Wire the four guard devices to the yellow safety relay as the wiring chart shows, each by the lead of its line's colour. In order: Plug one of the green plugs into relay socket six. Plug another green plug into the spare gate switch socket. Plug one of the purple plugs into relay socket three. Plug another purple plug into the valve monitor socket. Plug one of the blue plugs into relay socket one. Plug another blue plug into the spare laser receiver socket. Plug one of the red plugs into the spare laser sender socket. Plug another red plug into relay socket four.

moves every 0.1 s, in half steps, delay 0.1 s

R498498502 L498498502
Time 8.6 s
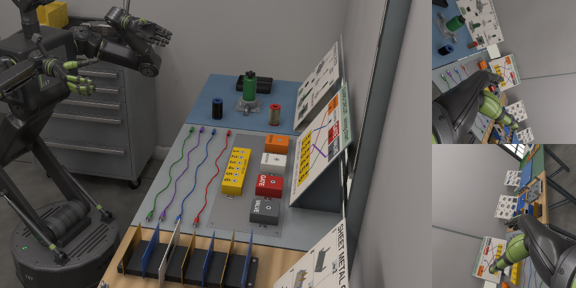C531 R407653606599490504507524403096t515488623i521606624m504606625r487607622l472604602e314672574 L448645686540486409415457470096t515512623i521394624m504394625r487393622l472396602e431705752

B503498502
B510494506
B519489511
B528483517
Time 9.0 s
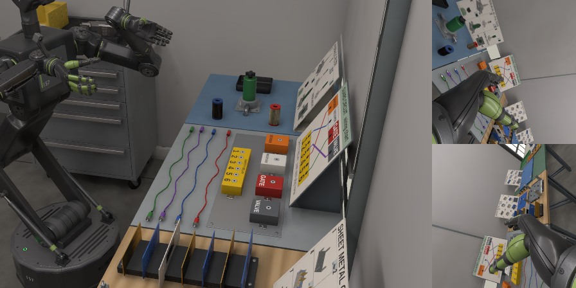C531 R411652605599489506508523403096t515488623i521606624m504606625r487607622l472604602e319672570 L450645685541485410415457468096t515512623i521394624m504394625r487393622l472396602e433705749

B537478523
B545475527
B550472530
B554469532
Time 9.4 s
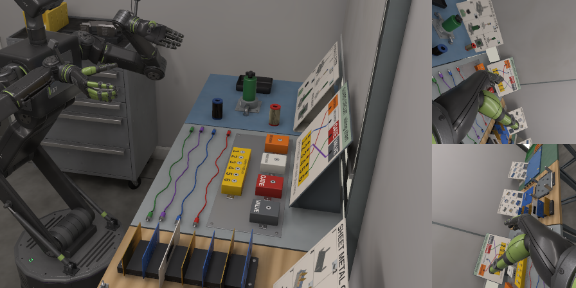C531 R431653593599490514516524404096t515488623i521606624m504606625r487607622l472604602e342672552 L464645676548486414418457461096t515512623i521394624m504394625r487393622l472396602e441705740

B556468534
B556468534
B555469533
B552470531
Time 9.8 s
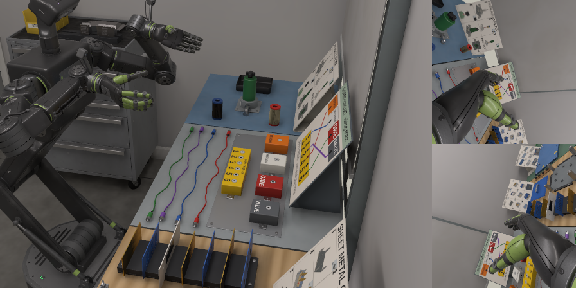C531 R455653582597490523525524406096t515488623i521606624m504606625r487607622l472604602e366672536 L480646668556486418422457454096t515512623i521394624m504394625r487393622l472396602e450705731

B548473529
B542476526
B534480521
B526485515
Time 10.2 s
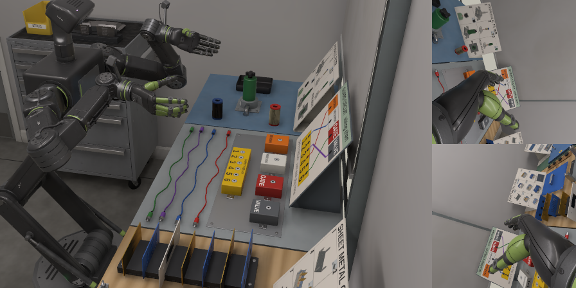C531 R481653574594490532533524409096t515488623i521606624m504606625r487607622l472604602e399672518 L498646662563486424427457447096t515512623i521394624m504394625r487393622l472396602e462705721

B517490510
hold
hold
hold
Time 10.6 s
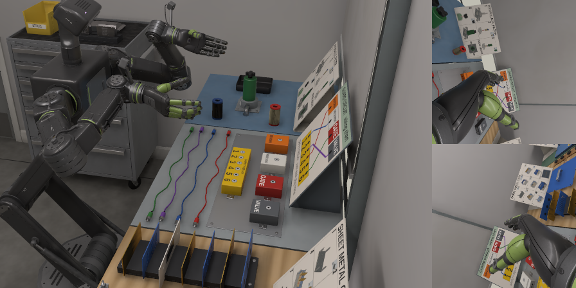C531 R485653573594490533535524409096t515488623i521606624m504606625r487607622l472604602e406672515 L500645661565486425428457446096t515512623i521394624m504394625r487393622l472396602e465705719

hold
hold
hold
hold
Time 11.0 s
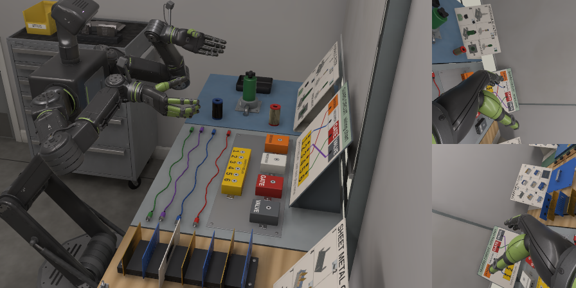C531 R485653573594490533535524409096t515488623i521606624m504606625r487607622l472604602e405672515 L501646661565486425428457446096t515512623i521394624m504394625r487393622l472396602e465705719

hold
hold
R498498502 L498498502
Li498500500m500512501r500507501l500501500
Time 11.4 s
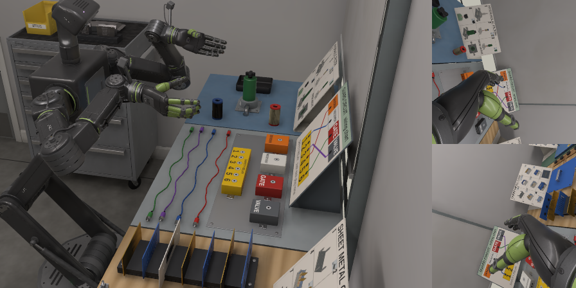C531 R485653574594490533535524409096t515488623i521606624m504606625r487607622l472604602e405672515 L500645662565486425428457446096t515512623i521394624m504394625r487393622l472396602e465705719

Li496500500m500543488r500533498l502518507
R498498502 L498498502i495500500m501558464r502561474l505549500
Lm502543455r502554453l507562474
Li498500500m502519466r504529452l505543454
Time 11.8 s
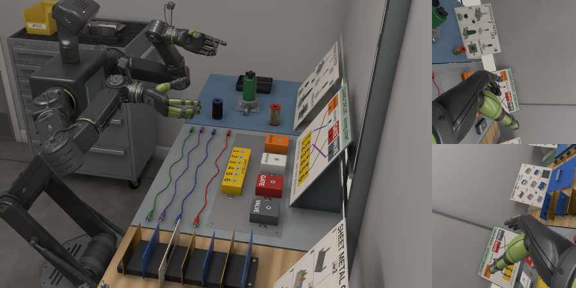C531 R485653573594490533535524409096t515488623i521606624m504606625r487607622l472604602e405672515 L501646661565486425428457446073t515512623i516396624m505452592r489454596l475447601e465705719

Ll503514462
Lm500502493r500501492l501500481
Lm500500496r500500495l501499493
Rm500499500 Lm500500497r500500498l501500498
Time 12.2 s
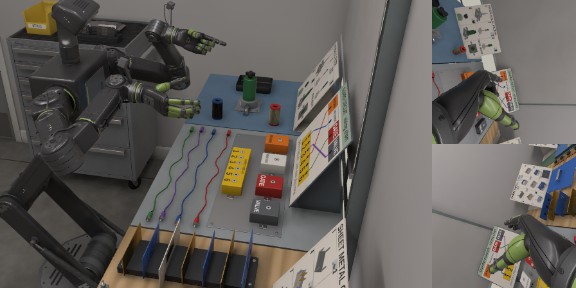C531 R485653573594490533535524409096t515488623i521606624m504606625r487607622l472604602e405672515 L500645661565486425428457446072t515512623i515395624m506457576r490460569l479461561e465705719

Ri498500500m500488501r500494501l500499500 Lr500500498l500500498
Ri496500500m500457488r500467498l502482507 Lr500500499
Ri495500500m502442464r502439474l505451500 Ll500500499
Rm502457455r502446453l507438474
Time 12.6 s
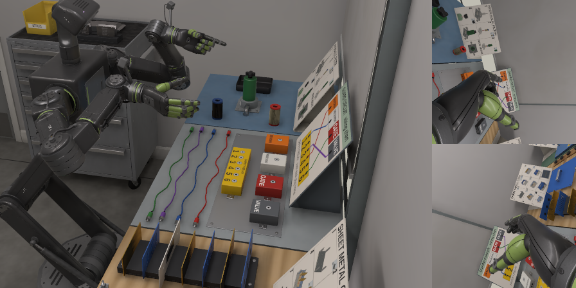C531 R485653573594490533535524409081t515488623i517606624m504562612r486569617l473582609e405672515 L500646661565486425428457446072t515512623i515394624m506457574r490460567l479461559e465705719

Ri498500500m502481466r504471452l505457454 Lr500500499
Rr502493474l503486462
Rm500498493r500499492l501500481
Rr500500494l501501493
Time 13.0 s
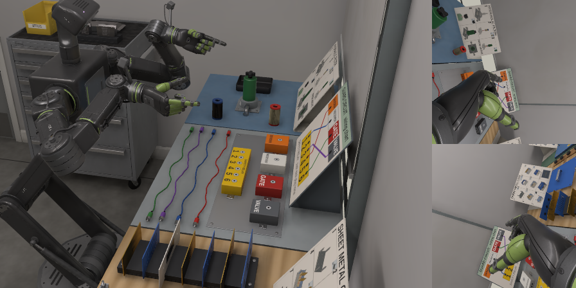C531 R485653573594490533535524409071t515488623i515605624m506543577r490540571l478539563e405672515 L500646661565486425428457446072t515512623i515394624m506457574r490460566l479461559e465705719

R500502500496500504500t500510501i500490501m500500497 L498504500506500501500t500490502i500510502
R508514499489500511500t500512501i500489501r500500497 L496516498516500504500t500488501i500511501
R514528499480502520500t500514501i500487501 L494532495528502505500t500487501i500514501
R520540500471502529500t500512500i500487500 L493546491542504506500t500489500i500511500
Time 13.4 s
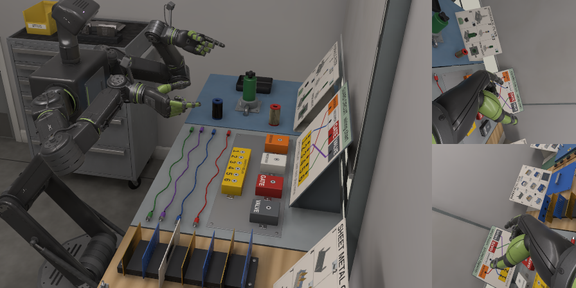C531 R487657573594500533533519407054t515500624i515594625m506543575r490540566l479539560e406672515 L500650661564496424428462442054t515500625i515407625m506457574r490460566l479461559e464705721

R522548500465500533500t500513500i500487500 L495554491550504507500t500489500i500512500
R518548500462498534500t500513500i500488500 L493554491552506507500t500489500i500511500e495474530
R510548499460496534500t500512500i500488500 L491552493554506505500t500489500i500512500e494460542
R504548500461494532500t500510500i500488500 L490550495554508505500t500490500i500512500e493450548
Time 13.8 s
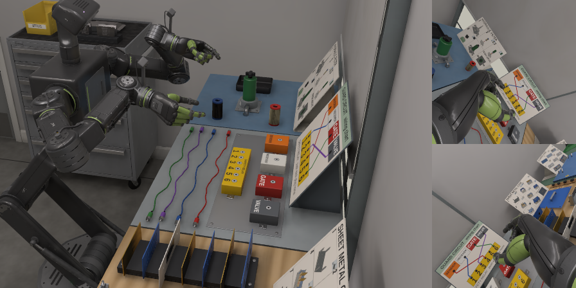C531 R491669573590533529531499405030t515515624i515577625m506543574r490540566l479539560e409670517 L499663658561529426427483434033t515487625i515422626m506457574r490460566l479461559e463699728

R500546502461494532500t500509500i500488500 L492550499552510507500t500491500i500512500e489444545
R496544502461492532500t500509500i500495500 L492548501552510507500t500491500i500505500e490442539
R492546501461490532500t500503500i499496500 L492548501552512505500i500503500e491448531
R488546499461490532500t500504500 L492550503552514507500t501492498i501511497m500500499r500499499l500500499e489448525
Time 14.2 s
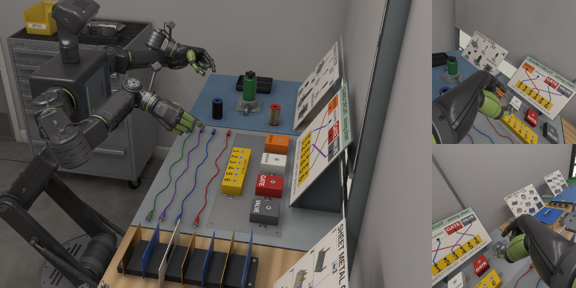C531 R490681572577561520540479411015t515525625i515568625m506543574r490540566l479539560e410668518 L497676659553559439422506437017t515476625i516431626m506457574r490460566l479461559e461687736

R484546498463490532500t500502499i500496499 L491550505551514509500t500497500i500503500m500499500r500499500l500500501e492450519
R480546498463488532500t501510497i502489497m500500498r500501498l500500498e506488505 L491550507551514509500t500491498i500508498m500500499r500500499l500500499e495454514
R478548496463486532500t500503499i500497499m500501500r500500499l500499500 L491552511551514509500t499500501i499496501m500500501r500500501l500500501e495464506
R476548496463488530500t500506499i500494499m500500498r500500498l500500499 L491550513549514509500e498468504
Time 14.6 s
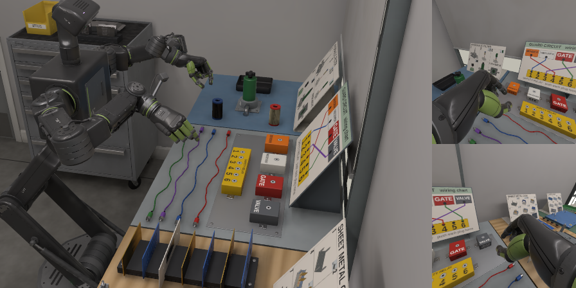C531 R486693571558581505554466423005t516532623i516560624m506543573r490540565l479539559e412666519 L495689661543582462415522452007t515469624i516439624m506457574r490460566l478461559e460677739

R475552493463488532500t500509498i501492498m500500497r500500497l500500497 L488556515549514511500e500474500
R473548491463486532500l501500497 L490554517549514513500t500501500e500468496
R469550491462488534500t500493502i499509502m500500502r500500502l500500502 L488558519549514513500e503474494
R465550488464488535500t499489503m500500502r500500502l500500503 L488556523549514513500e501468488
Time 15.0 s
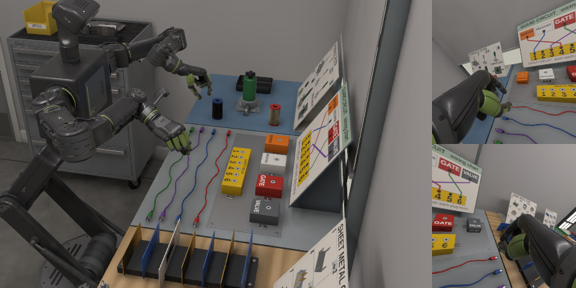C531 R479705568537592484570461440000t516537622i517555623m506543571r490540563l479539557e414666520 L493702666532594491408528471012t515472624i515435625m506456575r490460567l478461560e460671739

R465550486464488535500m500500502r500500502 L487556527549514515500e502462484
R463552486464488535500m500500502r500500501e517490512 L485558529551512515500e506462480
R463552486464488535500e522472520 L483560532551512515500e509464473
R461552484464488535500m500500501e526468525 L483558534549510515500e509466467
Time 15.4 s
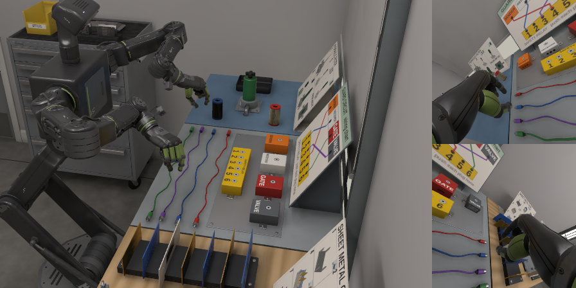C531 R471717564515591461584467457012t515528624i515566625m506543574r490540566l479539559e418663523 L489716674521595525403524491012t515472624i515434625m506456575r490460567l478461560e461663735

R461550484464490535500e530482525 L480556538549510515500e512464459
R461550484464490537500 L476556540551510515500e516480455
R459550486464490537500 L474554540551510513500e521502452
R459548488466490535500 L472550537549510513500
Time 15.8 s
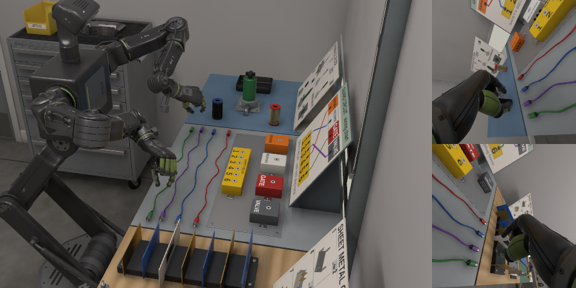C531 R462728559496578437594482472012t515527624i515566625m506543574r490540566l479539559e425662529 L484728683514581557401513506012t515472624i515434625m506456575r490460567l478461560e465659725

R461548488467488533500 L470548535547512513500
R465548490469490531500 L471548531543512510500e522516442
R472546495476492524500 L476546524533508507500e520508438
R482542496487496513500 L485542513520504504500e516518457
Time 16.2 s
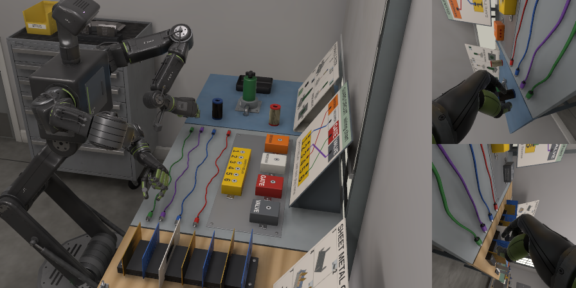C531 R454739556487560421598498482012t515527624i515566625m506543574r490540566l479539559e433667535 L478739691514560579401501517012t515472624i515434625m506456575r490460567l478461560e469663713

R492530499495498506500 L493532505e508522479
R496514502 L496516502502500500500
hold
hold
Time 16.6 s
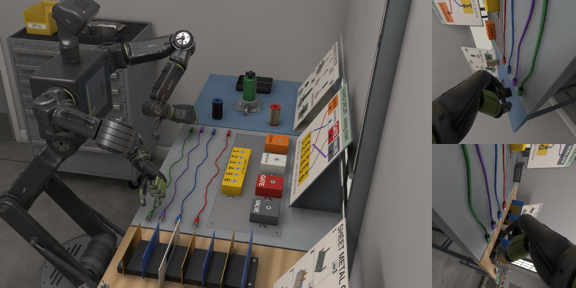C531 R453743556486557419599500483012t515527624i515566625m506543574r490540566l479539559e435670537 L478743692515557581402500518012t515472624i515434625m506456575r490460567l478461560e471666710

hold
R500498500
hold
R500496500 L498496502
hold
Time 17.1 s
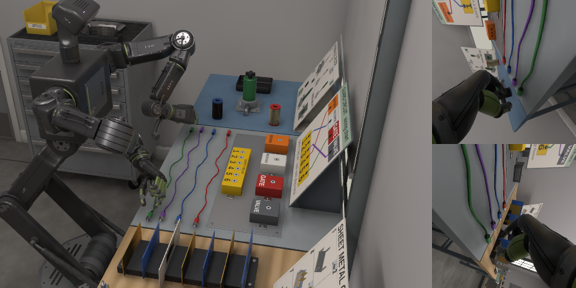C531 R454743556486558419599500483012t515527624i515566625m506543574r490540566l479539559e435670537 L478743692514557581402500517012t515472624i515434625m506456575r490460567l478461560e471666710

hold
hold
R498504502 L500504500
R496510502498500500500 L502512498500502500500
R496516502 L504520496
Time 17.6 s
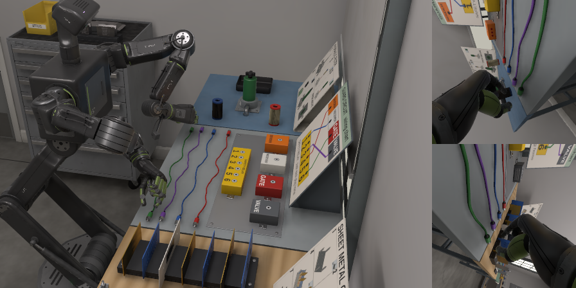C531 R453744556486557419598500483012t515527624i515566625m506543574r490540566l479539559e435671537 L478744692514557581402500518012t515472624i515434625m506456575r490460567l478461560e471667710

R498522502 L504524496498502500500
R498526502 L502528498
R498526502 L500530500
R498522502 L498526500
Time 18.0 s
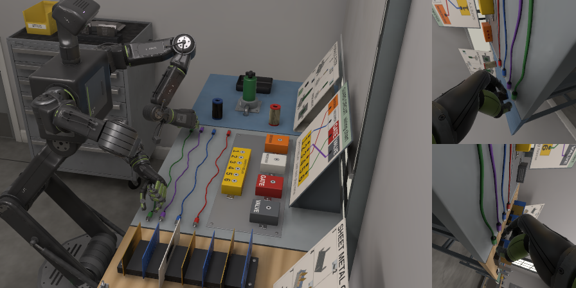C531 R453748556486557419598500483012t515527624i515566625m506543574r490540566l479539559e436674539 L479749691515557580402500519012t515472624i515434625m506456575r490460567l478461560e471670709

R498518500500498498500 L498520500
R498510500
hold
L498498502
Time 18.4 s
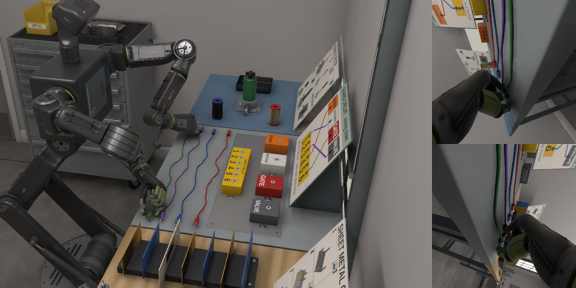C531 R453752556487557419599500483012t515527624i515566625m506543574r490540566l479539559e437677540 L479753691515557580402500519012t515472624i515434625m506456575r490460567l478461560e472674708

Rt500505500i500496500 Lt500495500i500504500
hold
Rt500505500i500495500 Lt500495500i500504500
Rt500504500i500495500 Lt500495500i500504500
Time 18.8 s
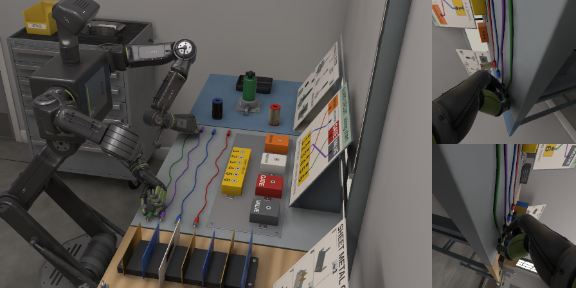C531 R453752556487557419599500483006t515532624i515562625m506543574r490540566l479539559e437677539 L479754691515558580402500519005t515468624i515438625m506456575r490460567l478461560e472674708

Rt500504500i500495500 Lt500496500i500504500
Rt500501500i500498500 Lt500499500i500501500
Rt501511496i502489496m500500498r500500499l500500499 Lt501489496i502511496m500500498r500500498l501500498
Rt503522491i504478490m500500497r500500497l501500497 Lt503478491i504522491m500500497r500500497l501500497
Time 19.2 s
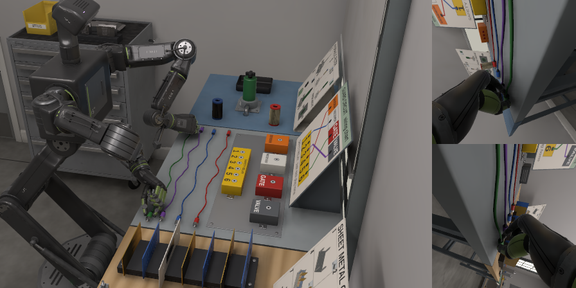C531 R453752556487557419599500483003t515534624i516559626m506543574r490540566l479539559e437677539 L479753691515558580402500519003t515466625i516440625m506456574r490460566l479461560e472674708

Rt504530486i506471485m500500497 Lt504470486i506529486m500500497r500500497
Ri506473486m500500497r500500497l501501497 Lm500500497r500500497l501500497
Ri506472486m500500497r500500497l501500498 Lm500500497r500500497
Rm500500497l500500498 Li506529486m500500497r500500497l501500498
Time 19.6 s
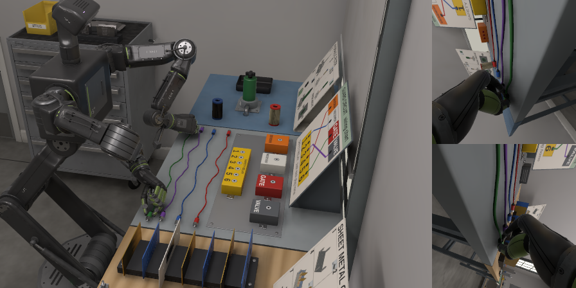C531 R453752556487557419599500483000t515535624i516558625m506544570r490540562l479540556e437677539 L479754691515558580402500519001t515464624i516441625m506456570r490460562l479461556e472674708

Rm500500497r500500497l500500498 Lm500500497r500500497l500500498
hold
Rm500500497r500501497l500501498 Lm500500497r500499497l500500498
R498498502
Rm500500497l500501498 Lm500500497r500499498l500499498
Rm500500497r499501499
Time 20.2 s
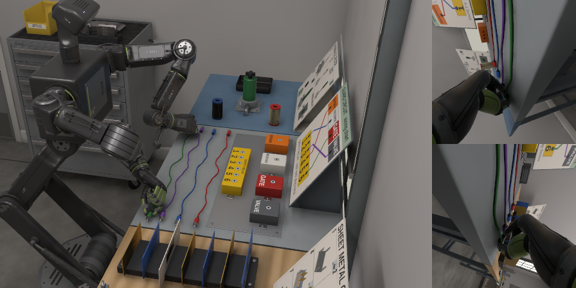C531 R453752556487557419599500483001t515535624i516558625m507544566r491541558l479540552e437677540 L479754691515558580402500519001t515464624i516441625m507456566r490459558l479461553e472674708

Lm500499497r499499499
hold
Rm500501499r500501499l500501499 Lr500499499l500499499
R498488504 L498486496
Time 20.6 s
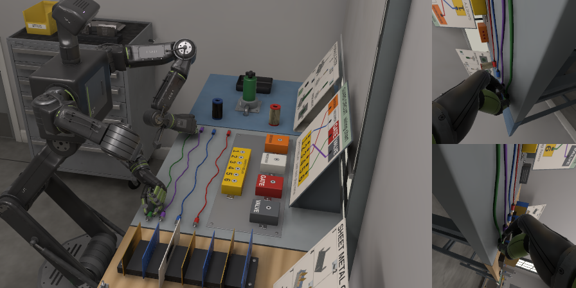C531 R453752556487557419599500483001t515535624i516558625m507544563r490542557l478541551e437677540 L479754691515558580402500519001t515464624i516441625m507455563r490458557l478459551e472674708

R499468510 L497462488498498502500
R509450509508506499500 L503444472487494505500e493454511
R524442502524514498500 L515442453471486507500e489448525
R533446493536518498500 L522450440461478510500
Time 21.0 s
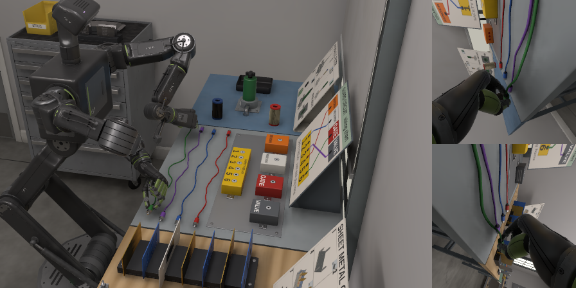C531 R456743558483564425598501479001t515535624i516558625m507545563r490542556l478542551e434670536 L480744684509567574401499514001t515464624i516441625m507455563r490458556l478459551e471666711

R535456487539518496500 L526460438456476514500
R536466485539518496500 L528468440454478514500
R534470485539518496500 L528470444455478512500
R534470485539520496500 L526470444455478512500
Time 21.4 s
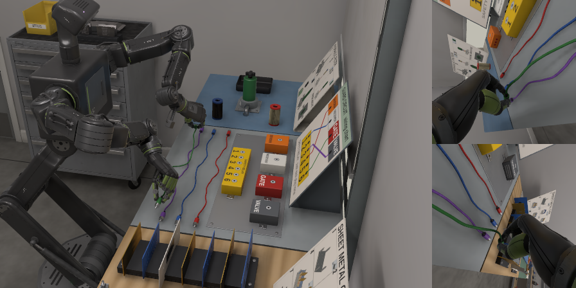C531 R464736556476583450594507466001t515535624i516558625m507545563r490542556l478542551e420664525 L486737670491588547400491497001t515464624i516441625m507455563r490458556l478459551e468663718

R534468485539520494500 L524472444455478512500e494500518
R534470485539518494500 L523472446455476512500e496504516
R534470483539518496500 L526472444454476514500e496506516
R534472483539520496500 L526474444454478514500e499514510
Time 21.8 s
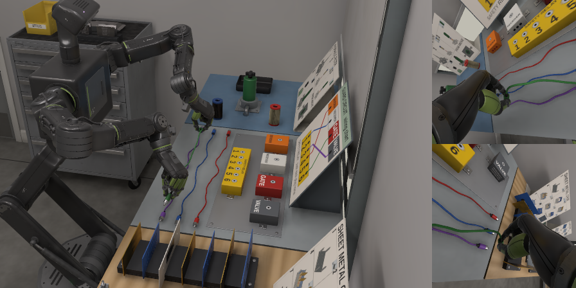C531 R472730553473594480588516456001t515535624i516558625m507545563r490542556l478542551e411664519 L492731656477596512404478485001t515464624i516441625m507455563r490458556l478459551e467664721

R532474485539520496500 L523474446455478512500e499516512
R532472485539518496500 L523474446455478512500
R532474485539518496500 L523476446455478512500
R532474485537520494500 L524478438455476508500
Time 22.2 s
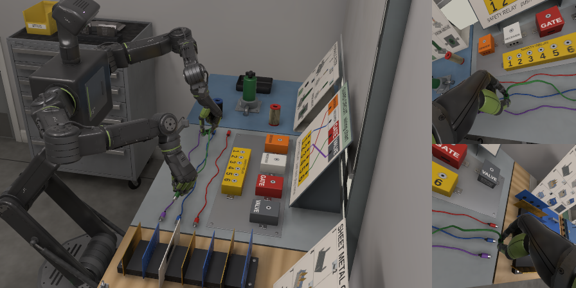C531 R479725551475596513582528450001t515535624i516558625m507545563r490542556l478542551e405666516 L497726641469592475409463479001t515464624i516441625m507455563r490458556l478459551e468668722

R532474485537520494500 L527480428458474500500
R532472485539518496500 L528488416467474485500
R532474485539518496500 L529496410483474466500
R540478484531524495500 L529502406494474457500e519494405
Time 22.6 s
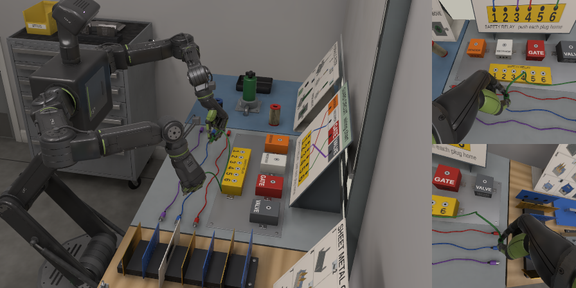C531 R487719549482588543575540448001t515535624i516558625m507545563r490542556l478542551e404668515 L505723623486585450411467469001t515464624i516441625m507455563r490458556l478459551e471671714

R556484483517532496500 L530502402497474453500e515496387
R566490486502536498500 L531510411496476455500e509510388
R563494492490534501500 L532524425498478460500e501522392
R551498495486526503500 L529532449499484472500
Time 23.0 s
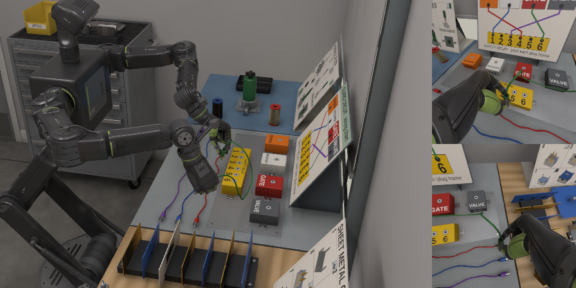C531 R501717545495586550561542433001t515535624i516558625m507545563r490542556l478542551e413666519 L514726603522583449412495453001t515464624i516441625m507455563r490458556l478459551e473673691

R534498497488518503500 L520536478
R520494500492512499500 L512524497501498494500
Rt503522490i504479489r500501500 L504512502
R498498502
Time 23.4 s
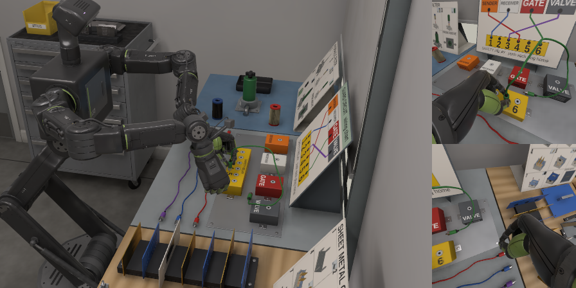C531 R507718544499589545554539425000t515542621i517551623m507545562r490542556l478542551e418665523 L518732600528582450413500451001t515464624i516441625m507455563r490458556l478459551e472677685

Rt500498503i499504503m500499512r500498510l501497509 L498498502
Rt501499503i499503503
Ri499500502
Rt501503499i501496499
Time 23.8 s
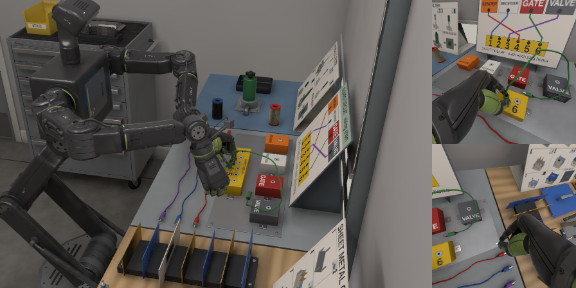C531 R507718544499589545554539425000t515541625i516554626m507544574r490540565l479539559e418665523 L518733600528582451413500451001t515464624i516441625m507455563r490458556l478459551e472677685

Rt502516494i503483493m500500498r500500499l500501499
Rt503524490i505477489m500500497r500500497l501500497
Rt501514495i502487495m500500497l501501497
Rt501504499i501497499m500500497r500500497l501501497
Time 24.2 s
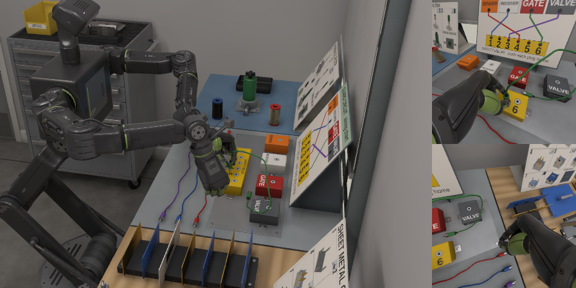C531 R507718544499589545554539425000t514543624i517552625m507544571r490540563l479539557e418665523 L518733600528582451413500451001t515464624i516441625m507455563r490458556l478459551e472677685

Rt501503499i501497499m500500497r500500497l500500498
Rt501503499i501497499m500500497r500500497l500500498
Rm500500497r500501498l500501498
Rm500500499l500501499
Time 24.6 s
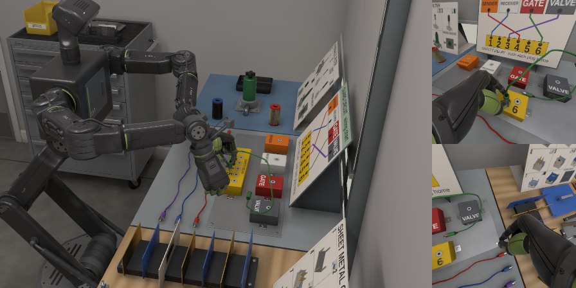C531 R507718544499589545554539425000t514542624i517553626m507544568r490540560l479540554e418665523 L518733600528582451413500451001t515464624i516441625m507455563r490458556l478459551e472677685

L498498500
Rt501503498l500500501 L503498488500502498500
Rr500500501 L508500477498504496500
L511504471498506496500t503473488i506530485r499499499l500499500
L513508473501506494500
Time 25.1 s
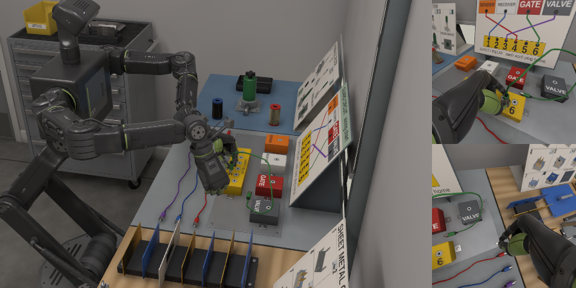C531 R507718544499589545554539425000t515541623i517553626m507544568r490541560l479541555e418665523 L519733596529581450412502452001t515464624i516441625m507455563r490458556l478459551e472679681

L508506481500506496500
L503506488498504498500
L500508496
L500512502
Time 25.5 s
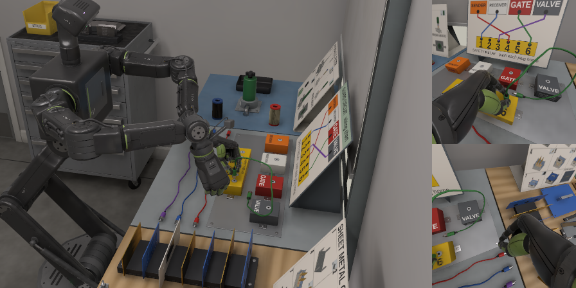C531 R507718544499589545554539425000t515541623i517553626m507544568r490541561l479541555e418665523 L521735592529581449410504456001t515464624i516441625m507455563r490457556l478458551e471681679

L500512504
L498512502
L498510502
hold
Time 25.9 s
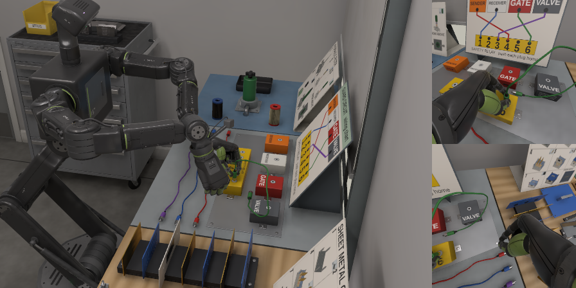C531 R507717544499589545554539425000t515541623i517553626m507544568r490541561l479541555e418665523 L521737592529580448410504456001t515464624i516441625m507455563r490457556l478458551e471682678

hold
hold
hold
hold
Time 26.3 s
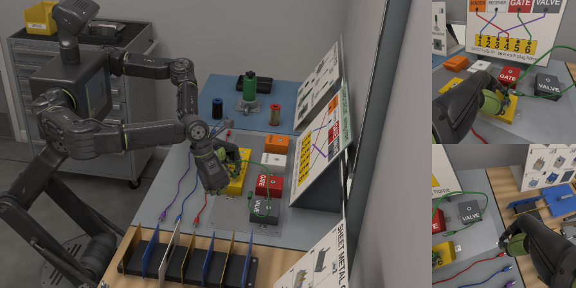C531 R507718544499589545554539425000t515541623i517553626m507544568r490541561l479541555e418665523 L521737592529580448410504456001t515464624i516441625m507455563r490457556l478458551e471682678

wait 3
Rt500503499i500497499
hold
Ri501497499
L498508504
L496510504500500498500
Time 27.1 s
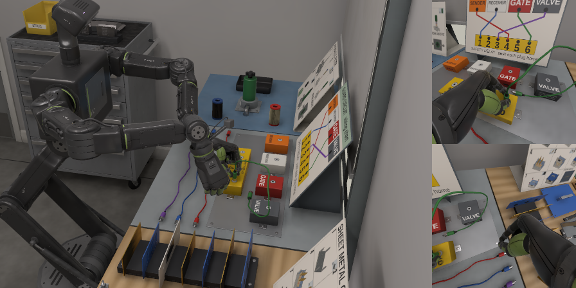C531 R507718544499589545554539425000t514541623i517553626m507544568r490541561l479541555e418665523 L521737592529580448410504456001t515464624i516441625m507455563r490457556l478458551e471682678

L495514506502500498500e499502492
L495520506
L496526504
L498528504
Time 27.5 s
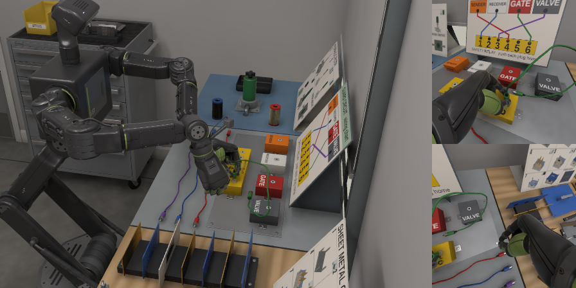C531 R507717544499589545554539425000t514541623i518553626m507544568r490541561l479541555e418665523 L521738592531580449411506456001t516464624i516441625m507455563r490457556l478458551e471682678

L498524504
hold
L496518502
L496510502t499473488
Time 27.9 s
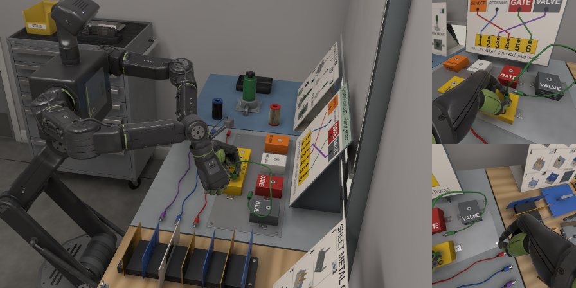C531 R507718544499589545554539425000t514541623i518553626m507544568r490541561l479541555e418665523 L521739592531580448411506456001t517464624i516441625m507455563r490457556l478458551e471683678

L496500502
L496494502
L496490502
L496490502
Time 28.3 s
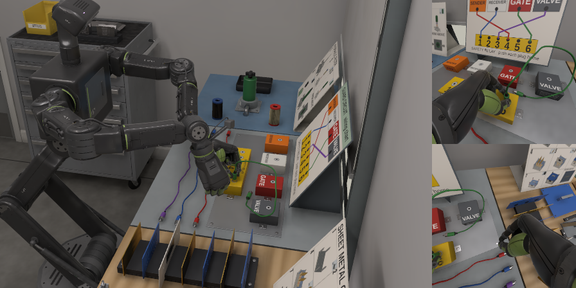C531 R507718544499589546554539425000t514541623i518553626m507544568r490541561l479541555e418665523 L521739592530581449411505456001t516464624i516441625m507455563r490457556l478458551e471682678

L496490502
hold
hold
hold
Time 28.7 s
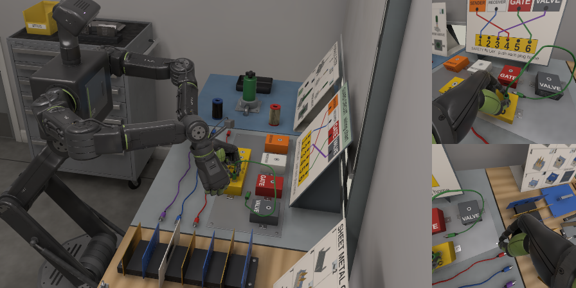C531 R507718544499589545554539425000t514541623i518553626m507544568r490541561l479541555e418665523 L521738592530581449411505456001t514464624i516441625m507455563r490457556l478458551e471682678

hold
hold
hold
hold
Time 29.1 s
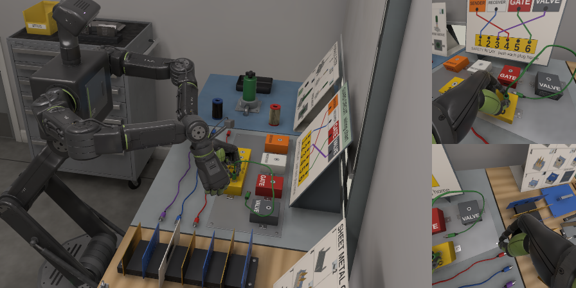C531 R507718544499589545554539425000t514541623i518553626m507544568r490541561l479541555e418665523 L521738592530581449410505456001t514464624i516441625m507455563r490457556l478458551e471682678

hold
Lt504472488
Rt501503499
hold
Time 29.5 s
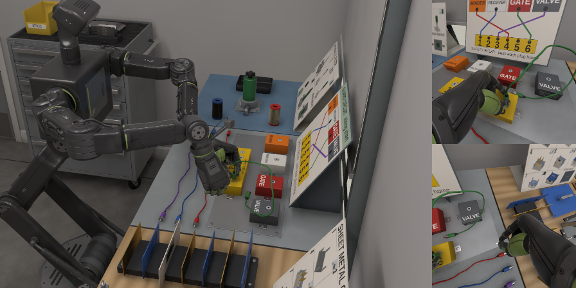C531 R507718544499589545554539425000t514541623i518553626m507544568r490541561l479541555e418665523 L521738592530581449410505456001t514464624i516441625m507455563r490457556l478458551e471682678

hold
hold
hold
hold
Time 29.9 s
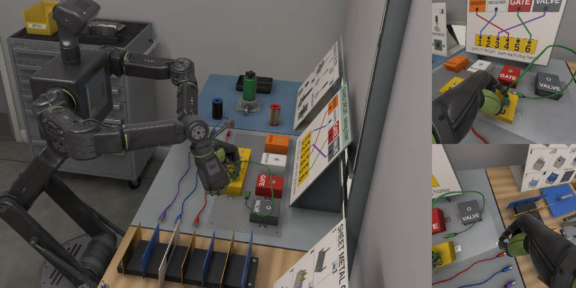C531 R507718544499589545554539425000t515541623i518553626m507544568r490541561l479541555e418665523 L521738592530581449410505456001t513465624i516441625m507455563r490457556l478458551e471682678

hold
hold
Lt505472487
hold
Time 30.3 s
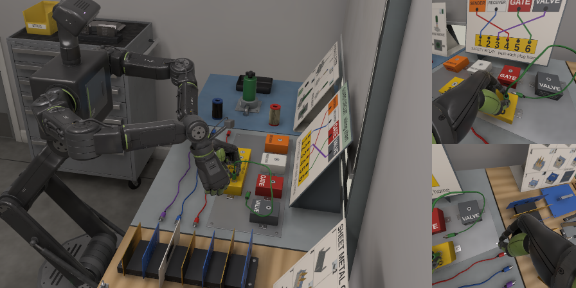C531 R507718544499589545554539425000t515541623i518553626m507544568r490541561l479541555e418665523 L521738592530581449410505456002t513465624i516441625m507455563r490457556l478458551e471682678

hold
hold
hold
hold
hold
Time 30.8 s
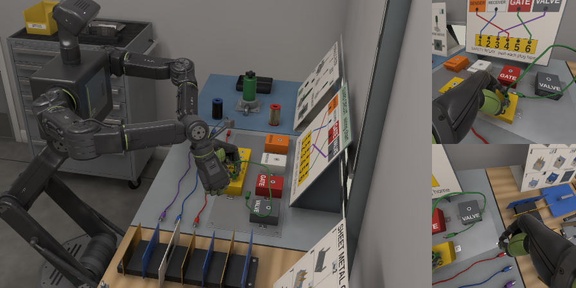C531 R507718544499589545554539425000t515541623i518553626m507544568r490541561l479541555e418665523 L521738592530581449410505456001t514465624i516441625m507455563r490457556l478458551e471682678

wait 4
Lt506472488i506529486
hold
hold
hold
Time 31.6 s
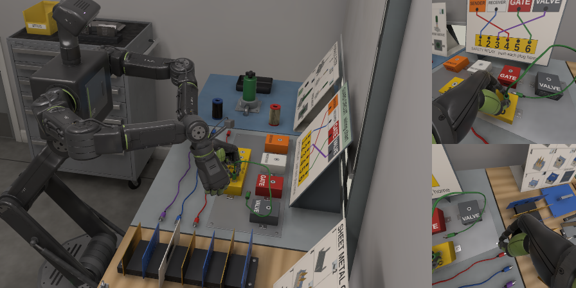C531 R507718544499589545554539425000t515541623i518553626m507544568r490541561l479541555e418665523 L521738592530581449410505456002t514465624i516441625m507455563r490457556l478458551e471682678

hold
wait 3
R492492499498498500500t500502499i500499499m500500501 L498496504t503485495i503515494
R484488494496498502500t500495500i499506500m500500503r500500502l501499502 L498498504t500501500i500501500
R479484490494496501500t500487501i498513501m500500506r500498503l501498503 L496500504t500502500i500498500
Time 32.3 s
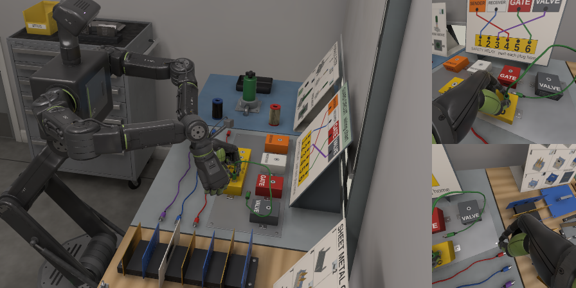C531 R506717544498589545555538425000t515541623i518553625m507544568r490541561l479541555e417665522 L521738592530581449410505456002t515465624i516441625m507455563r490457556l478458551e471682678

R473482485492494503500t500485501i498514501r500498503l500499504 Lt500504500i499496500
R471478485490492503500t500490500r500500502l500499502 Lt500506500i499494500m500500502r500501502l500501501
R473478485490492503500t500496500r500500502l500500502 L498496504i499494500m500503504r501503503l501503503
R473480485490494503500i499501500 L493478513i500498500m500500505r500502506l501502506
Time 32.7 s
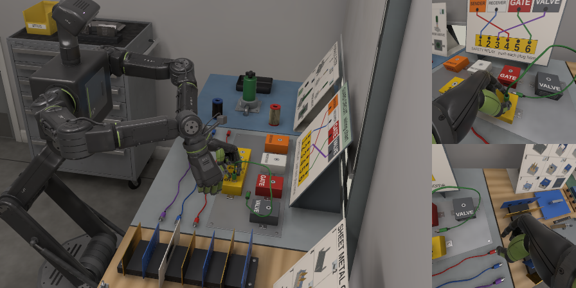C531 R500713539494592538558534426014t515527624i516567626m507544574r490540565l479539559e413663520 L521738592530581449410505456012t514472624i515434626m507456565r490459557l478459552e471682678

R471480487490494503500r500501502e492496495 L483454526504500500500t501501500m500502505r500501504l501502505e504464520
R471478487490492503500t500501500e483492492 L465438549514502499500t501500500m499500507l500500502e503442532
R471478485492492503500 L447432565526506501500r500500502l500500502
R471478487492494503500 L447440567538510502500m500499504r500500502
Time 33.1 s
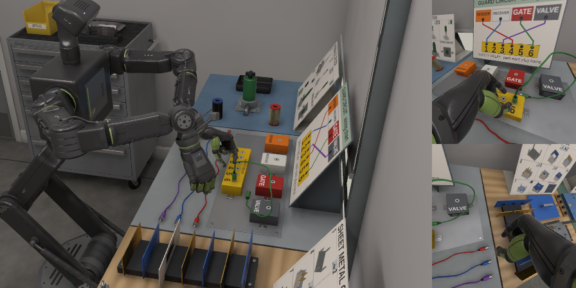C531 R494709535490595530561530427014t515527624i515568626m507544574r491540566l479539560e408661518 L514726601529585457410510458012t515473624i515434625m506457572r490460562l478461556e472671686

R471480485490494503500 L456456562548512503500r500500502l501501502
R473480485490492503500 L475474546550514503500r500500502l501500502
R473480485492492503500 L493488529550514503500r500500502e488462477
R473480485492494503500 L502494522552514501500r500500502e487468465
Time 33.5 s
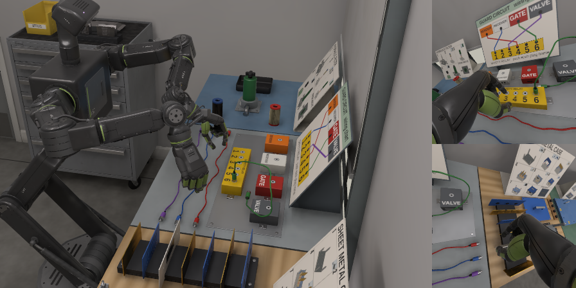C531 R488705531487597523564526428013t515527624i515568626m507544574r491541567l479539560e404661516 L508720612524596487406520473012t515473624i515434625m507457574r490460565l479461559e470661686

R471480485490494503500 L502494522550514501500e487474465
R473480487492494503500 L502494522550512501500
R477484492494494503500 L502496524550512501500
R482486494494496501500 L500496522548512503500
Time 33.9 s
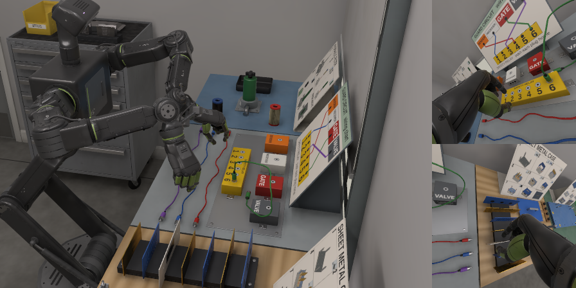C531 R482702527484597516567523429013t515527624i515568626m507544574r491541567l479539560e400660515 L508719618523595521404525493012t515473624i515434625m507457574r490460566l479461559e468656679

R488490497496498502500 L500498522548512503500e493502469
R494494499 L502496522548514501500e498516476
L500498522548514501500e504532480
L498500520544512500500e506536484
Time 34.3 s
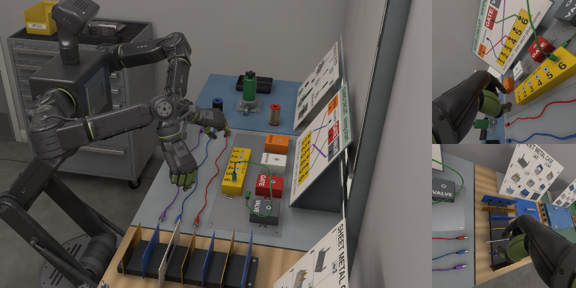C531 R481701526483598514568522430013t515527624i515568626m507544574r491541567l479539560e399660515 L509719623525582552403522512012t515473624i515434625m507457574r490460566l479461559e467659674

L500498518538510500500e505534488
L500498516528508501500e503524492
L497500512520506500500e501514494
R498496502 Le501510494
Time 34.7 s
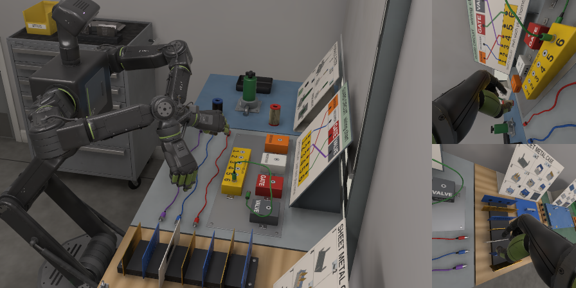C531 R481701527483598514567522430013t515527624i515568626m507544574r491541567l479539560e399660515 L509719627529568568404518523012t515473624i515434625m507457574r490460566l479461559e468664673

L498498502502500500500
hold
hold
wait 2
R498496504 L498496504
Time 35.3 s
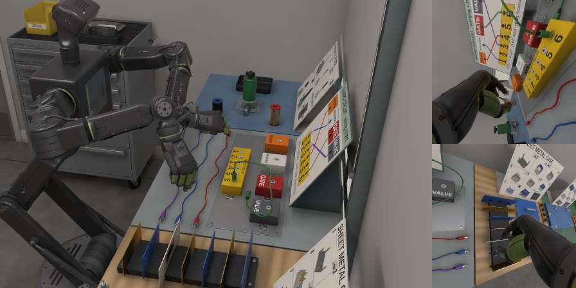C531 R481701526483598514568522430013t515527624i515568626m507544574r491541567l479539560e399660515 L509719627529567568404517523012t515473624i515434625m507457574r490460566l479461559e468664672

L497496506
R498496504
hold
hold
hold
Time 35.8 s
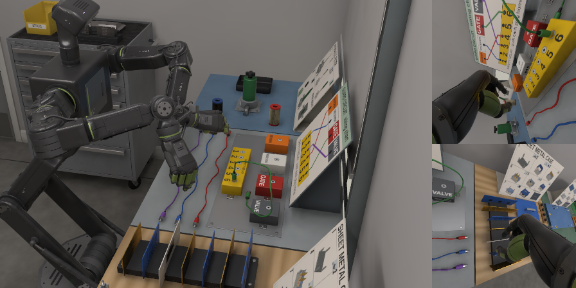C531 R481701527483598514568522430013t515527624i515568626m507544574r491541567l479539560e399660515 L509719627529567568404517523012t515473624i515434625m507457574r490460566l479461559e468664673

B500494500
B500485500
B500474500
B500465500
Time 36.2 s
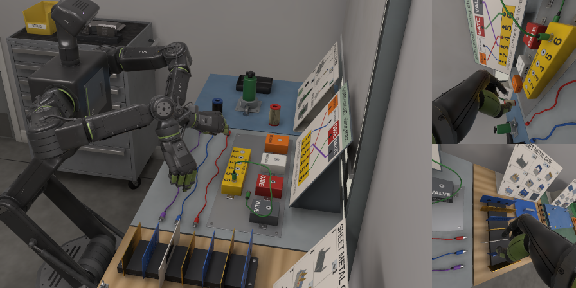C531 R480700522483598514568522429013t515527624i515568626m507544574r491541567l479539560e398660509 L508719623528568568404517523012t515473624i515434625m507457574r490460566l479461559e467664667

B500456500
B500451500
B500448500
B500448500
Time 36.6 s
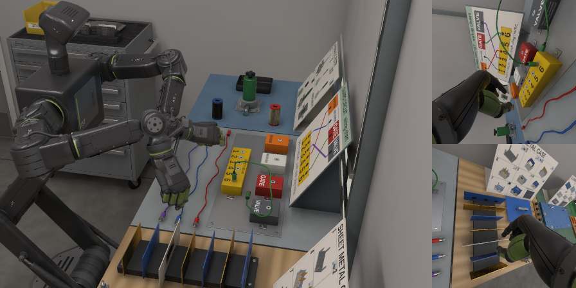C531 R476701500483598514567522430013t515527624i515568626m507544574r491541567l479539560e394660488 L504719600529567568404517523012t515473624i515434625m507457574r490460566l479461559e463664646

B500449500
B500453499
B500459499
B500467500
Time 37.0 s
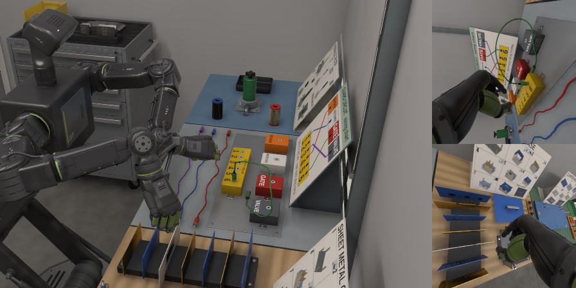C531 R472701479483598515567522429013t515527624i515568626m507544574r491541567l479539560e390660468 L500719579529567568404517523012t515473624i515434625m507457574r490460566l479461559e460664626

B500476500
B500487500
hold
hold
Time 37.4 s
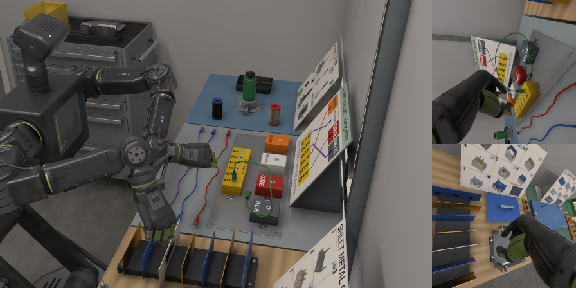C531 R471701472483598515567522429013t515527624i515568626m507544574r491541567l479539560e390660461 L499719573529567568404517523012t515473624i515434625m507457574r490460566l479461559e459664620

hold
hold
hold
hold
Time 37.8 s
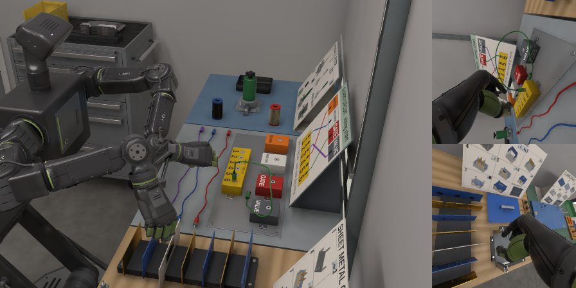C531 R471701473483598514567522430013t515527624i515568626m507544574r491541567l479539560e389660461 L499718574529567568404517523012t515473624i515434625m507457574r490460566l479461559e459664619

hold
hold
L514510505e504522498
R498496502 L528526503e508544501
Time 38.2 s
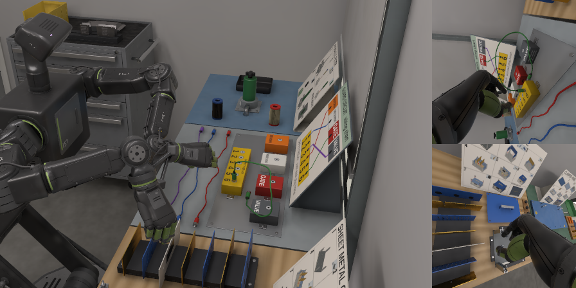C531 R471701473483598514567522429013t515527624i515568626m507544574r491541567l479539560e389660461 L501719574529567568404517523012t515472624i515434625m507457574r490460566l479461559e459666619

L542540502500498500500e508562503
L552546503e506570503
Re500500500 L554550505e502570498
R498498504 L554550507498498500500e496566496
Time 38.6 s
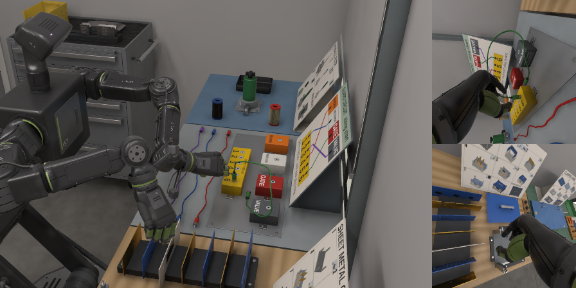C531 R471701473483598514567522429013t515527624i515568626m507544574r491541567l479539560e389660461 L511730574528567569404517522012t515472624i515434625m507457574r490460566l479461559e460680620

L556548508e492566495
L557544510e491562491
L553542509e487558487
L549534509e485548484
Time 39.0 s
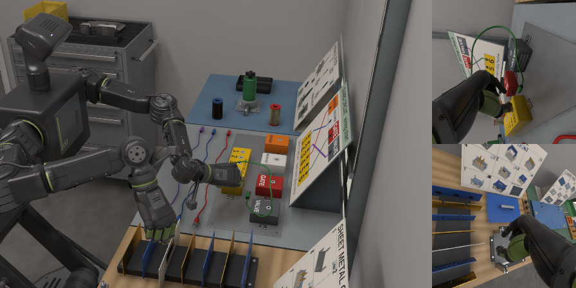C531 R471701473483598514567522429013t515527624i515568626m507544574r491541567l479539560e389660461 L524740576526567569404516521012t515472624i515434625m507457574r490460566l479461559e458694618

L539528508
L527520507
L514508503
hold
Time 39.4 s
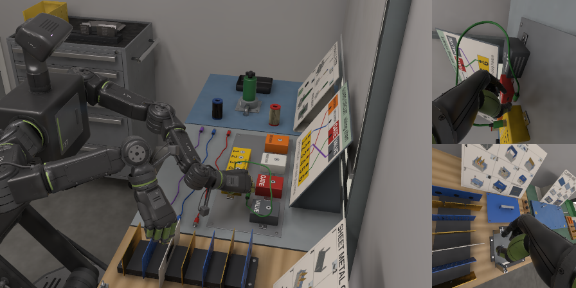C531 R471701473483598514567522429013t515527624i515568626m507544574r491541567l479539560e389660461 L531746578527567569404517521012t515472624i515434625m507457574r490460566l479461559e457698615

hold
hold
L500502504
L501508506
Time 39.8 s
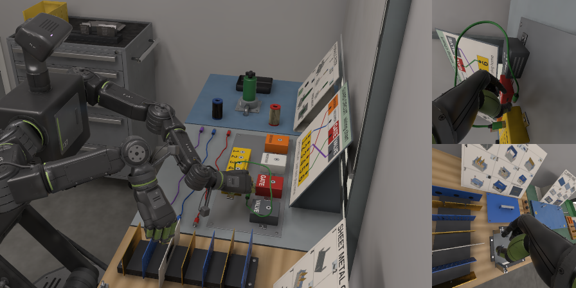C531 R471701473483598514567522429013t515527624i515568626m507544574r491541567l479539560e389660461 L531746578527567569404517521012t515472624i515434625m507457574r490460566l479461559e457698615

L501516508
L501518508
L501518506
L502516504500500498500
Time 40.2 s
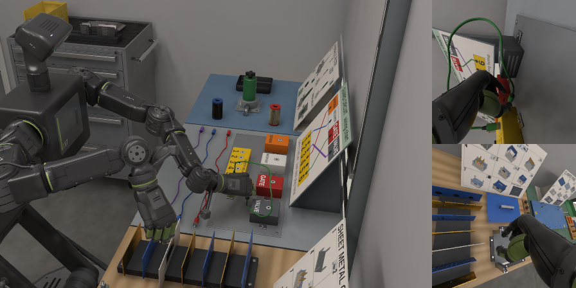C531 R471701473483598514567522429013t515527624i515568626m507544574r491541567l479539560e389660461 L531750579527567569404517521012t516472624i515434625m507457574r490460566l479461559e456700614

L502514504t499500500
L502510504
hold
hold
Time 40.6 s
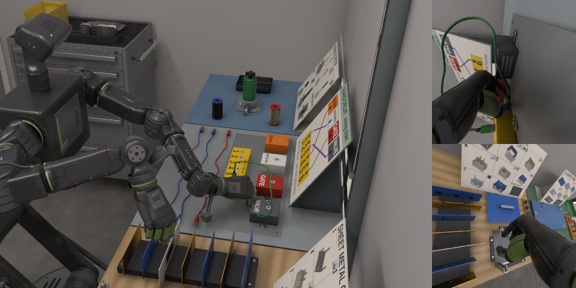C531 R471701473484598514567522429013t515527624i515568626m507544574r491541567l479539560e389660461 L532752579528567569404518521011t514471624i515434625m507457574r490460566l479461559e455701613

Lt501496500i500505500
hold
Lt501496500i500505500
L496502502t501496500i501506500
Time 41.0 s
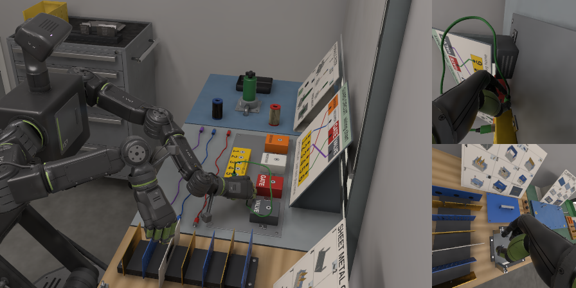C531 R471701473483598514567522429013t515527624i515568626m507544574r491541567l479539560e389660461 L532752579528567569404518521006t514468624i515438626m507457574r490460566l479461559e455701613

Lt501496500i501506500
Lt501496500i501507499
Lt501495498i501508497
Lt502483494i503518492m500500498r500500498l500500498
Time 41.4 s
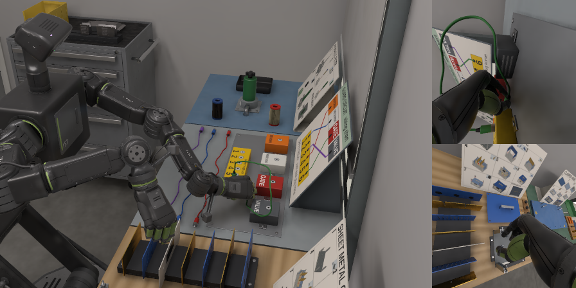C531 R471701473483598514567522430013t515527624i515568626m507544574r491541567l479539560e389660461 L532752579528567569404518521003t514466624i516441626m507456574r490460566l479461559e455702613

Lt504473488i506528486m500500497r500500497
Lt504470487i506528486m500500497l501500497
Li506528486m500500497r500500497
Lm500500497r500500497l501499498
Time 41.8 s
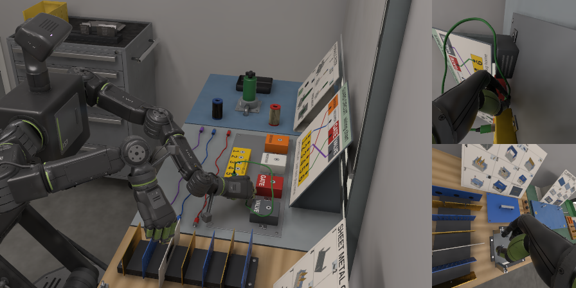C531 R471701473483598514567522429013t515527624i515568626m507544574r491541567l479539560e389660461 L532752579528567569404518521000t514464624i516443625m507456570r490460562l479461556e455702613

Lt505472487m500500497l500500498
Lm500500497r500500497l500500498
hold
Lm500500497r500499497l500499498
L496500500
L496490500m500500497l500499498
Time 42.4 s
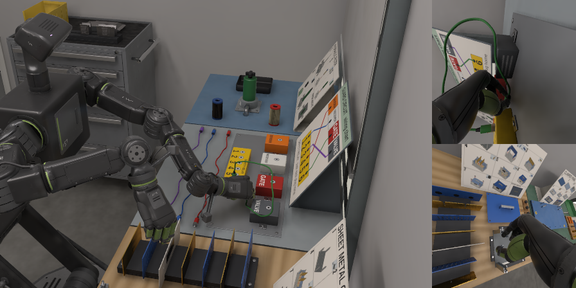C531 R471701473483598514567522429013t515527624i515568626m507544574r491541567l479539560e389660461 L532752579528567569404518521000t514464623i516443625m507456566r490459558l479460553e455702613

L492474495
L481448492498498500500t505476490i505526488m500499498r500499499
L463432486494498499500t504484494i504518493l500499499
L445438485490496499500t503487496i502515495r500499499
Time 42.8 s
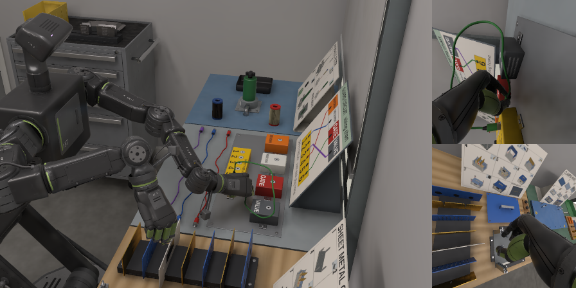C531 R471701473483598514567522429013t515527624i515568626m507544574r491541567l479539560e389660461 L530747577527567569404518521000t514464623i516443625m507456563r490459557l478459552e456699615

L431450485486492501500t503484494i502518492r499499499e509480515
L429456485482488500500t502485494i501515493r499499499e505484511
L437458486476486500500t502482492i503518491e503490506
L458468494470484501500t500502502i499498502m499501512r500502510l501503509e505494509
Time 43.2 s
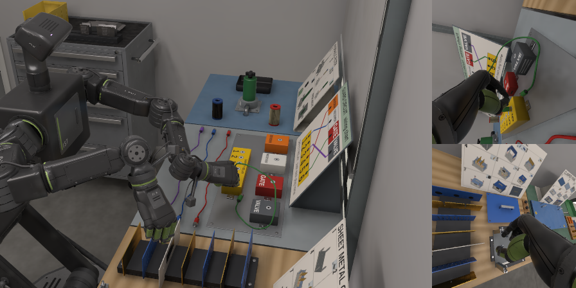C531 R471701473483598514567522429013t515527624i515568626m507544574r491541567l479539560e389660461 L516734572524576561403521512000t515459622i517450623m507455563r490457556l478458551e459694620

L482484500478488500500t501501502
Lt501500502i499500501
Lt501497501
Lt501498499i500503499
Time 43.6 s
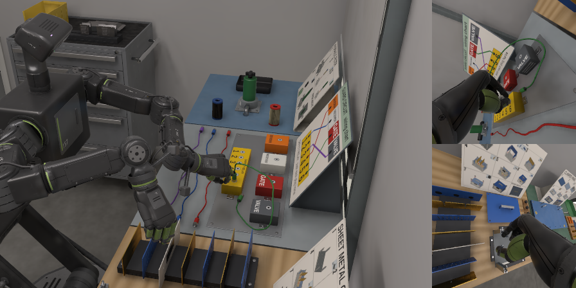C531 R471701473483598514567522429013t515527624i515568626m507544574r491541567l479539560e389660461 L512732571521583552403522503000t514460624i516447625m506456574r490460566l479461560e460694621

Lt502485494i503515494m500500498r500500498l500499498
L500498502500502500500t502483493i503517493l500500498
L504504504506508503500t502492497i501507497r500500499
L510510505512514505500t501506500i498493500m500500501r500500501l500500501
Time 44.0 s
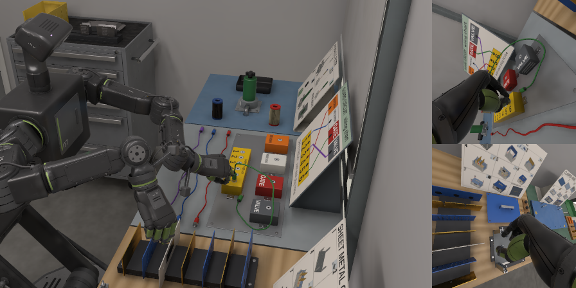C531 R471701473483598514567522429013t515527624i515568626m507544574r491541567l479539560e389660461 L512732571521582553403522505000t514458624i519450625m506456573r490460564l478461558e460694622

L516516506517518508500t500514501i496485501r500500502
L520518506519522508500i498486501
L520518504521524510500
L518518506521526510500i499497500
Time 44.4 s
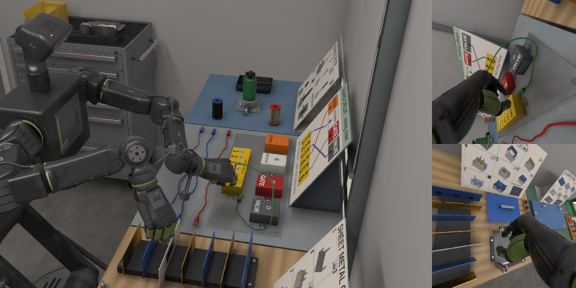C531 R471701473483598514567522429013t515527624i515568626m507544574r491541567l479539560e389660461 L516735572524577559403516519008t515469624i516437626m506456574r490460566l478461559e460694622

L518520506519526508500
L520522506517522508500
L521528508515518508500
L521530508510512505500
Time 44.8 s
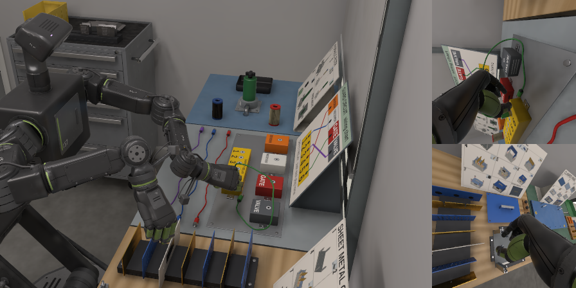C531 R471701473483598514567522429013t515527624i515568626m507544574r491541567l479539560e389660461 L521741573531569566408503540012t515472625i515435626m506456574r490460566l478461559e460695623

L517528510504506502500
L511520507
L505508507
hold
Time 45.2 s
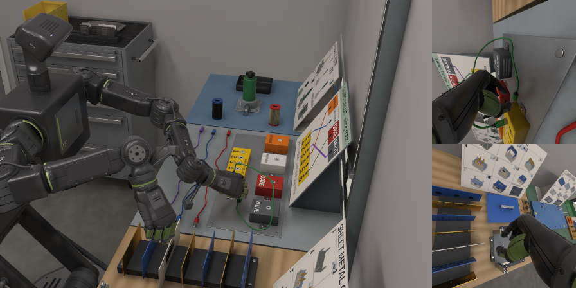C531 R471701473483598514567522429013t515527624i515568626m507544574r491541567l479539560e389660461 L525747574532567567410500544012t515472625i515435626m506456574r490460566l478461559e459697623

hold
L498502502
L500508504
L502514504
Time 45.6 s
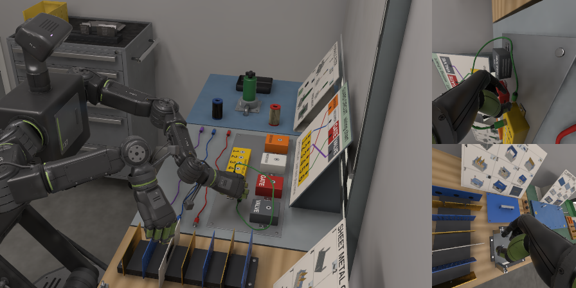C531 R471701473483598514567522429013t515527624i515568626m507544574r491541567l479539560e389660461 L525747575532567567410500544012t515472625i515435626m506456574r490460566l478461559e459698623

L501518506
L500518504
L498516502
L498512502
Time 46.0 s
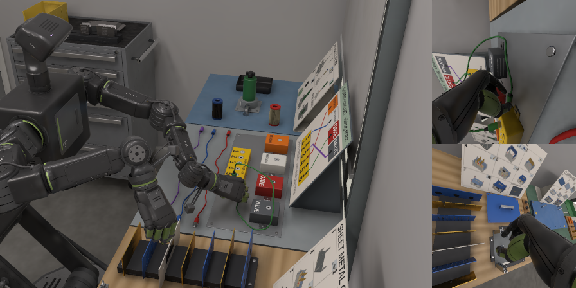C531 R471701473483598514567522429013t515527624i515568626m507544574r491541567l479539560e389660461 L525751575532567567410500544012t515472625i515435626m506456574r490460566l478461559e458700622

L500508504
Lt502500500
Lt503501500
Lt503495500i501506500
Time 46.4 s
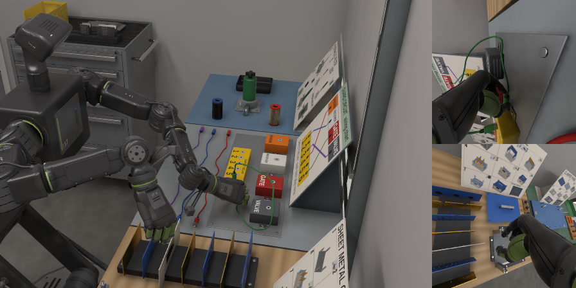C531 R471701473483598514567522429013t515527624i515568626m507544574r491541567l479539560e389660461 L526753575532567567410500544010t513471624i515435626m506456574r490460566l478461559e458700622

Lt502496500
Li501506500
Lt500497500i501508499
Lt500497500i501508499
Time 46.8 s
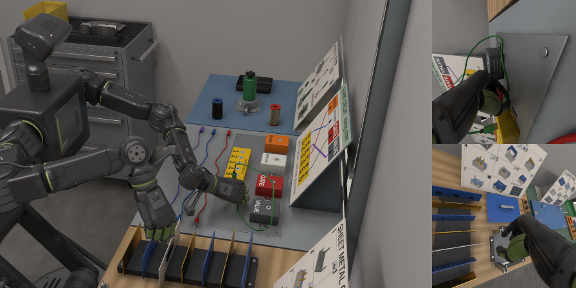C531 R471701473483598514567522429013t515527624i515568626m507544574r491541567l479539560e389660461 L526753575533567567410500544005t515467624i515438627m506456574r490460566l478461559e458700622

Lt500501500
Lt501490497i502514495m500501499r500500499l501500499
Lt503479492i505525490m500500497r500500497l501500497
Lt504469486i506531484
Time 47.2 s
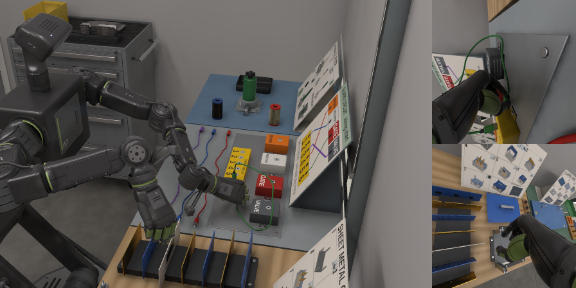C531 R471701473483598514567522429013t515527624i515568626m507544574r491541567l479539560e389660461 L526753575533567567410500544002t515467624i516442626m506456573r490460565l479461558e458700622

L496502502500500500500m500500497r500500497l501500497
Li506530485m500500497r500500497l501499498
Lm500500497l501499498
Lm500500497r500500497l500500498
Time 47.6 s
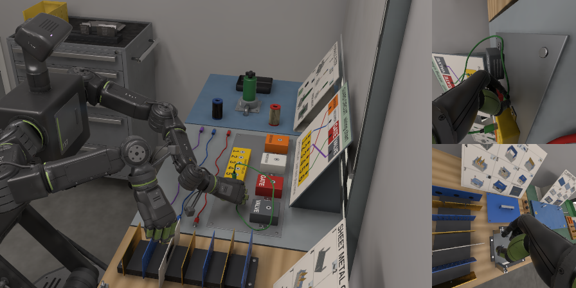C531 R471701473483598514567522430013t515527624i515568626m507544574r491541567l479539560e389660461 L526753575533567567410501544001t515465624i516442626m506456569r490460561l479460555e458701622

L496500502
L496490498m500500497r500499497l500500498
L493476491
L483454484496496500500t503474489i505528487m500500497r500499498l500499498
L470438477492494499500t502482493i503520492m500500497r500499498
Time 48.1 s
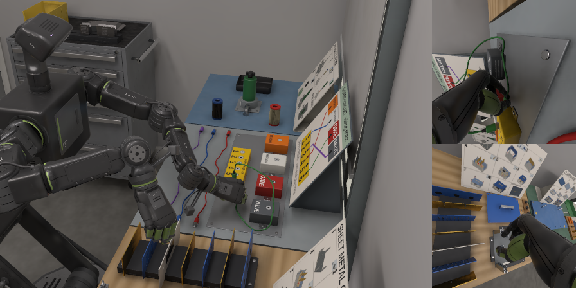C531 R471701473483598514567522429013t515527624i515568626m507544574r491541567l479539560e389660461 L525750573532567567410500543001t515465624i516442626m506456566r490459558l479460552e458698621

L456436478490492499500t502487496i502515495
L447442483486488501500m500499498r500499499l500499499
L453452489478484500500t502483494i503518493r499499499
L466460495470480499500t503479492i504521491
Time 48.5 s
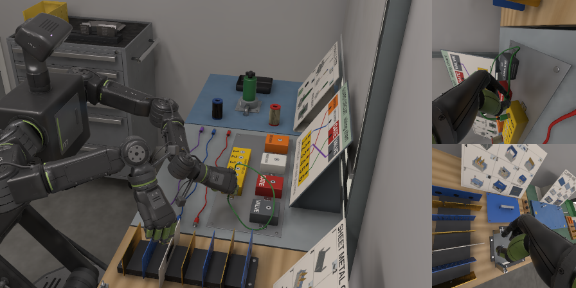C531 R471701473483598514567522429013t515527624i515568626m507544574r491541567l479539560e389660461 L515737568528573562407505536003t515466624i516442626m506455563r490458556l478459551e459695621

L478470500468476501500t503476491i504523490
L488476503466474501500t503478492i504521491r500499500
L491480505466474499500t502485495i500514494e503498508
L491480505466474499500
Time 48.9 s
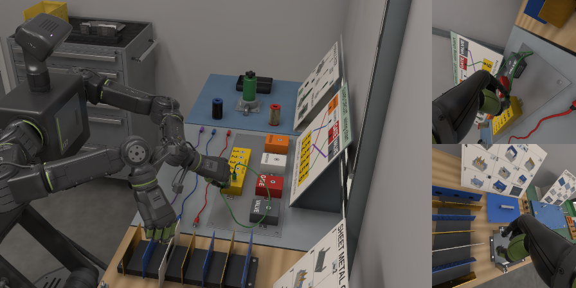C531 R471701473483598514567522429013t515527624i515568626m507544574r491541567l479539560e389660461 L511732567519587546402512516003t514466624i516442626m506455562r490457556l478458551e460695624

L489480505464474500500t503485495
L489482505464474500500
L489482505466474499500
L491482505466474499500
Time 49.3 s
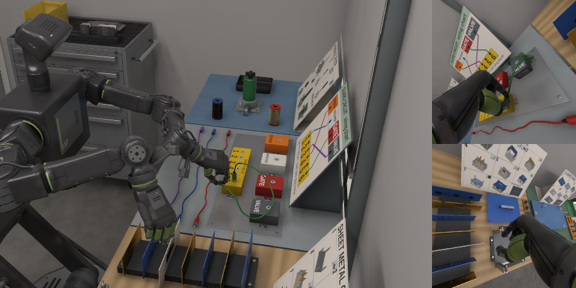C531 R471701473483598514567522429013t515527624i515568626m507544574r491541567l479539560e389660461 L509728566512596524401514493003t515466624i516442626m506455562r490457556l478458551e460697627

L491482505464474498500e501508514
L489482507464474500500e504496519
L487482507466474501500e508482523
L489484505466474499500e508480525
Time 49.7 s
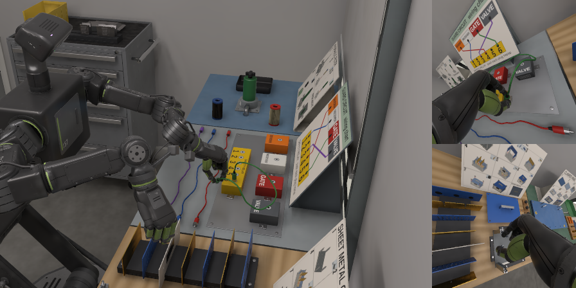C531 R471701473483598514567522429013t515527624i515568626m507544574r491541567l479539560e389660461 L507725566510599499405510470003t515466624i516442626m506455562r490457556l478458551e461697632

L489484505466476499500e507480527
L487484505464476500500e507480531
L487484505464474500500e505482529
L487484505466474499500e504484524
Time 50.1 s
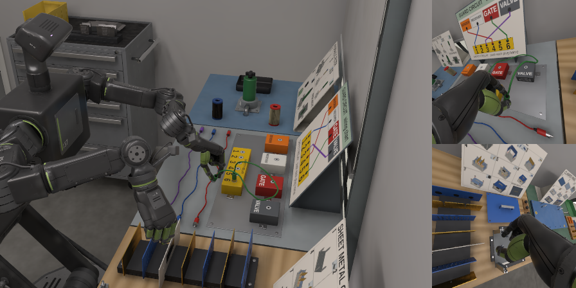C531 R471701473483598514567522429013t515527624i515568626m507544574r491541567l479539560e389660461 L505722565514596475413500450003t515466624i516442626m506455562r490457556l478458551e462693639

L487486505468476499500e500500518
L489488505470480501500e498512516
L492490503476484502500
L494492503482488500500
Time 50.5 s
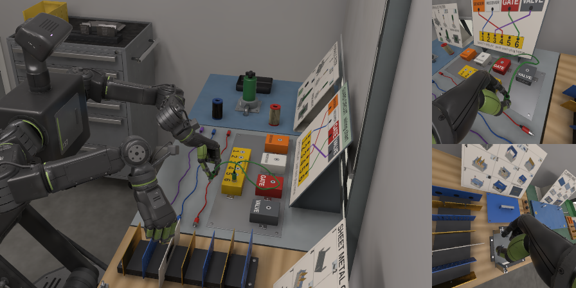C531 R471701473483598514567522429013t515527624i515568626m507544574r491541567l479539560e389660461 L503719565520588457423487438003t515466624i516442626m506455562r490457556l478458551e462694643

L496492504490494499500
hold
L498498502
hold
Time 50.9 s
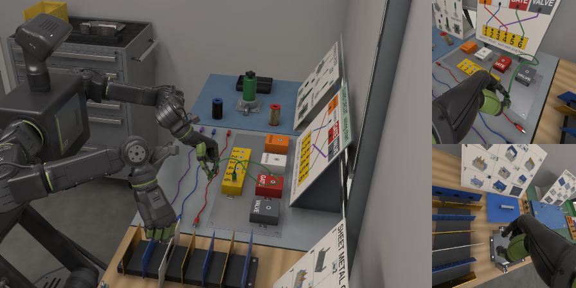C531 R471701473483598514567522429013t515527624i515568626m507544574r491541567l479539560e389660461 L502718565522585452426483435003t515466624i516442626m506455562r490457556l478458551e462695644

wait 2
B500501500
B500507500
B499519500
B499533500
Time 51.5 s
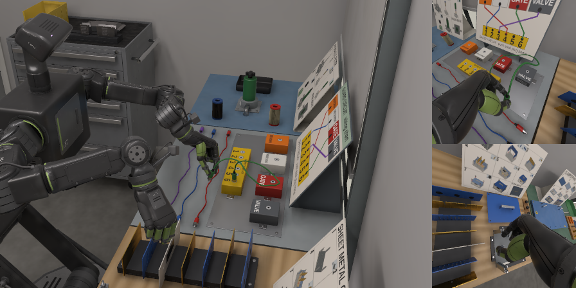C531 R472701475483597515567522430013t515527624i515568626m507544574r491541567l479539560e390660465 L503718567522585453426484435003t515466624i516442626m506455562r490457556l478458551e463695647

B499546500
B498554500
B498559500
B498560500
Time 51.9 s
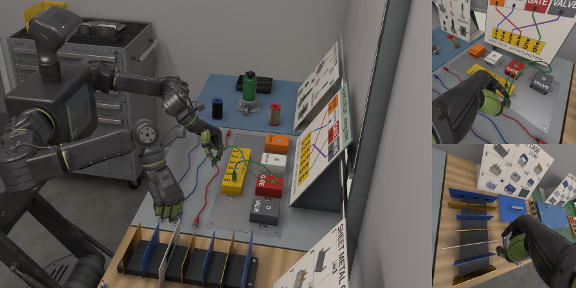C531 R475700500483598514568522430013t515527624i515568626m507544574r491541567l479539560e393660488 L506718592522585452426483435003t515466624i516442626m506455562r490457556l478458551e466695670

B498558500
B498552500
B499543500
B499532501
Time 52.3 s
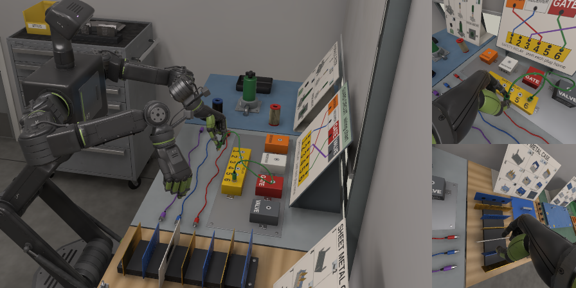C531 R478700522483598514567522429013t515527624i515568626m507544574r491541567l479539560e396660510 L510718615522585452426483435003t515466624i516442626m506455562r490457556l478458551e469695692

B499519501
hold
hold
hold
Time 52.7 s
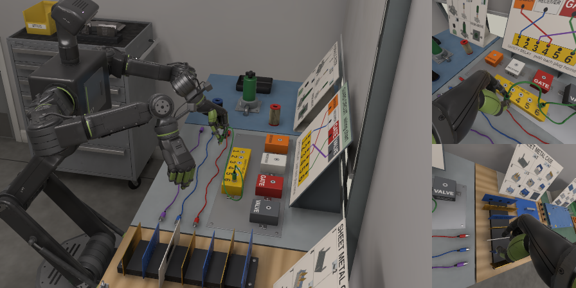C531 R479701527483598514568522430013t515527624i515568626m507544574r491541567l479539560e397660515 L510718619522585452426483435003t515466624i516442626m506455562r490457556l478458551e470695697

Li502514495
L499498508500498500500
L499498510
hold
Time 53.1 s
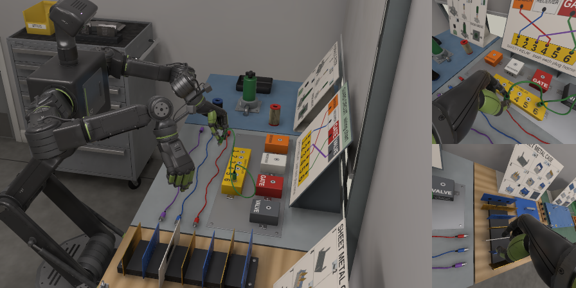C531 R479701527483598514568522430013t515527624i515568626m507544574r491541567l479539560e397660515 L510718619523585453426483435003t515466624i516442626m506455562r490457556l478458551e470695697

hold
hold
hold
hold
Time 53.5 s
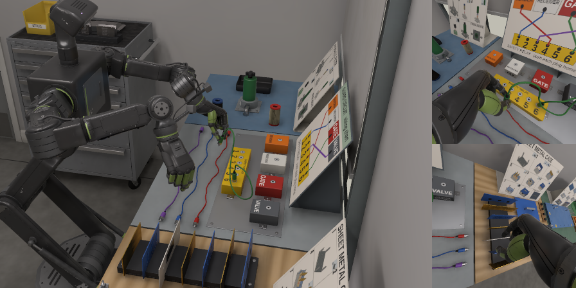C531 R479701526483598514568522430013t515527624i515568626m507544574r491541567l479539560e397660515 L510718619523585453426484435003t515466624i516442626m506455562r490457556l478458551e470695697

hold
hold
hold
hold
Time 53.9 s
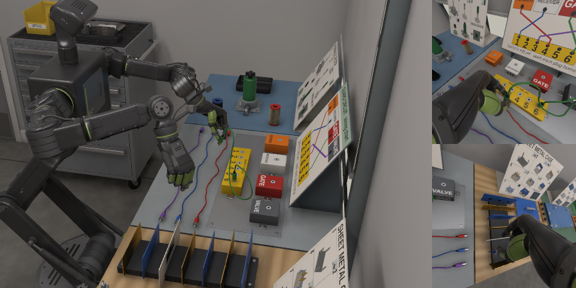C531 R479701527483598514568522430013t515527624i515568626m507544574r491541567l479539560e397660515 L510718619523585453426484435003t515466624i516442626m506455562r490457556l478458551e470695697

hold
hold
L517500494499500494500
L538504482499500486500
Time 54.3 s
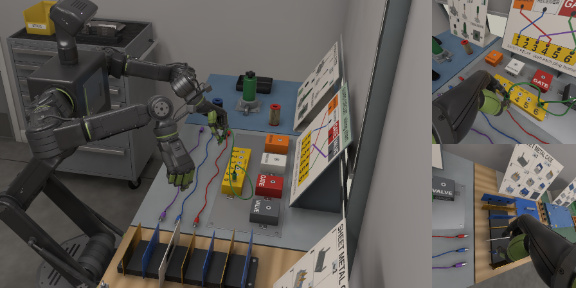C531 R479701527483598514568522430013t515527624i515568626m507544574r491541567l479539560e397660515 L511718619523585453426484435003t515466624i516442626m506455562r490457556l478458551e470695697

L557510471498500482500
L568510465496498478500t503482493i503517494
L572510461497498474500t503479492i503520493e498498462
L574510461497500474500t503476490i504523490
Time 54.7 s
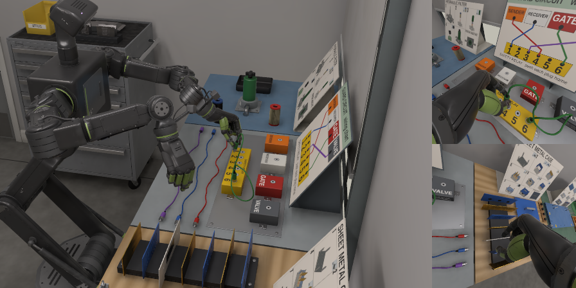C531 R479701526483598514568522430013t515527624i515568626m507544574r491541567l479539560e397660515 L525721612535580452425494434002t515465624i516441626m506455562r490457556l478458551e470696691

R498496504 L572516463496500476500t504474489i505526488
L568524463498500480500t504471487i506529486
L560534466499500488500t504470486i504530485
L547540469499500494500t505470486e486498440
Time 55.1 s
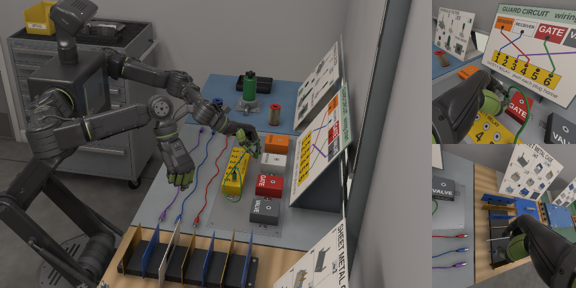C531 R479701527483598514568522430013t515527624i515568626m507544574r491541567l479539560e397660515 L543727602548573452425506434002t515465624i516442626m506455562r490457556l478458551e467697678

L534534477e489488449
L525522486e490490457
L513512495e493500471
hold
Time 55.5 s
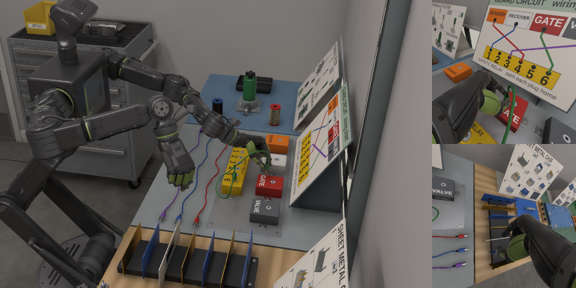C531 R479701527483598514568522430013t515527624i515568626m507544574r491541567l479539560e397660515 L549733598549572451425506434002t515465624i516442626m506455562r490457556l478458551e465696670

Lt505473488i505527487
Lt504481493i503519493r500500499
L498498502t503486495i502514495
hold
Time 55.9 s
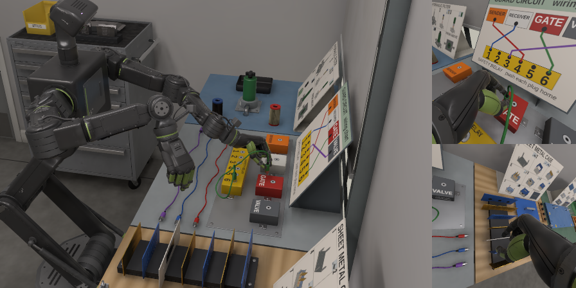C531 R479701527483598514568522430013t515527624i515568626m507544574r491541567l479539560e397660515 L549733598549572451425506434002t515465624i516441626m506455562r490457555l478458551e465696670

hold
L507498493
L516500483502500500500
L518504476504500502500t503484495i503516494
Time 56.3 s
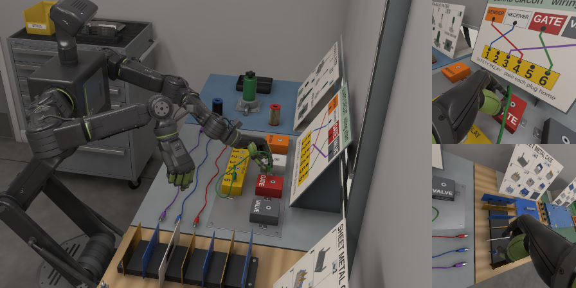C531 R479701527483598514568522430013t515527624i515568626m507544574r491541567l479539560e397660515 L551733596549573452425507434002t515465624i516441626m506455562r490457555l478458550e464695665

L516508477t503481493i503519492
L510510485502500500500t504478491i504522491
L505506494t504475490i505524490
L500500502t504472488i505527488
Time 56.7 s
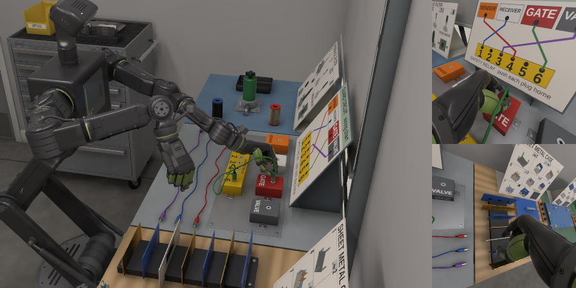C531 R479701526483598514568522430013t515527624i515568626m507544574r491541567l479539560e397660515 L554736592548574453425507435002t516465624i516442626m506455562r490457555l478458550e455693650

L497498506t503471487i507532484
Lt502478492i505526489
Lt501486496i503518494
Lt501487496i503517494
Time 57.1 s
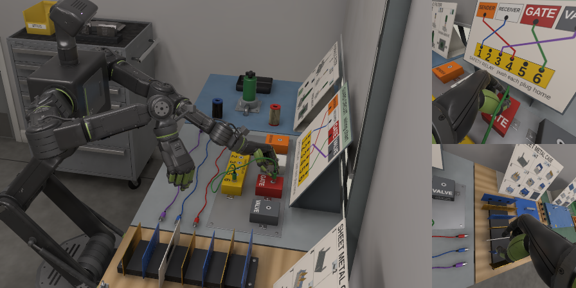C531 R479701527483598514568522430013t515527624i515568626m507544574r491541567l479539560e397660515 L555736592548574453425507435003t515466624i516442626m506455562r490457555l478458550e454692647

hold
Li503516494
hold
L493492505
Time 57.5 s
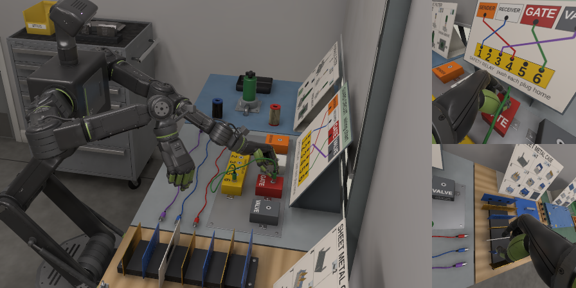C531 R479701527483598514568522430013t515527624i515568626m507544574r491541567l479539560e397660515 L555736592548574453425507435003t515467624i516443626m506455562r490457555l478458550e454692647

L493484505
L495480506
L495478506
hold
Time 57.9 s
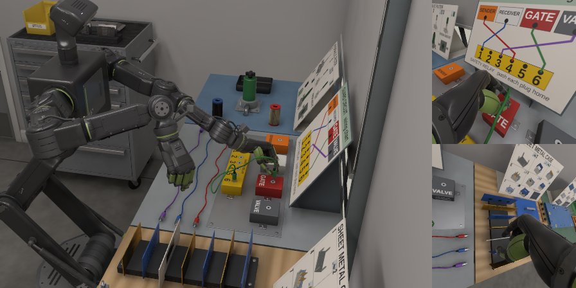C531 R479701527483598514568522430013t515527624i515568626m507544574r491541567l479539560e397660515 L554733592548574453425507434003t514467624i517443626m506455562r490457555l478458550e457692652

hold
L496496504
Lt503485495
L496496504
hold
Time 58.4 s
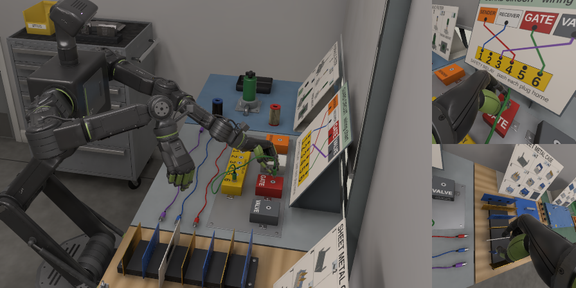C531 R479701527483598514568522430013t515527624i515568626m507544574r491541567l479539560e397660515 L554733592548574453425507435003t514467624i517443626m506455562r490457555l478458550e457692652

L495492506
L497484506498496502500
L499488508496494504500
L495502506496496504500
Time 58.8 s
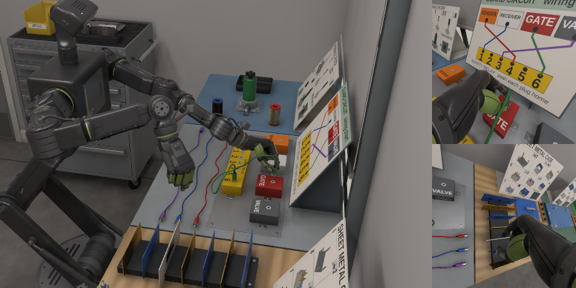C531 R479701527483598514568522430013t515527624i515568626m507544574r491541567l479539560e397660515 L555731592548574453426505433003t515467624i517443626m506455562r490457555l478458550e456690650

L495506508
L495502508498498502500
hold
hold
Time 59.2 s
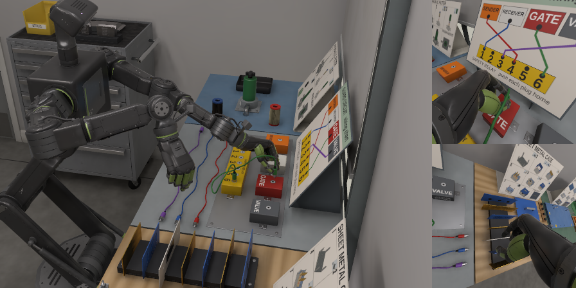C531 R479701527483598514568522430013t515527624i515568626m507544574r491541567l479539560e397660515 L555732593548574452427503432003t515467624i517443626m506455562r490457555l478458550e455690648

hold
Lt504485495
hold
L495490506
L495484506
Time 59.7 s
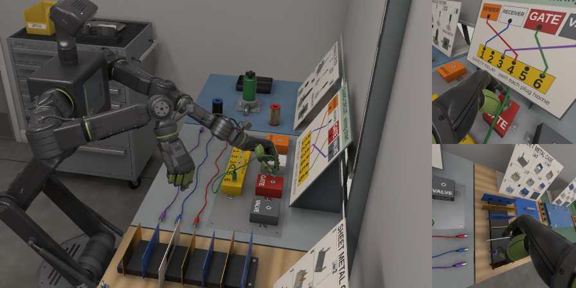C531 R479701527483598514568522430013t515527624i515568626m507544574r491541567l479539560e397660515 L555732593548574452427503432003t516467624i517443626m506455562r490457555l478458550e455690649

L495480508
L495480508
L495486506t501485495
hold
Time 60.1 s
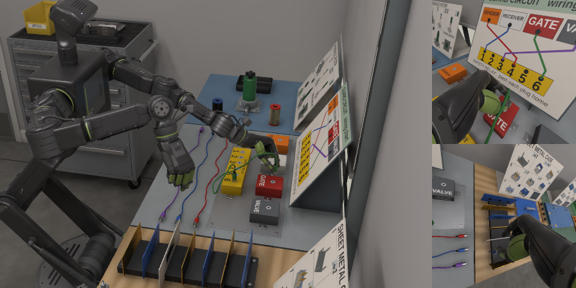C531 R479701527483598514568522430013t515527624i515568626m507544574r491541567l479539560e397660515 L555729593548574452427503432003t516467624i517443626m506455562r490457555l478458550e457689651

hold
hold
hold
hold
L493478505498498500500
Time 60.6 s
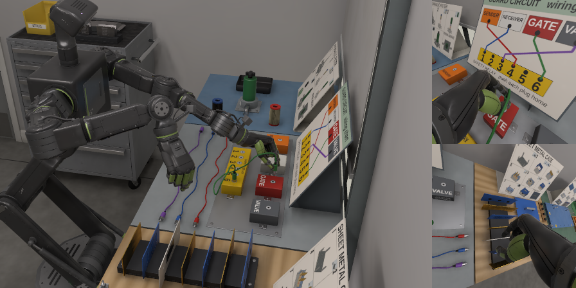C531 R479701527483598514568522430013t515527624i515568626m507544574r491541567l479539560e397660515 L555729593548574452427503432003t515467624i517443626m506455562r490457555l478458550e457689651

L493464505496498500500
L495486506494498499500
L495520506494496499500
L496526504496496500500
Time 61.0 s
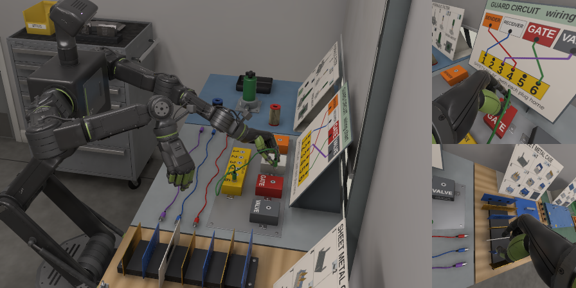C531 R479701527483598514568522430013t515527624i515568626m507544574r491541567l479539560e397660515 L555726593549572451428501430003t514467624i517443626m506455562r490457555l478458550e459690654

L496514502
L496508504
L495510506
L495512506
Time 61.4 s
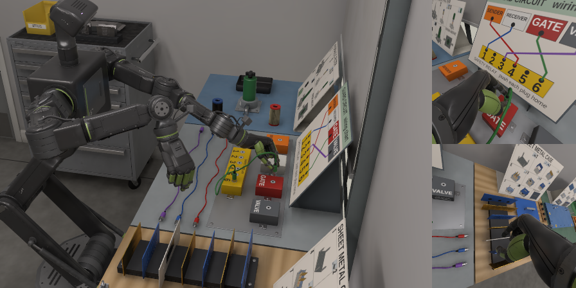C531 R479701526483598514568522430013t515527624i515568626m507544574r491541567l479539560e397660515 L555730593549572451429500429003t514467624i517443626m506455562r490457555l478458550e457691652

L496512504
hold
hold
L495496506
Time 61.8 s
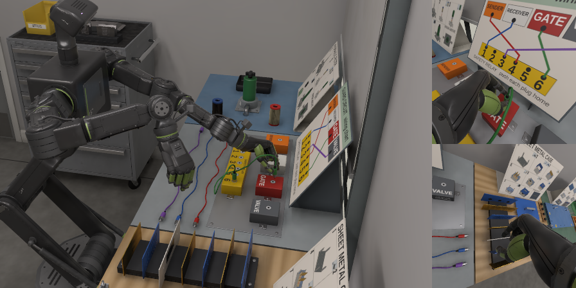C531 R479701527483598514568522430013t515527624i515568626m507544574r491541567l479539560e397660515 L555732593549572451429500429003t515467624i517443626m506455562r490457555l478458550e456691650

hold
hold
hold
L493490505
L493482505
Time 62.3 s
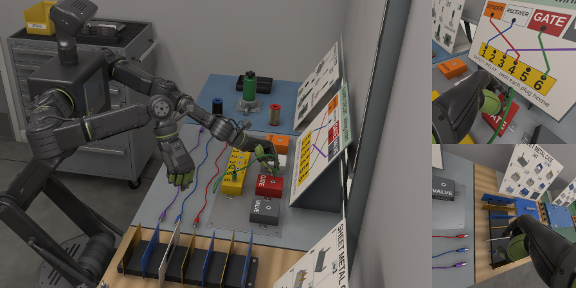C531 R479701527483598514568522430013t515527624i515568626m507544574r491541567l479539560e397660515 L555732593549572451429500429003t515467624i517443626m506455562r490457555l478458550e457691651

L495480506
L495480506
L496486504
hold
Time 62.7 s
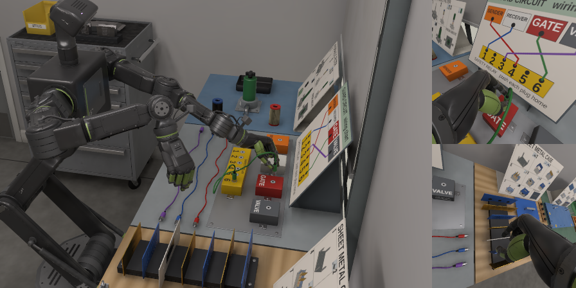C531 R479701527483598514568522430013t515527624i515568626m507544574r491541567l479539560e397660515 L555729593549572451429500429003t514467624i517443626m506455562r490457555l478458550e458690652

hold
hold
hold
L493496505
L493496507
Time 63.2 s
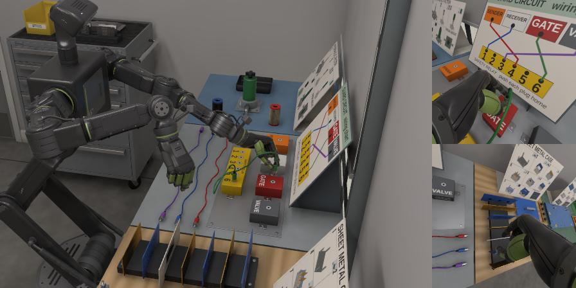C531 R479701527483598514568522430013t515527624i515568626m507544574r491541567l479539560e397660515 L554729593549572451429500429003t514467624i517443626m506455562r490457555l478458550e458690653

hold
hold
hold
L494476503502500500500
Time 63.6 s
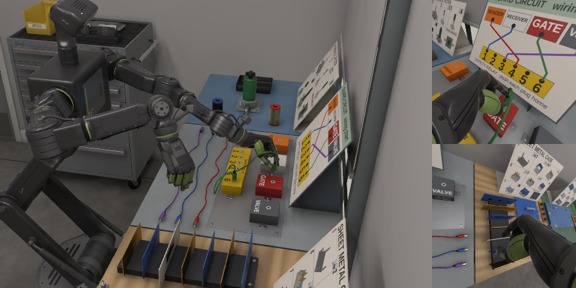C531 R479701527483598514568522430013t515527624i515568626m507544574r491541567l479539560e397660515 L554729593549572451429500429003t514467624i517443626m506455562r490457555l478458550e459691654

L493462505504502500500
L495486506504502500500
L498520504504502502500
L498524502
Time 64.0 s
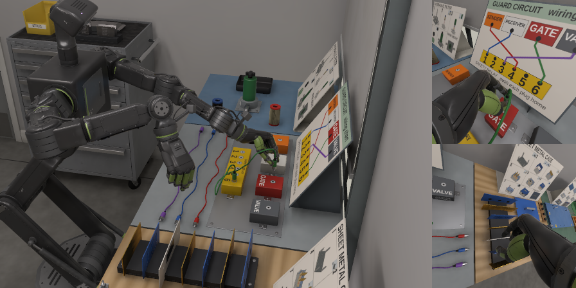C531 R479701527483598514568522430013t515527624i515568626m507544574r491541567l479539560e397660515 L554727593548574453428502430003t514467624i517443626m506455562r490457555l478458550e458689653

L498512502
L496508504
L495510506500500500500
L497512508
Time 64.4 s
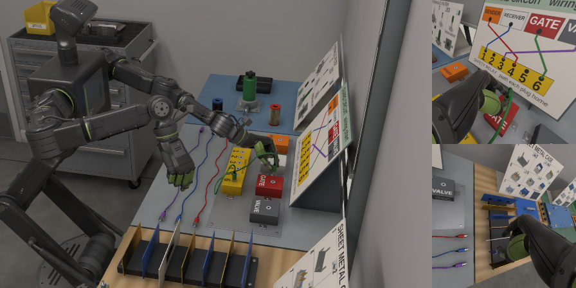C531 R479701527483598514568522430013t515527624i515568626m507544574r491541567l479539560e397660515 L554730593548574453428502430003t514467624i517443626m506455562r490457555l478458550e456690650

L495510506
L494506503
hold
hold
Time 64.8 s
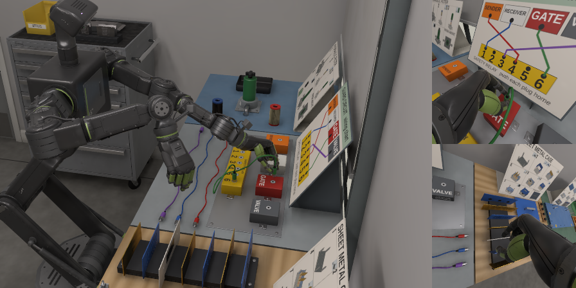C531 R479701527483598514568522430013t515527624i515568626m507544574r491541567l479539560e397660515 L554732593548574453428502430003t515467624i517443626m506455562r490457555l478458550e455690648

hold
hold
hold
L495494506
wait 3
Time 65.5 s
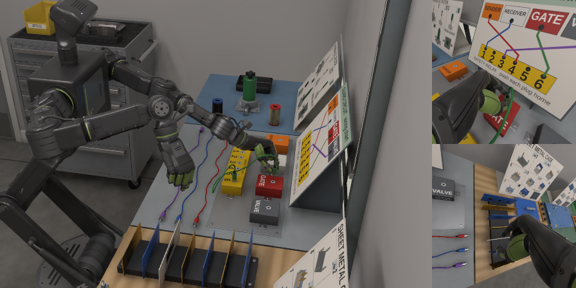C531 R479701527483598514568522430013t515527624i515568626m507544574r491541567l479539560e397660515 L555732593548574453428502430003t515467624i517443626m506455562r490457555l478458550e455690648

L493490505
L493482505
L495480508
L495480506
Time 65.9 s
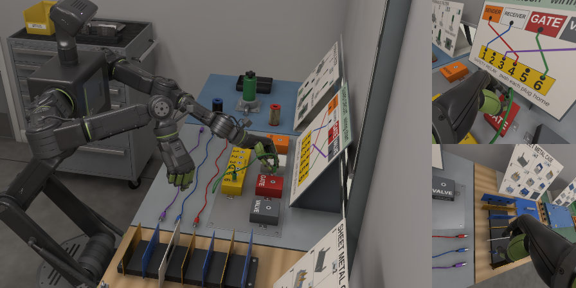C531 R479701527483598514568522430013t515527624i515568626m507544574r491541567l479539560e397660515 L554730593548574453428502430003t514467624i517443626m506455562r490457555l478458550e457690651

hold
L496494504
hold
hold
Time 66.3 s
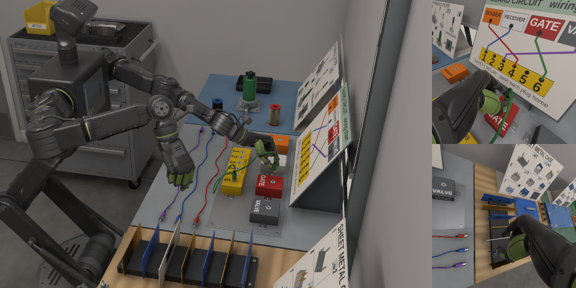C531 R479701527483598514568522430013t515527624i515568626m507544574r491541567l479539560e397660515 L554728593548574453428502430003t514467624i517443626m506455562r490457555l478458550e457689651

L491476505
L490462503
L492486501
L494520499
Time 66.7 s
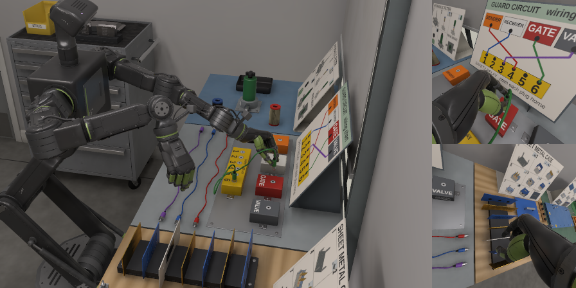C531 R479701527483598514568522430013t515527624i515568626m507544574r491541567l479539560e397660515 L554725593548574453428502430003t514467624i517443626m506455562r490457555l478458550e459688653

L494526499500500502500
L496514502
L496508504500500500500
L495510506
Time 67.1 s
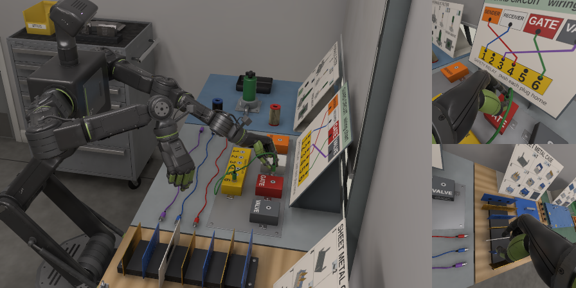C531 R479701526483598514568522430013t515527624i515568626m507544574r491541567l479539560e397660515 L554729592547575453428501430003t514467624i517443626m506455562r490457555l478458550e456689650

L495512506
L493510505
L493506505
hold
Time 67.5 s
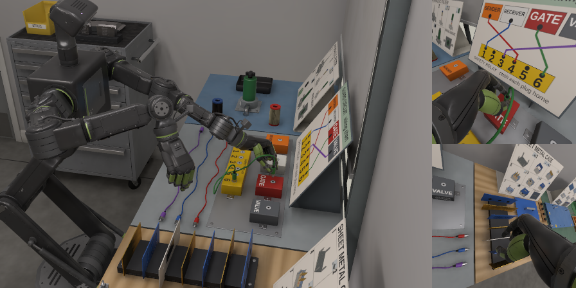C531 R479701527483598514568522430013t515527624i515568626m507544574r491541567l479539560e397660515 L553732592547575453428501430003t514467624i517443626m506455562r490457555l478458550e455691649

hold
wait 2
L495488506
L495482506
L497480506
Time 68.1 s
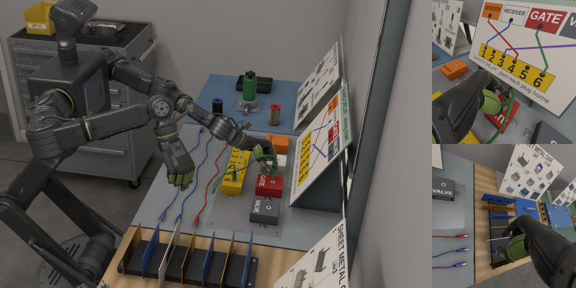C531 R479701527483598514568522430013t515527624i515568626m507544574r491541567l479539560e397660515 L553731592547575453428501430003t514467624i517443626m506455562r490457555l478458550e456690649

L496480504
hold
hold
hold
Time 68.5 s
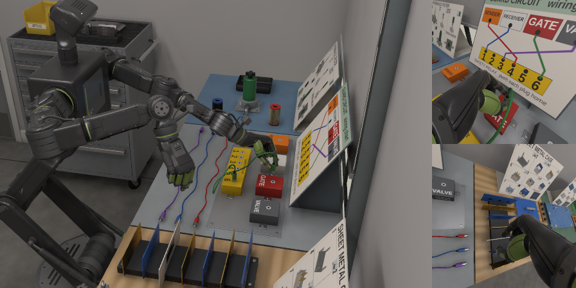C531 R479701527483598514568522430013t515527624i515568626m507544574r491541567l479539560e397660515 L553728592547575453428501430003t514467624i517443626m506455562r490457555l478458550e457689650

hold
L495476506
L495462506
L497488506
L499522506
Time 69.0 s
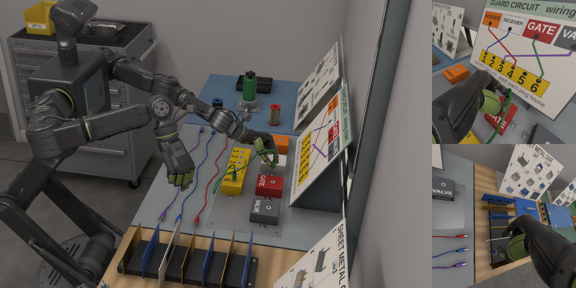C531 R479701527483598514568522430013t515527624i515568626m507544574r491541567l479539560e397660515 L554724592547575453428501430003t514467624i517443626m506455562r490457555l478458550e457688651

L498524504
L496510504
L495506506
L495506508
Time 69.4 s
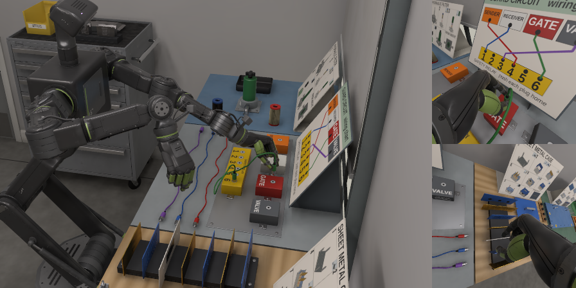C531 R479701526483598514568522430013t515527624i515568626m507544574r491541567l479539560e397660515 L554729592547575453428501430003t514467624i517443626m506455562r490457555l478458550e455689648

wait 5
L495496506
hold
hold
L493488505
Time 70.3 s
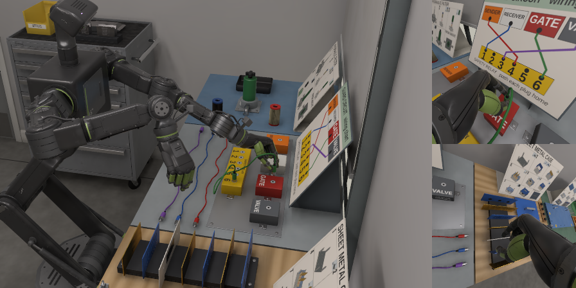C531 R479701527483598514568522430013t515527624i515568626m507544574r491541567l479539560e397660515 L554730592547575453428501430003t514467624i517443626m506455562r490457555l478458550e455689648

L493482505
L495480508
L495480506
hold
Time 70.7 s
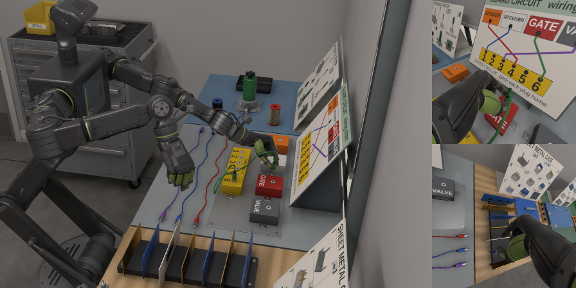C531 R479701527483598514568522430013t515527624i515568626m507544574r491541567l479539560e397660515 L554727593547575453428501430003t514467624i517443626m506455562r490457555l478458550e457689651

L496494504
L496496504
hold
hold
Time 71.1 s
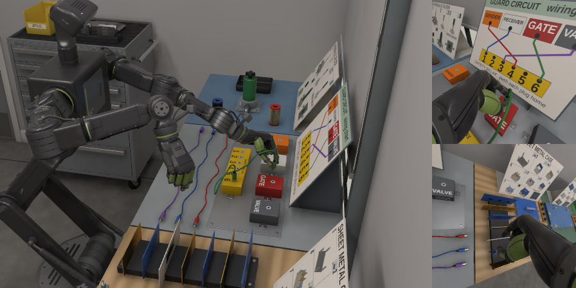C531 R479701527483598514568522430013t515527624i515568626m507544574r491541567l479539560e397660515 L554726592547575453428501430003t514467624i517443626m506455562r490457555l478458550e457688651

hold
L495498506
L495500506
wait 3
L497502512500508500500
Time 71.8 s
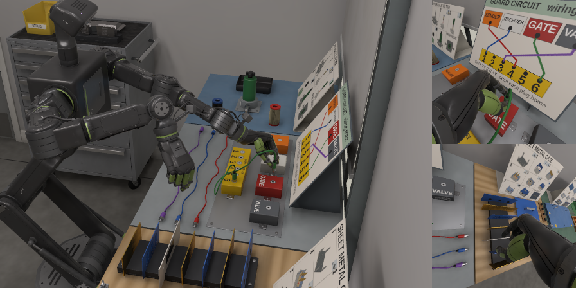C531 R479701527483598514568522430013t515527624i515568626m507544574r491541567l479539560e397660515 L554726593547575453428501430003t514467624i517443626m506455562r490457555l478458550e457689651

L496508520500518500500e541514568
L497516528500526502500t503483495i502518493e542512587
L495520530500532502500t503480493i503521491e536510584
L493520527500532502500t503477492i504524490e525512575
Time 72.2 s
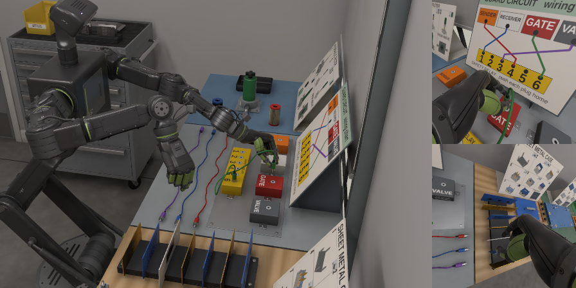C531 R479701527483598514568522430013t515527624i515568626m507544574r491541567l479539560e397660515 L554729596539575447419501442003t515467624i516443626m506455562r490457555l478458550e466692669

L494516523500530502500t504474490i505526488
L496512518500524502500t504476491i504525489
L499508514500518500500t503484495i502516494
L497504508t503485495
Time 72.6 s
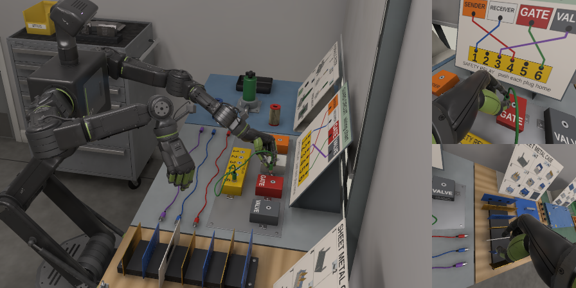C531 R479701527483598514568522430013t515527624i515568626m507544574r491541567l479539560e397660515 L553733600527575440409500459003t514467624i516443626m506455562r490457555l478458550e468694679

hold
hold
L498496504
hold
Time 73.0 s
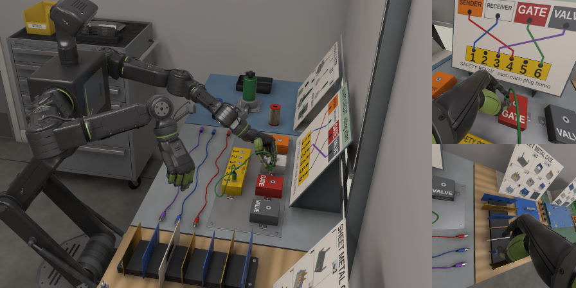C531 R479701527483598514568522430013t515527624i515568626m507544574r491541567l479539560e397660515 L553733601526575439408501461003t515467624i517443626m506455562r490457555l478458550e469694680

hold
L501498490
L504498478498500502500
L505498470
L505500474500498502500
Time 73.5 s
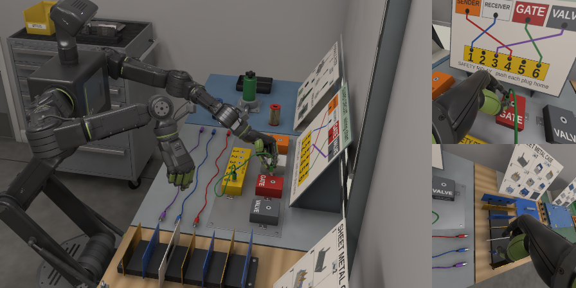C531 R479701527483598514568522430013t515527624i515568626m507544574r491541567l479539560e397660515 L554733597525575439408500461003t515467624i517443626m506455562r490457555l478458550e467694673

L502502480
L501504490
L500508498
L498510502
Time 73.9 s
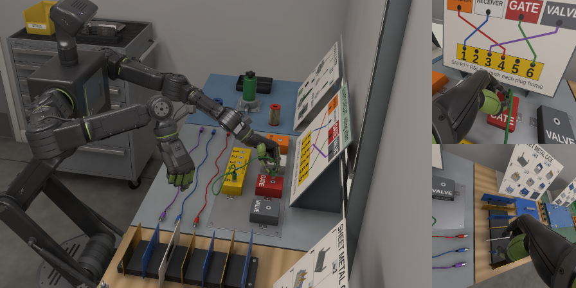C531 R479701526483598514568522430013t515527624i515568626m507544574r491541567l479539560e397660515 L555735593525575439408499460003t515467624i517443626m506455562r490457555l478458550e464694666

L498512504
L496512504
Lt502483494i501518493
L498506504t502480493i502521491
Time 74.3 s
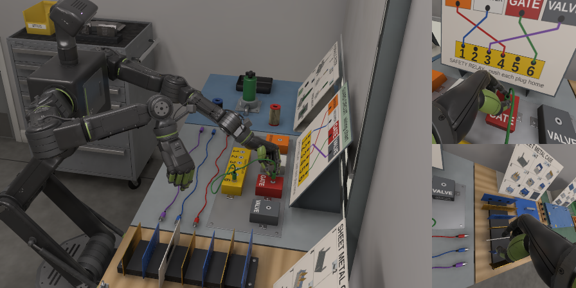C531 R479701527484598514568522430013t515527624i515568626m507544574r491541567l479539560e397660515 L555737593526575439408499460003t516467624i517443626m506455562r490457555l478458550e464694666

Lt503477492i504523490
Lt503474490i504526488
Lt503471488i503529486
Lt504468486i506531484
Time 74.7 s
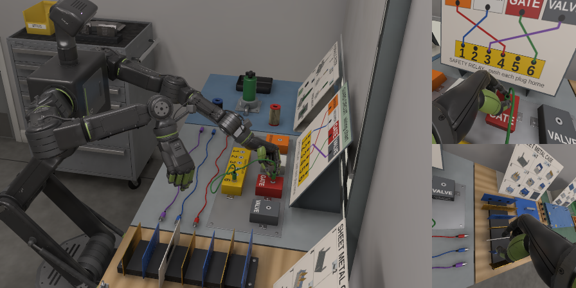C531 R479701527483598514568522430013t515527624i515568626m507544574r491541567l479539560e397660515 L555737593526575439408499460003t516467624i517443626m506455562r490457555l478458550e464695665

hold
hold
L494510503502500496500
L494516503503500494500
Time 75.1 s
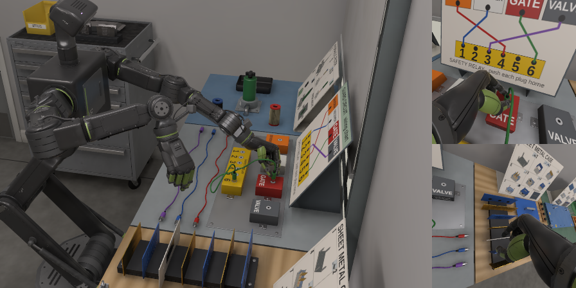C531 R479701527483598514568522430013t515527624i515568626m507544574r491541567l479539560e397660515 L555737593526575439408500460002t516466624i516443626m506455562r490457555l478458550e464695666

L493524505
L493528505
L495530506t502469486
L496524502
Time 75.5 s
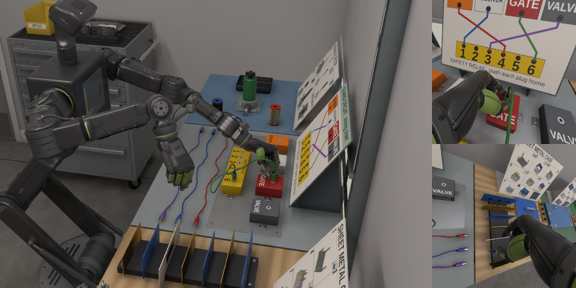C531 R479701527484598514568522430013t515527624i515568626m507544574r491541567l479539560e397660515 L555739593528574439408503461002t517466624i516443626m506455562r490457555l478458550e464696666

L494524503502498502500
L496522504
L496514504
L496504504
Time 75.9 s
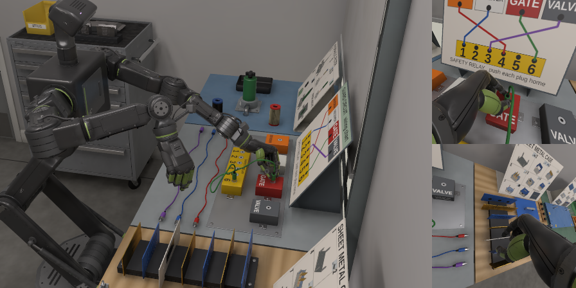C531 R479701527484598514568522430013t515527624i515568626m507544574r491541567l479539560e397660515 L555739593529574439408503460002t517466624i516443626m506455562r490457555l478458550e464696666

L496496502502500502500
L496492502
L496492504
Lt502476491i505525489
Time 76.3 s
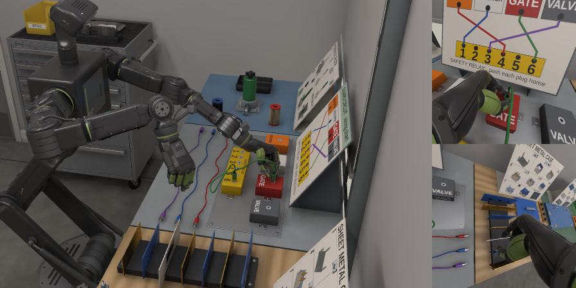C531 R480701527483598514568522430013t515527624i515568626m507544574r491541567l479539560e397660515 L555738593528575440408503460002t516466624i516443626m506455562r490457555l478458550e464696666

Lt501484495i503517494
Lt502482494i504519492
Lt502485495i503516494
R495502508496496502500 Lt501495498i500506498
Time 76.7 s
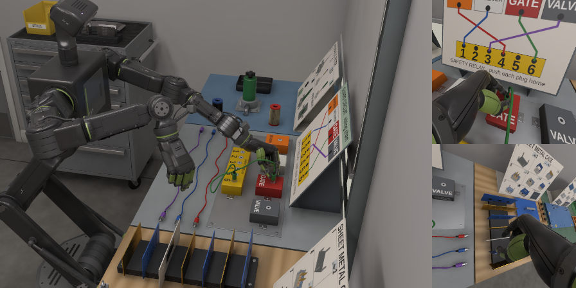C531 R479701527483598514568522430013t515527624i515568626m507544574r491541567l479539560e397660515 L555738593528575440408502460003t516467625i519443626m506455562r490457555l478458550e464696667

R493508513490494503500 L498496502t500501500i497499500
R490516521485490505500 Lt501503500i499497500
R487520527483488504500 Lt501504500i499495500
R485522527481486506500 Lt500507500i498491499m500501505r500502504l500501504
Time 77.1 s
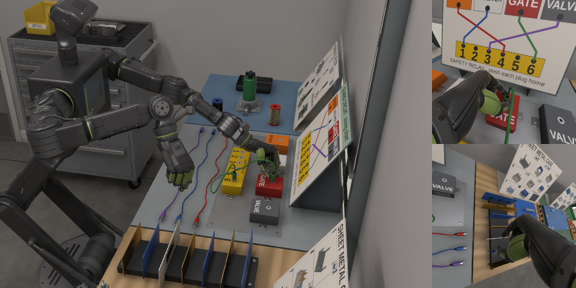C531 R478704529480598505571518432013t515527624i515568626m507544574r491541567l479539560e398660515 L555738593528575440408503460007t516469625i516440626m506455562r490457555l478458550e464696666

R485522527479486506500 L495494506t499503500i498493499m500501504r500501504l500501503
R485522527479486506500 L488474517i499497499m500500506r500502507l501502506e515488530
R485522527481486506500 L479450528m500500503r500501504l500500503e524478561
R485522527481488506500 L460432534t500499500m500502505r500500502l500500503e527472577
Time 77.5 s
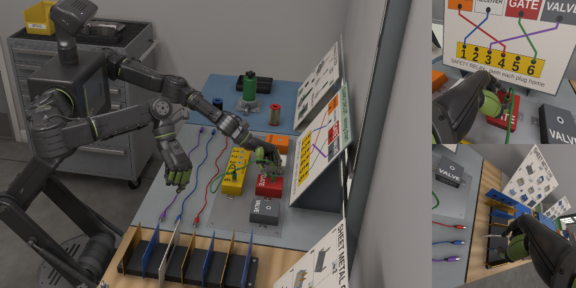C531 R475709534477597488578511438013t515527624i515568626m507544574r491541567l479539560e400660516 L553734594528575440408503460014t515473625i515433625m506456568r490459561l478460556e467693674

R487520525483488506500 L440420538504500500500m500501504r500500502l500500502
R488520523483488504500 L430428555516504502500m500500505
R485522525481488504500 L426450577530508505500i500501500m500500502r500500502
R485522527479486506500 L430472596542510506500m500500502r500500502l501500501e506458579
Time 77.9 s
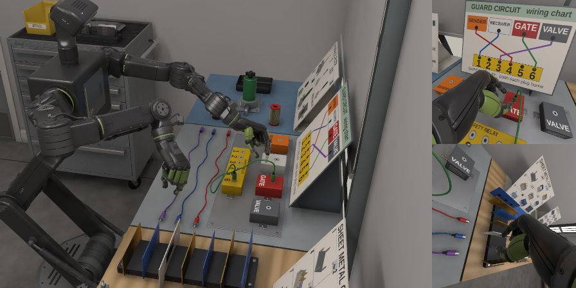C531 R472714538475593473583506444013t515527624i515568626m507544574r491541567l479539560e404660518 L541720605527580446408505462013t515473625i515433625m506457573r490459564l478460558e471686693

R485522527479486506500 L435488606550512507500e501456574
R485524527481486506500e516498506 L437496610554514507500e495458568
R485524525481486506500e529498515 L437496608553514509500l500501501e490460561
R485524525481488506500 L437498608553512509500r500500501e488464559
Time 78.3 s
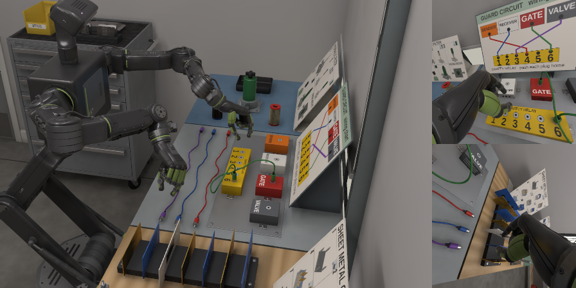C531 R469720543475586457588502453013t515527624i515568626m507544574r491541567l479539560e409660520 L526718628519595475404513474012t515473625i515434625m506457574r490459565l479460559e470677709

R485522527481488506500 L439496609554512507500e487464555
R483526526479486506500 L437508604556512508500e487476545
R485522527479486506500 L438514598556512508500e488478535
R485526525481486508500 L439530592555512510500e489484527
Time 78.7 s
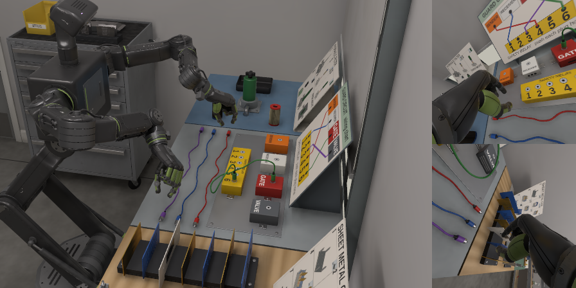C531 R466725548476578441592500462013t515527624i515568626m507544574r491541567l479539560e417660525 L512719651514598513402515488012t515473625i515434625m506457574r490460566l478461560e467671719

R485524525481486506500 L439534584555512510500
R484526524481486506500 L438538582556512508500e495490512
R484526524481486506500 L438540580554514507500e494470501
R488534523481488506500 L438542582554514507500e495462489
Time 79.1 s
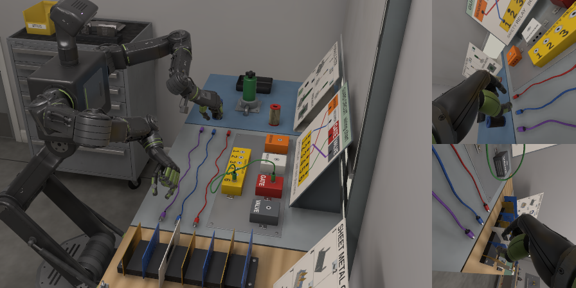C531 R463730552479568430596499471013t515527624i515568626m507544574r491541567l479539560e423662530 L500726669511589545401511502012t515473625i515434625m506457574r490460566l478461560e466669722

R494544520481488504500 L438542582556512508500e502482484
R501548512488492503500 L451552571548510507500e508514483
R508544505494496501500 L468566555538508506500
R510534501 L489562533524504502500
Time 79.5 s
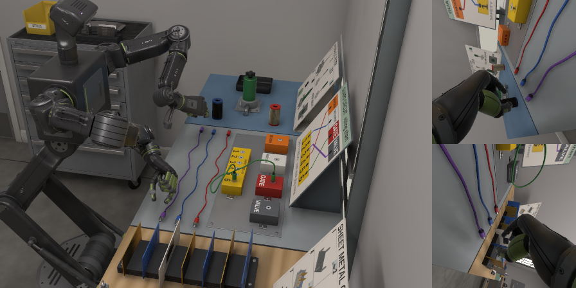C531 R462740556483558420598500479013t515527624i515568626m507544574r491541567l479539560e434669538 L487737688513564576401502515012t515473625i515434625m506457574r490460566l478461560e467668720

R506524499 L505548511510502501500
R502512498 L506528499
L500510498
hold
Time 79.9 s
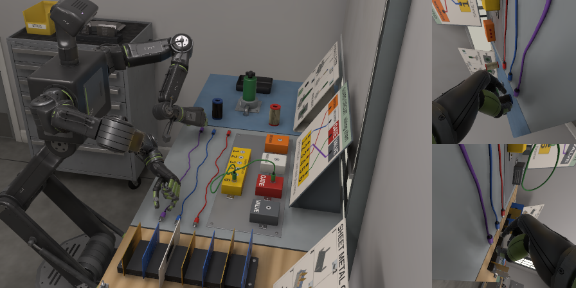C531 R464745555483557420598500479013t515527624i515568626m507544574r491541567l479539560e435671539 L488746691514558581401500517012t515473625i515434625m506457574r490460566l478461560e468673718

hold
hold
hold
L500498498
R500498500 L500498496
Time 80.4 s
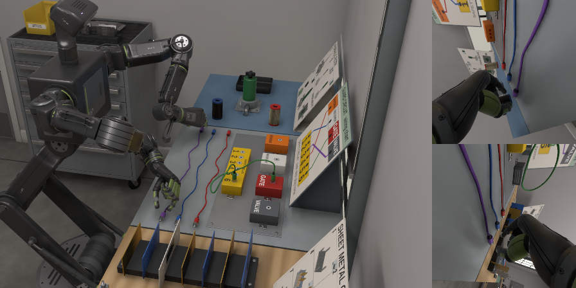C531 R464745555483557420598500480013t515527624i515568626m507544574r491541567l479539560e435671539 L488746691514558581401500517012t515473625i515434625m506457574r490460566l478461560e468673718

L500500496
hold
R498498500
hold
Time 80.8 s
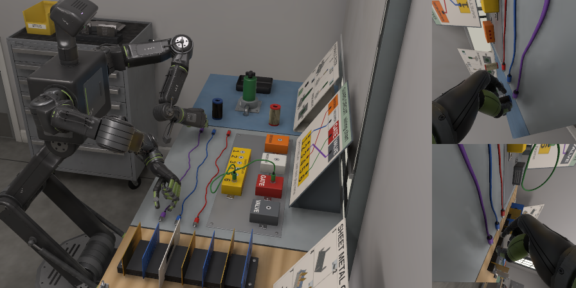C531 R464745555483557420598500479013t515527624i515568626m507544574r491541567l479539560e435671539 L488746690514558581401500517012t515473625i515434625m506457574r490460566l478461560e468673717

hold
R498506502 L500504502
R495518506 L504514502500502500500
R495524510500502502500 L504522502
R495524508 L502524502500502500500
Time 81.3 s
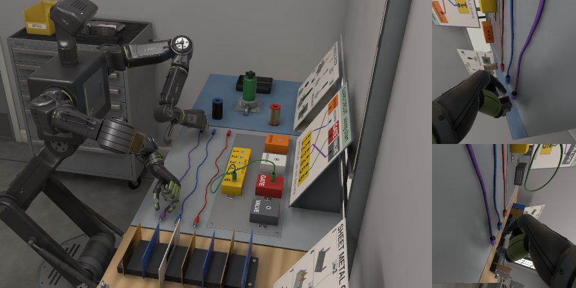C531 R464749556483557420598500479013t515527624i515568626m507544574r491541567l479539560e436673541 L489749691514558581402500518012t515473625i515434625m506457574r490460566l478461560e468675717

R498522504 L502522502e503510492
R498518502 L500518500
R498512500 L498510500
R498504500
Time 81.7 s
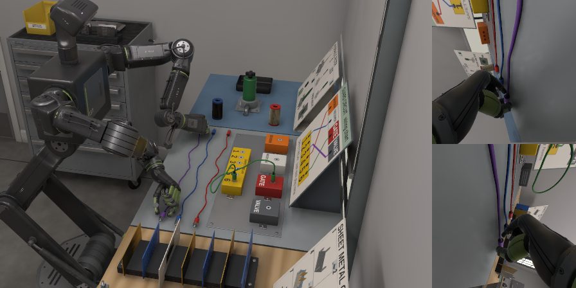C531 R464753557482557420598501479013t515527624i515568626m507544574r491541567l479539560e437676542 L489754691515558580402500518012t514472624i515434625m506457574r490460566l478461560e469677715

hold
Rt500504500i501493499 Lt501495500i501505500
hold
Ri501493499 Lt501495500
Rt500503500i500495500 Lt500495500i500506500
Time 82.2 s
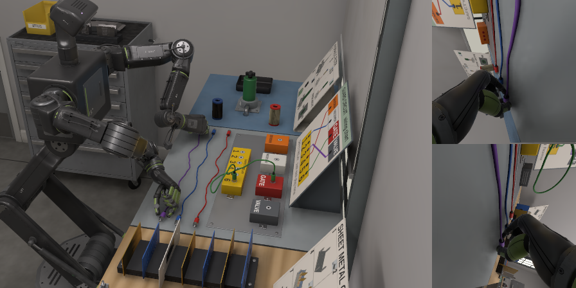C531 R464753557482557420598501479008t515531624i515563626m507544574r491541567l479539560e437676542 L489754691515558580402500518007t515469625i516437626m506457574r490460566l478461560e469677715

Rt500503500i500495500 Lt500495500
Rt500503500i501494500 Lt500495500i500506500
Rt500499500i500497499 Lt501493497i501508497r500500499
Rt501511497i502486495m500500499r500500498l500500499 Lt503481493i504520492m500500497r500500497l501499498
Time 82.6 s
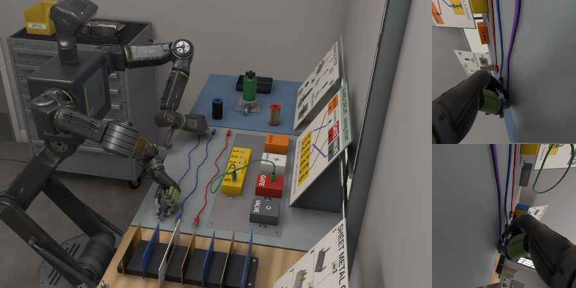C531 R464753557482557420598500479004t515532624i515560626m507544574r491541567l479539560e437676542 L489754691515558580402500518003t514466625i515440627m506457574r490460566l478461560e469677715

Rt503523491i505476489m500500497r500500497l500500497 Lt504471487i506529485
Rt504531486i506471485l501500497 Lt504470487i506530485m500500497r500500497l501500497
Rt503525489i505475488m500500497r499500497 Li505531485m500500497r500500497l501500497
Rt503527489i505473487m500500497r499500497l501501497 Lt504474489i505526488m500500497r500500497
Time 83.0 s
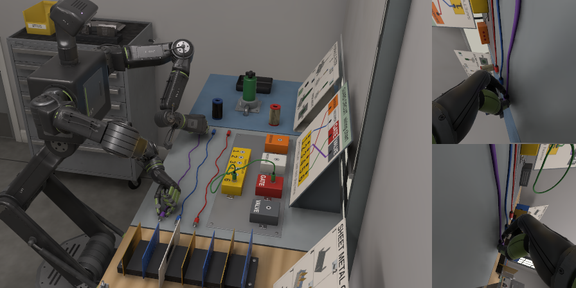C531 R464753557482557420598500479001t515534624i516558625m507544571r491540564l479539557e437676542 L489754691515558580402500518001t514465624i516441625m507457571r490460563l479461557e469677716

Rt504528488i506471486m500500497 Lt504471487i505528486m500500497r500500497l500500498
Rm500500497r500500497l500500498 L498500500500502500500t505470486i506530485m500500497r500500497l500500498
Ri506471485m500500497r500501497l500500498 Lm500500497l500500498
Lm500500497r500499497l500499498
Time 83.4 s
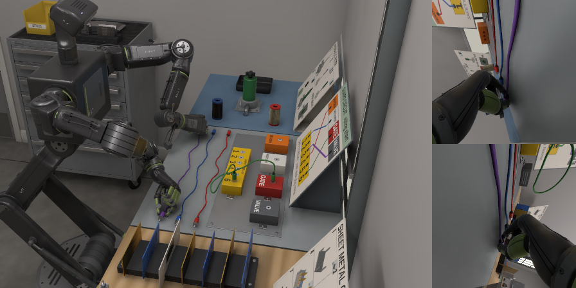C531 R464753557482557420598500479002t515534624i516557625m507544567r490540560l479540554e437676542 L489754691516557580402500519000t514464624i516441626m507457567r490460559l479461554e469677715

Rm500500497r500501497l500501498
Lm500499498l500499498
R500484504 L498484496
R503458510502500498500m500501498r500501499l500501499 L497460488496498500500m500499498r499499499l500499499
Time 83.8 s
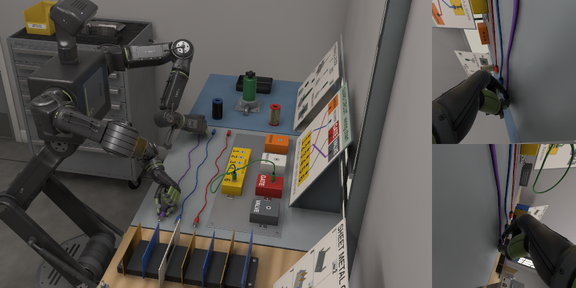C531 R464752557482557420598501479002t515534624i516557625m507544564r490541557l478541552e437676542 L489753691516557580402500519001t514464624i516441626m507456564r490459557l478459551e469677716

R515442510517504494500t503524490i505475488 L502442476482496500500t504474489i505526488
R530442501534508485500t502516494i503483493r500501499l500501499 L510440465464492500500t503482494i503519493r500499499l500499499
R541450494544508480500t501512496i502487495r500501499 L514450459454490499500t503487496i503515495r500499499e484468539
R543462488546508480500 L516462459450490499500
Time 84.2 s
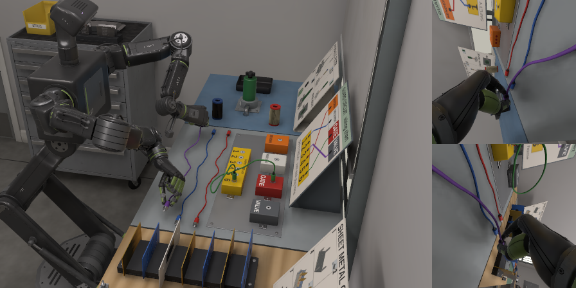C531 R470741558485575435597497474003t515533624i516557625m507545563r490543556l478542551e429667533 L491742683512575565401504513002t514465624i516441626m507455563r490458556l478458550e466670722

R546468486548508481500t502515495i502486494 L518466460448490501500t503486495
R546470486548508479500t502513496i502487495 L518470462448490501500r500499500
R543470488548510479500t502515496i502486495 L520470464448490499500
R541472488548510479500t502518494i503483493 L517472466448490499500e480500540
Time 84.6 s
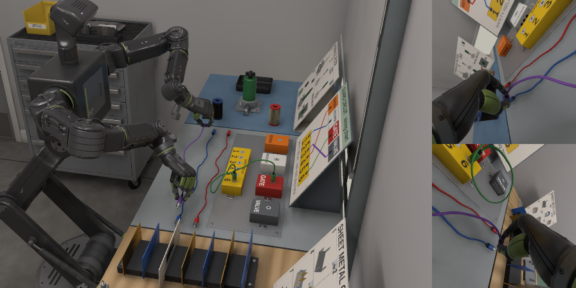C531 R481735557494594468594494466003t515533624i516558625m507545563r490543556l478542551e416667522 L496736673508594532400508503002t515465624i517441626m507455563r490457555l478458550e462669732

R542472486546508478500t502513496i502487496 L517472466448490501500e480502538
R542474486546508478500t502516495i503484494 L516472463448490501500
R542474486548508479500t503519493i504481492 L516474463448490499500
R542474486548508481500t503522491i504478490 L516476463448490499500t503484495i501516494l500500501
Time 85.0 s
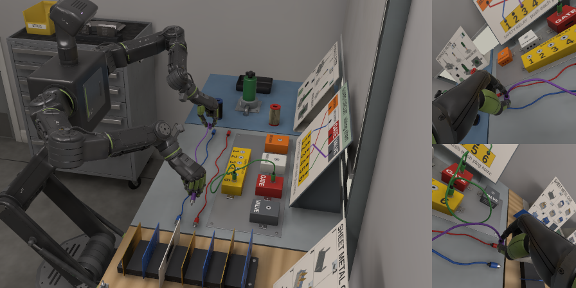C531 R491730555508600503590494457003t515534624i517558626m507545563r490543556l478542551e405670516 L500730663508600494401507492002t515465624i517441626m507455563r490457556l478458550e458672739

R541474488546510480500t503524490i503475488 L518474464448490499500t503485495i501515494
R541476488546510478500t504527488i502473486 L518476464448490501500
R546478486544512478500t505528487i503471485 L516478459450488499500e495522508
R556480487542518480500 L519480454454480497500e507518493
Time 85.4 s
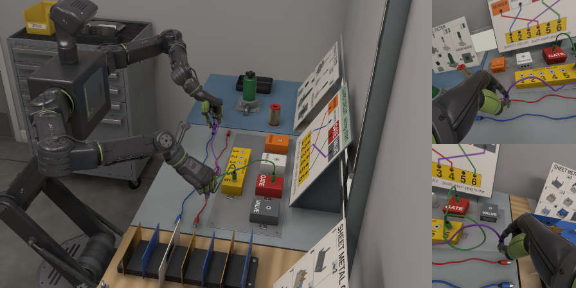C531 R502724554524590536586498449002t514535623i517557625m507545563r490543556l478542551e400674514 L505725653511590457402503481002t515465624i516441626m507455563r490457556l478458551e456677743

R567486491530530483500t506528488i505472486e535508514 L522488444466468497500
R579496496515544491500 L527498434484456498500
R586498501504550496500 L529500429494450497500t503484494i503516494
R588504501498554498500 L527506428498448498500
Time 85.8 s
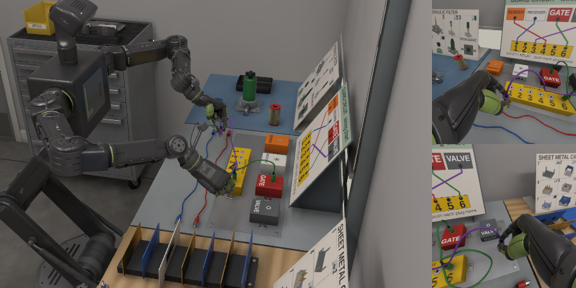C531 R520723552542582540568501426002t514534624i516557625m507545563r490543556l478542551e413675520 L511724639527582449412499452002t515465624i516441626m507455563r490457556l478458551e465679726

R584508500496548498500 L527510434500450498500t503481493i504519493
R576522500498540500500 L528522442500456498500t503478492i504522491
R560532500498526500500 L526532460500470498500t502481493i502520492
R538534500498512500500 L520536482500488500500t503484495i499517493l501500500e502518458
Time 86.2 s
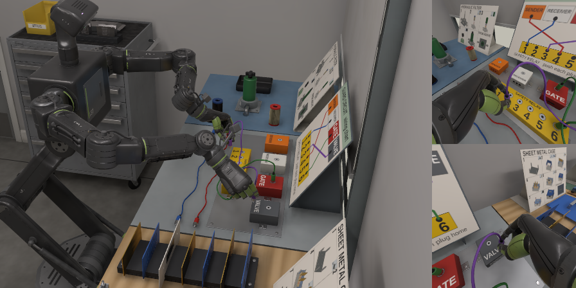C531 R537728551551582526544501410002t514534624i516557625m507545563r490543556l478542551e430679533 L519729626542582461431500427001t514464624i520441626m507455563r490457556l478458551e471684702

R518522500 L510526497t504482494i499520492
R504506502 Lt505484495i502516494
Rt506525490i505476489 L498502504t504485495i502514495
Rt505517494i503484494
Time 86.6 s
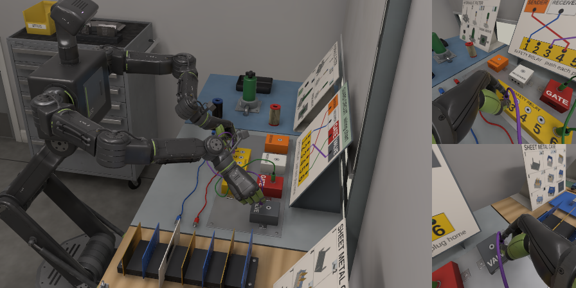C531 R540731551552582525542501409002t515534624i516557625m507545563r490543556l478542551e433680536 L520733626542582461432500427002t516465624i516441626m507455563r490457556l478458551e471685700

Rt504512496i502488496 L500498502i502514495
hold
Rt501512496i502487495
R498498504 L500496504
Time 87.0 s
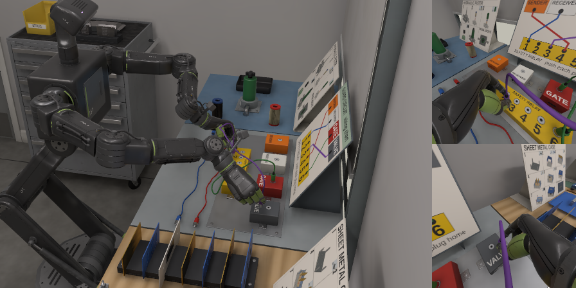C531 R540732551552582525542500409003t517534624i516558626m507545563r490543556l478542551e433680536 L521733626542582461432500427002t516465624i516441626m507455563r490457556l478458551e471685700

hold
R498496504
hold
hold
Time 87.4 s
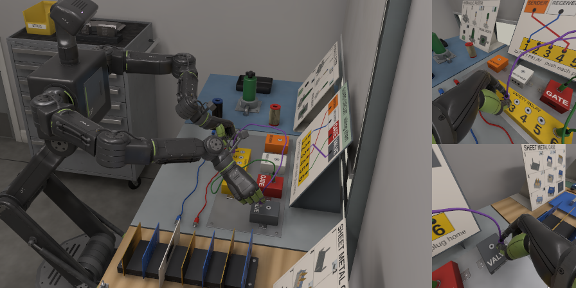C531 R540732551552582525542500409003t517534624i516558625m507545563r490543556l478542551e433680536 L521733626542582461432500427002t516465624i516441626m507455563r490457556l478458551e471685700

hold
Lt501485495
hold
Rt499512496
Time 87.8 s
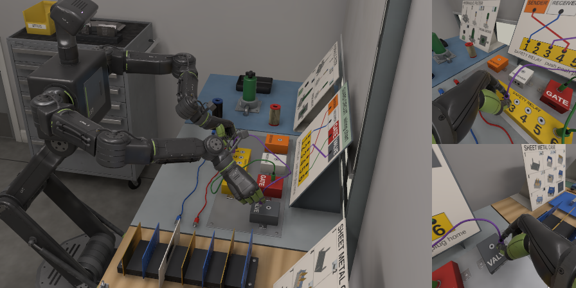C531 R540731551552582525542500409003t517534624i516558625m507545563r490543556l478542551e433680536 L521733626542582461432500427002t516465624i516441626m507455563r490457556l478458551e471685700

hold
hold
hold
hold
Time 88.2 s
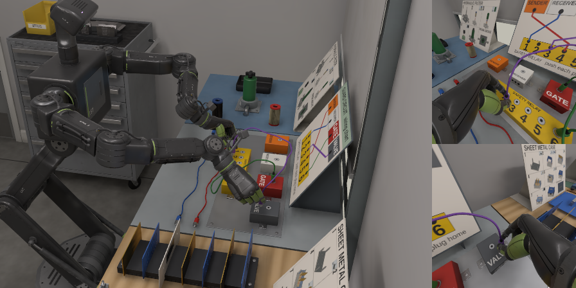C531 R540731551552582525542500409003t516534624i516558625m507545563r490543556l478542551e433680536 L521733626542582461432500427002t516465624i516441626m507455563r490457556l478458551e471685700

hold
hold
hold
hold
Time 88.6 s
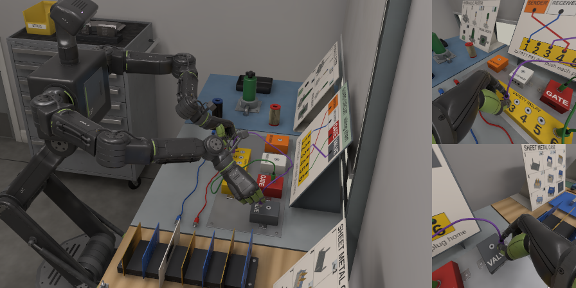C531 R540731551552582525542500409003t516534624i516558625m507545563r490543556l478542551e433680536 L521733626542582461432500427002t516465624i516441626m507455563r490457556l478458551e471685700

hold
hold
hold
hold
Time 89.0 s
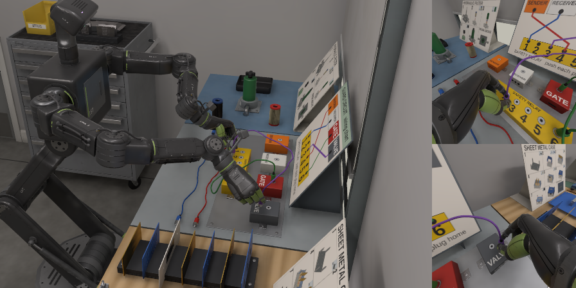C531 R540731551552582525542500409003t516534624i516558625m507545563r490543556l478542551e433680536 L521733626542582461432500427002t516465624i516441626m507455563r490457556l478458551e471685700

Lt500485495
hold
hold
hold
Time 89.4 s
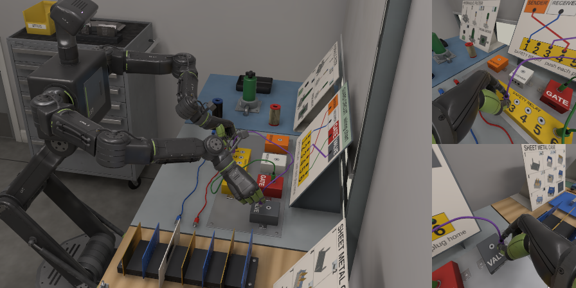C531 R540731551552582525542500409003t516534624i516558625m507545563r490543556l478542551e433680536 L521733626542582461432500427002t514465624i516441626m507455563r490457556l478458551e471685700

hold
R507498509496496496500
R519500514495492493500
R524502516497490494500
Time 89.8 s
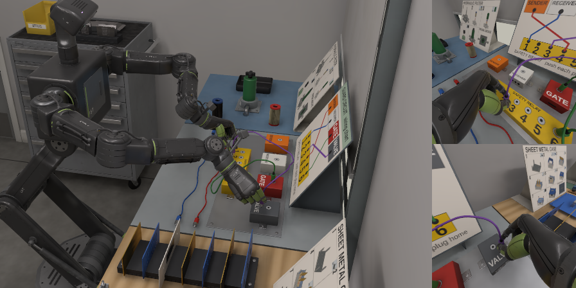C531 R542732552553581525545498411003t516534624i516558625m507545563r490543556l478542551e434681537 L521733626542582461432500427002t514465624i516441626m507455563r490457556l478458551e471685700

R523500516497492494500
R517502514496494496500
R509504509496496496500
R502508504
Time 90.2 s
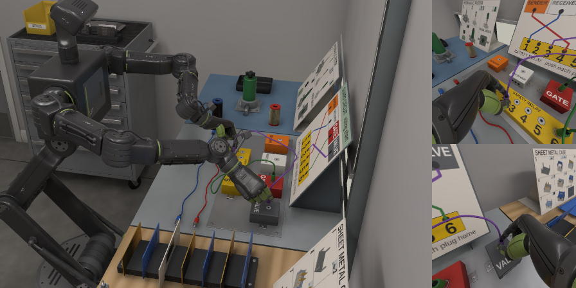C531 R547733555554580525549494413003t516534624i516558625m507545563r490543556l478542551e436682540 L521733626542582461432500427002t514465624i516441626m507455563r490457556l478458551e471685700

R498510502
R498512502
R498512502 L498498502
R498510502t500515495i503483494
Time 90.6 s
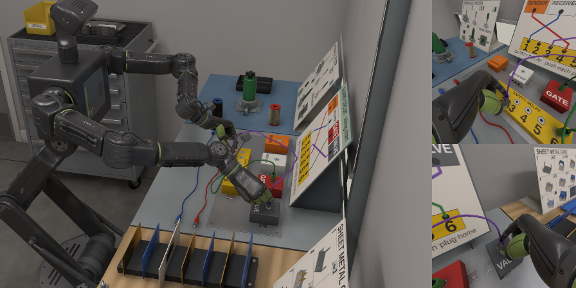C531 R547735555555579525549493413003t516534624i516558625m507545563r490543556l478542551e436684540 L521733626542582461432500427002t514465624i516441626m507455563r490457556l478458551e471685700

Rt500518493i503481492
Rt500521492i504478490 Lt503486496i503515495
Rt501524490i505475488
Rt501528488i506471486
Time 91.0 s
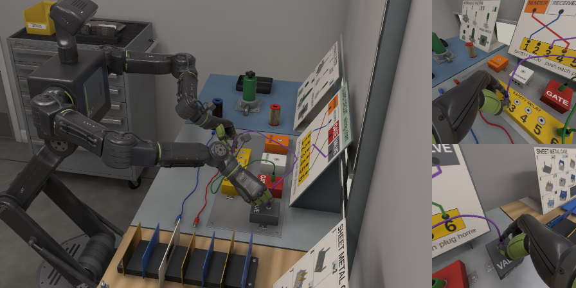C531 R547735555555579525549493413002t516534623i516558625m507545563r490543556l478542551e436684540 L521733626542582461432500427002t515465624i517441626m507455563r490457556l478458551e471685700

R496510502498500500500
R496514504496500500500
R496522504
R496528502
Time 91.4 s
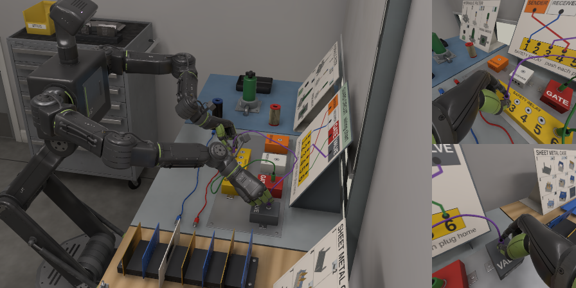C531 R547736555556579524549491414002t517535623i516558625m507545563r490543556l478542551e436684541 L520733626542582461432500427002t515465624i517441626m507455563r490457556l478458551e471685700

R494530499
hold
R496522502
hold
R498512502
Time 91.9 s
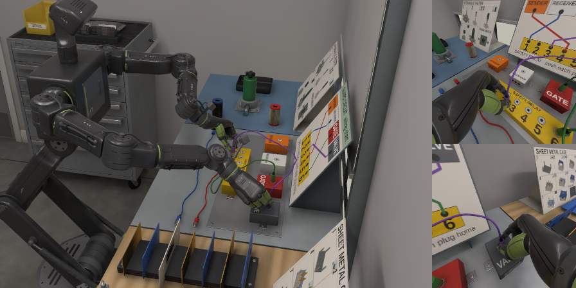C531 R547737555557579524549491413002t517535623i516558625m507545563r490543556l478542551e436685541 L520733626542582461432500427002t515465624i517441626m507455563r490457556l478458551e471685700

R498502502
R498496502
R498490502
hold
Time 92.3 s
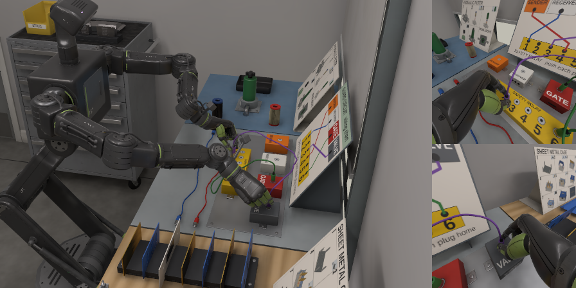C531 R547737555555580524549492413002t516535623i516558625m507545563r490543556l478542551e436684541 L521733626542582461432500427002t515465624i517441626m507455563r490457556l478458551e471685700

Rt500524490i505474487
Rt501526489i506472486
R498492502t501527488i506471485
hold
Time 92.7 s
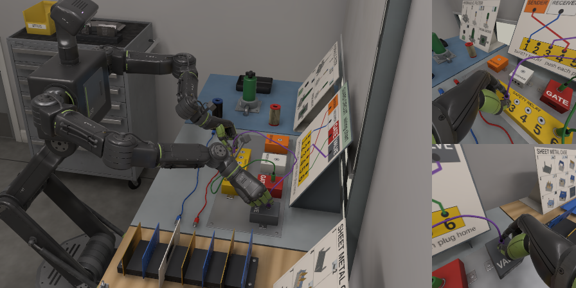C531 R547736555555580524549492413002t515535623i516558625m507545563r490543556l478542551e436684540 L521733626542582461432500427002t515465624i517441626m507455563r490457556l478458551e471685700

Rt501521492i504477490 L500498502
R498494502t500507498i501492498 L507498493
R498496502t500499500i499501500 L514500483500502498500
Rt501497500i499503500 L516502477502504498500
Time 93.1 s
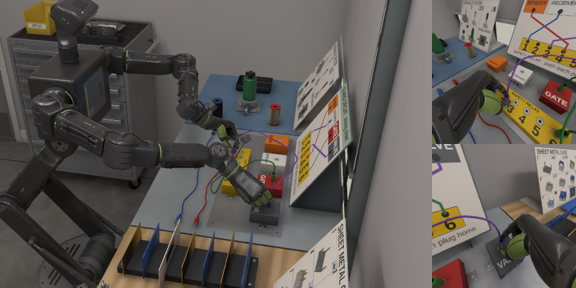C531 R547736555555580524549492413004t514533624i516559626m507545563r490543556l478542551e436684541 L523733624542582461432500427002t515465624i517441626m507455563r490457556l478458551e471686698

Rt501495500i499505499 L518504478502504498500
Rt501494500i499507499m500499505r500498504l500498504 L514504483
R496498502t500496501i499505500m500499504r500499504l500499503 L507506493500500498500
R490486499t500499500m499499507r500498507l501498505 L502508498
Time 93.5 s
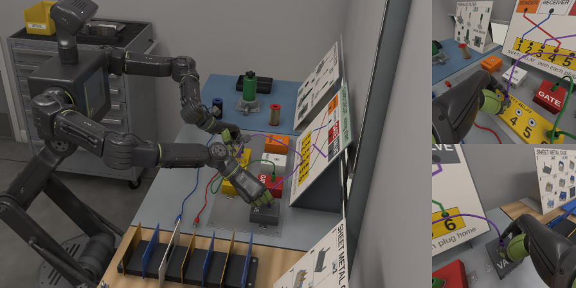C531 R547736555555580524549492413013t515527624i515566625m507544566r490541559l478540553e436684540 L526734620542582461431502428002t515465624i517441626m507455563r490457556l478458551e471687694

R482468496t500501500m499500504 L498512500
R469452491496498502500t500501500m499501504r500500504l500500502 L498512502t503486495
R459448488493496505500m500500502r500500502l500500502 L498512502
R471466493i500499500m500500502r500500502 L498510502t503482494i502518493
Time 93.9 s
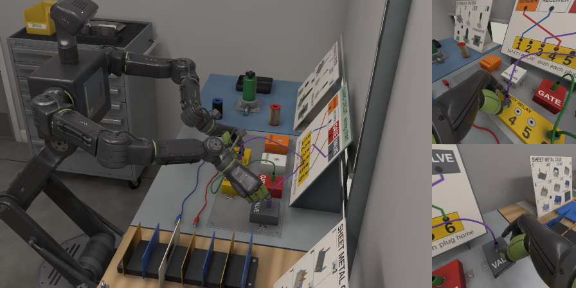C531 R541727553554581522551490414013t515528624i515567626m506544571r490541564l478540557e431679534 L526737620543582461431502428002t517465624i517441626m507455563r490457556l478458551e471688694

R490488499m500500502 L498508502t502480493i502521491
Rm500500502r500500501l500500502 Lt502477491i503524489
Rm500500502 Lt503474489i506526488
Rm500500502 Lt503471487i506528486
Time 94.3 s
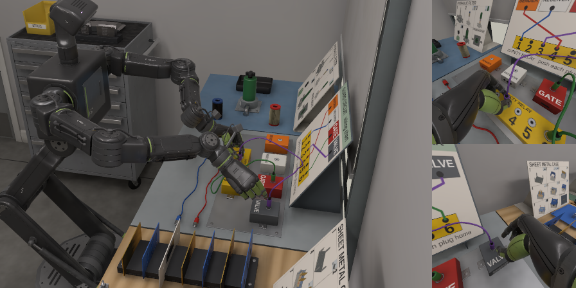C531 R540726552553582523551490415012t515528624i515566626m506544573r490541566l478539559e431678534 L526737620543582461431502428002t517465624i516442625m507455563r490457556l478458551e471688693

Rl501500501 Lt503470486i506529485
Rm500500501
R498498502
R484486496496498502500 L496506502502500500500
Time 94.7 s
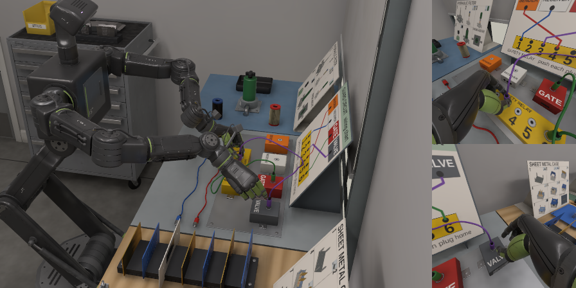C531 R540726552553582523551490415012t515528624i515566626m506544574r490541566l479539560e431678534 L526737620543582461431502428001t517464624i516441625m507455563r490457556l478458551e471688693

R461468488491496505500 L494510501504500498500
R443456482491496507500 L494516501504502496500t501471487i506530485
R436458480493496507500 L494522501e501504492
R434466479e449478463 L496526502
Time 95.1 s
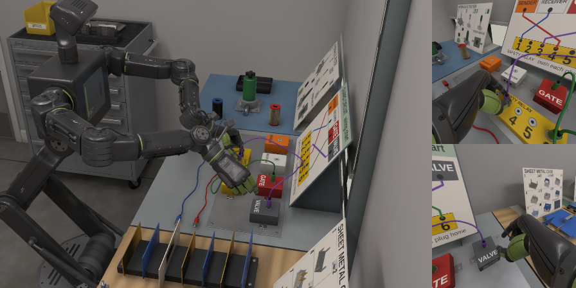C531 R529719548549585519554487417012t515528624i515566626m506544574r490541566l479539560e422674526 L526738620545581462430506428001t518464624i516441625m507455563r490457556l478458551e471688693

R432474477502502498500e442486460 L496528502
R436478478507504495500e436494459
R440486480511504493500
R449490485511504493500 L496516502
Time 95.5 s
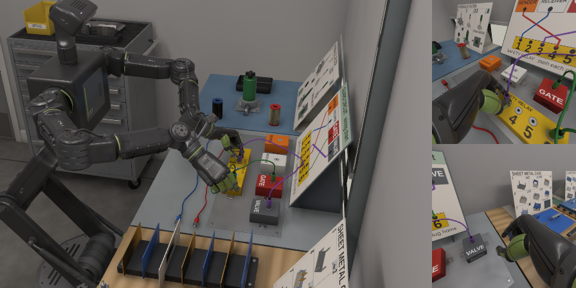C531 R514714543553582521552489415012t515528624i515566626m506544574r490541566l479539560e409672518 L526739620546581462430506428001t518464624i516441625m507455563r490457556l478458551e471688693

R463494490509504495500 L496506502
R478496496504502496500 L496498502
R490496499502500498500 L498492502
L496488502
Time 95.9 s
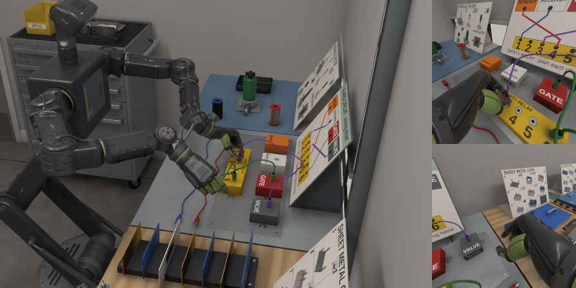C531 R509714541556580524550491414012t515528624i515566626m506544574r490541566l479539560e403673515 L526738620544582463430505429001t517464624i516441625m507455563r490457556l478458551e471688693

L496490502t500474489i506528487
Lt501472488i506530485
Lt501471487i506531484
R498498504 Lt502471487
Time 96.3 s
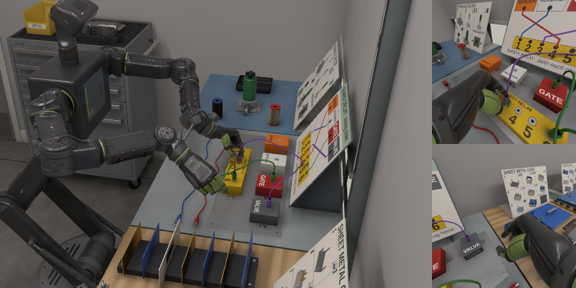C531 R509713541555580524550491414012t515528624i515566626m506544574r490541566l479539560e402673514 L526738620544582463430505429001t515465624i516441626m507455563r490457556l478458551e471688693

hold
hold
hold
R492500503493498505500 L498496504t502485495i503517494
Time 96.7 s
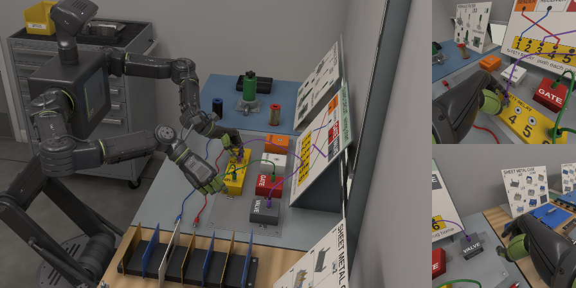C531 R509714541555580524550491414012t515528624i515566626m506544574r490541566l479539560e402673514 L526738620544582463430505429001t514464624i516441626m507455563r490457556l478458551e471688693

R487502507487494509500 L498500504t501500500i500501500
R483504510482492514500 Lt500502500i499498500
R479508512476490520500 Lt500504500i499496500
R477510512474488520500 Lt500507500i499494499m500500502r500501502l500501501
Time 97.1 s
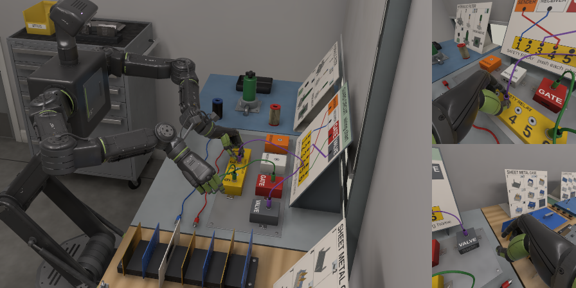C531 R505716542545588516556486418012t515528624i515566626m506544574r490541566l479539560e404671515 L526738620544582463430505429006t514467624i516438626m507455563r490457556l478458551e471688693

R477512512474486520500 L498496504i499494499m500503504r500504504l500500503
R477512512474488522500 L487476511t501503500i499497500m500501507r500501505l500501503
R475510514474488522500 L474454522m500500504r500501503l501502506
R475510514474488520500 L449444545502500500500i500501500m500500503r500499504
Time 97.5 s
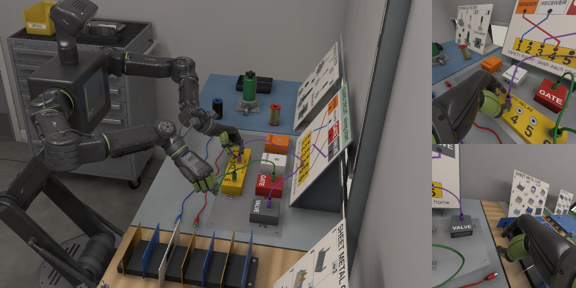C531 R501719543532595503565480427012t515528624i515566626m506544574r490541566l479539560e405670516 L524735621544582463430505429012t514472624i515433626m507457568r490459560l478459554e471687694

R477510514474488520500e519484512 L431446566506502503500m500500502l500500503e498464560
R477512514474488522500e515488508 L439464572521508508500r500500503l500500502e496460558
R477512514474488522500e519488512 L455486572537516514500m499500502e495464546
R477514512474488522500 L473502566545520516500m499500502r500500502e494472536
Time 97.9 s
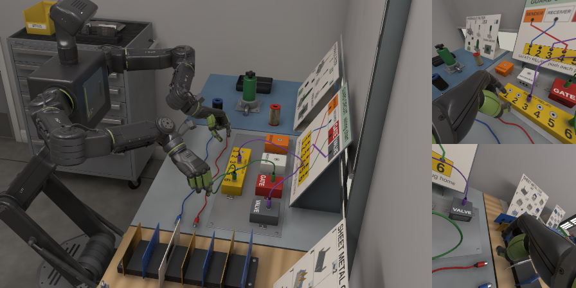C531 R494722545516597483576477439012t515528624i515566626m506544574r490541566l479539560e410667519 L510725636538589473425512434012t515472624i515434625m507457570r490459564l478460559e470678708

R477514512474488520500 L484508559547522517500m500500502r500500502e494470521
R477514512474488520500 L489510555547520517500m500500502r500501501
R473516511474488522500 L486512557547520517500m500500502r500501501
R475508514474488520500 L487506555547522515500m500499502
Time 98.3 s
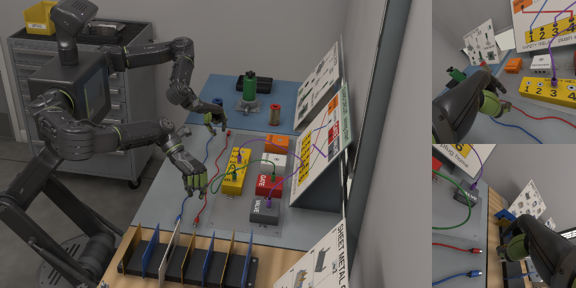C531 R489726547504594465585478451012t515528624i515566626m506544574r490541566l479539560e414665522 L507728650523597500414521454012t515472624i515434625m506457573r490460566l479460559e469672713

R477512514474488520500 L487512555547522515500
R477514514474488522500 L487512555547520517500
R475516512474488522500 L487512555547520517500
R475516512474488520500 L487512555547520515500e497484506
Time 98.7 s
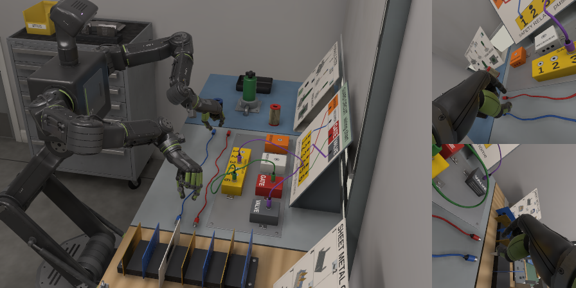C531 R483729549494584447592483464012t515528624i515566626m506544574r490541566l479539560e420664526 L504731663514594532405522477012t515472624i515434625m506456574r490460566l479460559e468669715

R475516512474488520500 L487512555547520515500e498484504
R475516512474488522500 L485514555547520517500e498486502
R473518511476488522500 L485516555547520517500e498488500
R475520512476488520500 L485514555545520514500e498490500
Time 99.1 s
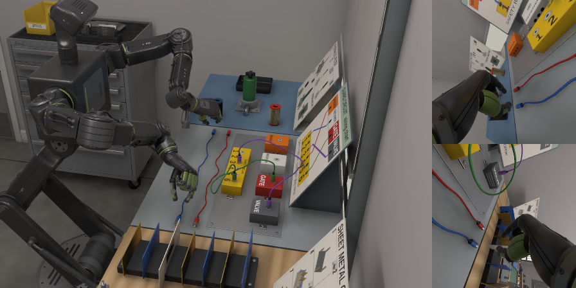C531 R478733550488571430597492475012t515528624i515566626m506544574r490541566l479539560e426663531 L501734676510579561401514499012t515472624i515434625m506456574r490460566l479460559e467665716

R479526510474488520500 L485518553543520514500
R491540507481492514500 L493534546539518514500
R502550504487494509500 L503548534531514511500
R508544501 L510550517518508506500
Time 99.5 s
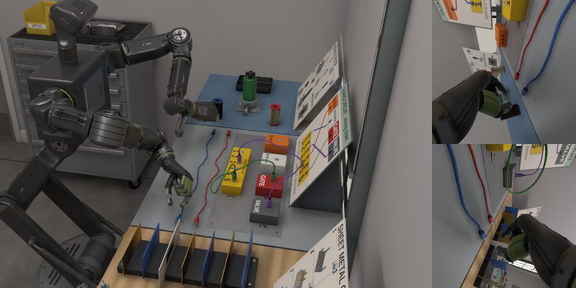C531 R475741551486558420598499483012t515528624i515566626m506544574r490541566l479539560e433667537 L499741687513559579401501515012t515472624i515434625m506456574r490460566l479460559e468667715

R508530499 L512540501
R504514498500500500500 L506522499
hold
hold
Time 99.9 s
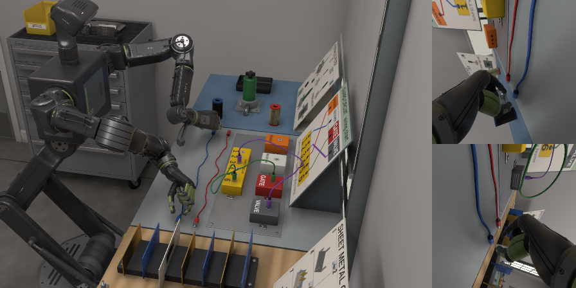C531 R477745551486557419599500483012t515528624i515566626m506544574r490541566l479539560e434670539 L501747687513557581401500516012t515472624i515434625m506456574r490460566l479460559e469671713

hold
R498498500 L498498500
hold
L498498498
R496498498 L496498498
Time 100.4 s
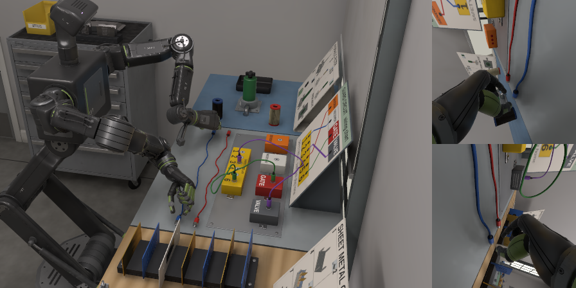C531 R477745551486557419599500483012t515528624i515566626m506544574r490541566l479539560e434670538 L501747687513558581401500516012t515472624i515434625m506456574r490460566l479460559e469671713

hold
R498498500
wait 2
R497508506500502500500 L502508500500502500500
R497520510 L504520500500504500500e503508492
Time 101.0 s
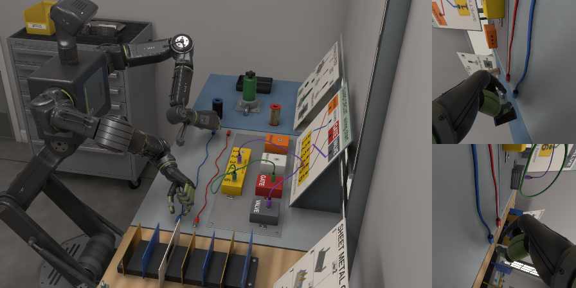C531 R477746550486557419599500483012t515528624i515566626m506544574r490541566l479539560e434671539 L501747687514558581401500517012t515472624i515434625m506456574r490460566l479460559e469672713

R497524510500502500500 L502524502e503508492
R497522506 L502520500500502500500
R498518504 L500518500
R498514502 L498514500
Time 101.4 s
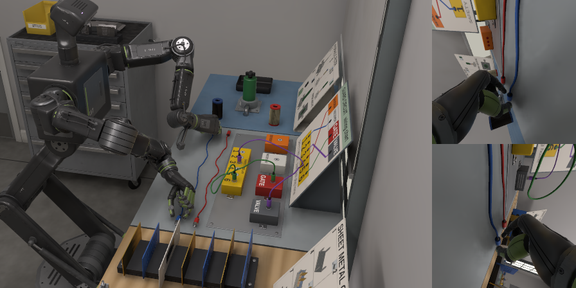C531 R476751552485557419598500482012t515528624i515566626m506544574r490541566l479539560e436674541 L502752687515557581402500519012t515472624i515434625m506456574r490460566l479460559e470674711

L498508500
hold
hold
Rt500504500i500494500 Lt501495500i500505500
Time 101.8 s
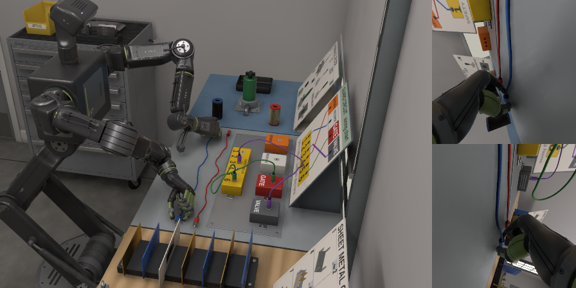C531 R476753552485557419598500482012t515528624i515566626m506544574r490541566l479539560e437675541 L502754687515557581402500519012t514472624i515434625m506456574r490460566l479460559e470675711

hold
Rt500504500i501493500 Lt501495500i501505500
Rt500504500i501493499 L498500502t501495500i501506500
Rt500504500i501493500 Li501507500
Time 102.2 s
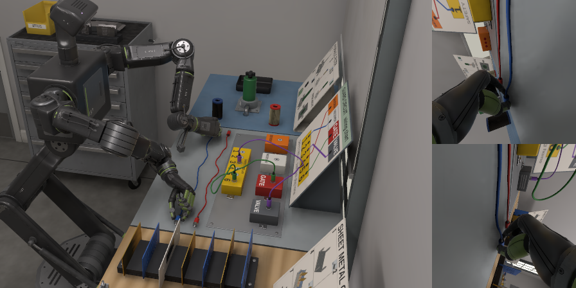C531 R476753552485557419598500482005t515532624i516559626m506544574r490541566l479539560e437675541 L502754687515557580402500519005t514467624i515437626m506456574r490460566l479460559e470675711

Rt501505499i501493498 Lt501495500i501507500
Rt502517494i503483493m500500497r500500498l500500498 Lt501499500i501505499
Rt503527488i505473486r500500497 Lt502488496i503515495m500500498r500500498l500500499
Rt504530486i506471485m500500497l501500497 Lt503477490i505526488m500500497r500500497l500500497
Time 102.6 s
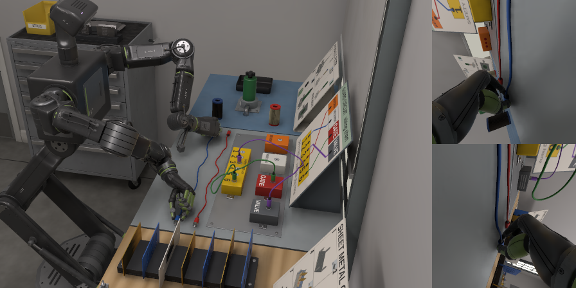C531 R476753552485557419598500482002t515533624i516557626m506544572r490541564l479539558e437675541 L502754687515557580402500519003t515466625i515440626m506456574r490460566l478460559e470675711

Rt504530487i506470485m500500497r500500497 Lt504469486i506532484m500500497l501500497
R498500502m500500497r500500497l501500498 Lm500500497r500500497
Rm500500497l500500498 Lm500500497r500500497l501499498
Rm500500497r500500497l500500498 Lt504470486m500500497r500500497l500500498
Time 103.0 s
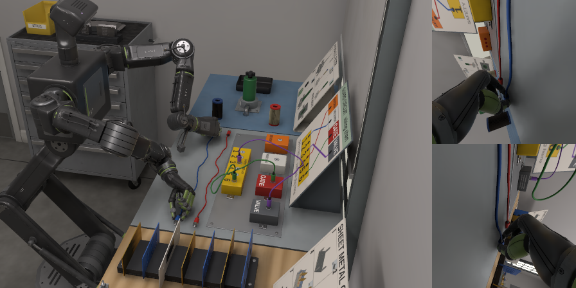C531 R476753552485557419598500482002t515534624i516557626m506544569r491540561l479539556e437675541 L502753687515557580402500519001t515464624i516441626m507456570r490460562l479460556e470675711

Lm500500497r500500497l500500498
Rm500500497r499501497l500501498 Li506532484m500500497r500500497l500500498
R500494502502500500500 L496498502
R501474510m500500497l500501498 L496480496m500500497r500499498l500499498
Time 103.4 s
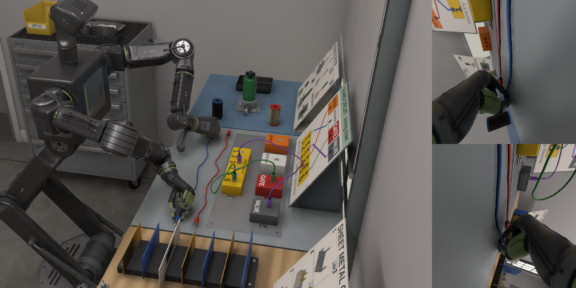C531 R476753552485558420598500482002t515534624i516557626m507544565r490541558l479540553e436675541 L502753687515557580402500519001t515464624i516441626m507456566r491460558l479460553e470675711

R504452519506504501500 L497458492496498502500
R515442536522510498500m500501498r500501499l500501498 L505444492483492504500t503477491i505525489m500500497r499499498
R527442549537518496500 L514442497471484507500t502486495i503517494m500499498l500499499
R531452553545522494500 L520452502465482511500i503516494r499499499e481468550
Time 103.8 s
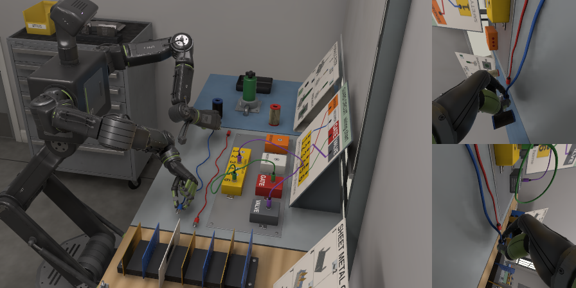C531 R480742560480569431597502475002t515534624i516557626m507545563r490542557l478541551e435669540 L503744685509567574401499513001t515465624i516441626m507456563r490459557l478459551e468669717

R531464553547522495500r500501499 L521464506463480510500r500498499
R531468549547522495500 L521468508463480510500
R529470549547522495500 L521470508463482510500
R529470549547522495500 L521470508463482510500
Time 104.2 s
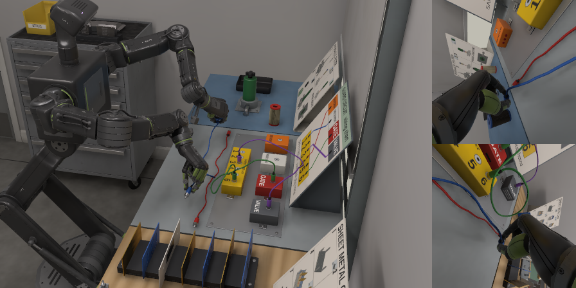C531 R487736573474589464591511461002t515534624i516557626m507545563r490543556l478542551e434668539 L508737685493585552400493499002t515465624i516441626m507455563r490457556l478458551e463665728

R528470547547522495500 L519470508463480510500
R528472547547522495500 L519470508463480510500
R528474547547522495500 L519472508463482510500e483502530
R527474549547524495500 L519474508463482510500e483502528
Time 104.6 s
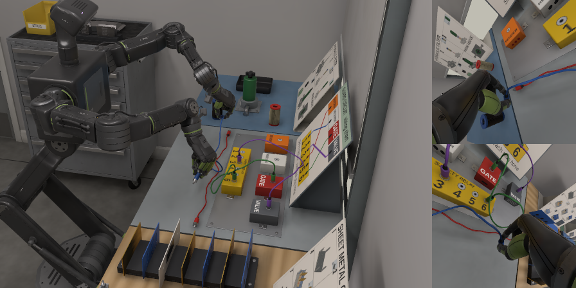C531 R493730585474597502584524452002t515534624i516557626m507545563r490543556l478542551e434669538 L512732686480595523402483488002t515465624i516441626m507455563r490457556l478458551e458666737

R528474547547522495500 L519472508463480510500e485506525
R527474549547522495500 L519472508463480510500e488508521
R527474549545522492500 L520474506463482510500e488506519
R530478557540524486500 L517476508463482508500e488508519
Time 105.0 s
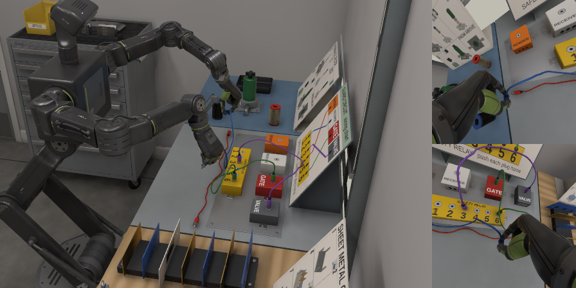C531 R500724598481590539577538449002t515534624i516557626m507545563r490543556l478542551e434673538 L517726687472596492406471480002t515465624i516441626m507455563r490457556l478458551e455667742

R534482566532526479500 L517476508463480508500e490514517
R537492576513526469500 L517476508463480510500
R540500582496526461500 L520476506465480511500
R540504586488526457500 L528480505477472506500
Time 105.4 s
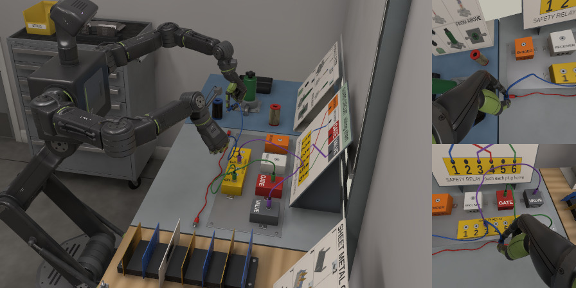C531 R510723614509586551573529439002t515534624i516557626m507545563r490543556l478542551e439674544 L522720687469587462412458476002t515465624i516441626m507455563r490457556l478458551e453670746

R540506582486526456500 L534486503492466501500
R539518570486524460500 L532492497504466496500
R539530554489520469500 L529496495513470495500
R529536529494512481500 L521498494512478497500
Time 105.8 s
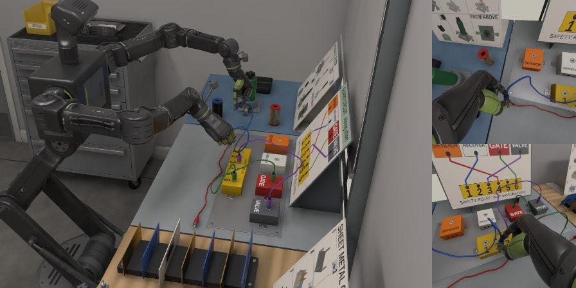C531 R520727630540583539566503425002t515534624i516557626m507545563r490543556l478542551e448677563 L530719688480587455420459456002t515465624i516441626m507455563r490457556l478458551e456669742

R518534506 L513498495508484497500
R507520495 L504498498506492499500
R500504496
hold
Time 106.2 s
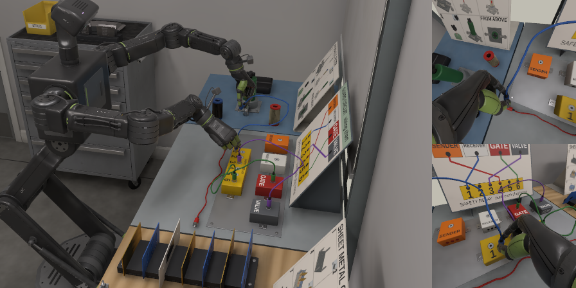C531 R523732631544582538565500424002t515534624i516557626m507545563r490543556l478542551e449680566 L532719687483589458424461448002t515465624i516441626m507455563r490457556l478458551e457668739

hold
hold
hold
hold
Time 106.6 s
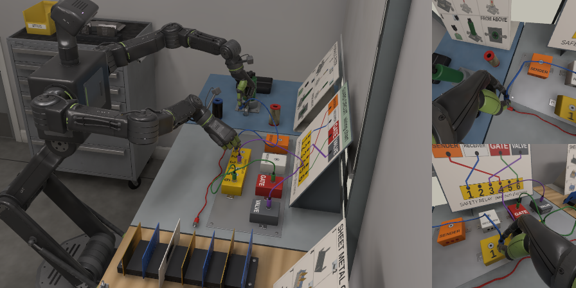C531 R523732631544582537565500424002t515534624i516557626m507545563r490543556l478542551e449680566 L532720688483589458424461448002t515465624i516441626m507455563r490457556l478458551e457668739

hold
hold
hold
hold
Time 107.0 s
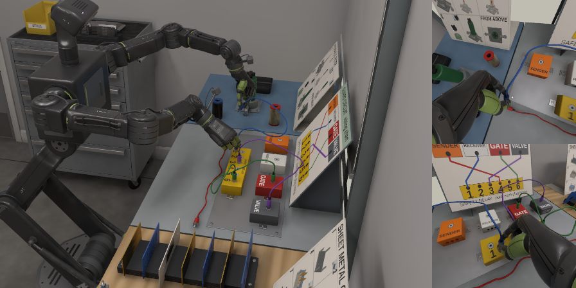C531 R523732631544582537565500424002t515534624i516557626m507545563r490543556l478542551e449680566 L532720687483589458424461448002t515465624i516441626m507455563r490457556l478458551e457668739

Rt505530487i506471485
hold
hold
hold
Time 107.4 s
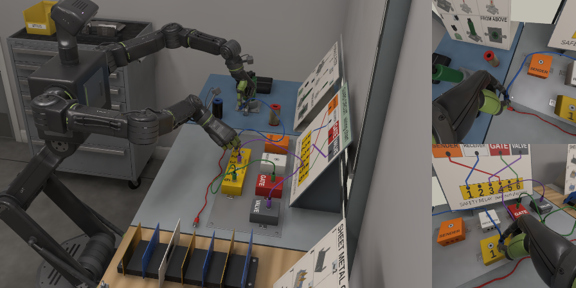C531 R523732631544582537565500424002t515534624i516557626m507545563r490543556l478542551e449680566 L532720687483589458424461448002t515465624i516441626m507455563r490457556l478458551e457668739

hold
hold
hold
hold
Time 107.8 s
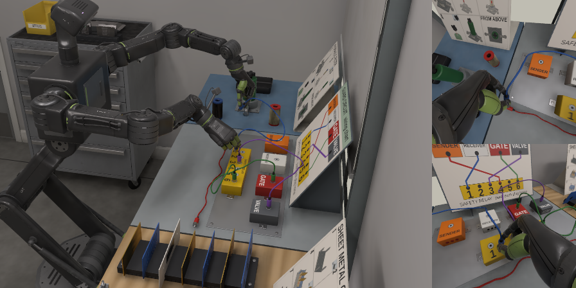C531 R523732631544582537565500424002t515534624i516557626m507545563r490543556l478542551e449680566 L532720687483589458424461448002t515465624i516441626m507455563r490457556l478458551e457668739

hold
hold
Lt503485495
hold
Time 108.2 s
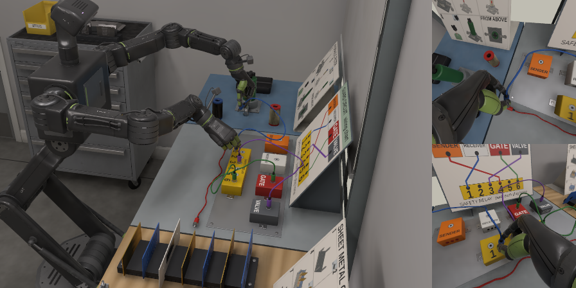C531 R523732631544582537565500424002t515534624i516557626m507545563r490543556l478542551e449680566 L532720687483589458424461448002t515465624i516441626m507455563r490457556l478458551e457668739

hold
R504498504500498498500
R513498513498496498500
R520500518498496498500
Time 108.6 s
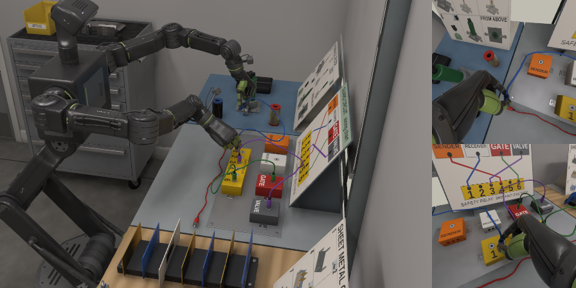C531 R524732633544582538566499425002t515534624i516557626m507545563r490543556l478542551e449681568 L532720687483589458424461448002t516465624i516441626m507455563r490457556l478458551e457668739

R522500520498496496500
R518502518
R511504511
R504506504500500498500
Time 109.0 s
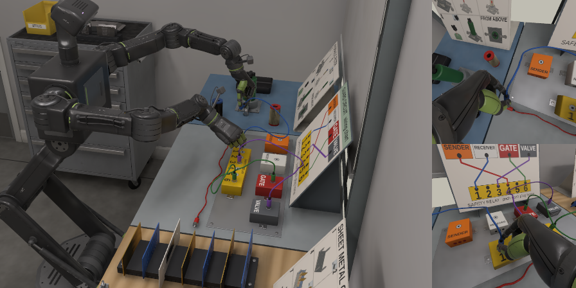C531 R529733637544581538567498426002t515534624i516557626m507545563r490543556l478542551e450682572 L532720688483589458424461448002t516465624i516441626m507455563r490457556l478458551e457668739

R500508498
R498512498
R498512500
R496510500
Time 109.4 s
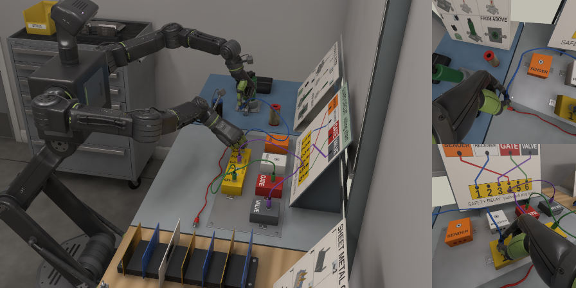C531 R529735637545581538567497426002t516534624i516557626m507545563r490543556l478542551e451683573 L532719687483589458424461448002t516465624i516441626m507455563r490457556l478458551e457668739

R496508500 L498498498
hold
hold
hold
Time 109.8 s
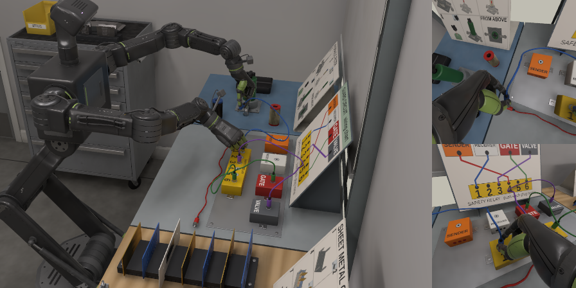C531 R529735637545581538567497426002t517534624i516557626m507545563r490543556l478542551e451684573 L532720687483589458424461448002t516465624i516441626m507455563r490457556l478458551e457668739

hold
R496510500496498500500
R494514501494498497500
R492520501496500498500
R494526499
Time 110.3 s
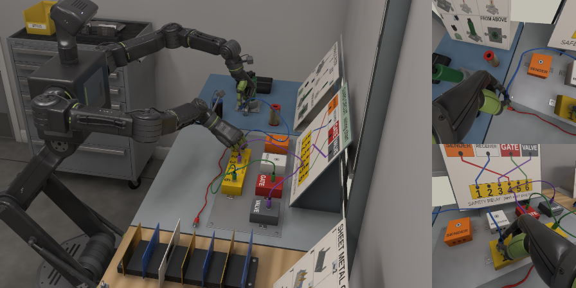C531 R529736637547581536567494426002t518534624i516557626m507545563r490543556l478542551e451684574 L532719687483589458424461448002t516465624i516441626m507455563r490457556l478458551e457668739

R494528499
R494526501t500529487
hold
R496518500
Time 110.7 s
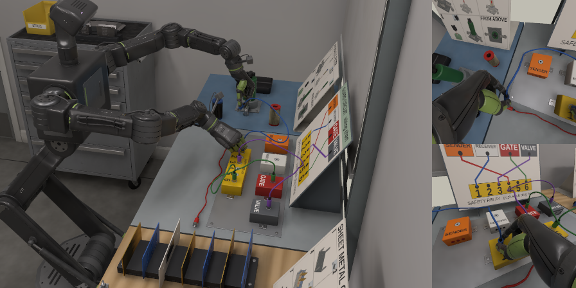C531 R529738637548580536567493426002t519534624i516557626m507545563r490543556l478542551e451685574 L532719687483589458424461448002t516465624i516441626m507455563r490457556l478458551e457668739

R496510500
R496500502
R498494502
R498488502
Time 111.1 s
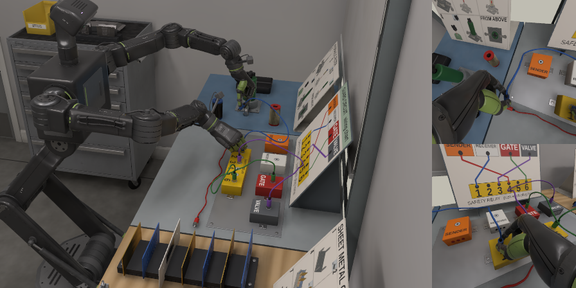C531 R529737637547581535567493426002t518534624i516557626m507545563r490543556l478542551e451684574 L532720687483589458424461448002t516465624i516441626m507455563r490457556l478458551e457668739

hold
hold
hold
Rt504530487i506470484
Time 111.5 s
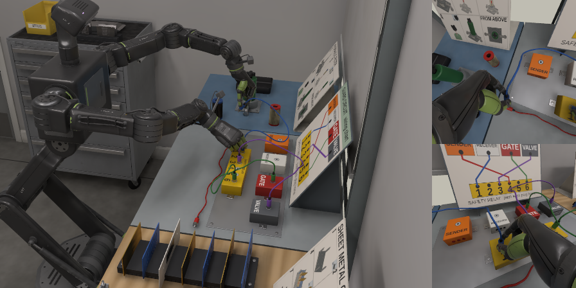C531 R529737637546581535567494426002t516534624i516557626m507545563r490543556l478542551e451684574 L532720687483589458424461448002t516465624i516441626m507455563r490457556l478458551e457668739

hold
R496492498t504523491i505477489
R496494498t501508498i501492498
R496498498t500499500i500501500
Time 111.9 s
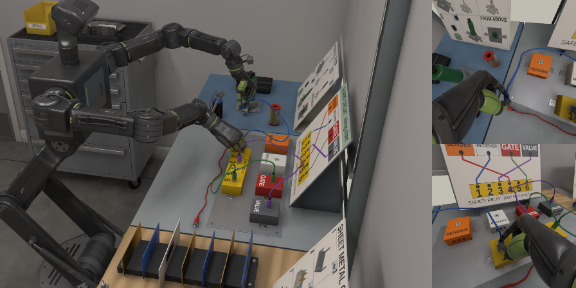C531 R529737637546581536567494426003t515533624i516557626m507545563r490543556l478542551e451684574 L532720687483589458424461448002t516465624i516441626m507455563r490457556l478458551e457668739

Rt500497500i500503500
Rt500495499i499504499 Lt501485495
Rt500494500i499508499m500498503r500500503l500499504
R496496498t500497500m500499503r500499504l500499503 L498498496
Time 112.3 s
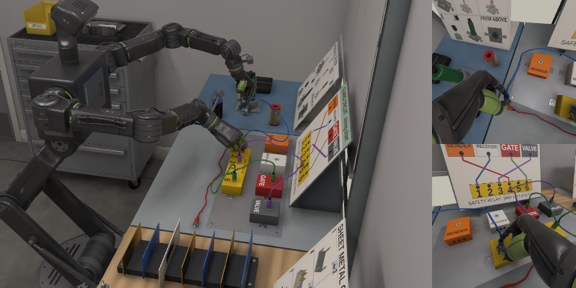C531 R529736637546581536567494426010t515528624i515562625m507545564r490542557l478541552e451684574 L532719687483589458424461448002t516465624i516441626m507455563r490457556l478458551e457668739

R487478493498500500500i500504500m500499507r500498507l501498505 L502498484500498496500
R473454485r500499504l500500503 L507498471499496490500
R448434477491498505500i500499500r500501503l500500503 L511498455500496484500e512494479
R425426468485494511500m500500502r500500502l500500503 L516500443500494480500e515494473
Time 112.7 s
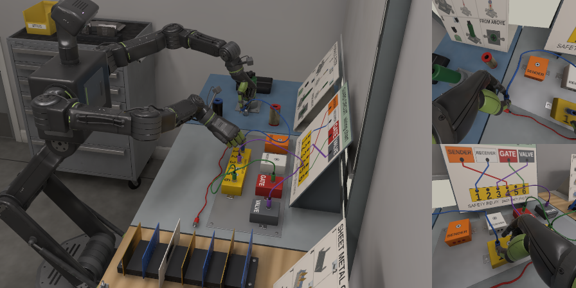C531 R523728634545583533568492427013t515527624i515567625m507543570r490541563l478540557e450678569 L534720682490590458422466447002t515465624i516441626m507455563r490457556l478458551e459667737

R418430452481492512500m500500502r500500502l500500502 L518498436498492480500e519498466
R424446434479492514500m500500502 L518500437498492480500
R442468412481494514500m500500502r500499501l501500501 L518502437500492478500
R464486392481494512500m499500502r500499501 L520500438500492478500
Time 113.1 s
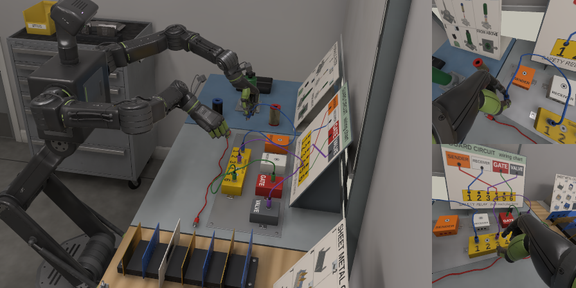C531 R508717620536590523572488432013t515527624i515566625m507543572r490541565l478540559e444666555 L539721668507590457421478442002t515465624i516441626m507455563r490457556l478458551e463667729

R476494381483494512500m499500502r500499501 L520500436498492478500
R478496381483494512500l500499501 L518500436498492478500
R477496383483494512500 L516500437498494480500e517502449
R477496383483494510500 L518500439498494480500e518504443
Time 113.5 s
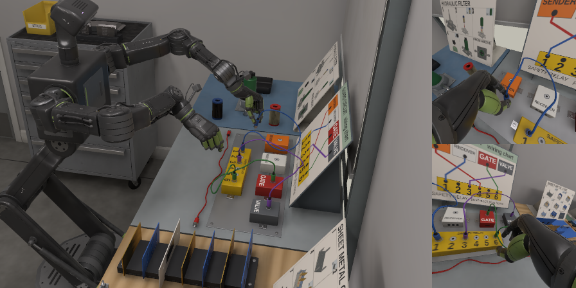C531 R503716593528595512577485437012t515527624i515566625m506543574r490540566l479539560e432663537 L545721654522588457422490438002t515465624i516441626m507455563r490457556l478458551e467668719

R477498383483494510500 L520502440498492478500e518510437
R479496385485494511500 L520508440498492480500t502484495i503517494
R479496383485496511500 L522516444500494482500t501485495i502516494
R479496385483496510500 L521526448499496486500t502485495
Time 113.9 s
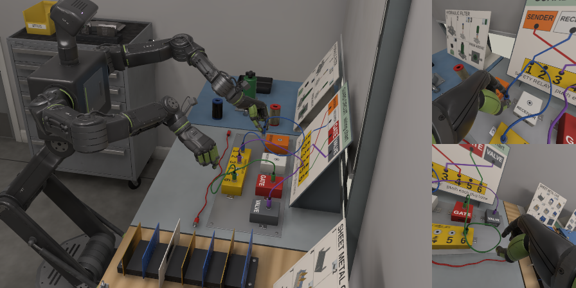C531 R498716567520598501580484443012t515527624i515566625m506543574r490540566l479539560e417663524 L551723641537583459425501434002t515465624i517441626m507455563r490457556l478458551e470671706

R480498398485494509500 L518532460499496490500t502482494i502519493
R483496412487496507500 L515534475t503479492i504522491
R486496434489498505500 L511528487t503481493i504520492
R490496457492498503500 L507520493t502485495i503516494
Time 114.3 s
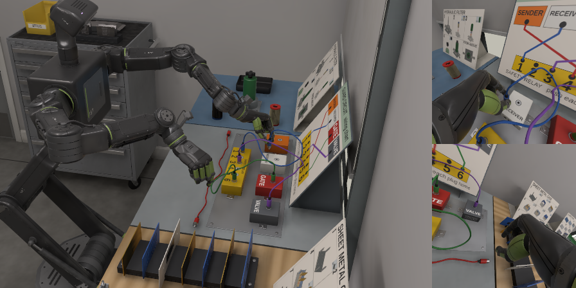C531 R495716546515599492583483447012t515527624i515566625m506543574r490540566l479539560e406665517 L555731634541582459426504433002t515465624i517441626m507455563r490457556l478458551e471677697

R494496479 L502510498
R498496496498500502500
hold
R498498504
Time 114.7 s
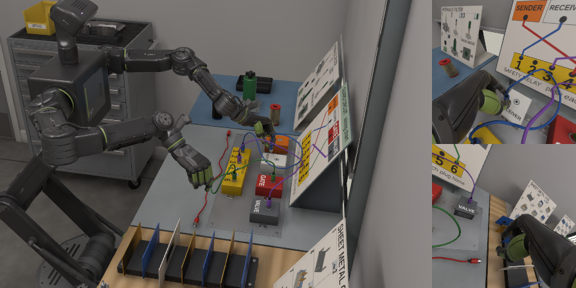C531 R495716543513599490584483448012t515527624i515566625m506543574r490540566l479539560e404666516 L555732633541581459426504433002t515465624i516441626m507455563r490457556l478458551e471678696

hold
hold
R498498504 L498496504
R497496506 L497496506
R499496506
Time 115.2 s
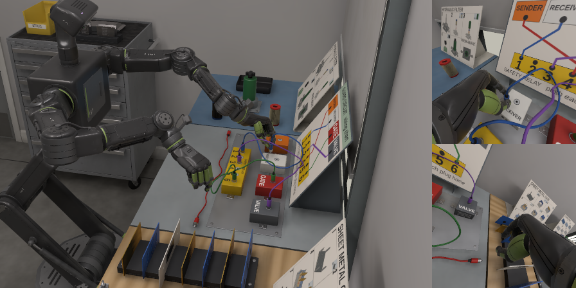C531 R494716544513599490584483448012t515527624i515566625m506543574r490540566l479539560e404666516 L555732634541581459426504433002t515465624i516441626m507455563r490457556l478458551e471678696

hold
hold
hold
L507498491e498498480
Re502494502 L516500481498500498500
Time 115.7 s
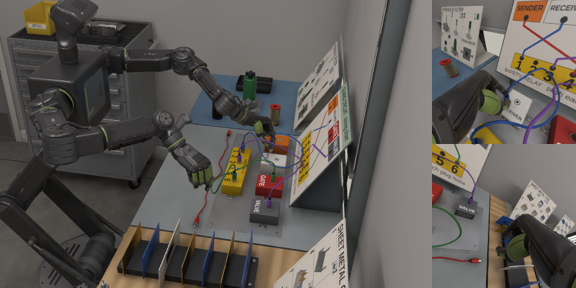C531 R495716544513599490584483448012t515527624i515566625m506543574r490540566l479539560e404666516 L556732634541581459426504433002t515465624i516441626m507455563r490457556l478458551e471678695

L518502476
L518504478
L514508483
L507506491
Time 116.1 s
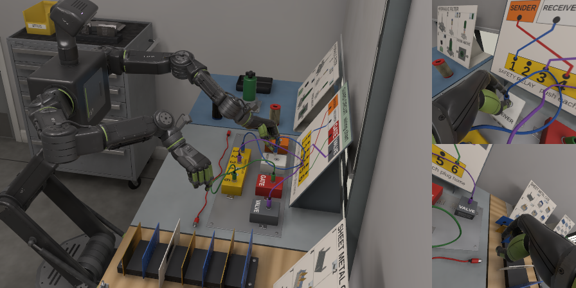C531 R495716544513599490584483448012t515527624i515566625m506543574r490540566l479539560e404665517 L560734628542581459426504433002t515465624i516441626m507455563r490457556l478458551e471681687

L502508496498500500500
L500510502
L498512504
L498512502
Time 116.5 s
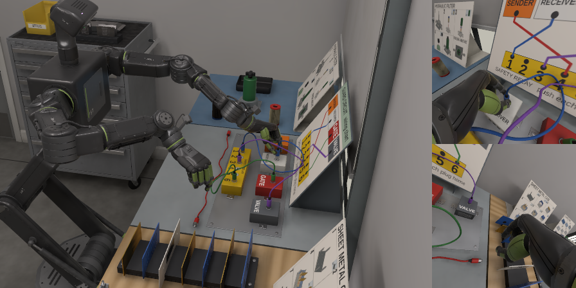C531 R495716544513599490584483448012t515527624i515566625m506543574r490540566l479539560e404665517 L561736627542581458426504433002t516465624i516441626m507455563r490457556l478458551e471682685

R498498502 L498510502t502482494i502518493
Lt502479492i503521491
Lt502476491i504524490
Lt502473489i505527488
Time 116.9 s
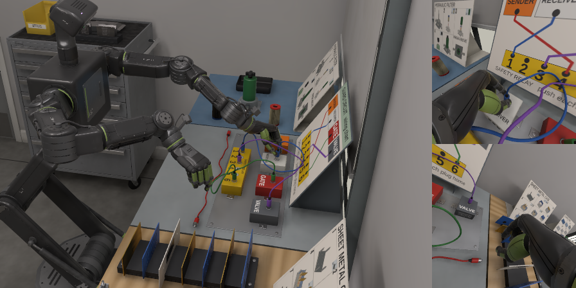C531 R494716544513599490584483448012t515527624i515566625m506543574r490540566l479539560e404665517 L561737627542580458426504432002t517465624i516442626m507455563r490457556l478458551e471683685

L496508502t503469486i506530485
L494510501502500496500i505531484
L492516501505500494500
L494524503t502470486
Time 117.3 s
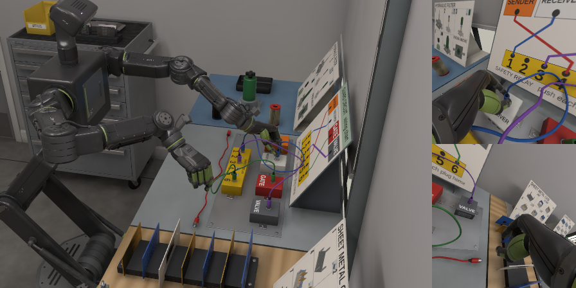C531 R494716544513599490584483448012t515527624i515566625m506543574r490540566l479539560e404665517 L561737627544580459426506432001t517464624i516441626m507455563r490457556l478458551e471683685

L494530501504500500500
L494530501
L496526502
L496524502
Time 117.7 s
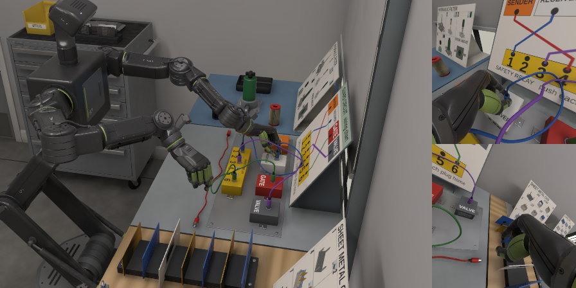C531 R494716544514599490584483448012t515527624i515566625m506543574r490540566l479539560e405665517 L561738627546580461427509433001t518464624i516441626m507455563r490457556l478458551e470684684

hold
L496514502
L496504502
L498498500
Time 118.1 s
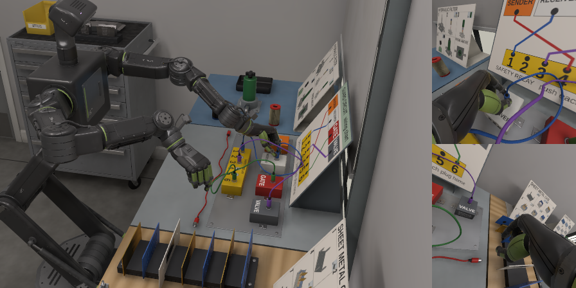C531 R494716544513599490584483448012t515527624i515566625m506543574r490540566l479539560e405665517 L561738627545580461427508433001t518464624i516441626m507455563r490457556l478458551e470684684

L498492500
L496492500
Lt502473488i506528486
Lt501476490i505526489
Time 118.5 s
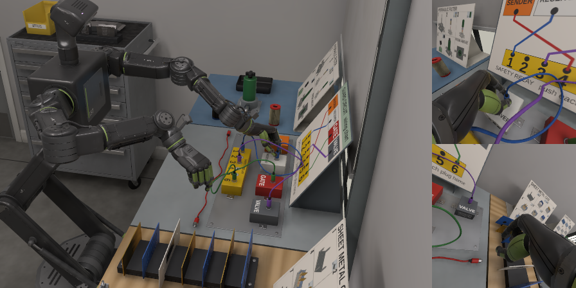C531 R495716544513599490584483448012t515527624i515566625m506543574r490540566l479539560e404665517 L561738627545581461427508432001t517464624i516441626m507455563r490457556l478458551e470684684

Lt502474489i505527487
Lt501479492i504522491
R498500504496498502500 L498496502t500493498i501508498
R497504506492498503500 L498498502t500501500i499499500
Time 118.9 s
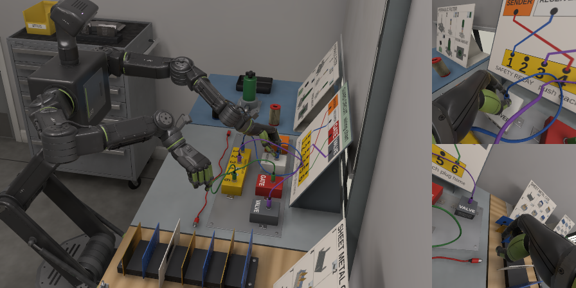C531 R494716544513599489584483448012t515527624i515566625m506543574r490540566l479539560e404665517 L561738627545581461427508432002t517465624i516441626m507455563r490457556l478458551e470684684

R495508508487496507500 Lt500503500i499497500
R495510508485494511500 Lt501505499i500496499
R495512510483494510500 Lt500507500i500494499m500501505r500500503l500502504
R495512510483494510500 L495496506t499505500m500501504r500501504l500501503
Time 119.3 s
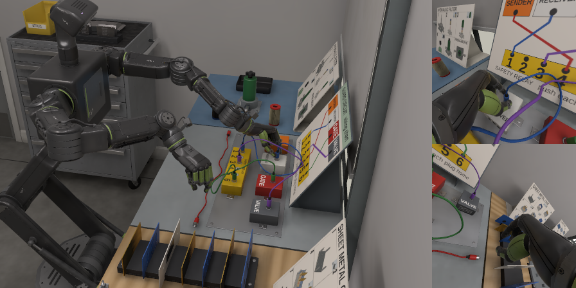C531 R494718545508598480586483453012t515527624i515566625m506543574r490540566l479539560e407664518 L561738627545580461427508433008t517469624i515437626m507455563r490457556l478458551e471684684

R495512510483494510500 L487474513i499498500m500501507r500502507l501502506e504480517
R495512510483494510500 L476448520t499500500i500501500r500501504l500500503e505458535
R493510509481494510500 L457426532t499500500m499499504r500499503l500500503e502442560
R495510510481494508500 L440414542504502502500i500501500m499500502r500500502l500500502
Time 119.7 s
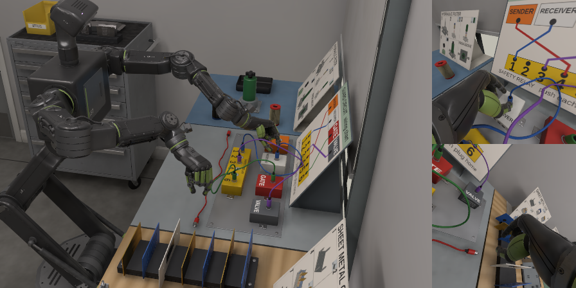C531 R493722546501594466590484460012t515527624i515566625m506543574r490540566l479539560e413663522 L556728630545580461427508433012t516472624i515434625m507456571r490459563l478460557e471675693

R495514510483494510500 L436432554519508508500m500500502r500500502
R495512508483494510500 L446452561535514512500m500500502
R495514508483494510500 L458478560545518516500m500500502r500501501l501500501
R495514508483494510500 L466492559548520519500m500500502r500501501e490462521
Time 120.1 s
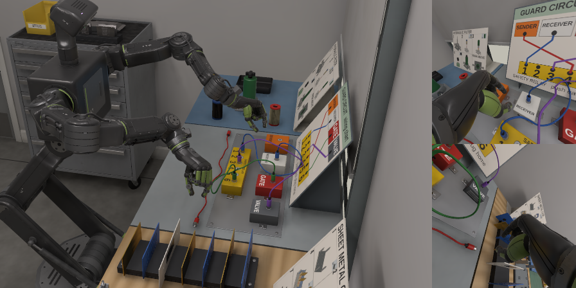C531 R492725547496588453593486466012t515527624i515566625m506543574r490540566l479539560e418663525 L543718643535590476420516443012t515472624i515434626m506456573r490459565l478460559e469664706

R495512508483494510500 L468498557549520517500r500501501e491466513
R495512508483494510500 L468496555547518517500r500500501e491472511
R493514509483494510500 L468498555549518517500r500500501e491476509
R493512509483494510500 L468498555549518517500
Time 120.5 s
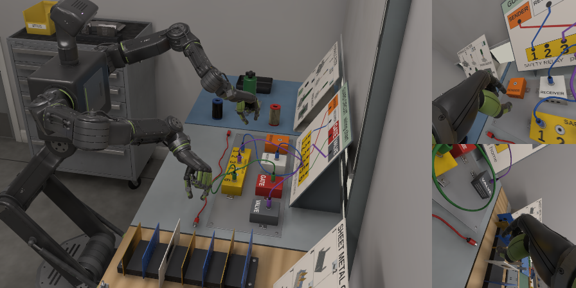C531 R491728548492581442595490472012t515527624i515566625m506543574r490540566l479539560e423662529 L536718655522597506410522463012t515472624i515434626m506456574r490460566l479460559e467657709

R495512508481494510500 L467510553547518517500l500501500
R495512508481494508500 L465522551547518515500
R493514507483494510500 L463530547547518515500
R493514507483494510500 L461534544547518517500
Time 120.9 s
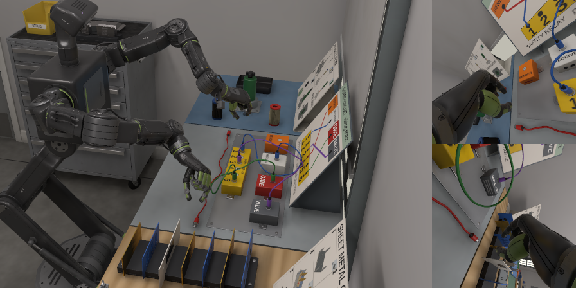C531 R490731549489571431597494478012t515527624i515566625m506543574r490540566l479539560e428663533 L528722668513591538403521484012t515472624i515434626m506456574r490460566l479461559e466655710

R495516506483494510500 L459538544547518517500e504512498
R497520506483494510500 L459540544547520517500e506518501
R501530506485496509500 L459542546547520517500e508524499
R506540505487496507500 L461544544545518514500e510534501
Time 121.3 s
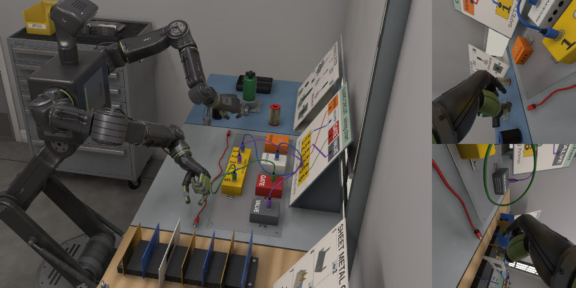C531 R489736549487561422598498482012t515527624i515566625m506543574r490540566l479539560e433665538 L519731679510574566401510505012t515472624i515434626m506456574r490460566l479461559e467658711

R508540501491496505500 L472556535539514512500e513544491
R508534499496498502500 L487566527531512509500e513552489
R508524499 L501558512518508506500e511554493
R506516501 L508542503e509546491
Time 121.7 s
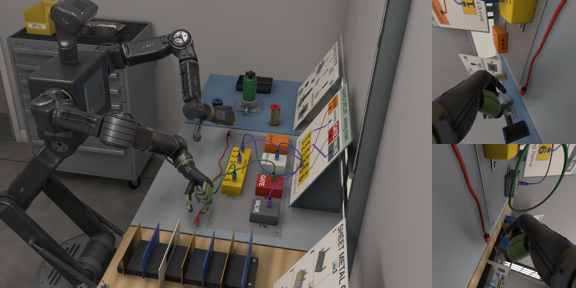C531 R492744549487557419599500484012t515527624i515566625m506543574r490540566l479539560e437670542 L516743685512558581401500515012t515472624i515434626m506456574r490460566l479461559e469669709

R500508500 L506520499
R498500500
L498500500
hold
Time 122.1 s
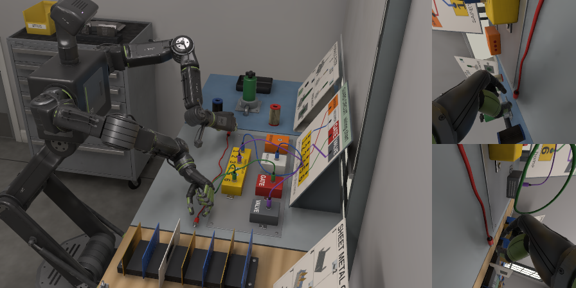C531 R492745549487558419599500484012t515527624i515566625m506543574r490540566l479539560e437671542 L517746685512558581401500515012t515472624i515434626m506456574r490460566l479461559e470671709

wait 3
L498498500
R498498500
hold
hold
R496508504500502500500 L500508500
R493520505 L500518500500502500500
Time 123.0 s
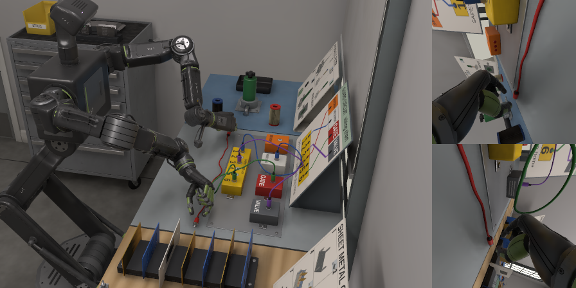C531 R492745549487558419599500484012t515527624i515566625m506543574r490540566l479539560e437671542 L517747685512558581401500515012t515472624i515434626m506456574r490460566l479461559e470672708

R493524505500502502500 L502524502
R496522504 L500522502e502528498
R496520504 L498518500e502532502
R496516502 L498514500e499522506
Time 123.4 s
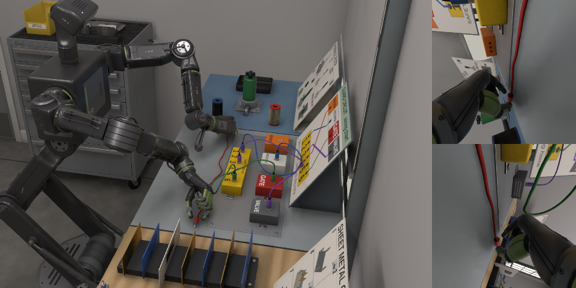C531 R491750550485557420598501482012t515527624i515566625m506543574r490540566l479539560e438674544 L518751685513558581401499516012t515472624i515434626m506456574r490460566l479461559e470675708

Le500514504
L498502502
Ri500499500
R500500500t501507499i501493499m500501499r500500499l500500499 Lt500496500i500506500
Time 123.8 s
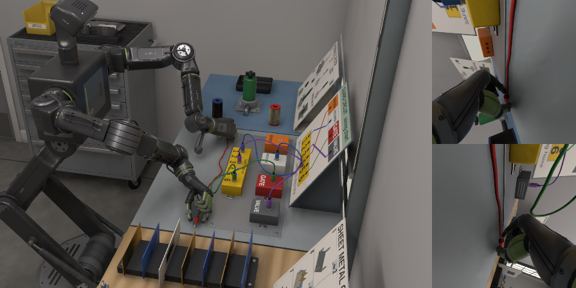C531 R491753550485558420598501482012t515527624i515567625m506543574r490540566l479539560e439676544 L518754685513558581401500516012t515472624i515434626m506456574r490460566l479461559e470679709

Rt500503500i500496500m500501500r500500501 L498498500
Rt500503500i500496500 Lt501495500i501506500
Rt500502501i500497501m500500501r500500501 Lt500496500i501507499
Ri500496500 Lt500496500i501507499
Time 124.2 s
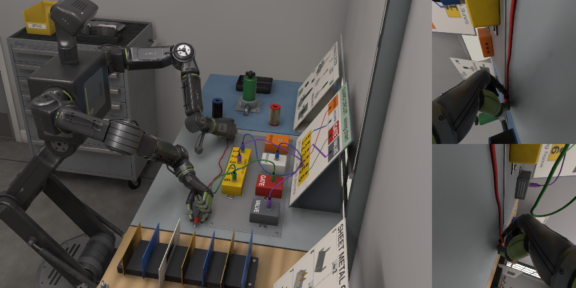C531 R491753550485558420598501482007t515531624i515562625m506544574r490540566l478539559e439676544 L518753685513558581401500516006t515468624i515439626m506456574r490460566l479461559e470679709

Rt500503500i501495500 Lt500498500i500504500
Rt500505500i501495500 Lt501490497i502512496m500500499r500500499
Rt501509497i502490497m500500499r500500499 Lt502478491i504522490m500500497r500500497l500499498
Rt502519493i503481492m500500497r500500497l501501498 Lt504470486i506530484l501500497
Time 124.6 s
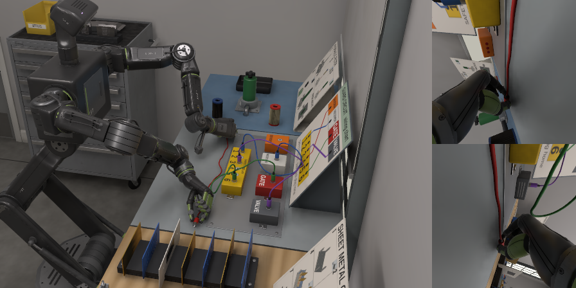C531 R491753550485558420598500482004t515533625i516559626m506544574r490540566l478539559e439676544 L518753685513558581401500516003t515467624i516442626m506456574r490460566l479461559e470679709

Rt503528487i505472485 Lm500500497r500500497l501499497
Rt502523491i504478490m500500497r500500497l501501497 Li506530485m500500497r500500497l501499498
Rt501513496i502487495m500500497r500500497 Lm500500497r500500497l500500498
Rt501516495i502484494m500500497r500500497l500500498 Lm500500497r500500497l500500498
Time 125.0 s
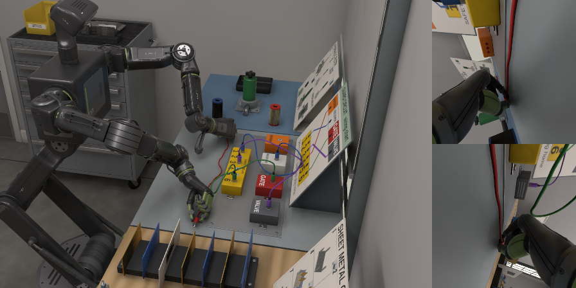C531 R491752550485557419598500482001t515534624i517558625m506544571r490540563l479540556e439676544 L518753685513557581401500516001t515465624i516442625m507456570r490460562l479460556e470679709

R498500502500500500500t502519493i502481492m500500497r500500497l500500498 Lt502479492i504524490m500500497r500500497l500500498
Rt501513496i502487495m500500497r500500497l500500498 Lt503477491i505525489m500500497l500499498
R498494502m500500497l500501498 L498496500t503473489i505529486m500500497r500499497l500499498
R501474508502502498500m500500497r500501497l500501498 L497476494498500500500t503471487i505530484m500500497l500499498
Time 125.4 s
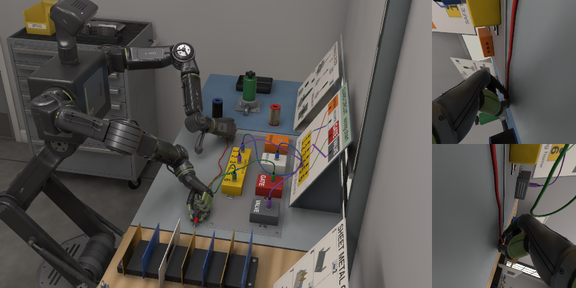C531 R491753550485557419598500482002t515534624i516558625m506544567r490540559l479540554e439676544 L518753685513558581401500516002t515466624i516442626m507456566r490460559l479460553e470679709

R502450516506502497500t502513495m500500497l500501498 L499450488492500499500t503478492i505523490m500500497
R505438527521504490500 L509440489476496500500t502486495i502515494m500499498r499499499l500499499e493464525
R511442535540508484500m500501498r499501499l500501499 L519444492458492498500t502487496i503514495l500499499e488466543
R512454537548510483500 L527454495450490499500r499499499
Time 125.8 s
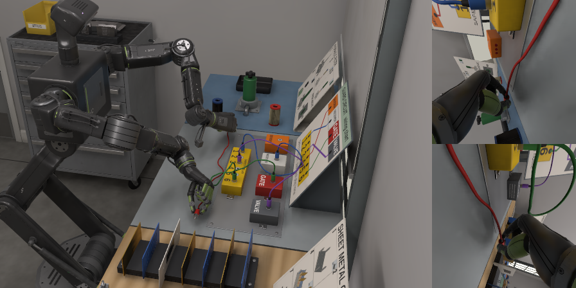C531 R492743555487567427598497480003t515534624i516558625m506544564r490541557l478541552e435669541 L520744682512567573401502514003t515466624i516442626m507455563r490459556l478458551e468672716

R513466535548510483500 L526466499450492501500r500498499
R515468534548510481500r500502499 L528468501448490499500
R513468531548510481500 L526472501448490499500
R511470531548510481500 L526472501450490499500
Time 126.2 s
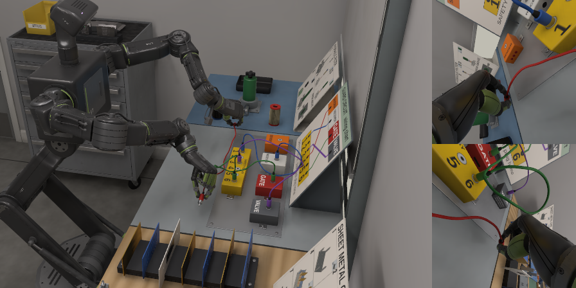C531 R496736564493590458595494470003t515534624i516558625m506545563r490542556l478542551e429668533 L526738680508590542400507504003t515467624i517442626m507455563r490457555l478458551e464671728

R509470531548510481500 L526472501450492499500e480504542
R509472531548510481500 L526474501448492499500e478504542
R511474529548510481500 L524474498448490499500t502484495i501515494
R511474529548510481500 L524476498448490499500
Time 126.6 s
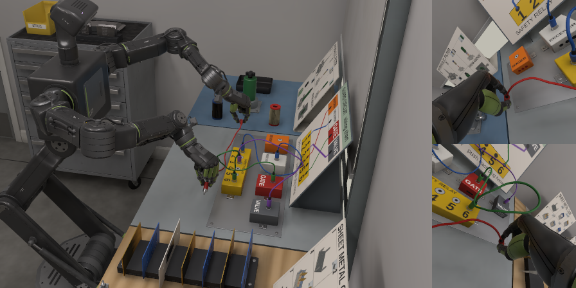C531 R499731572505600493592493461003t515534624i516558625m506545563r490543556l478542551e423670527 L532732679507600505400508494003t515467624i517442626m507455563r490457555l478458550e459673738

R511474531548510481500t502515495i503486495 L526476501448490499500t502485496i501514495
R509474531548510481500t501514496i502487496 L524476500450492499500t503484495i503515494
R509478531546512480500 L524476498450490499500t502485495i502514495
R512480537544516480500t502513496 L528478497452486499500
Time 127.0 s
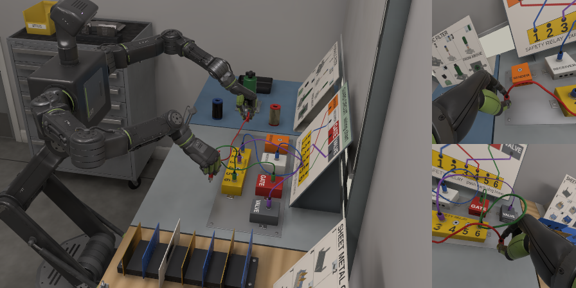C531 R502725580520594528587496452003t515534624i516558626m506545563r490543556l478542551e417675522 L538727678509594468401504484003t516467624i516442626m507455563r490457555l478458550e455677744

R516484544538524482500 L531482493456478498500
R519492552523536488500e545512533 L535490487472466495500e516508481
R522500560509546495500e576502562 L540498480488454497500e532500459
R524504563502552498500t502515495i503485494 L541500476496448498500t502484495i503516494
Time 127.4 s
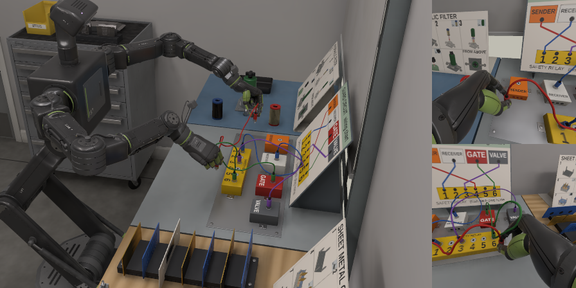C531 R507722592537582542574501433003t516534624i516558626m506545563r490543556l478542551e426678529 L546724675521582447407500463003t516466624i516442626m507455563r490457555l478458550e457679741

R524508561500554498500 L541504476500448498500
R527516553498548498500t501519493i503481492 L545514476500454498500t502481493i504519492
R528528543498538500500t502522492i503478491 L544528478500464498500t502478492i504522491
R524536522500522500500t501514496i502486495 L536534485502480498500t502475490i503524489
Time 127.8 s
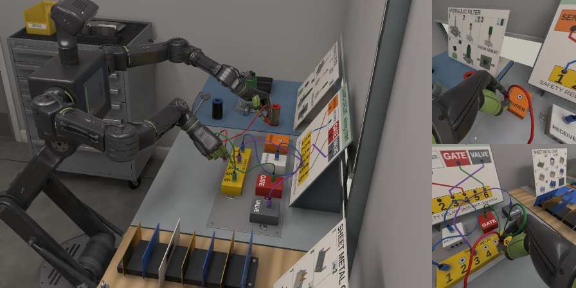C531 R514726603551582526545500411003t515534624i516558625m506545563r490543556l478542551e442681549 L557727671538582457426499433003t516466624i519442626m507455563r490457555l478458550e465682725

R516534504500508500500 L525530492t504473488i504527487
R506520497 L511516495t503474489i505525488
Lt503478491i504522490
Lt502486496i503515495
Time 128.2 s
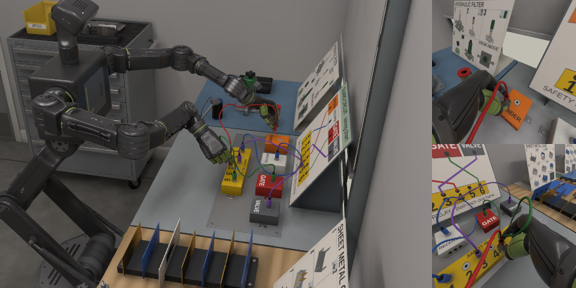C531 R517732605552582523539501408003t514533624i516558625m506545563r490543556l478542551e444684552 L562733669541582460429500429002t516466624i516442626m507455563r490457555l478458550e467685721

Lt502487496i502514495
L498496500500498500500
hold
hold
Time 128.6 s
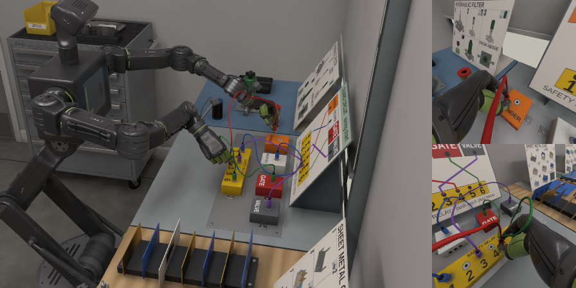C531 R517732605552582523539501408003t514533624i516558625m506545563r490543556l478542551e444684552 L562733669541582460430500429003t516466624i516442626m507455563r490457555l478458550e467685721

hold
hold
hold
L505498488502502500500
L514500479e509496467
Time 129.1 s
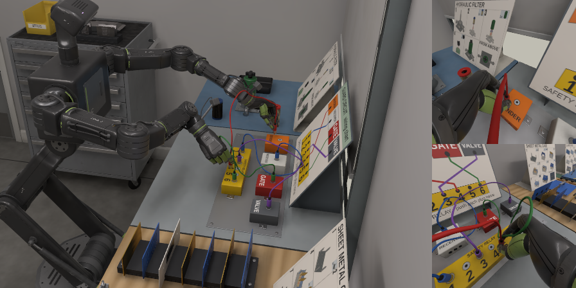C531 R517732605552582523539500408003t514533624i516558625m506545563r490543556l478542551e444684552 L563733669541582460430500429003t516466624i516442626m507455563r490457555l478458550e468685719

L519500474504504500500
L517500474
L510504479502502500500
L505506488
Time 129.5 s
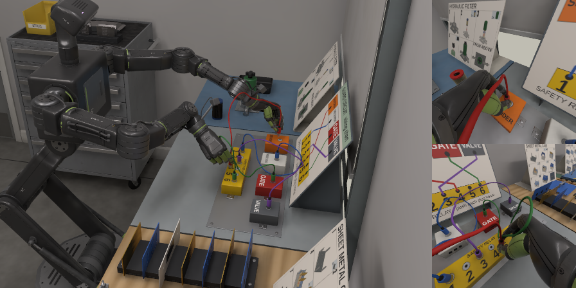C531 R517732605552582523539501408003t514533624i516558625m506545563r490543556l478542551e444684552 L567734664540583461428501430003t516466624i516442626m507455563r490457555l478458550e470685712

L500508496502500500500
L498510498
L498512500
L498512500
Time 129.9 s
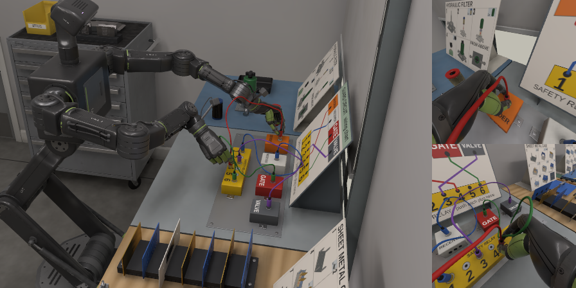C531 R517732605552582523539501408003t514533624i516558625m506545563r490543556l478542551e444684552 L568736663539583461428502431003t516466624i516442626m507455563r490457555l478458550e470686710

R498498498 L496510500t501483494i502517493
Lt501480493i503520492
Lt502477491i504523490
Lt502474489i505525488
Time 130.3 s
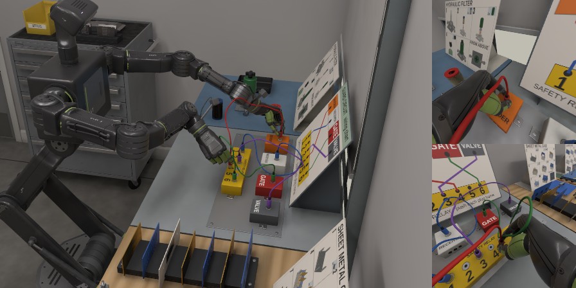C531 R517732605552582523539501408003t514533624i516558625m506545563r490543556l478542551e444684552 L568737663540583461428502431003t516466624i516442626m507455563r490457555l478458550e470687710

Lt503471487i505528486
Lt503470487i505529485
hold
hold
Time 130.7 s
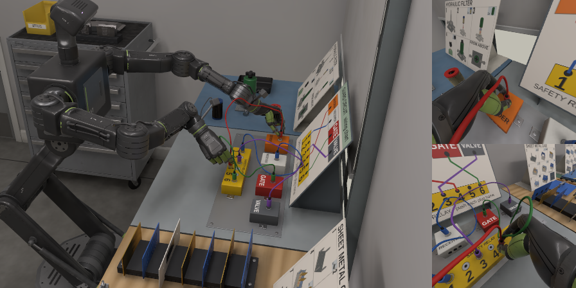C531 R517732605552582523539501408003t514533624i516558625m506545563r490543556l478542551e444684552 L568737663540583461428502431002t516466624i516443625m507455563r490457555l478458550e470687710

L496510500
L494514501502500500500
L494522501
L494528501
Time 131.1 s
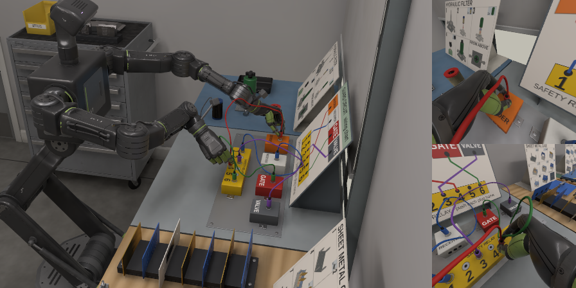C531 R517732605552582523539501408003t514533624i516558625m506545563r490543556l478542551e444684552 L568737663540583462428503431002t517466624i516443625m507455563r490457555l478458550e470687710

L494530501t501471487
L496530502
hold
L494520499502500502500
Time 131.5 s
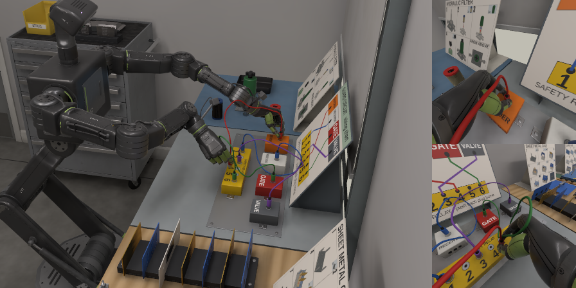C531 R517732605552582523539500408003t514533624i516558625m506545563r490543556l478542551e444684552 L567739663541583462428503431002t518466624i516443625m507455563r490457555l478458550e470688710

L494512497
L496502498
L496496498
L496490498
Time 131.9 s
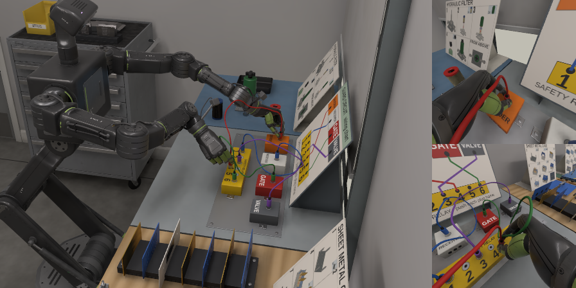C531 R517732605552582523539501408003t514533624i516558625m506545563r490543556l478542551e444684552 L567738663540583462428503431002t518466624i516443625m507455563r490457555l478458550e470688710

L496490498
Lt501474489i505527487
Lt502472488i506528486
Lt502471487i506530485
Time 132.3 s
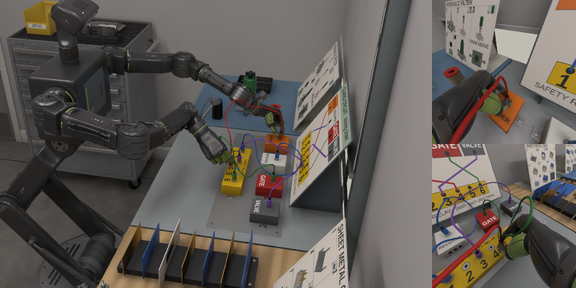C531 R517732605552582523539501408003t514533624i516558625m506545563r490543556l478542551e444684552 L567738663540584462428503431002t517466624i516443625m507455563r490457555l478458550e470687710

R498498500 Lt501477491i504523490
R507498507500502500500 L496494500t500492498i501508498
R517498512502504500500 L496496500t500501500i500499500
R521498514504504500500 Lt501503500i499497500
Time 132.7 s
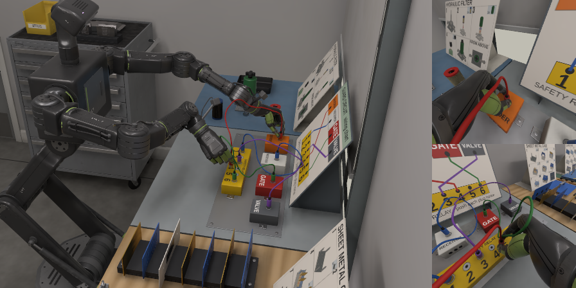C531 R519732606552582522538501408003t514533624i516558625m506545563r490543556l478542551e445684555 L567738663540584462428503431003t516467624i516441626m507455563r490457555l478458550e470687710

R523500516502504502500 Lt501505499i500496499
R517504512 Lt500506500i499494499m500501505r500502504l500502504
R509506507502502500500 L496496502t498504500m500501504l500501503
R502510502 L491484505t498501500m500501507r500502507l501502505
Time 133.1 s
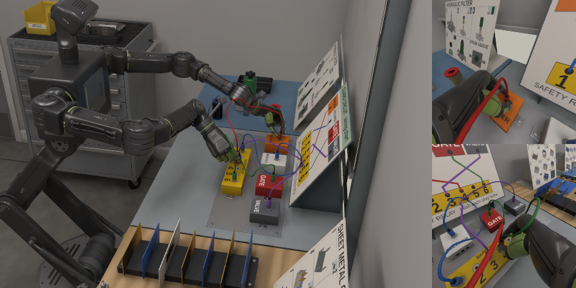C531 R523733609552583522536502407003t514533624i516558625m506545563r490543556l478542551e447685560 L567738663540583462428503431011t517472624i515436625m507456565r490458558l478459552e470687711

R498510500 L485466511r500500504l501501502e500478516
R498512500 L474452522504502500500m499499504r500500502l500500502
R498512500 L465446529508504503500m500500502r500500502l500500502
R496510500t502517495i503484494 L474464520m500500502
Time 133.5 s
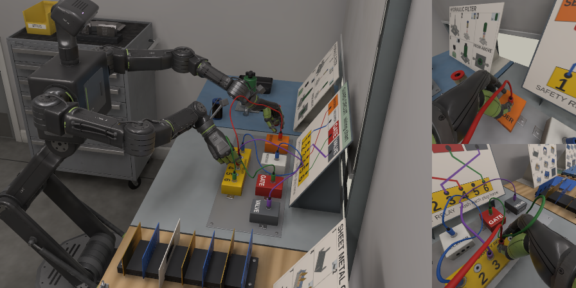C531 R524735609552582522535503406003t515533624i516558625m506545563r490543556l478542551e447686560 L563730666540584464427504431013t515472624i515434625m506456571r490459562l478460556e468681719

Rt502520493i503481492 L489488507m500500502r500500502
Rt502523492i504478491 Lm500500502r500500502l500500502
Rt503526490i505476489 Lm500500502
Rt503528488i505473487 L498498498r500501501
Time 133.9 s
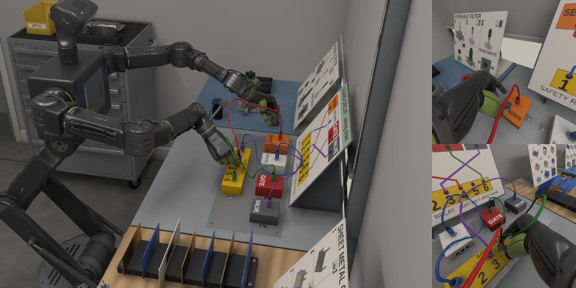C531 R524736609553582522535503406002t515534624i516557625m506545563r490543556l478542551e447686560 L561727668538585464427505432012t515472624i515434625m507456573r490459565l478460558e468681720

Rt504531486i506470485
L496496498l501501501
hold
L498496498
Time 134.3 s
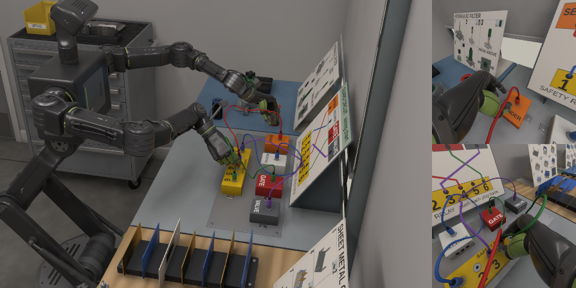C531 R524736609553582522535503406002t515534624i516558625m506545563r490543556l478542551e447686560 L561727668538585464427504432012t515472624i515434625m507456574r490460566l479461560e468681720

hold
hold
hold
hold
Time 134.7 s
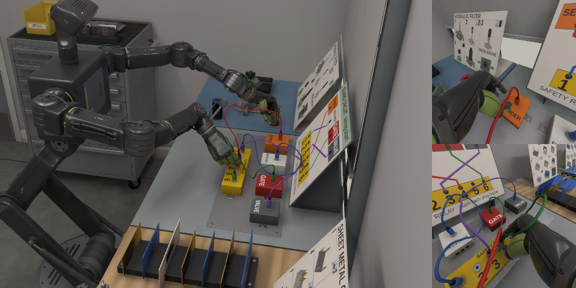C531 R524736609553582522535503406002t515535624i516558625m506545563r490543556l478542551e447686560 L561727668538585464427504432012t515472624i515434625m507456574r490460566l479461560e468681720

hold
hold
hold
hold
R498508500498500500500 L476478518508504501500
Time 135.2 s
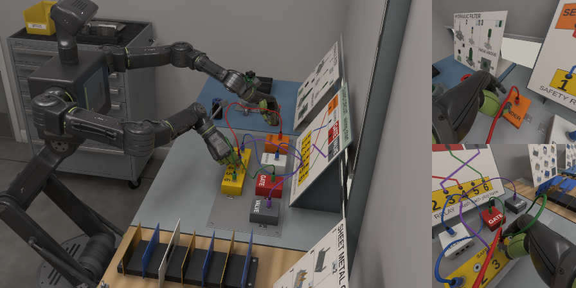C531 R524736609553582522535503406002t515535624i516558625m506545563r490543556l478542551e447686560 L561727668538585464427504432012t515472624i515434625m507456574r490460566l479461560e468681720

R496512500496500500500 L454458536514506503500
R494520501496500500500 L445454545510504503500
R494526501 L441460546506502503500e472476560
R496528500 L441468548500500500500e465482565
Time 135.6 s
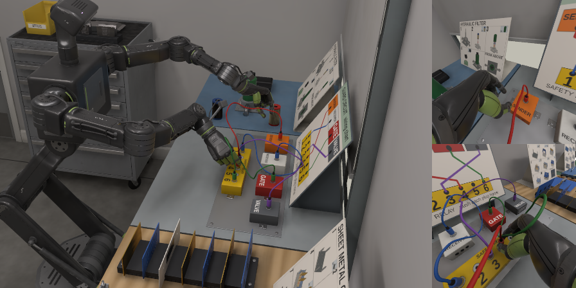C531 R524736609554582520535500406002t517535624i516558625m506545563r490543556l478542551e447687561 L552720676536588469425508435012t515472624i515434625m507456574r490460566l479461560e462675732

R498526498 L441474548492498499500e459490568
L443480545488496499500e455496566
R496520500 L448486539488494497500
R496510500 L461490528490496497500
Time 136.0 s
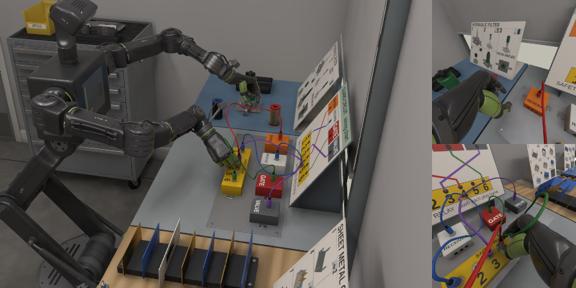C531 R524738609555581520535500406002t517535624i516558625m506545563r490543556l478542551e447688561 L539715686538585465426505432012t515472624i515434625m507456574r490460566l479461560e453674746

R498500500 L474492518492498499500
R498494500 L487494507
R498490500 L494496501
R498490500t502528489i505472487
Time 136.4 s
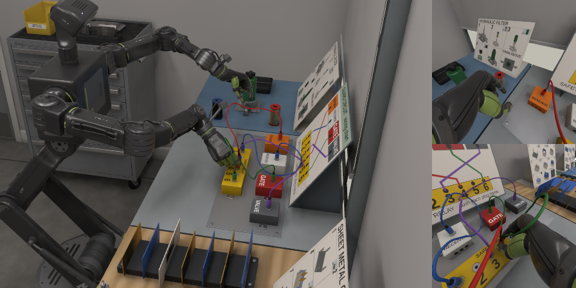C531 R524737609553582520535500406002t516535624i516558626m506545563r490543556l478542551e447687561 L535713689540583462428503431012t515472624i515434625m507456574r490460566l479461560e450675750

Rt502520493i504480492l500500499
Rt502521492i504478491
Rt503524491i503475489
Rt504527489i501472487
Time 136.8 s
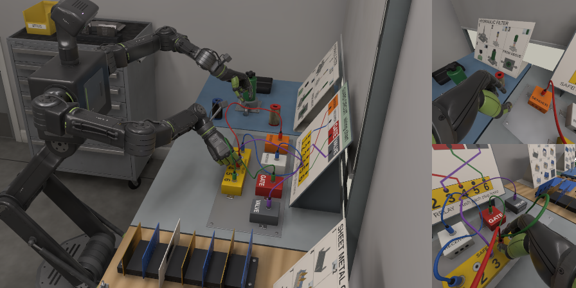C531 R524737610553582520535501406002t513535624i518558626m506545563r490543556l478542550e447687561 L535713689540583462428503431012t515472624i515434625m507456574r490460566l479461560e449675750

R496494498t506530487i506469485
Rt506531486i506468484
Rt506532486l501500501
hold
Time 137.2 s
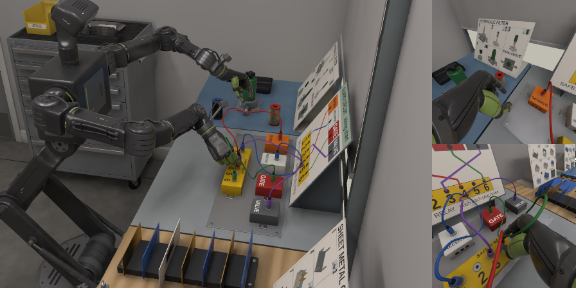C531 R524736610553582520535501406001t512535624i517558626m506545563r490543556l478542550e447687561 L535713689540583462428503431012t515472624i515434625m507456574r490460566l479461560e449675750

L496496498
hold
Ri506468483
R496496498t506528488i505472486m500500501r500500501l500499501
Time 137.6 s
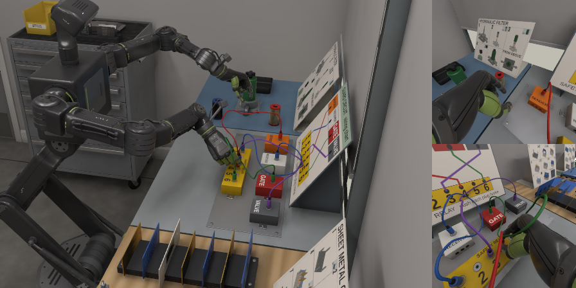C531 R524736610553582520535501406001t512535624i516558626m506545563r490543556l478542551e447687561 L535713689540583462428503431012t515472624i515434625m507456574r490460566l479461560e449675750

R496500498t505513495i502487494m500499505r500498504l501498503
R496502498t504496500i500504499m500499509r500498507l500499505
Rt503492500i499509499m500499509r500498508l501498507
Rt503491501i499510500
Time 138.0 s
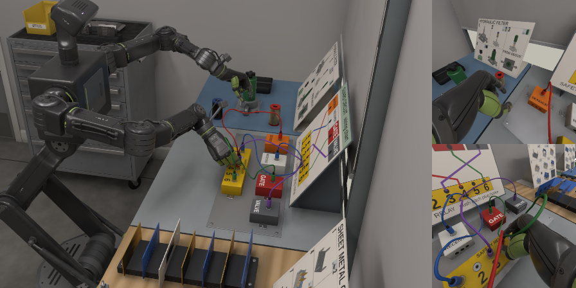C531 R524737610553582521535500406006t514531624i516562625m506544571r490541563l479540556e447687561 L535713689540583462428503431012t515472624i515434625m507456574r490460566l479461560e449675750

Rt501493500m500500503r500499503
R492492497t500497500i499502500l500500501
R482480494t499500500m500500501
R469472493i500499500
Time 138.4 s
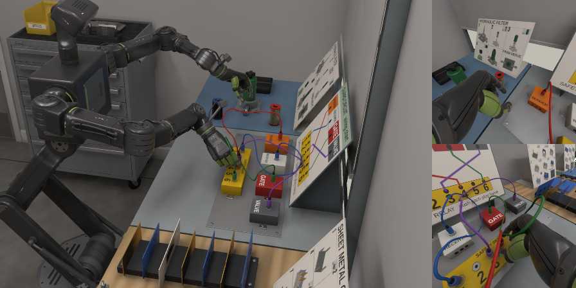C531 R522735609553582520535500406016t515525624i515568625m506544574r490540566l479539559e447686560 L535713689539583462428503431012t515472624i515434625m507456574r490460566l479461560e449675750

R454470495t500501500
R446476497
R442486498
R440490494
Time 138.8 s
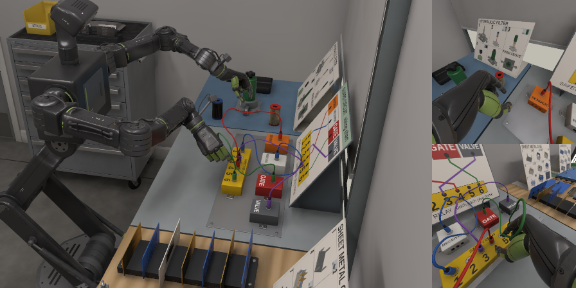C531 R511730608553582520535500406015t515526624i515568625m506544574r490540566l479539559e444683554 L535713689540583462428503431012t515472624i515434625m507456574r490460566l479461560e449675750

R441490488e488476475
R445490485e488470475
R449490483e486478477
R457494486e490488483
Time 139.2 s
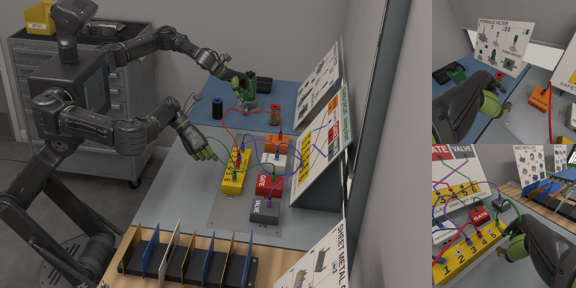C531 R499728606553582521535501406014t515526624i515568625m506544574r490540566l479539559e442679549 L535713689539583462428503431012t515472624i515434625m507456574r490460566l479461560e449674750

R467494487e491488487
R479494492e495490491
Re498494498
hold
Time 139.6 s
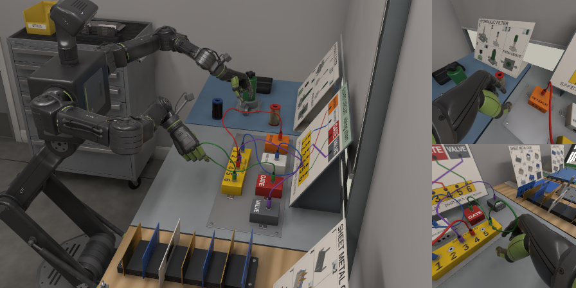C531 R495728604553582521535501406014t515526624i515568625m506544574r490540566l479539559e440677547 L535713689540583462428503431012t515472624i515434625m507456574r490460566l479461560e449675750

hold
hold
R496496498
R492496499t500495500i500505500
R476496500e498484498
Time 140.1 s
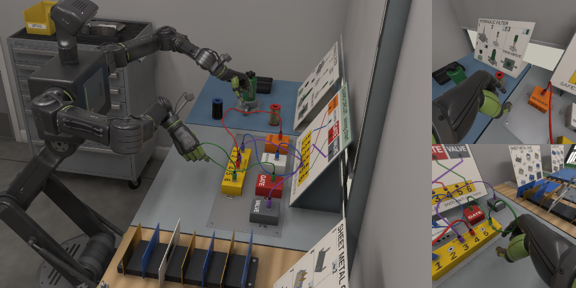C531 R495728604553582521535501406014t515526624i515568625m506544574r490540566l479539559e440676547 L535713689540583462428503431012t515472624i515434625m507456574r490460566l479461560e449675750

R458496500e498468502
R440490498t500498500e494456497
R430484493e490446497
R432474481e481436492
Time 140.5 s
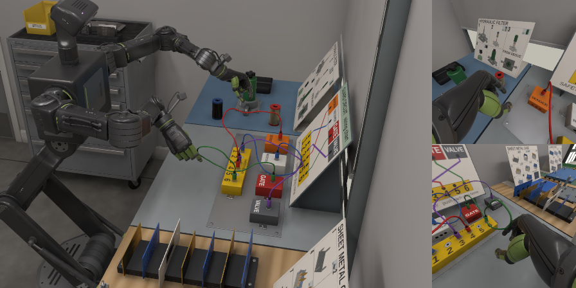C531 R485726604553582521535501406022t515521624i515573625m506544574r490540566l479539559e439667546 L535713689540583462428503431012t515472624i515434625m507456574r490460566l479461560e449675750

R438468472500500500500e472434483
R447466469e466450475
R455466467
R464472474
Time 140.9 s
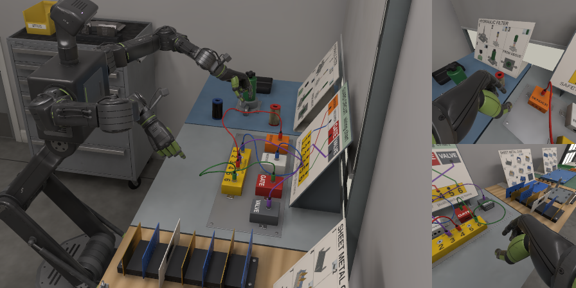C531 R472720598553582521535501406022t515521624i515573625m506544574r490540566l479539559e432656541 L535713689540583462428503431012t515472624i515434625m507456574r490460566l479461560e449675750

R474478481e477476486
R485490490e488480495
hold
hold
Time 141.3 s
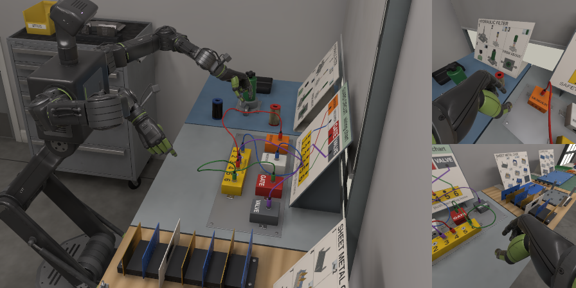C531 R468717595553582521535501406022t515521624i515573625m506544574r490540566l479539559e429653539 L535713689540583462428503431012t515472624i515434625m507456574r490460566l479461560e450675750

hold
hold
hold
hold
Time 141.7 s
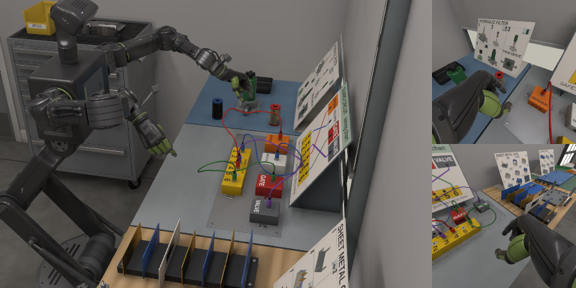C531 R468717595553582521535501406022t515521624i515573625m506544574r490540566l479539559e429653539 L535713689539583462428503431012t515472624i515434625m507456574r490460566l479461560e450675750

R496498498
hold
hold
R498498498
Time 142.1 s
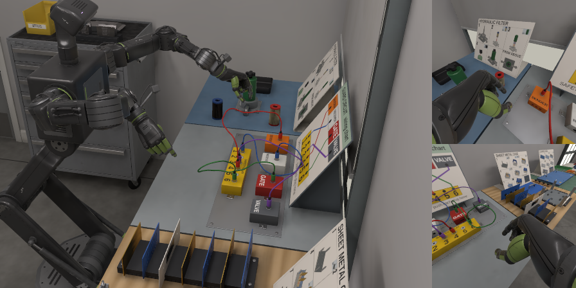C531 R468717595553582521535501406022t515521624i515573625m506544574r490540566l479539559e429653539 L535713689540583462428503431012t515472624i515434625m507456574r490460566l479461560e449675750

hold
hold
hold
hold
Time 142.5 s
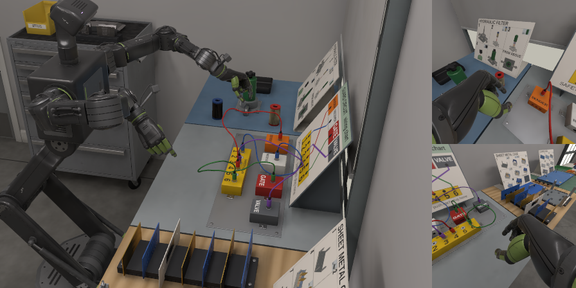C531 R468717594553582521535501406022t515521624i515573625m506544574r490540566l479539559e429653539 L535713689540583462428503431012t515472624i515434625m507456574r490460566l479461560e449675750

done
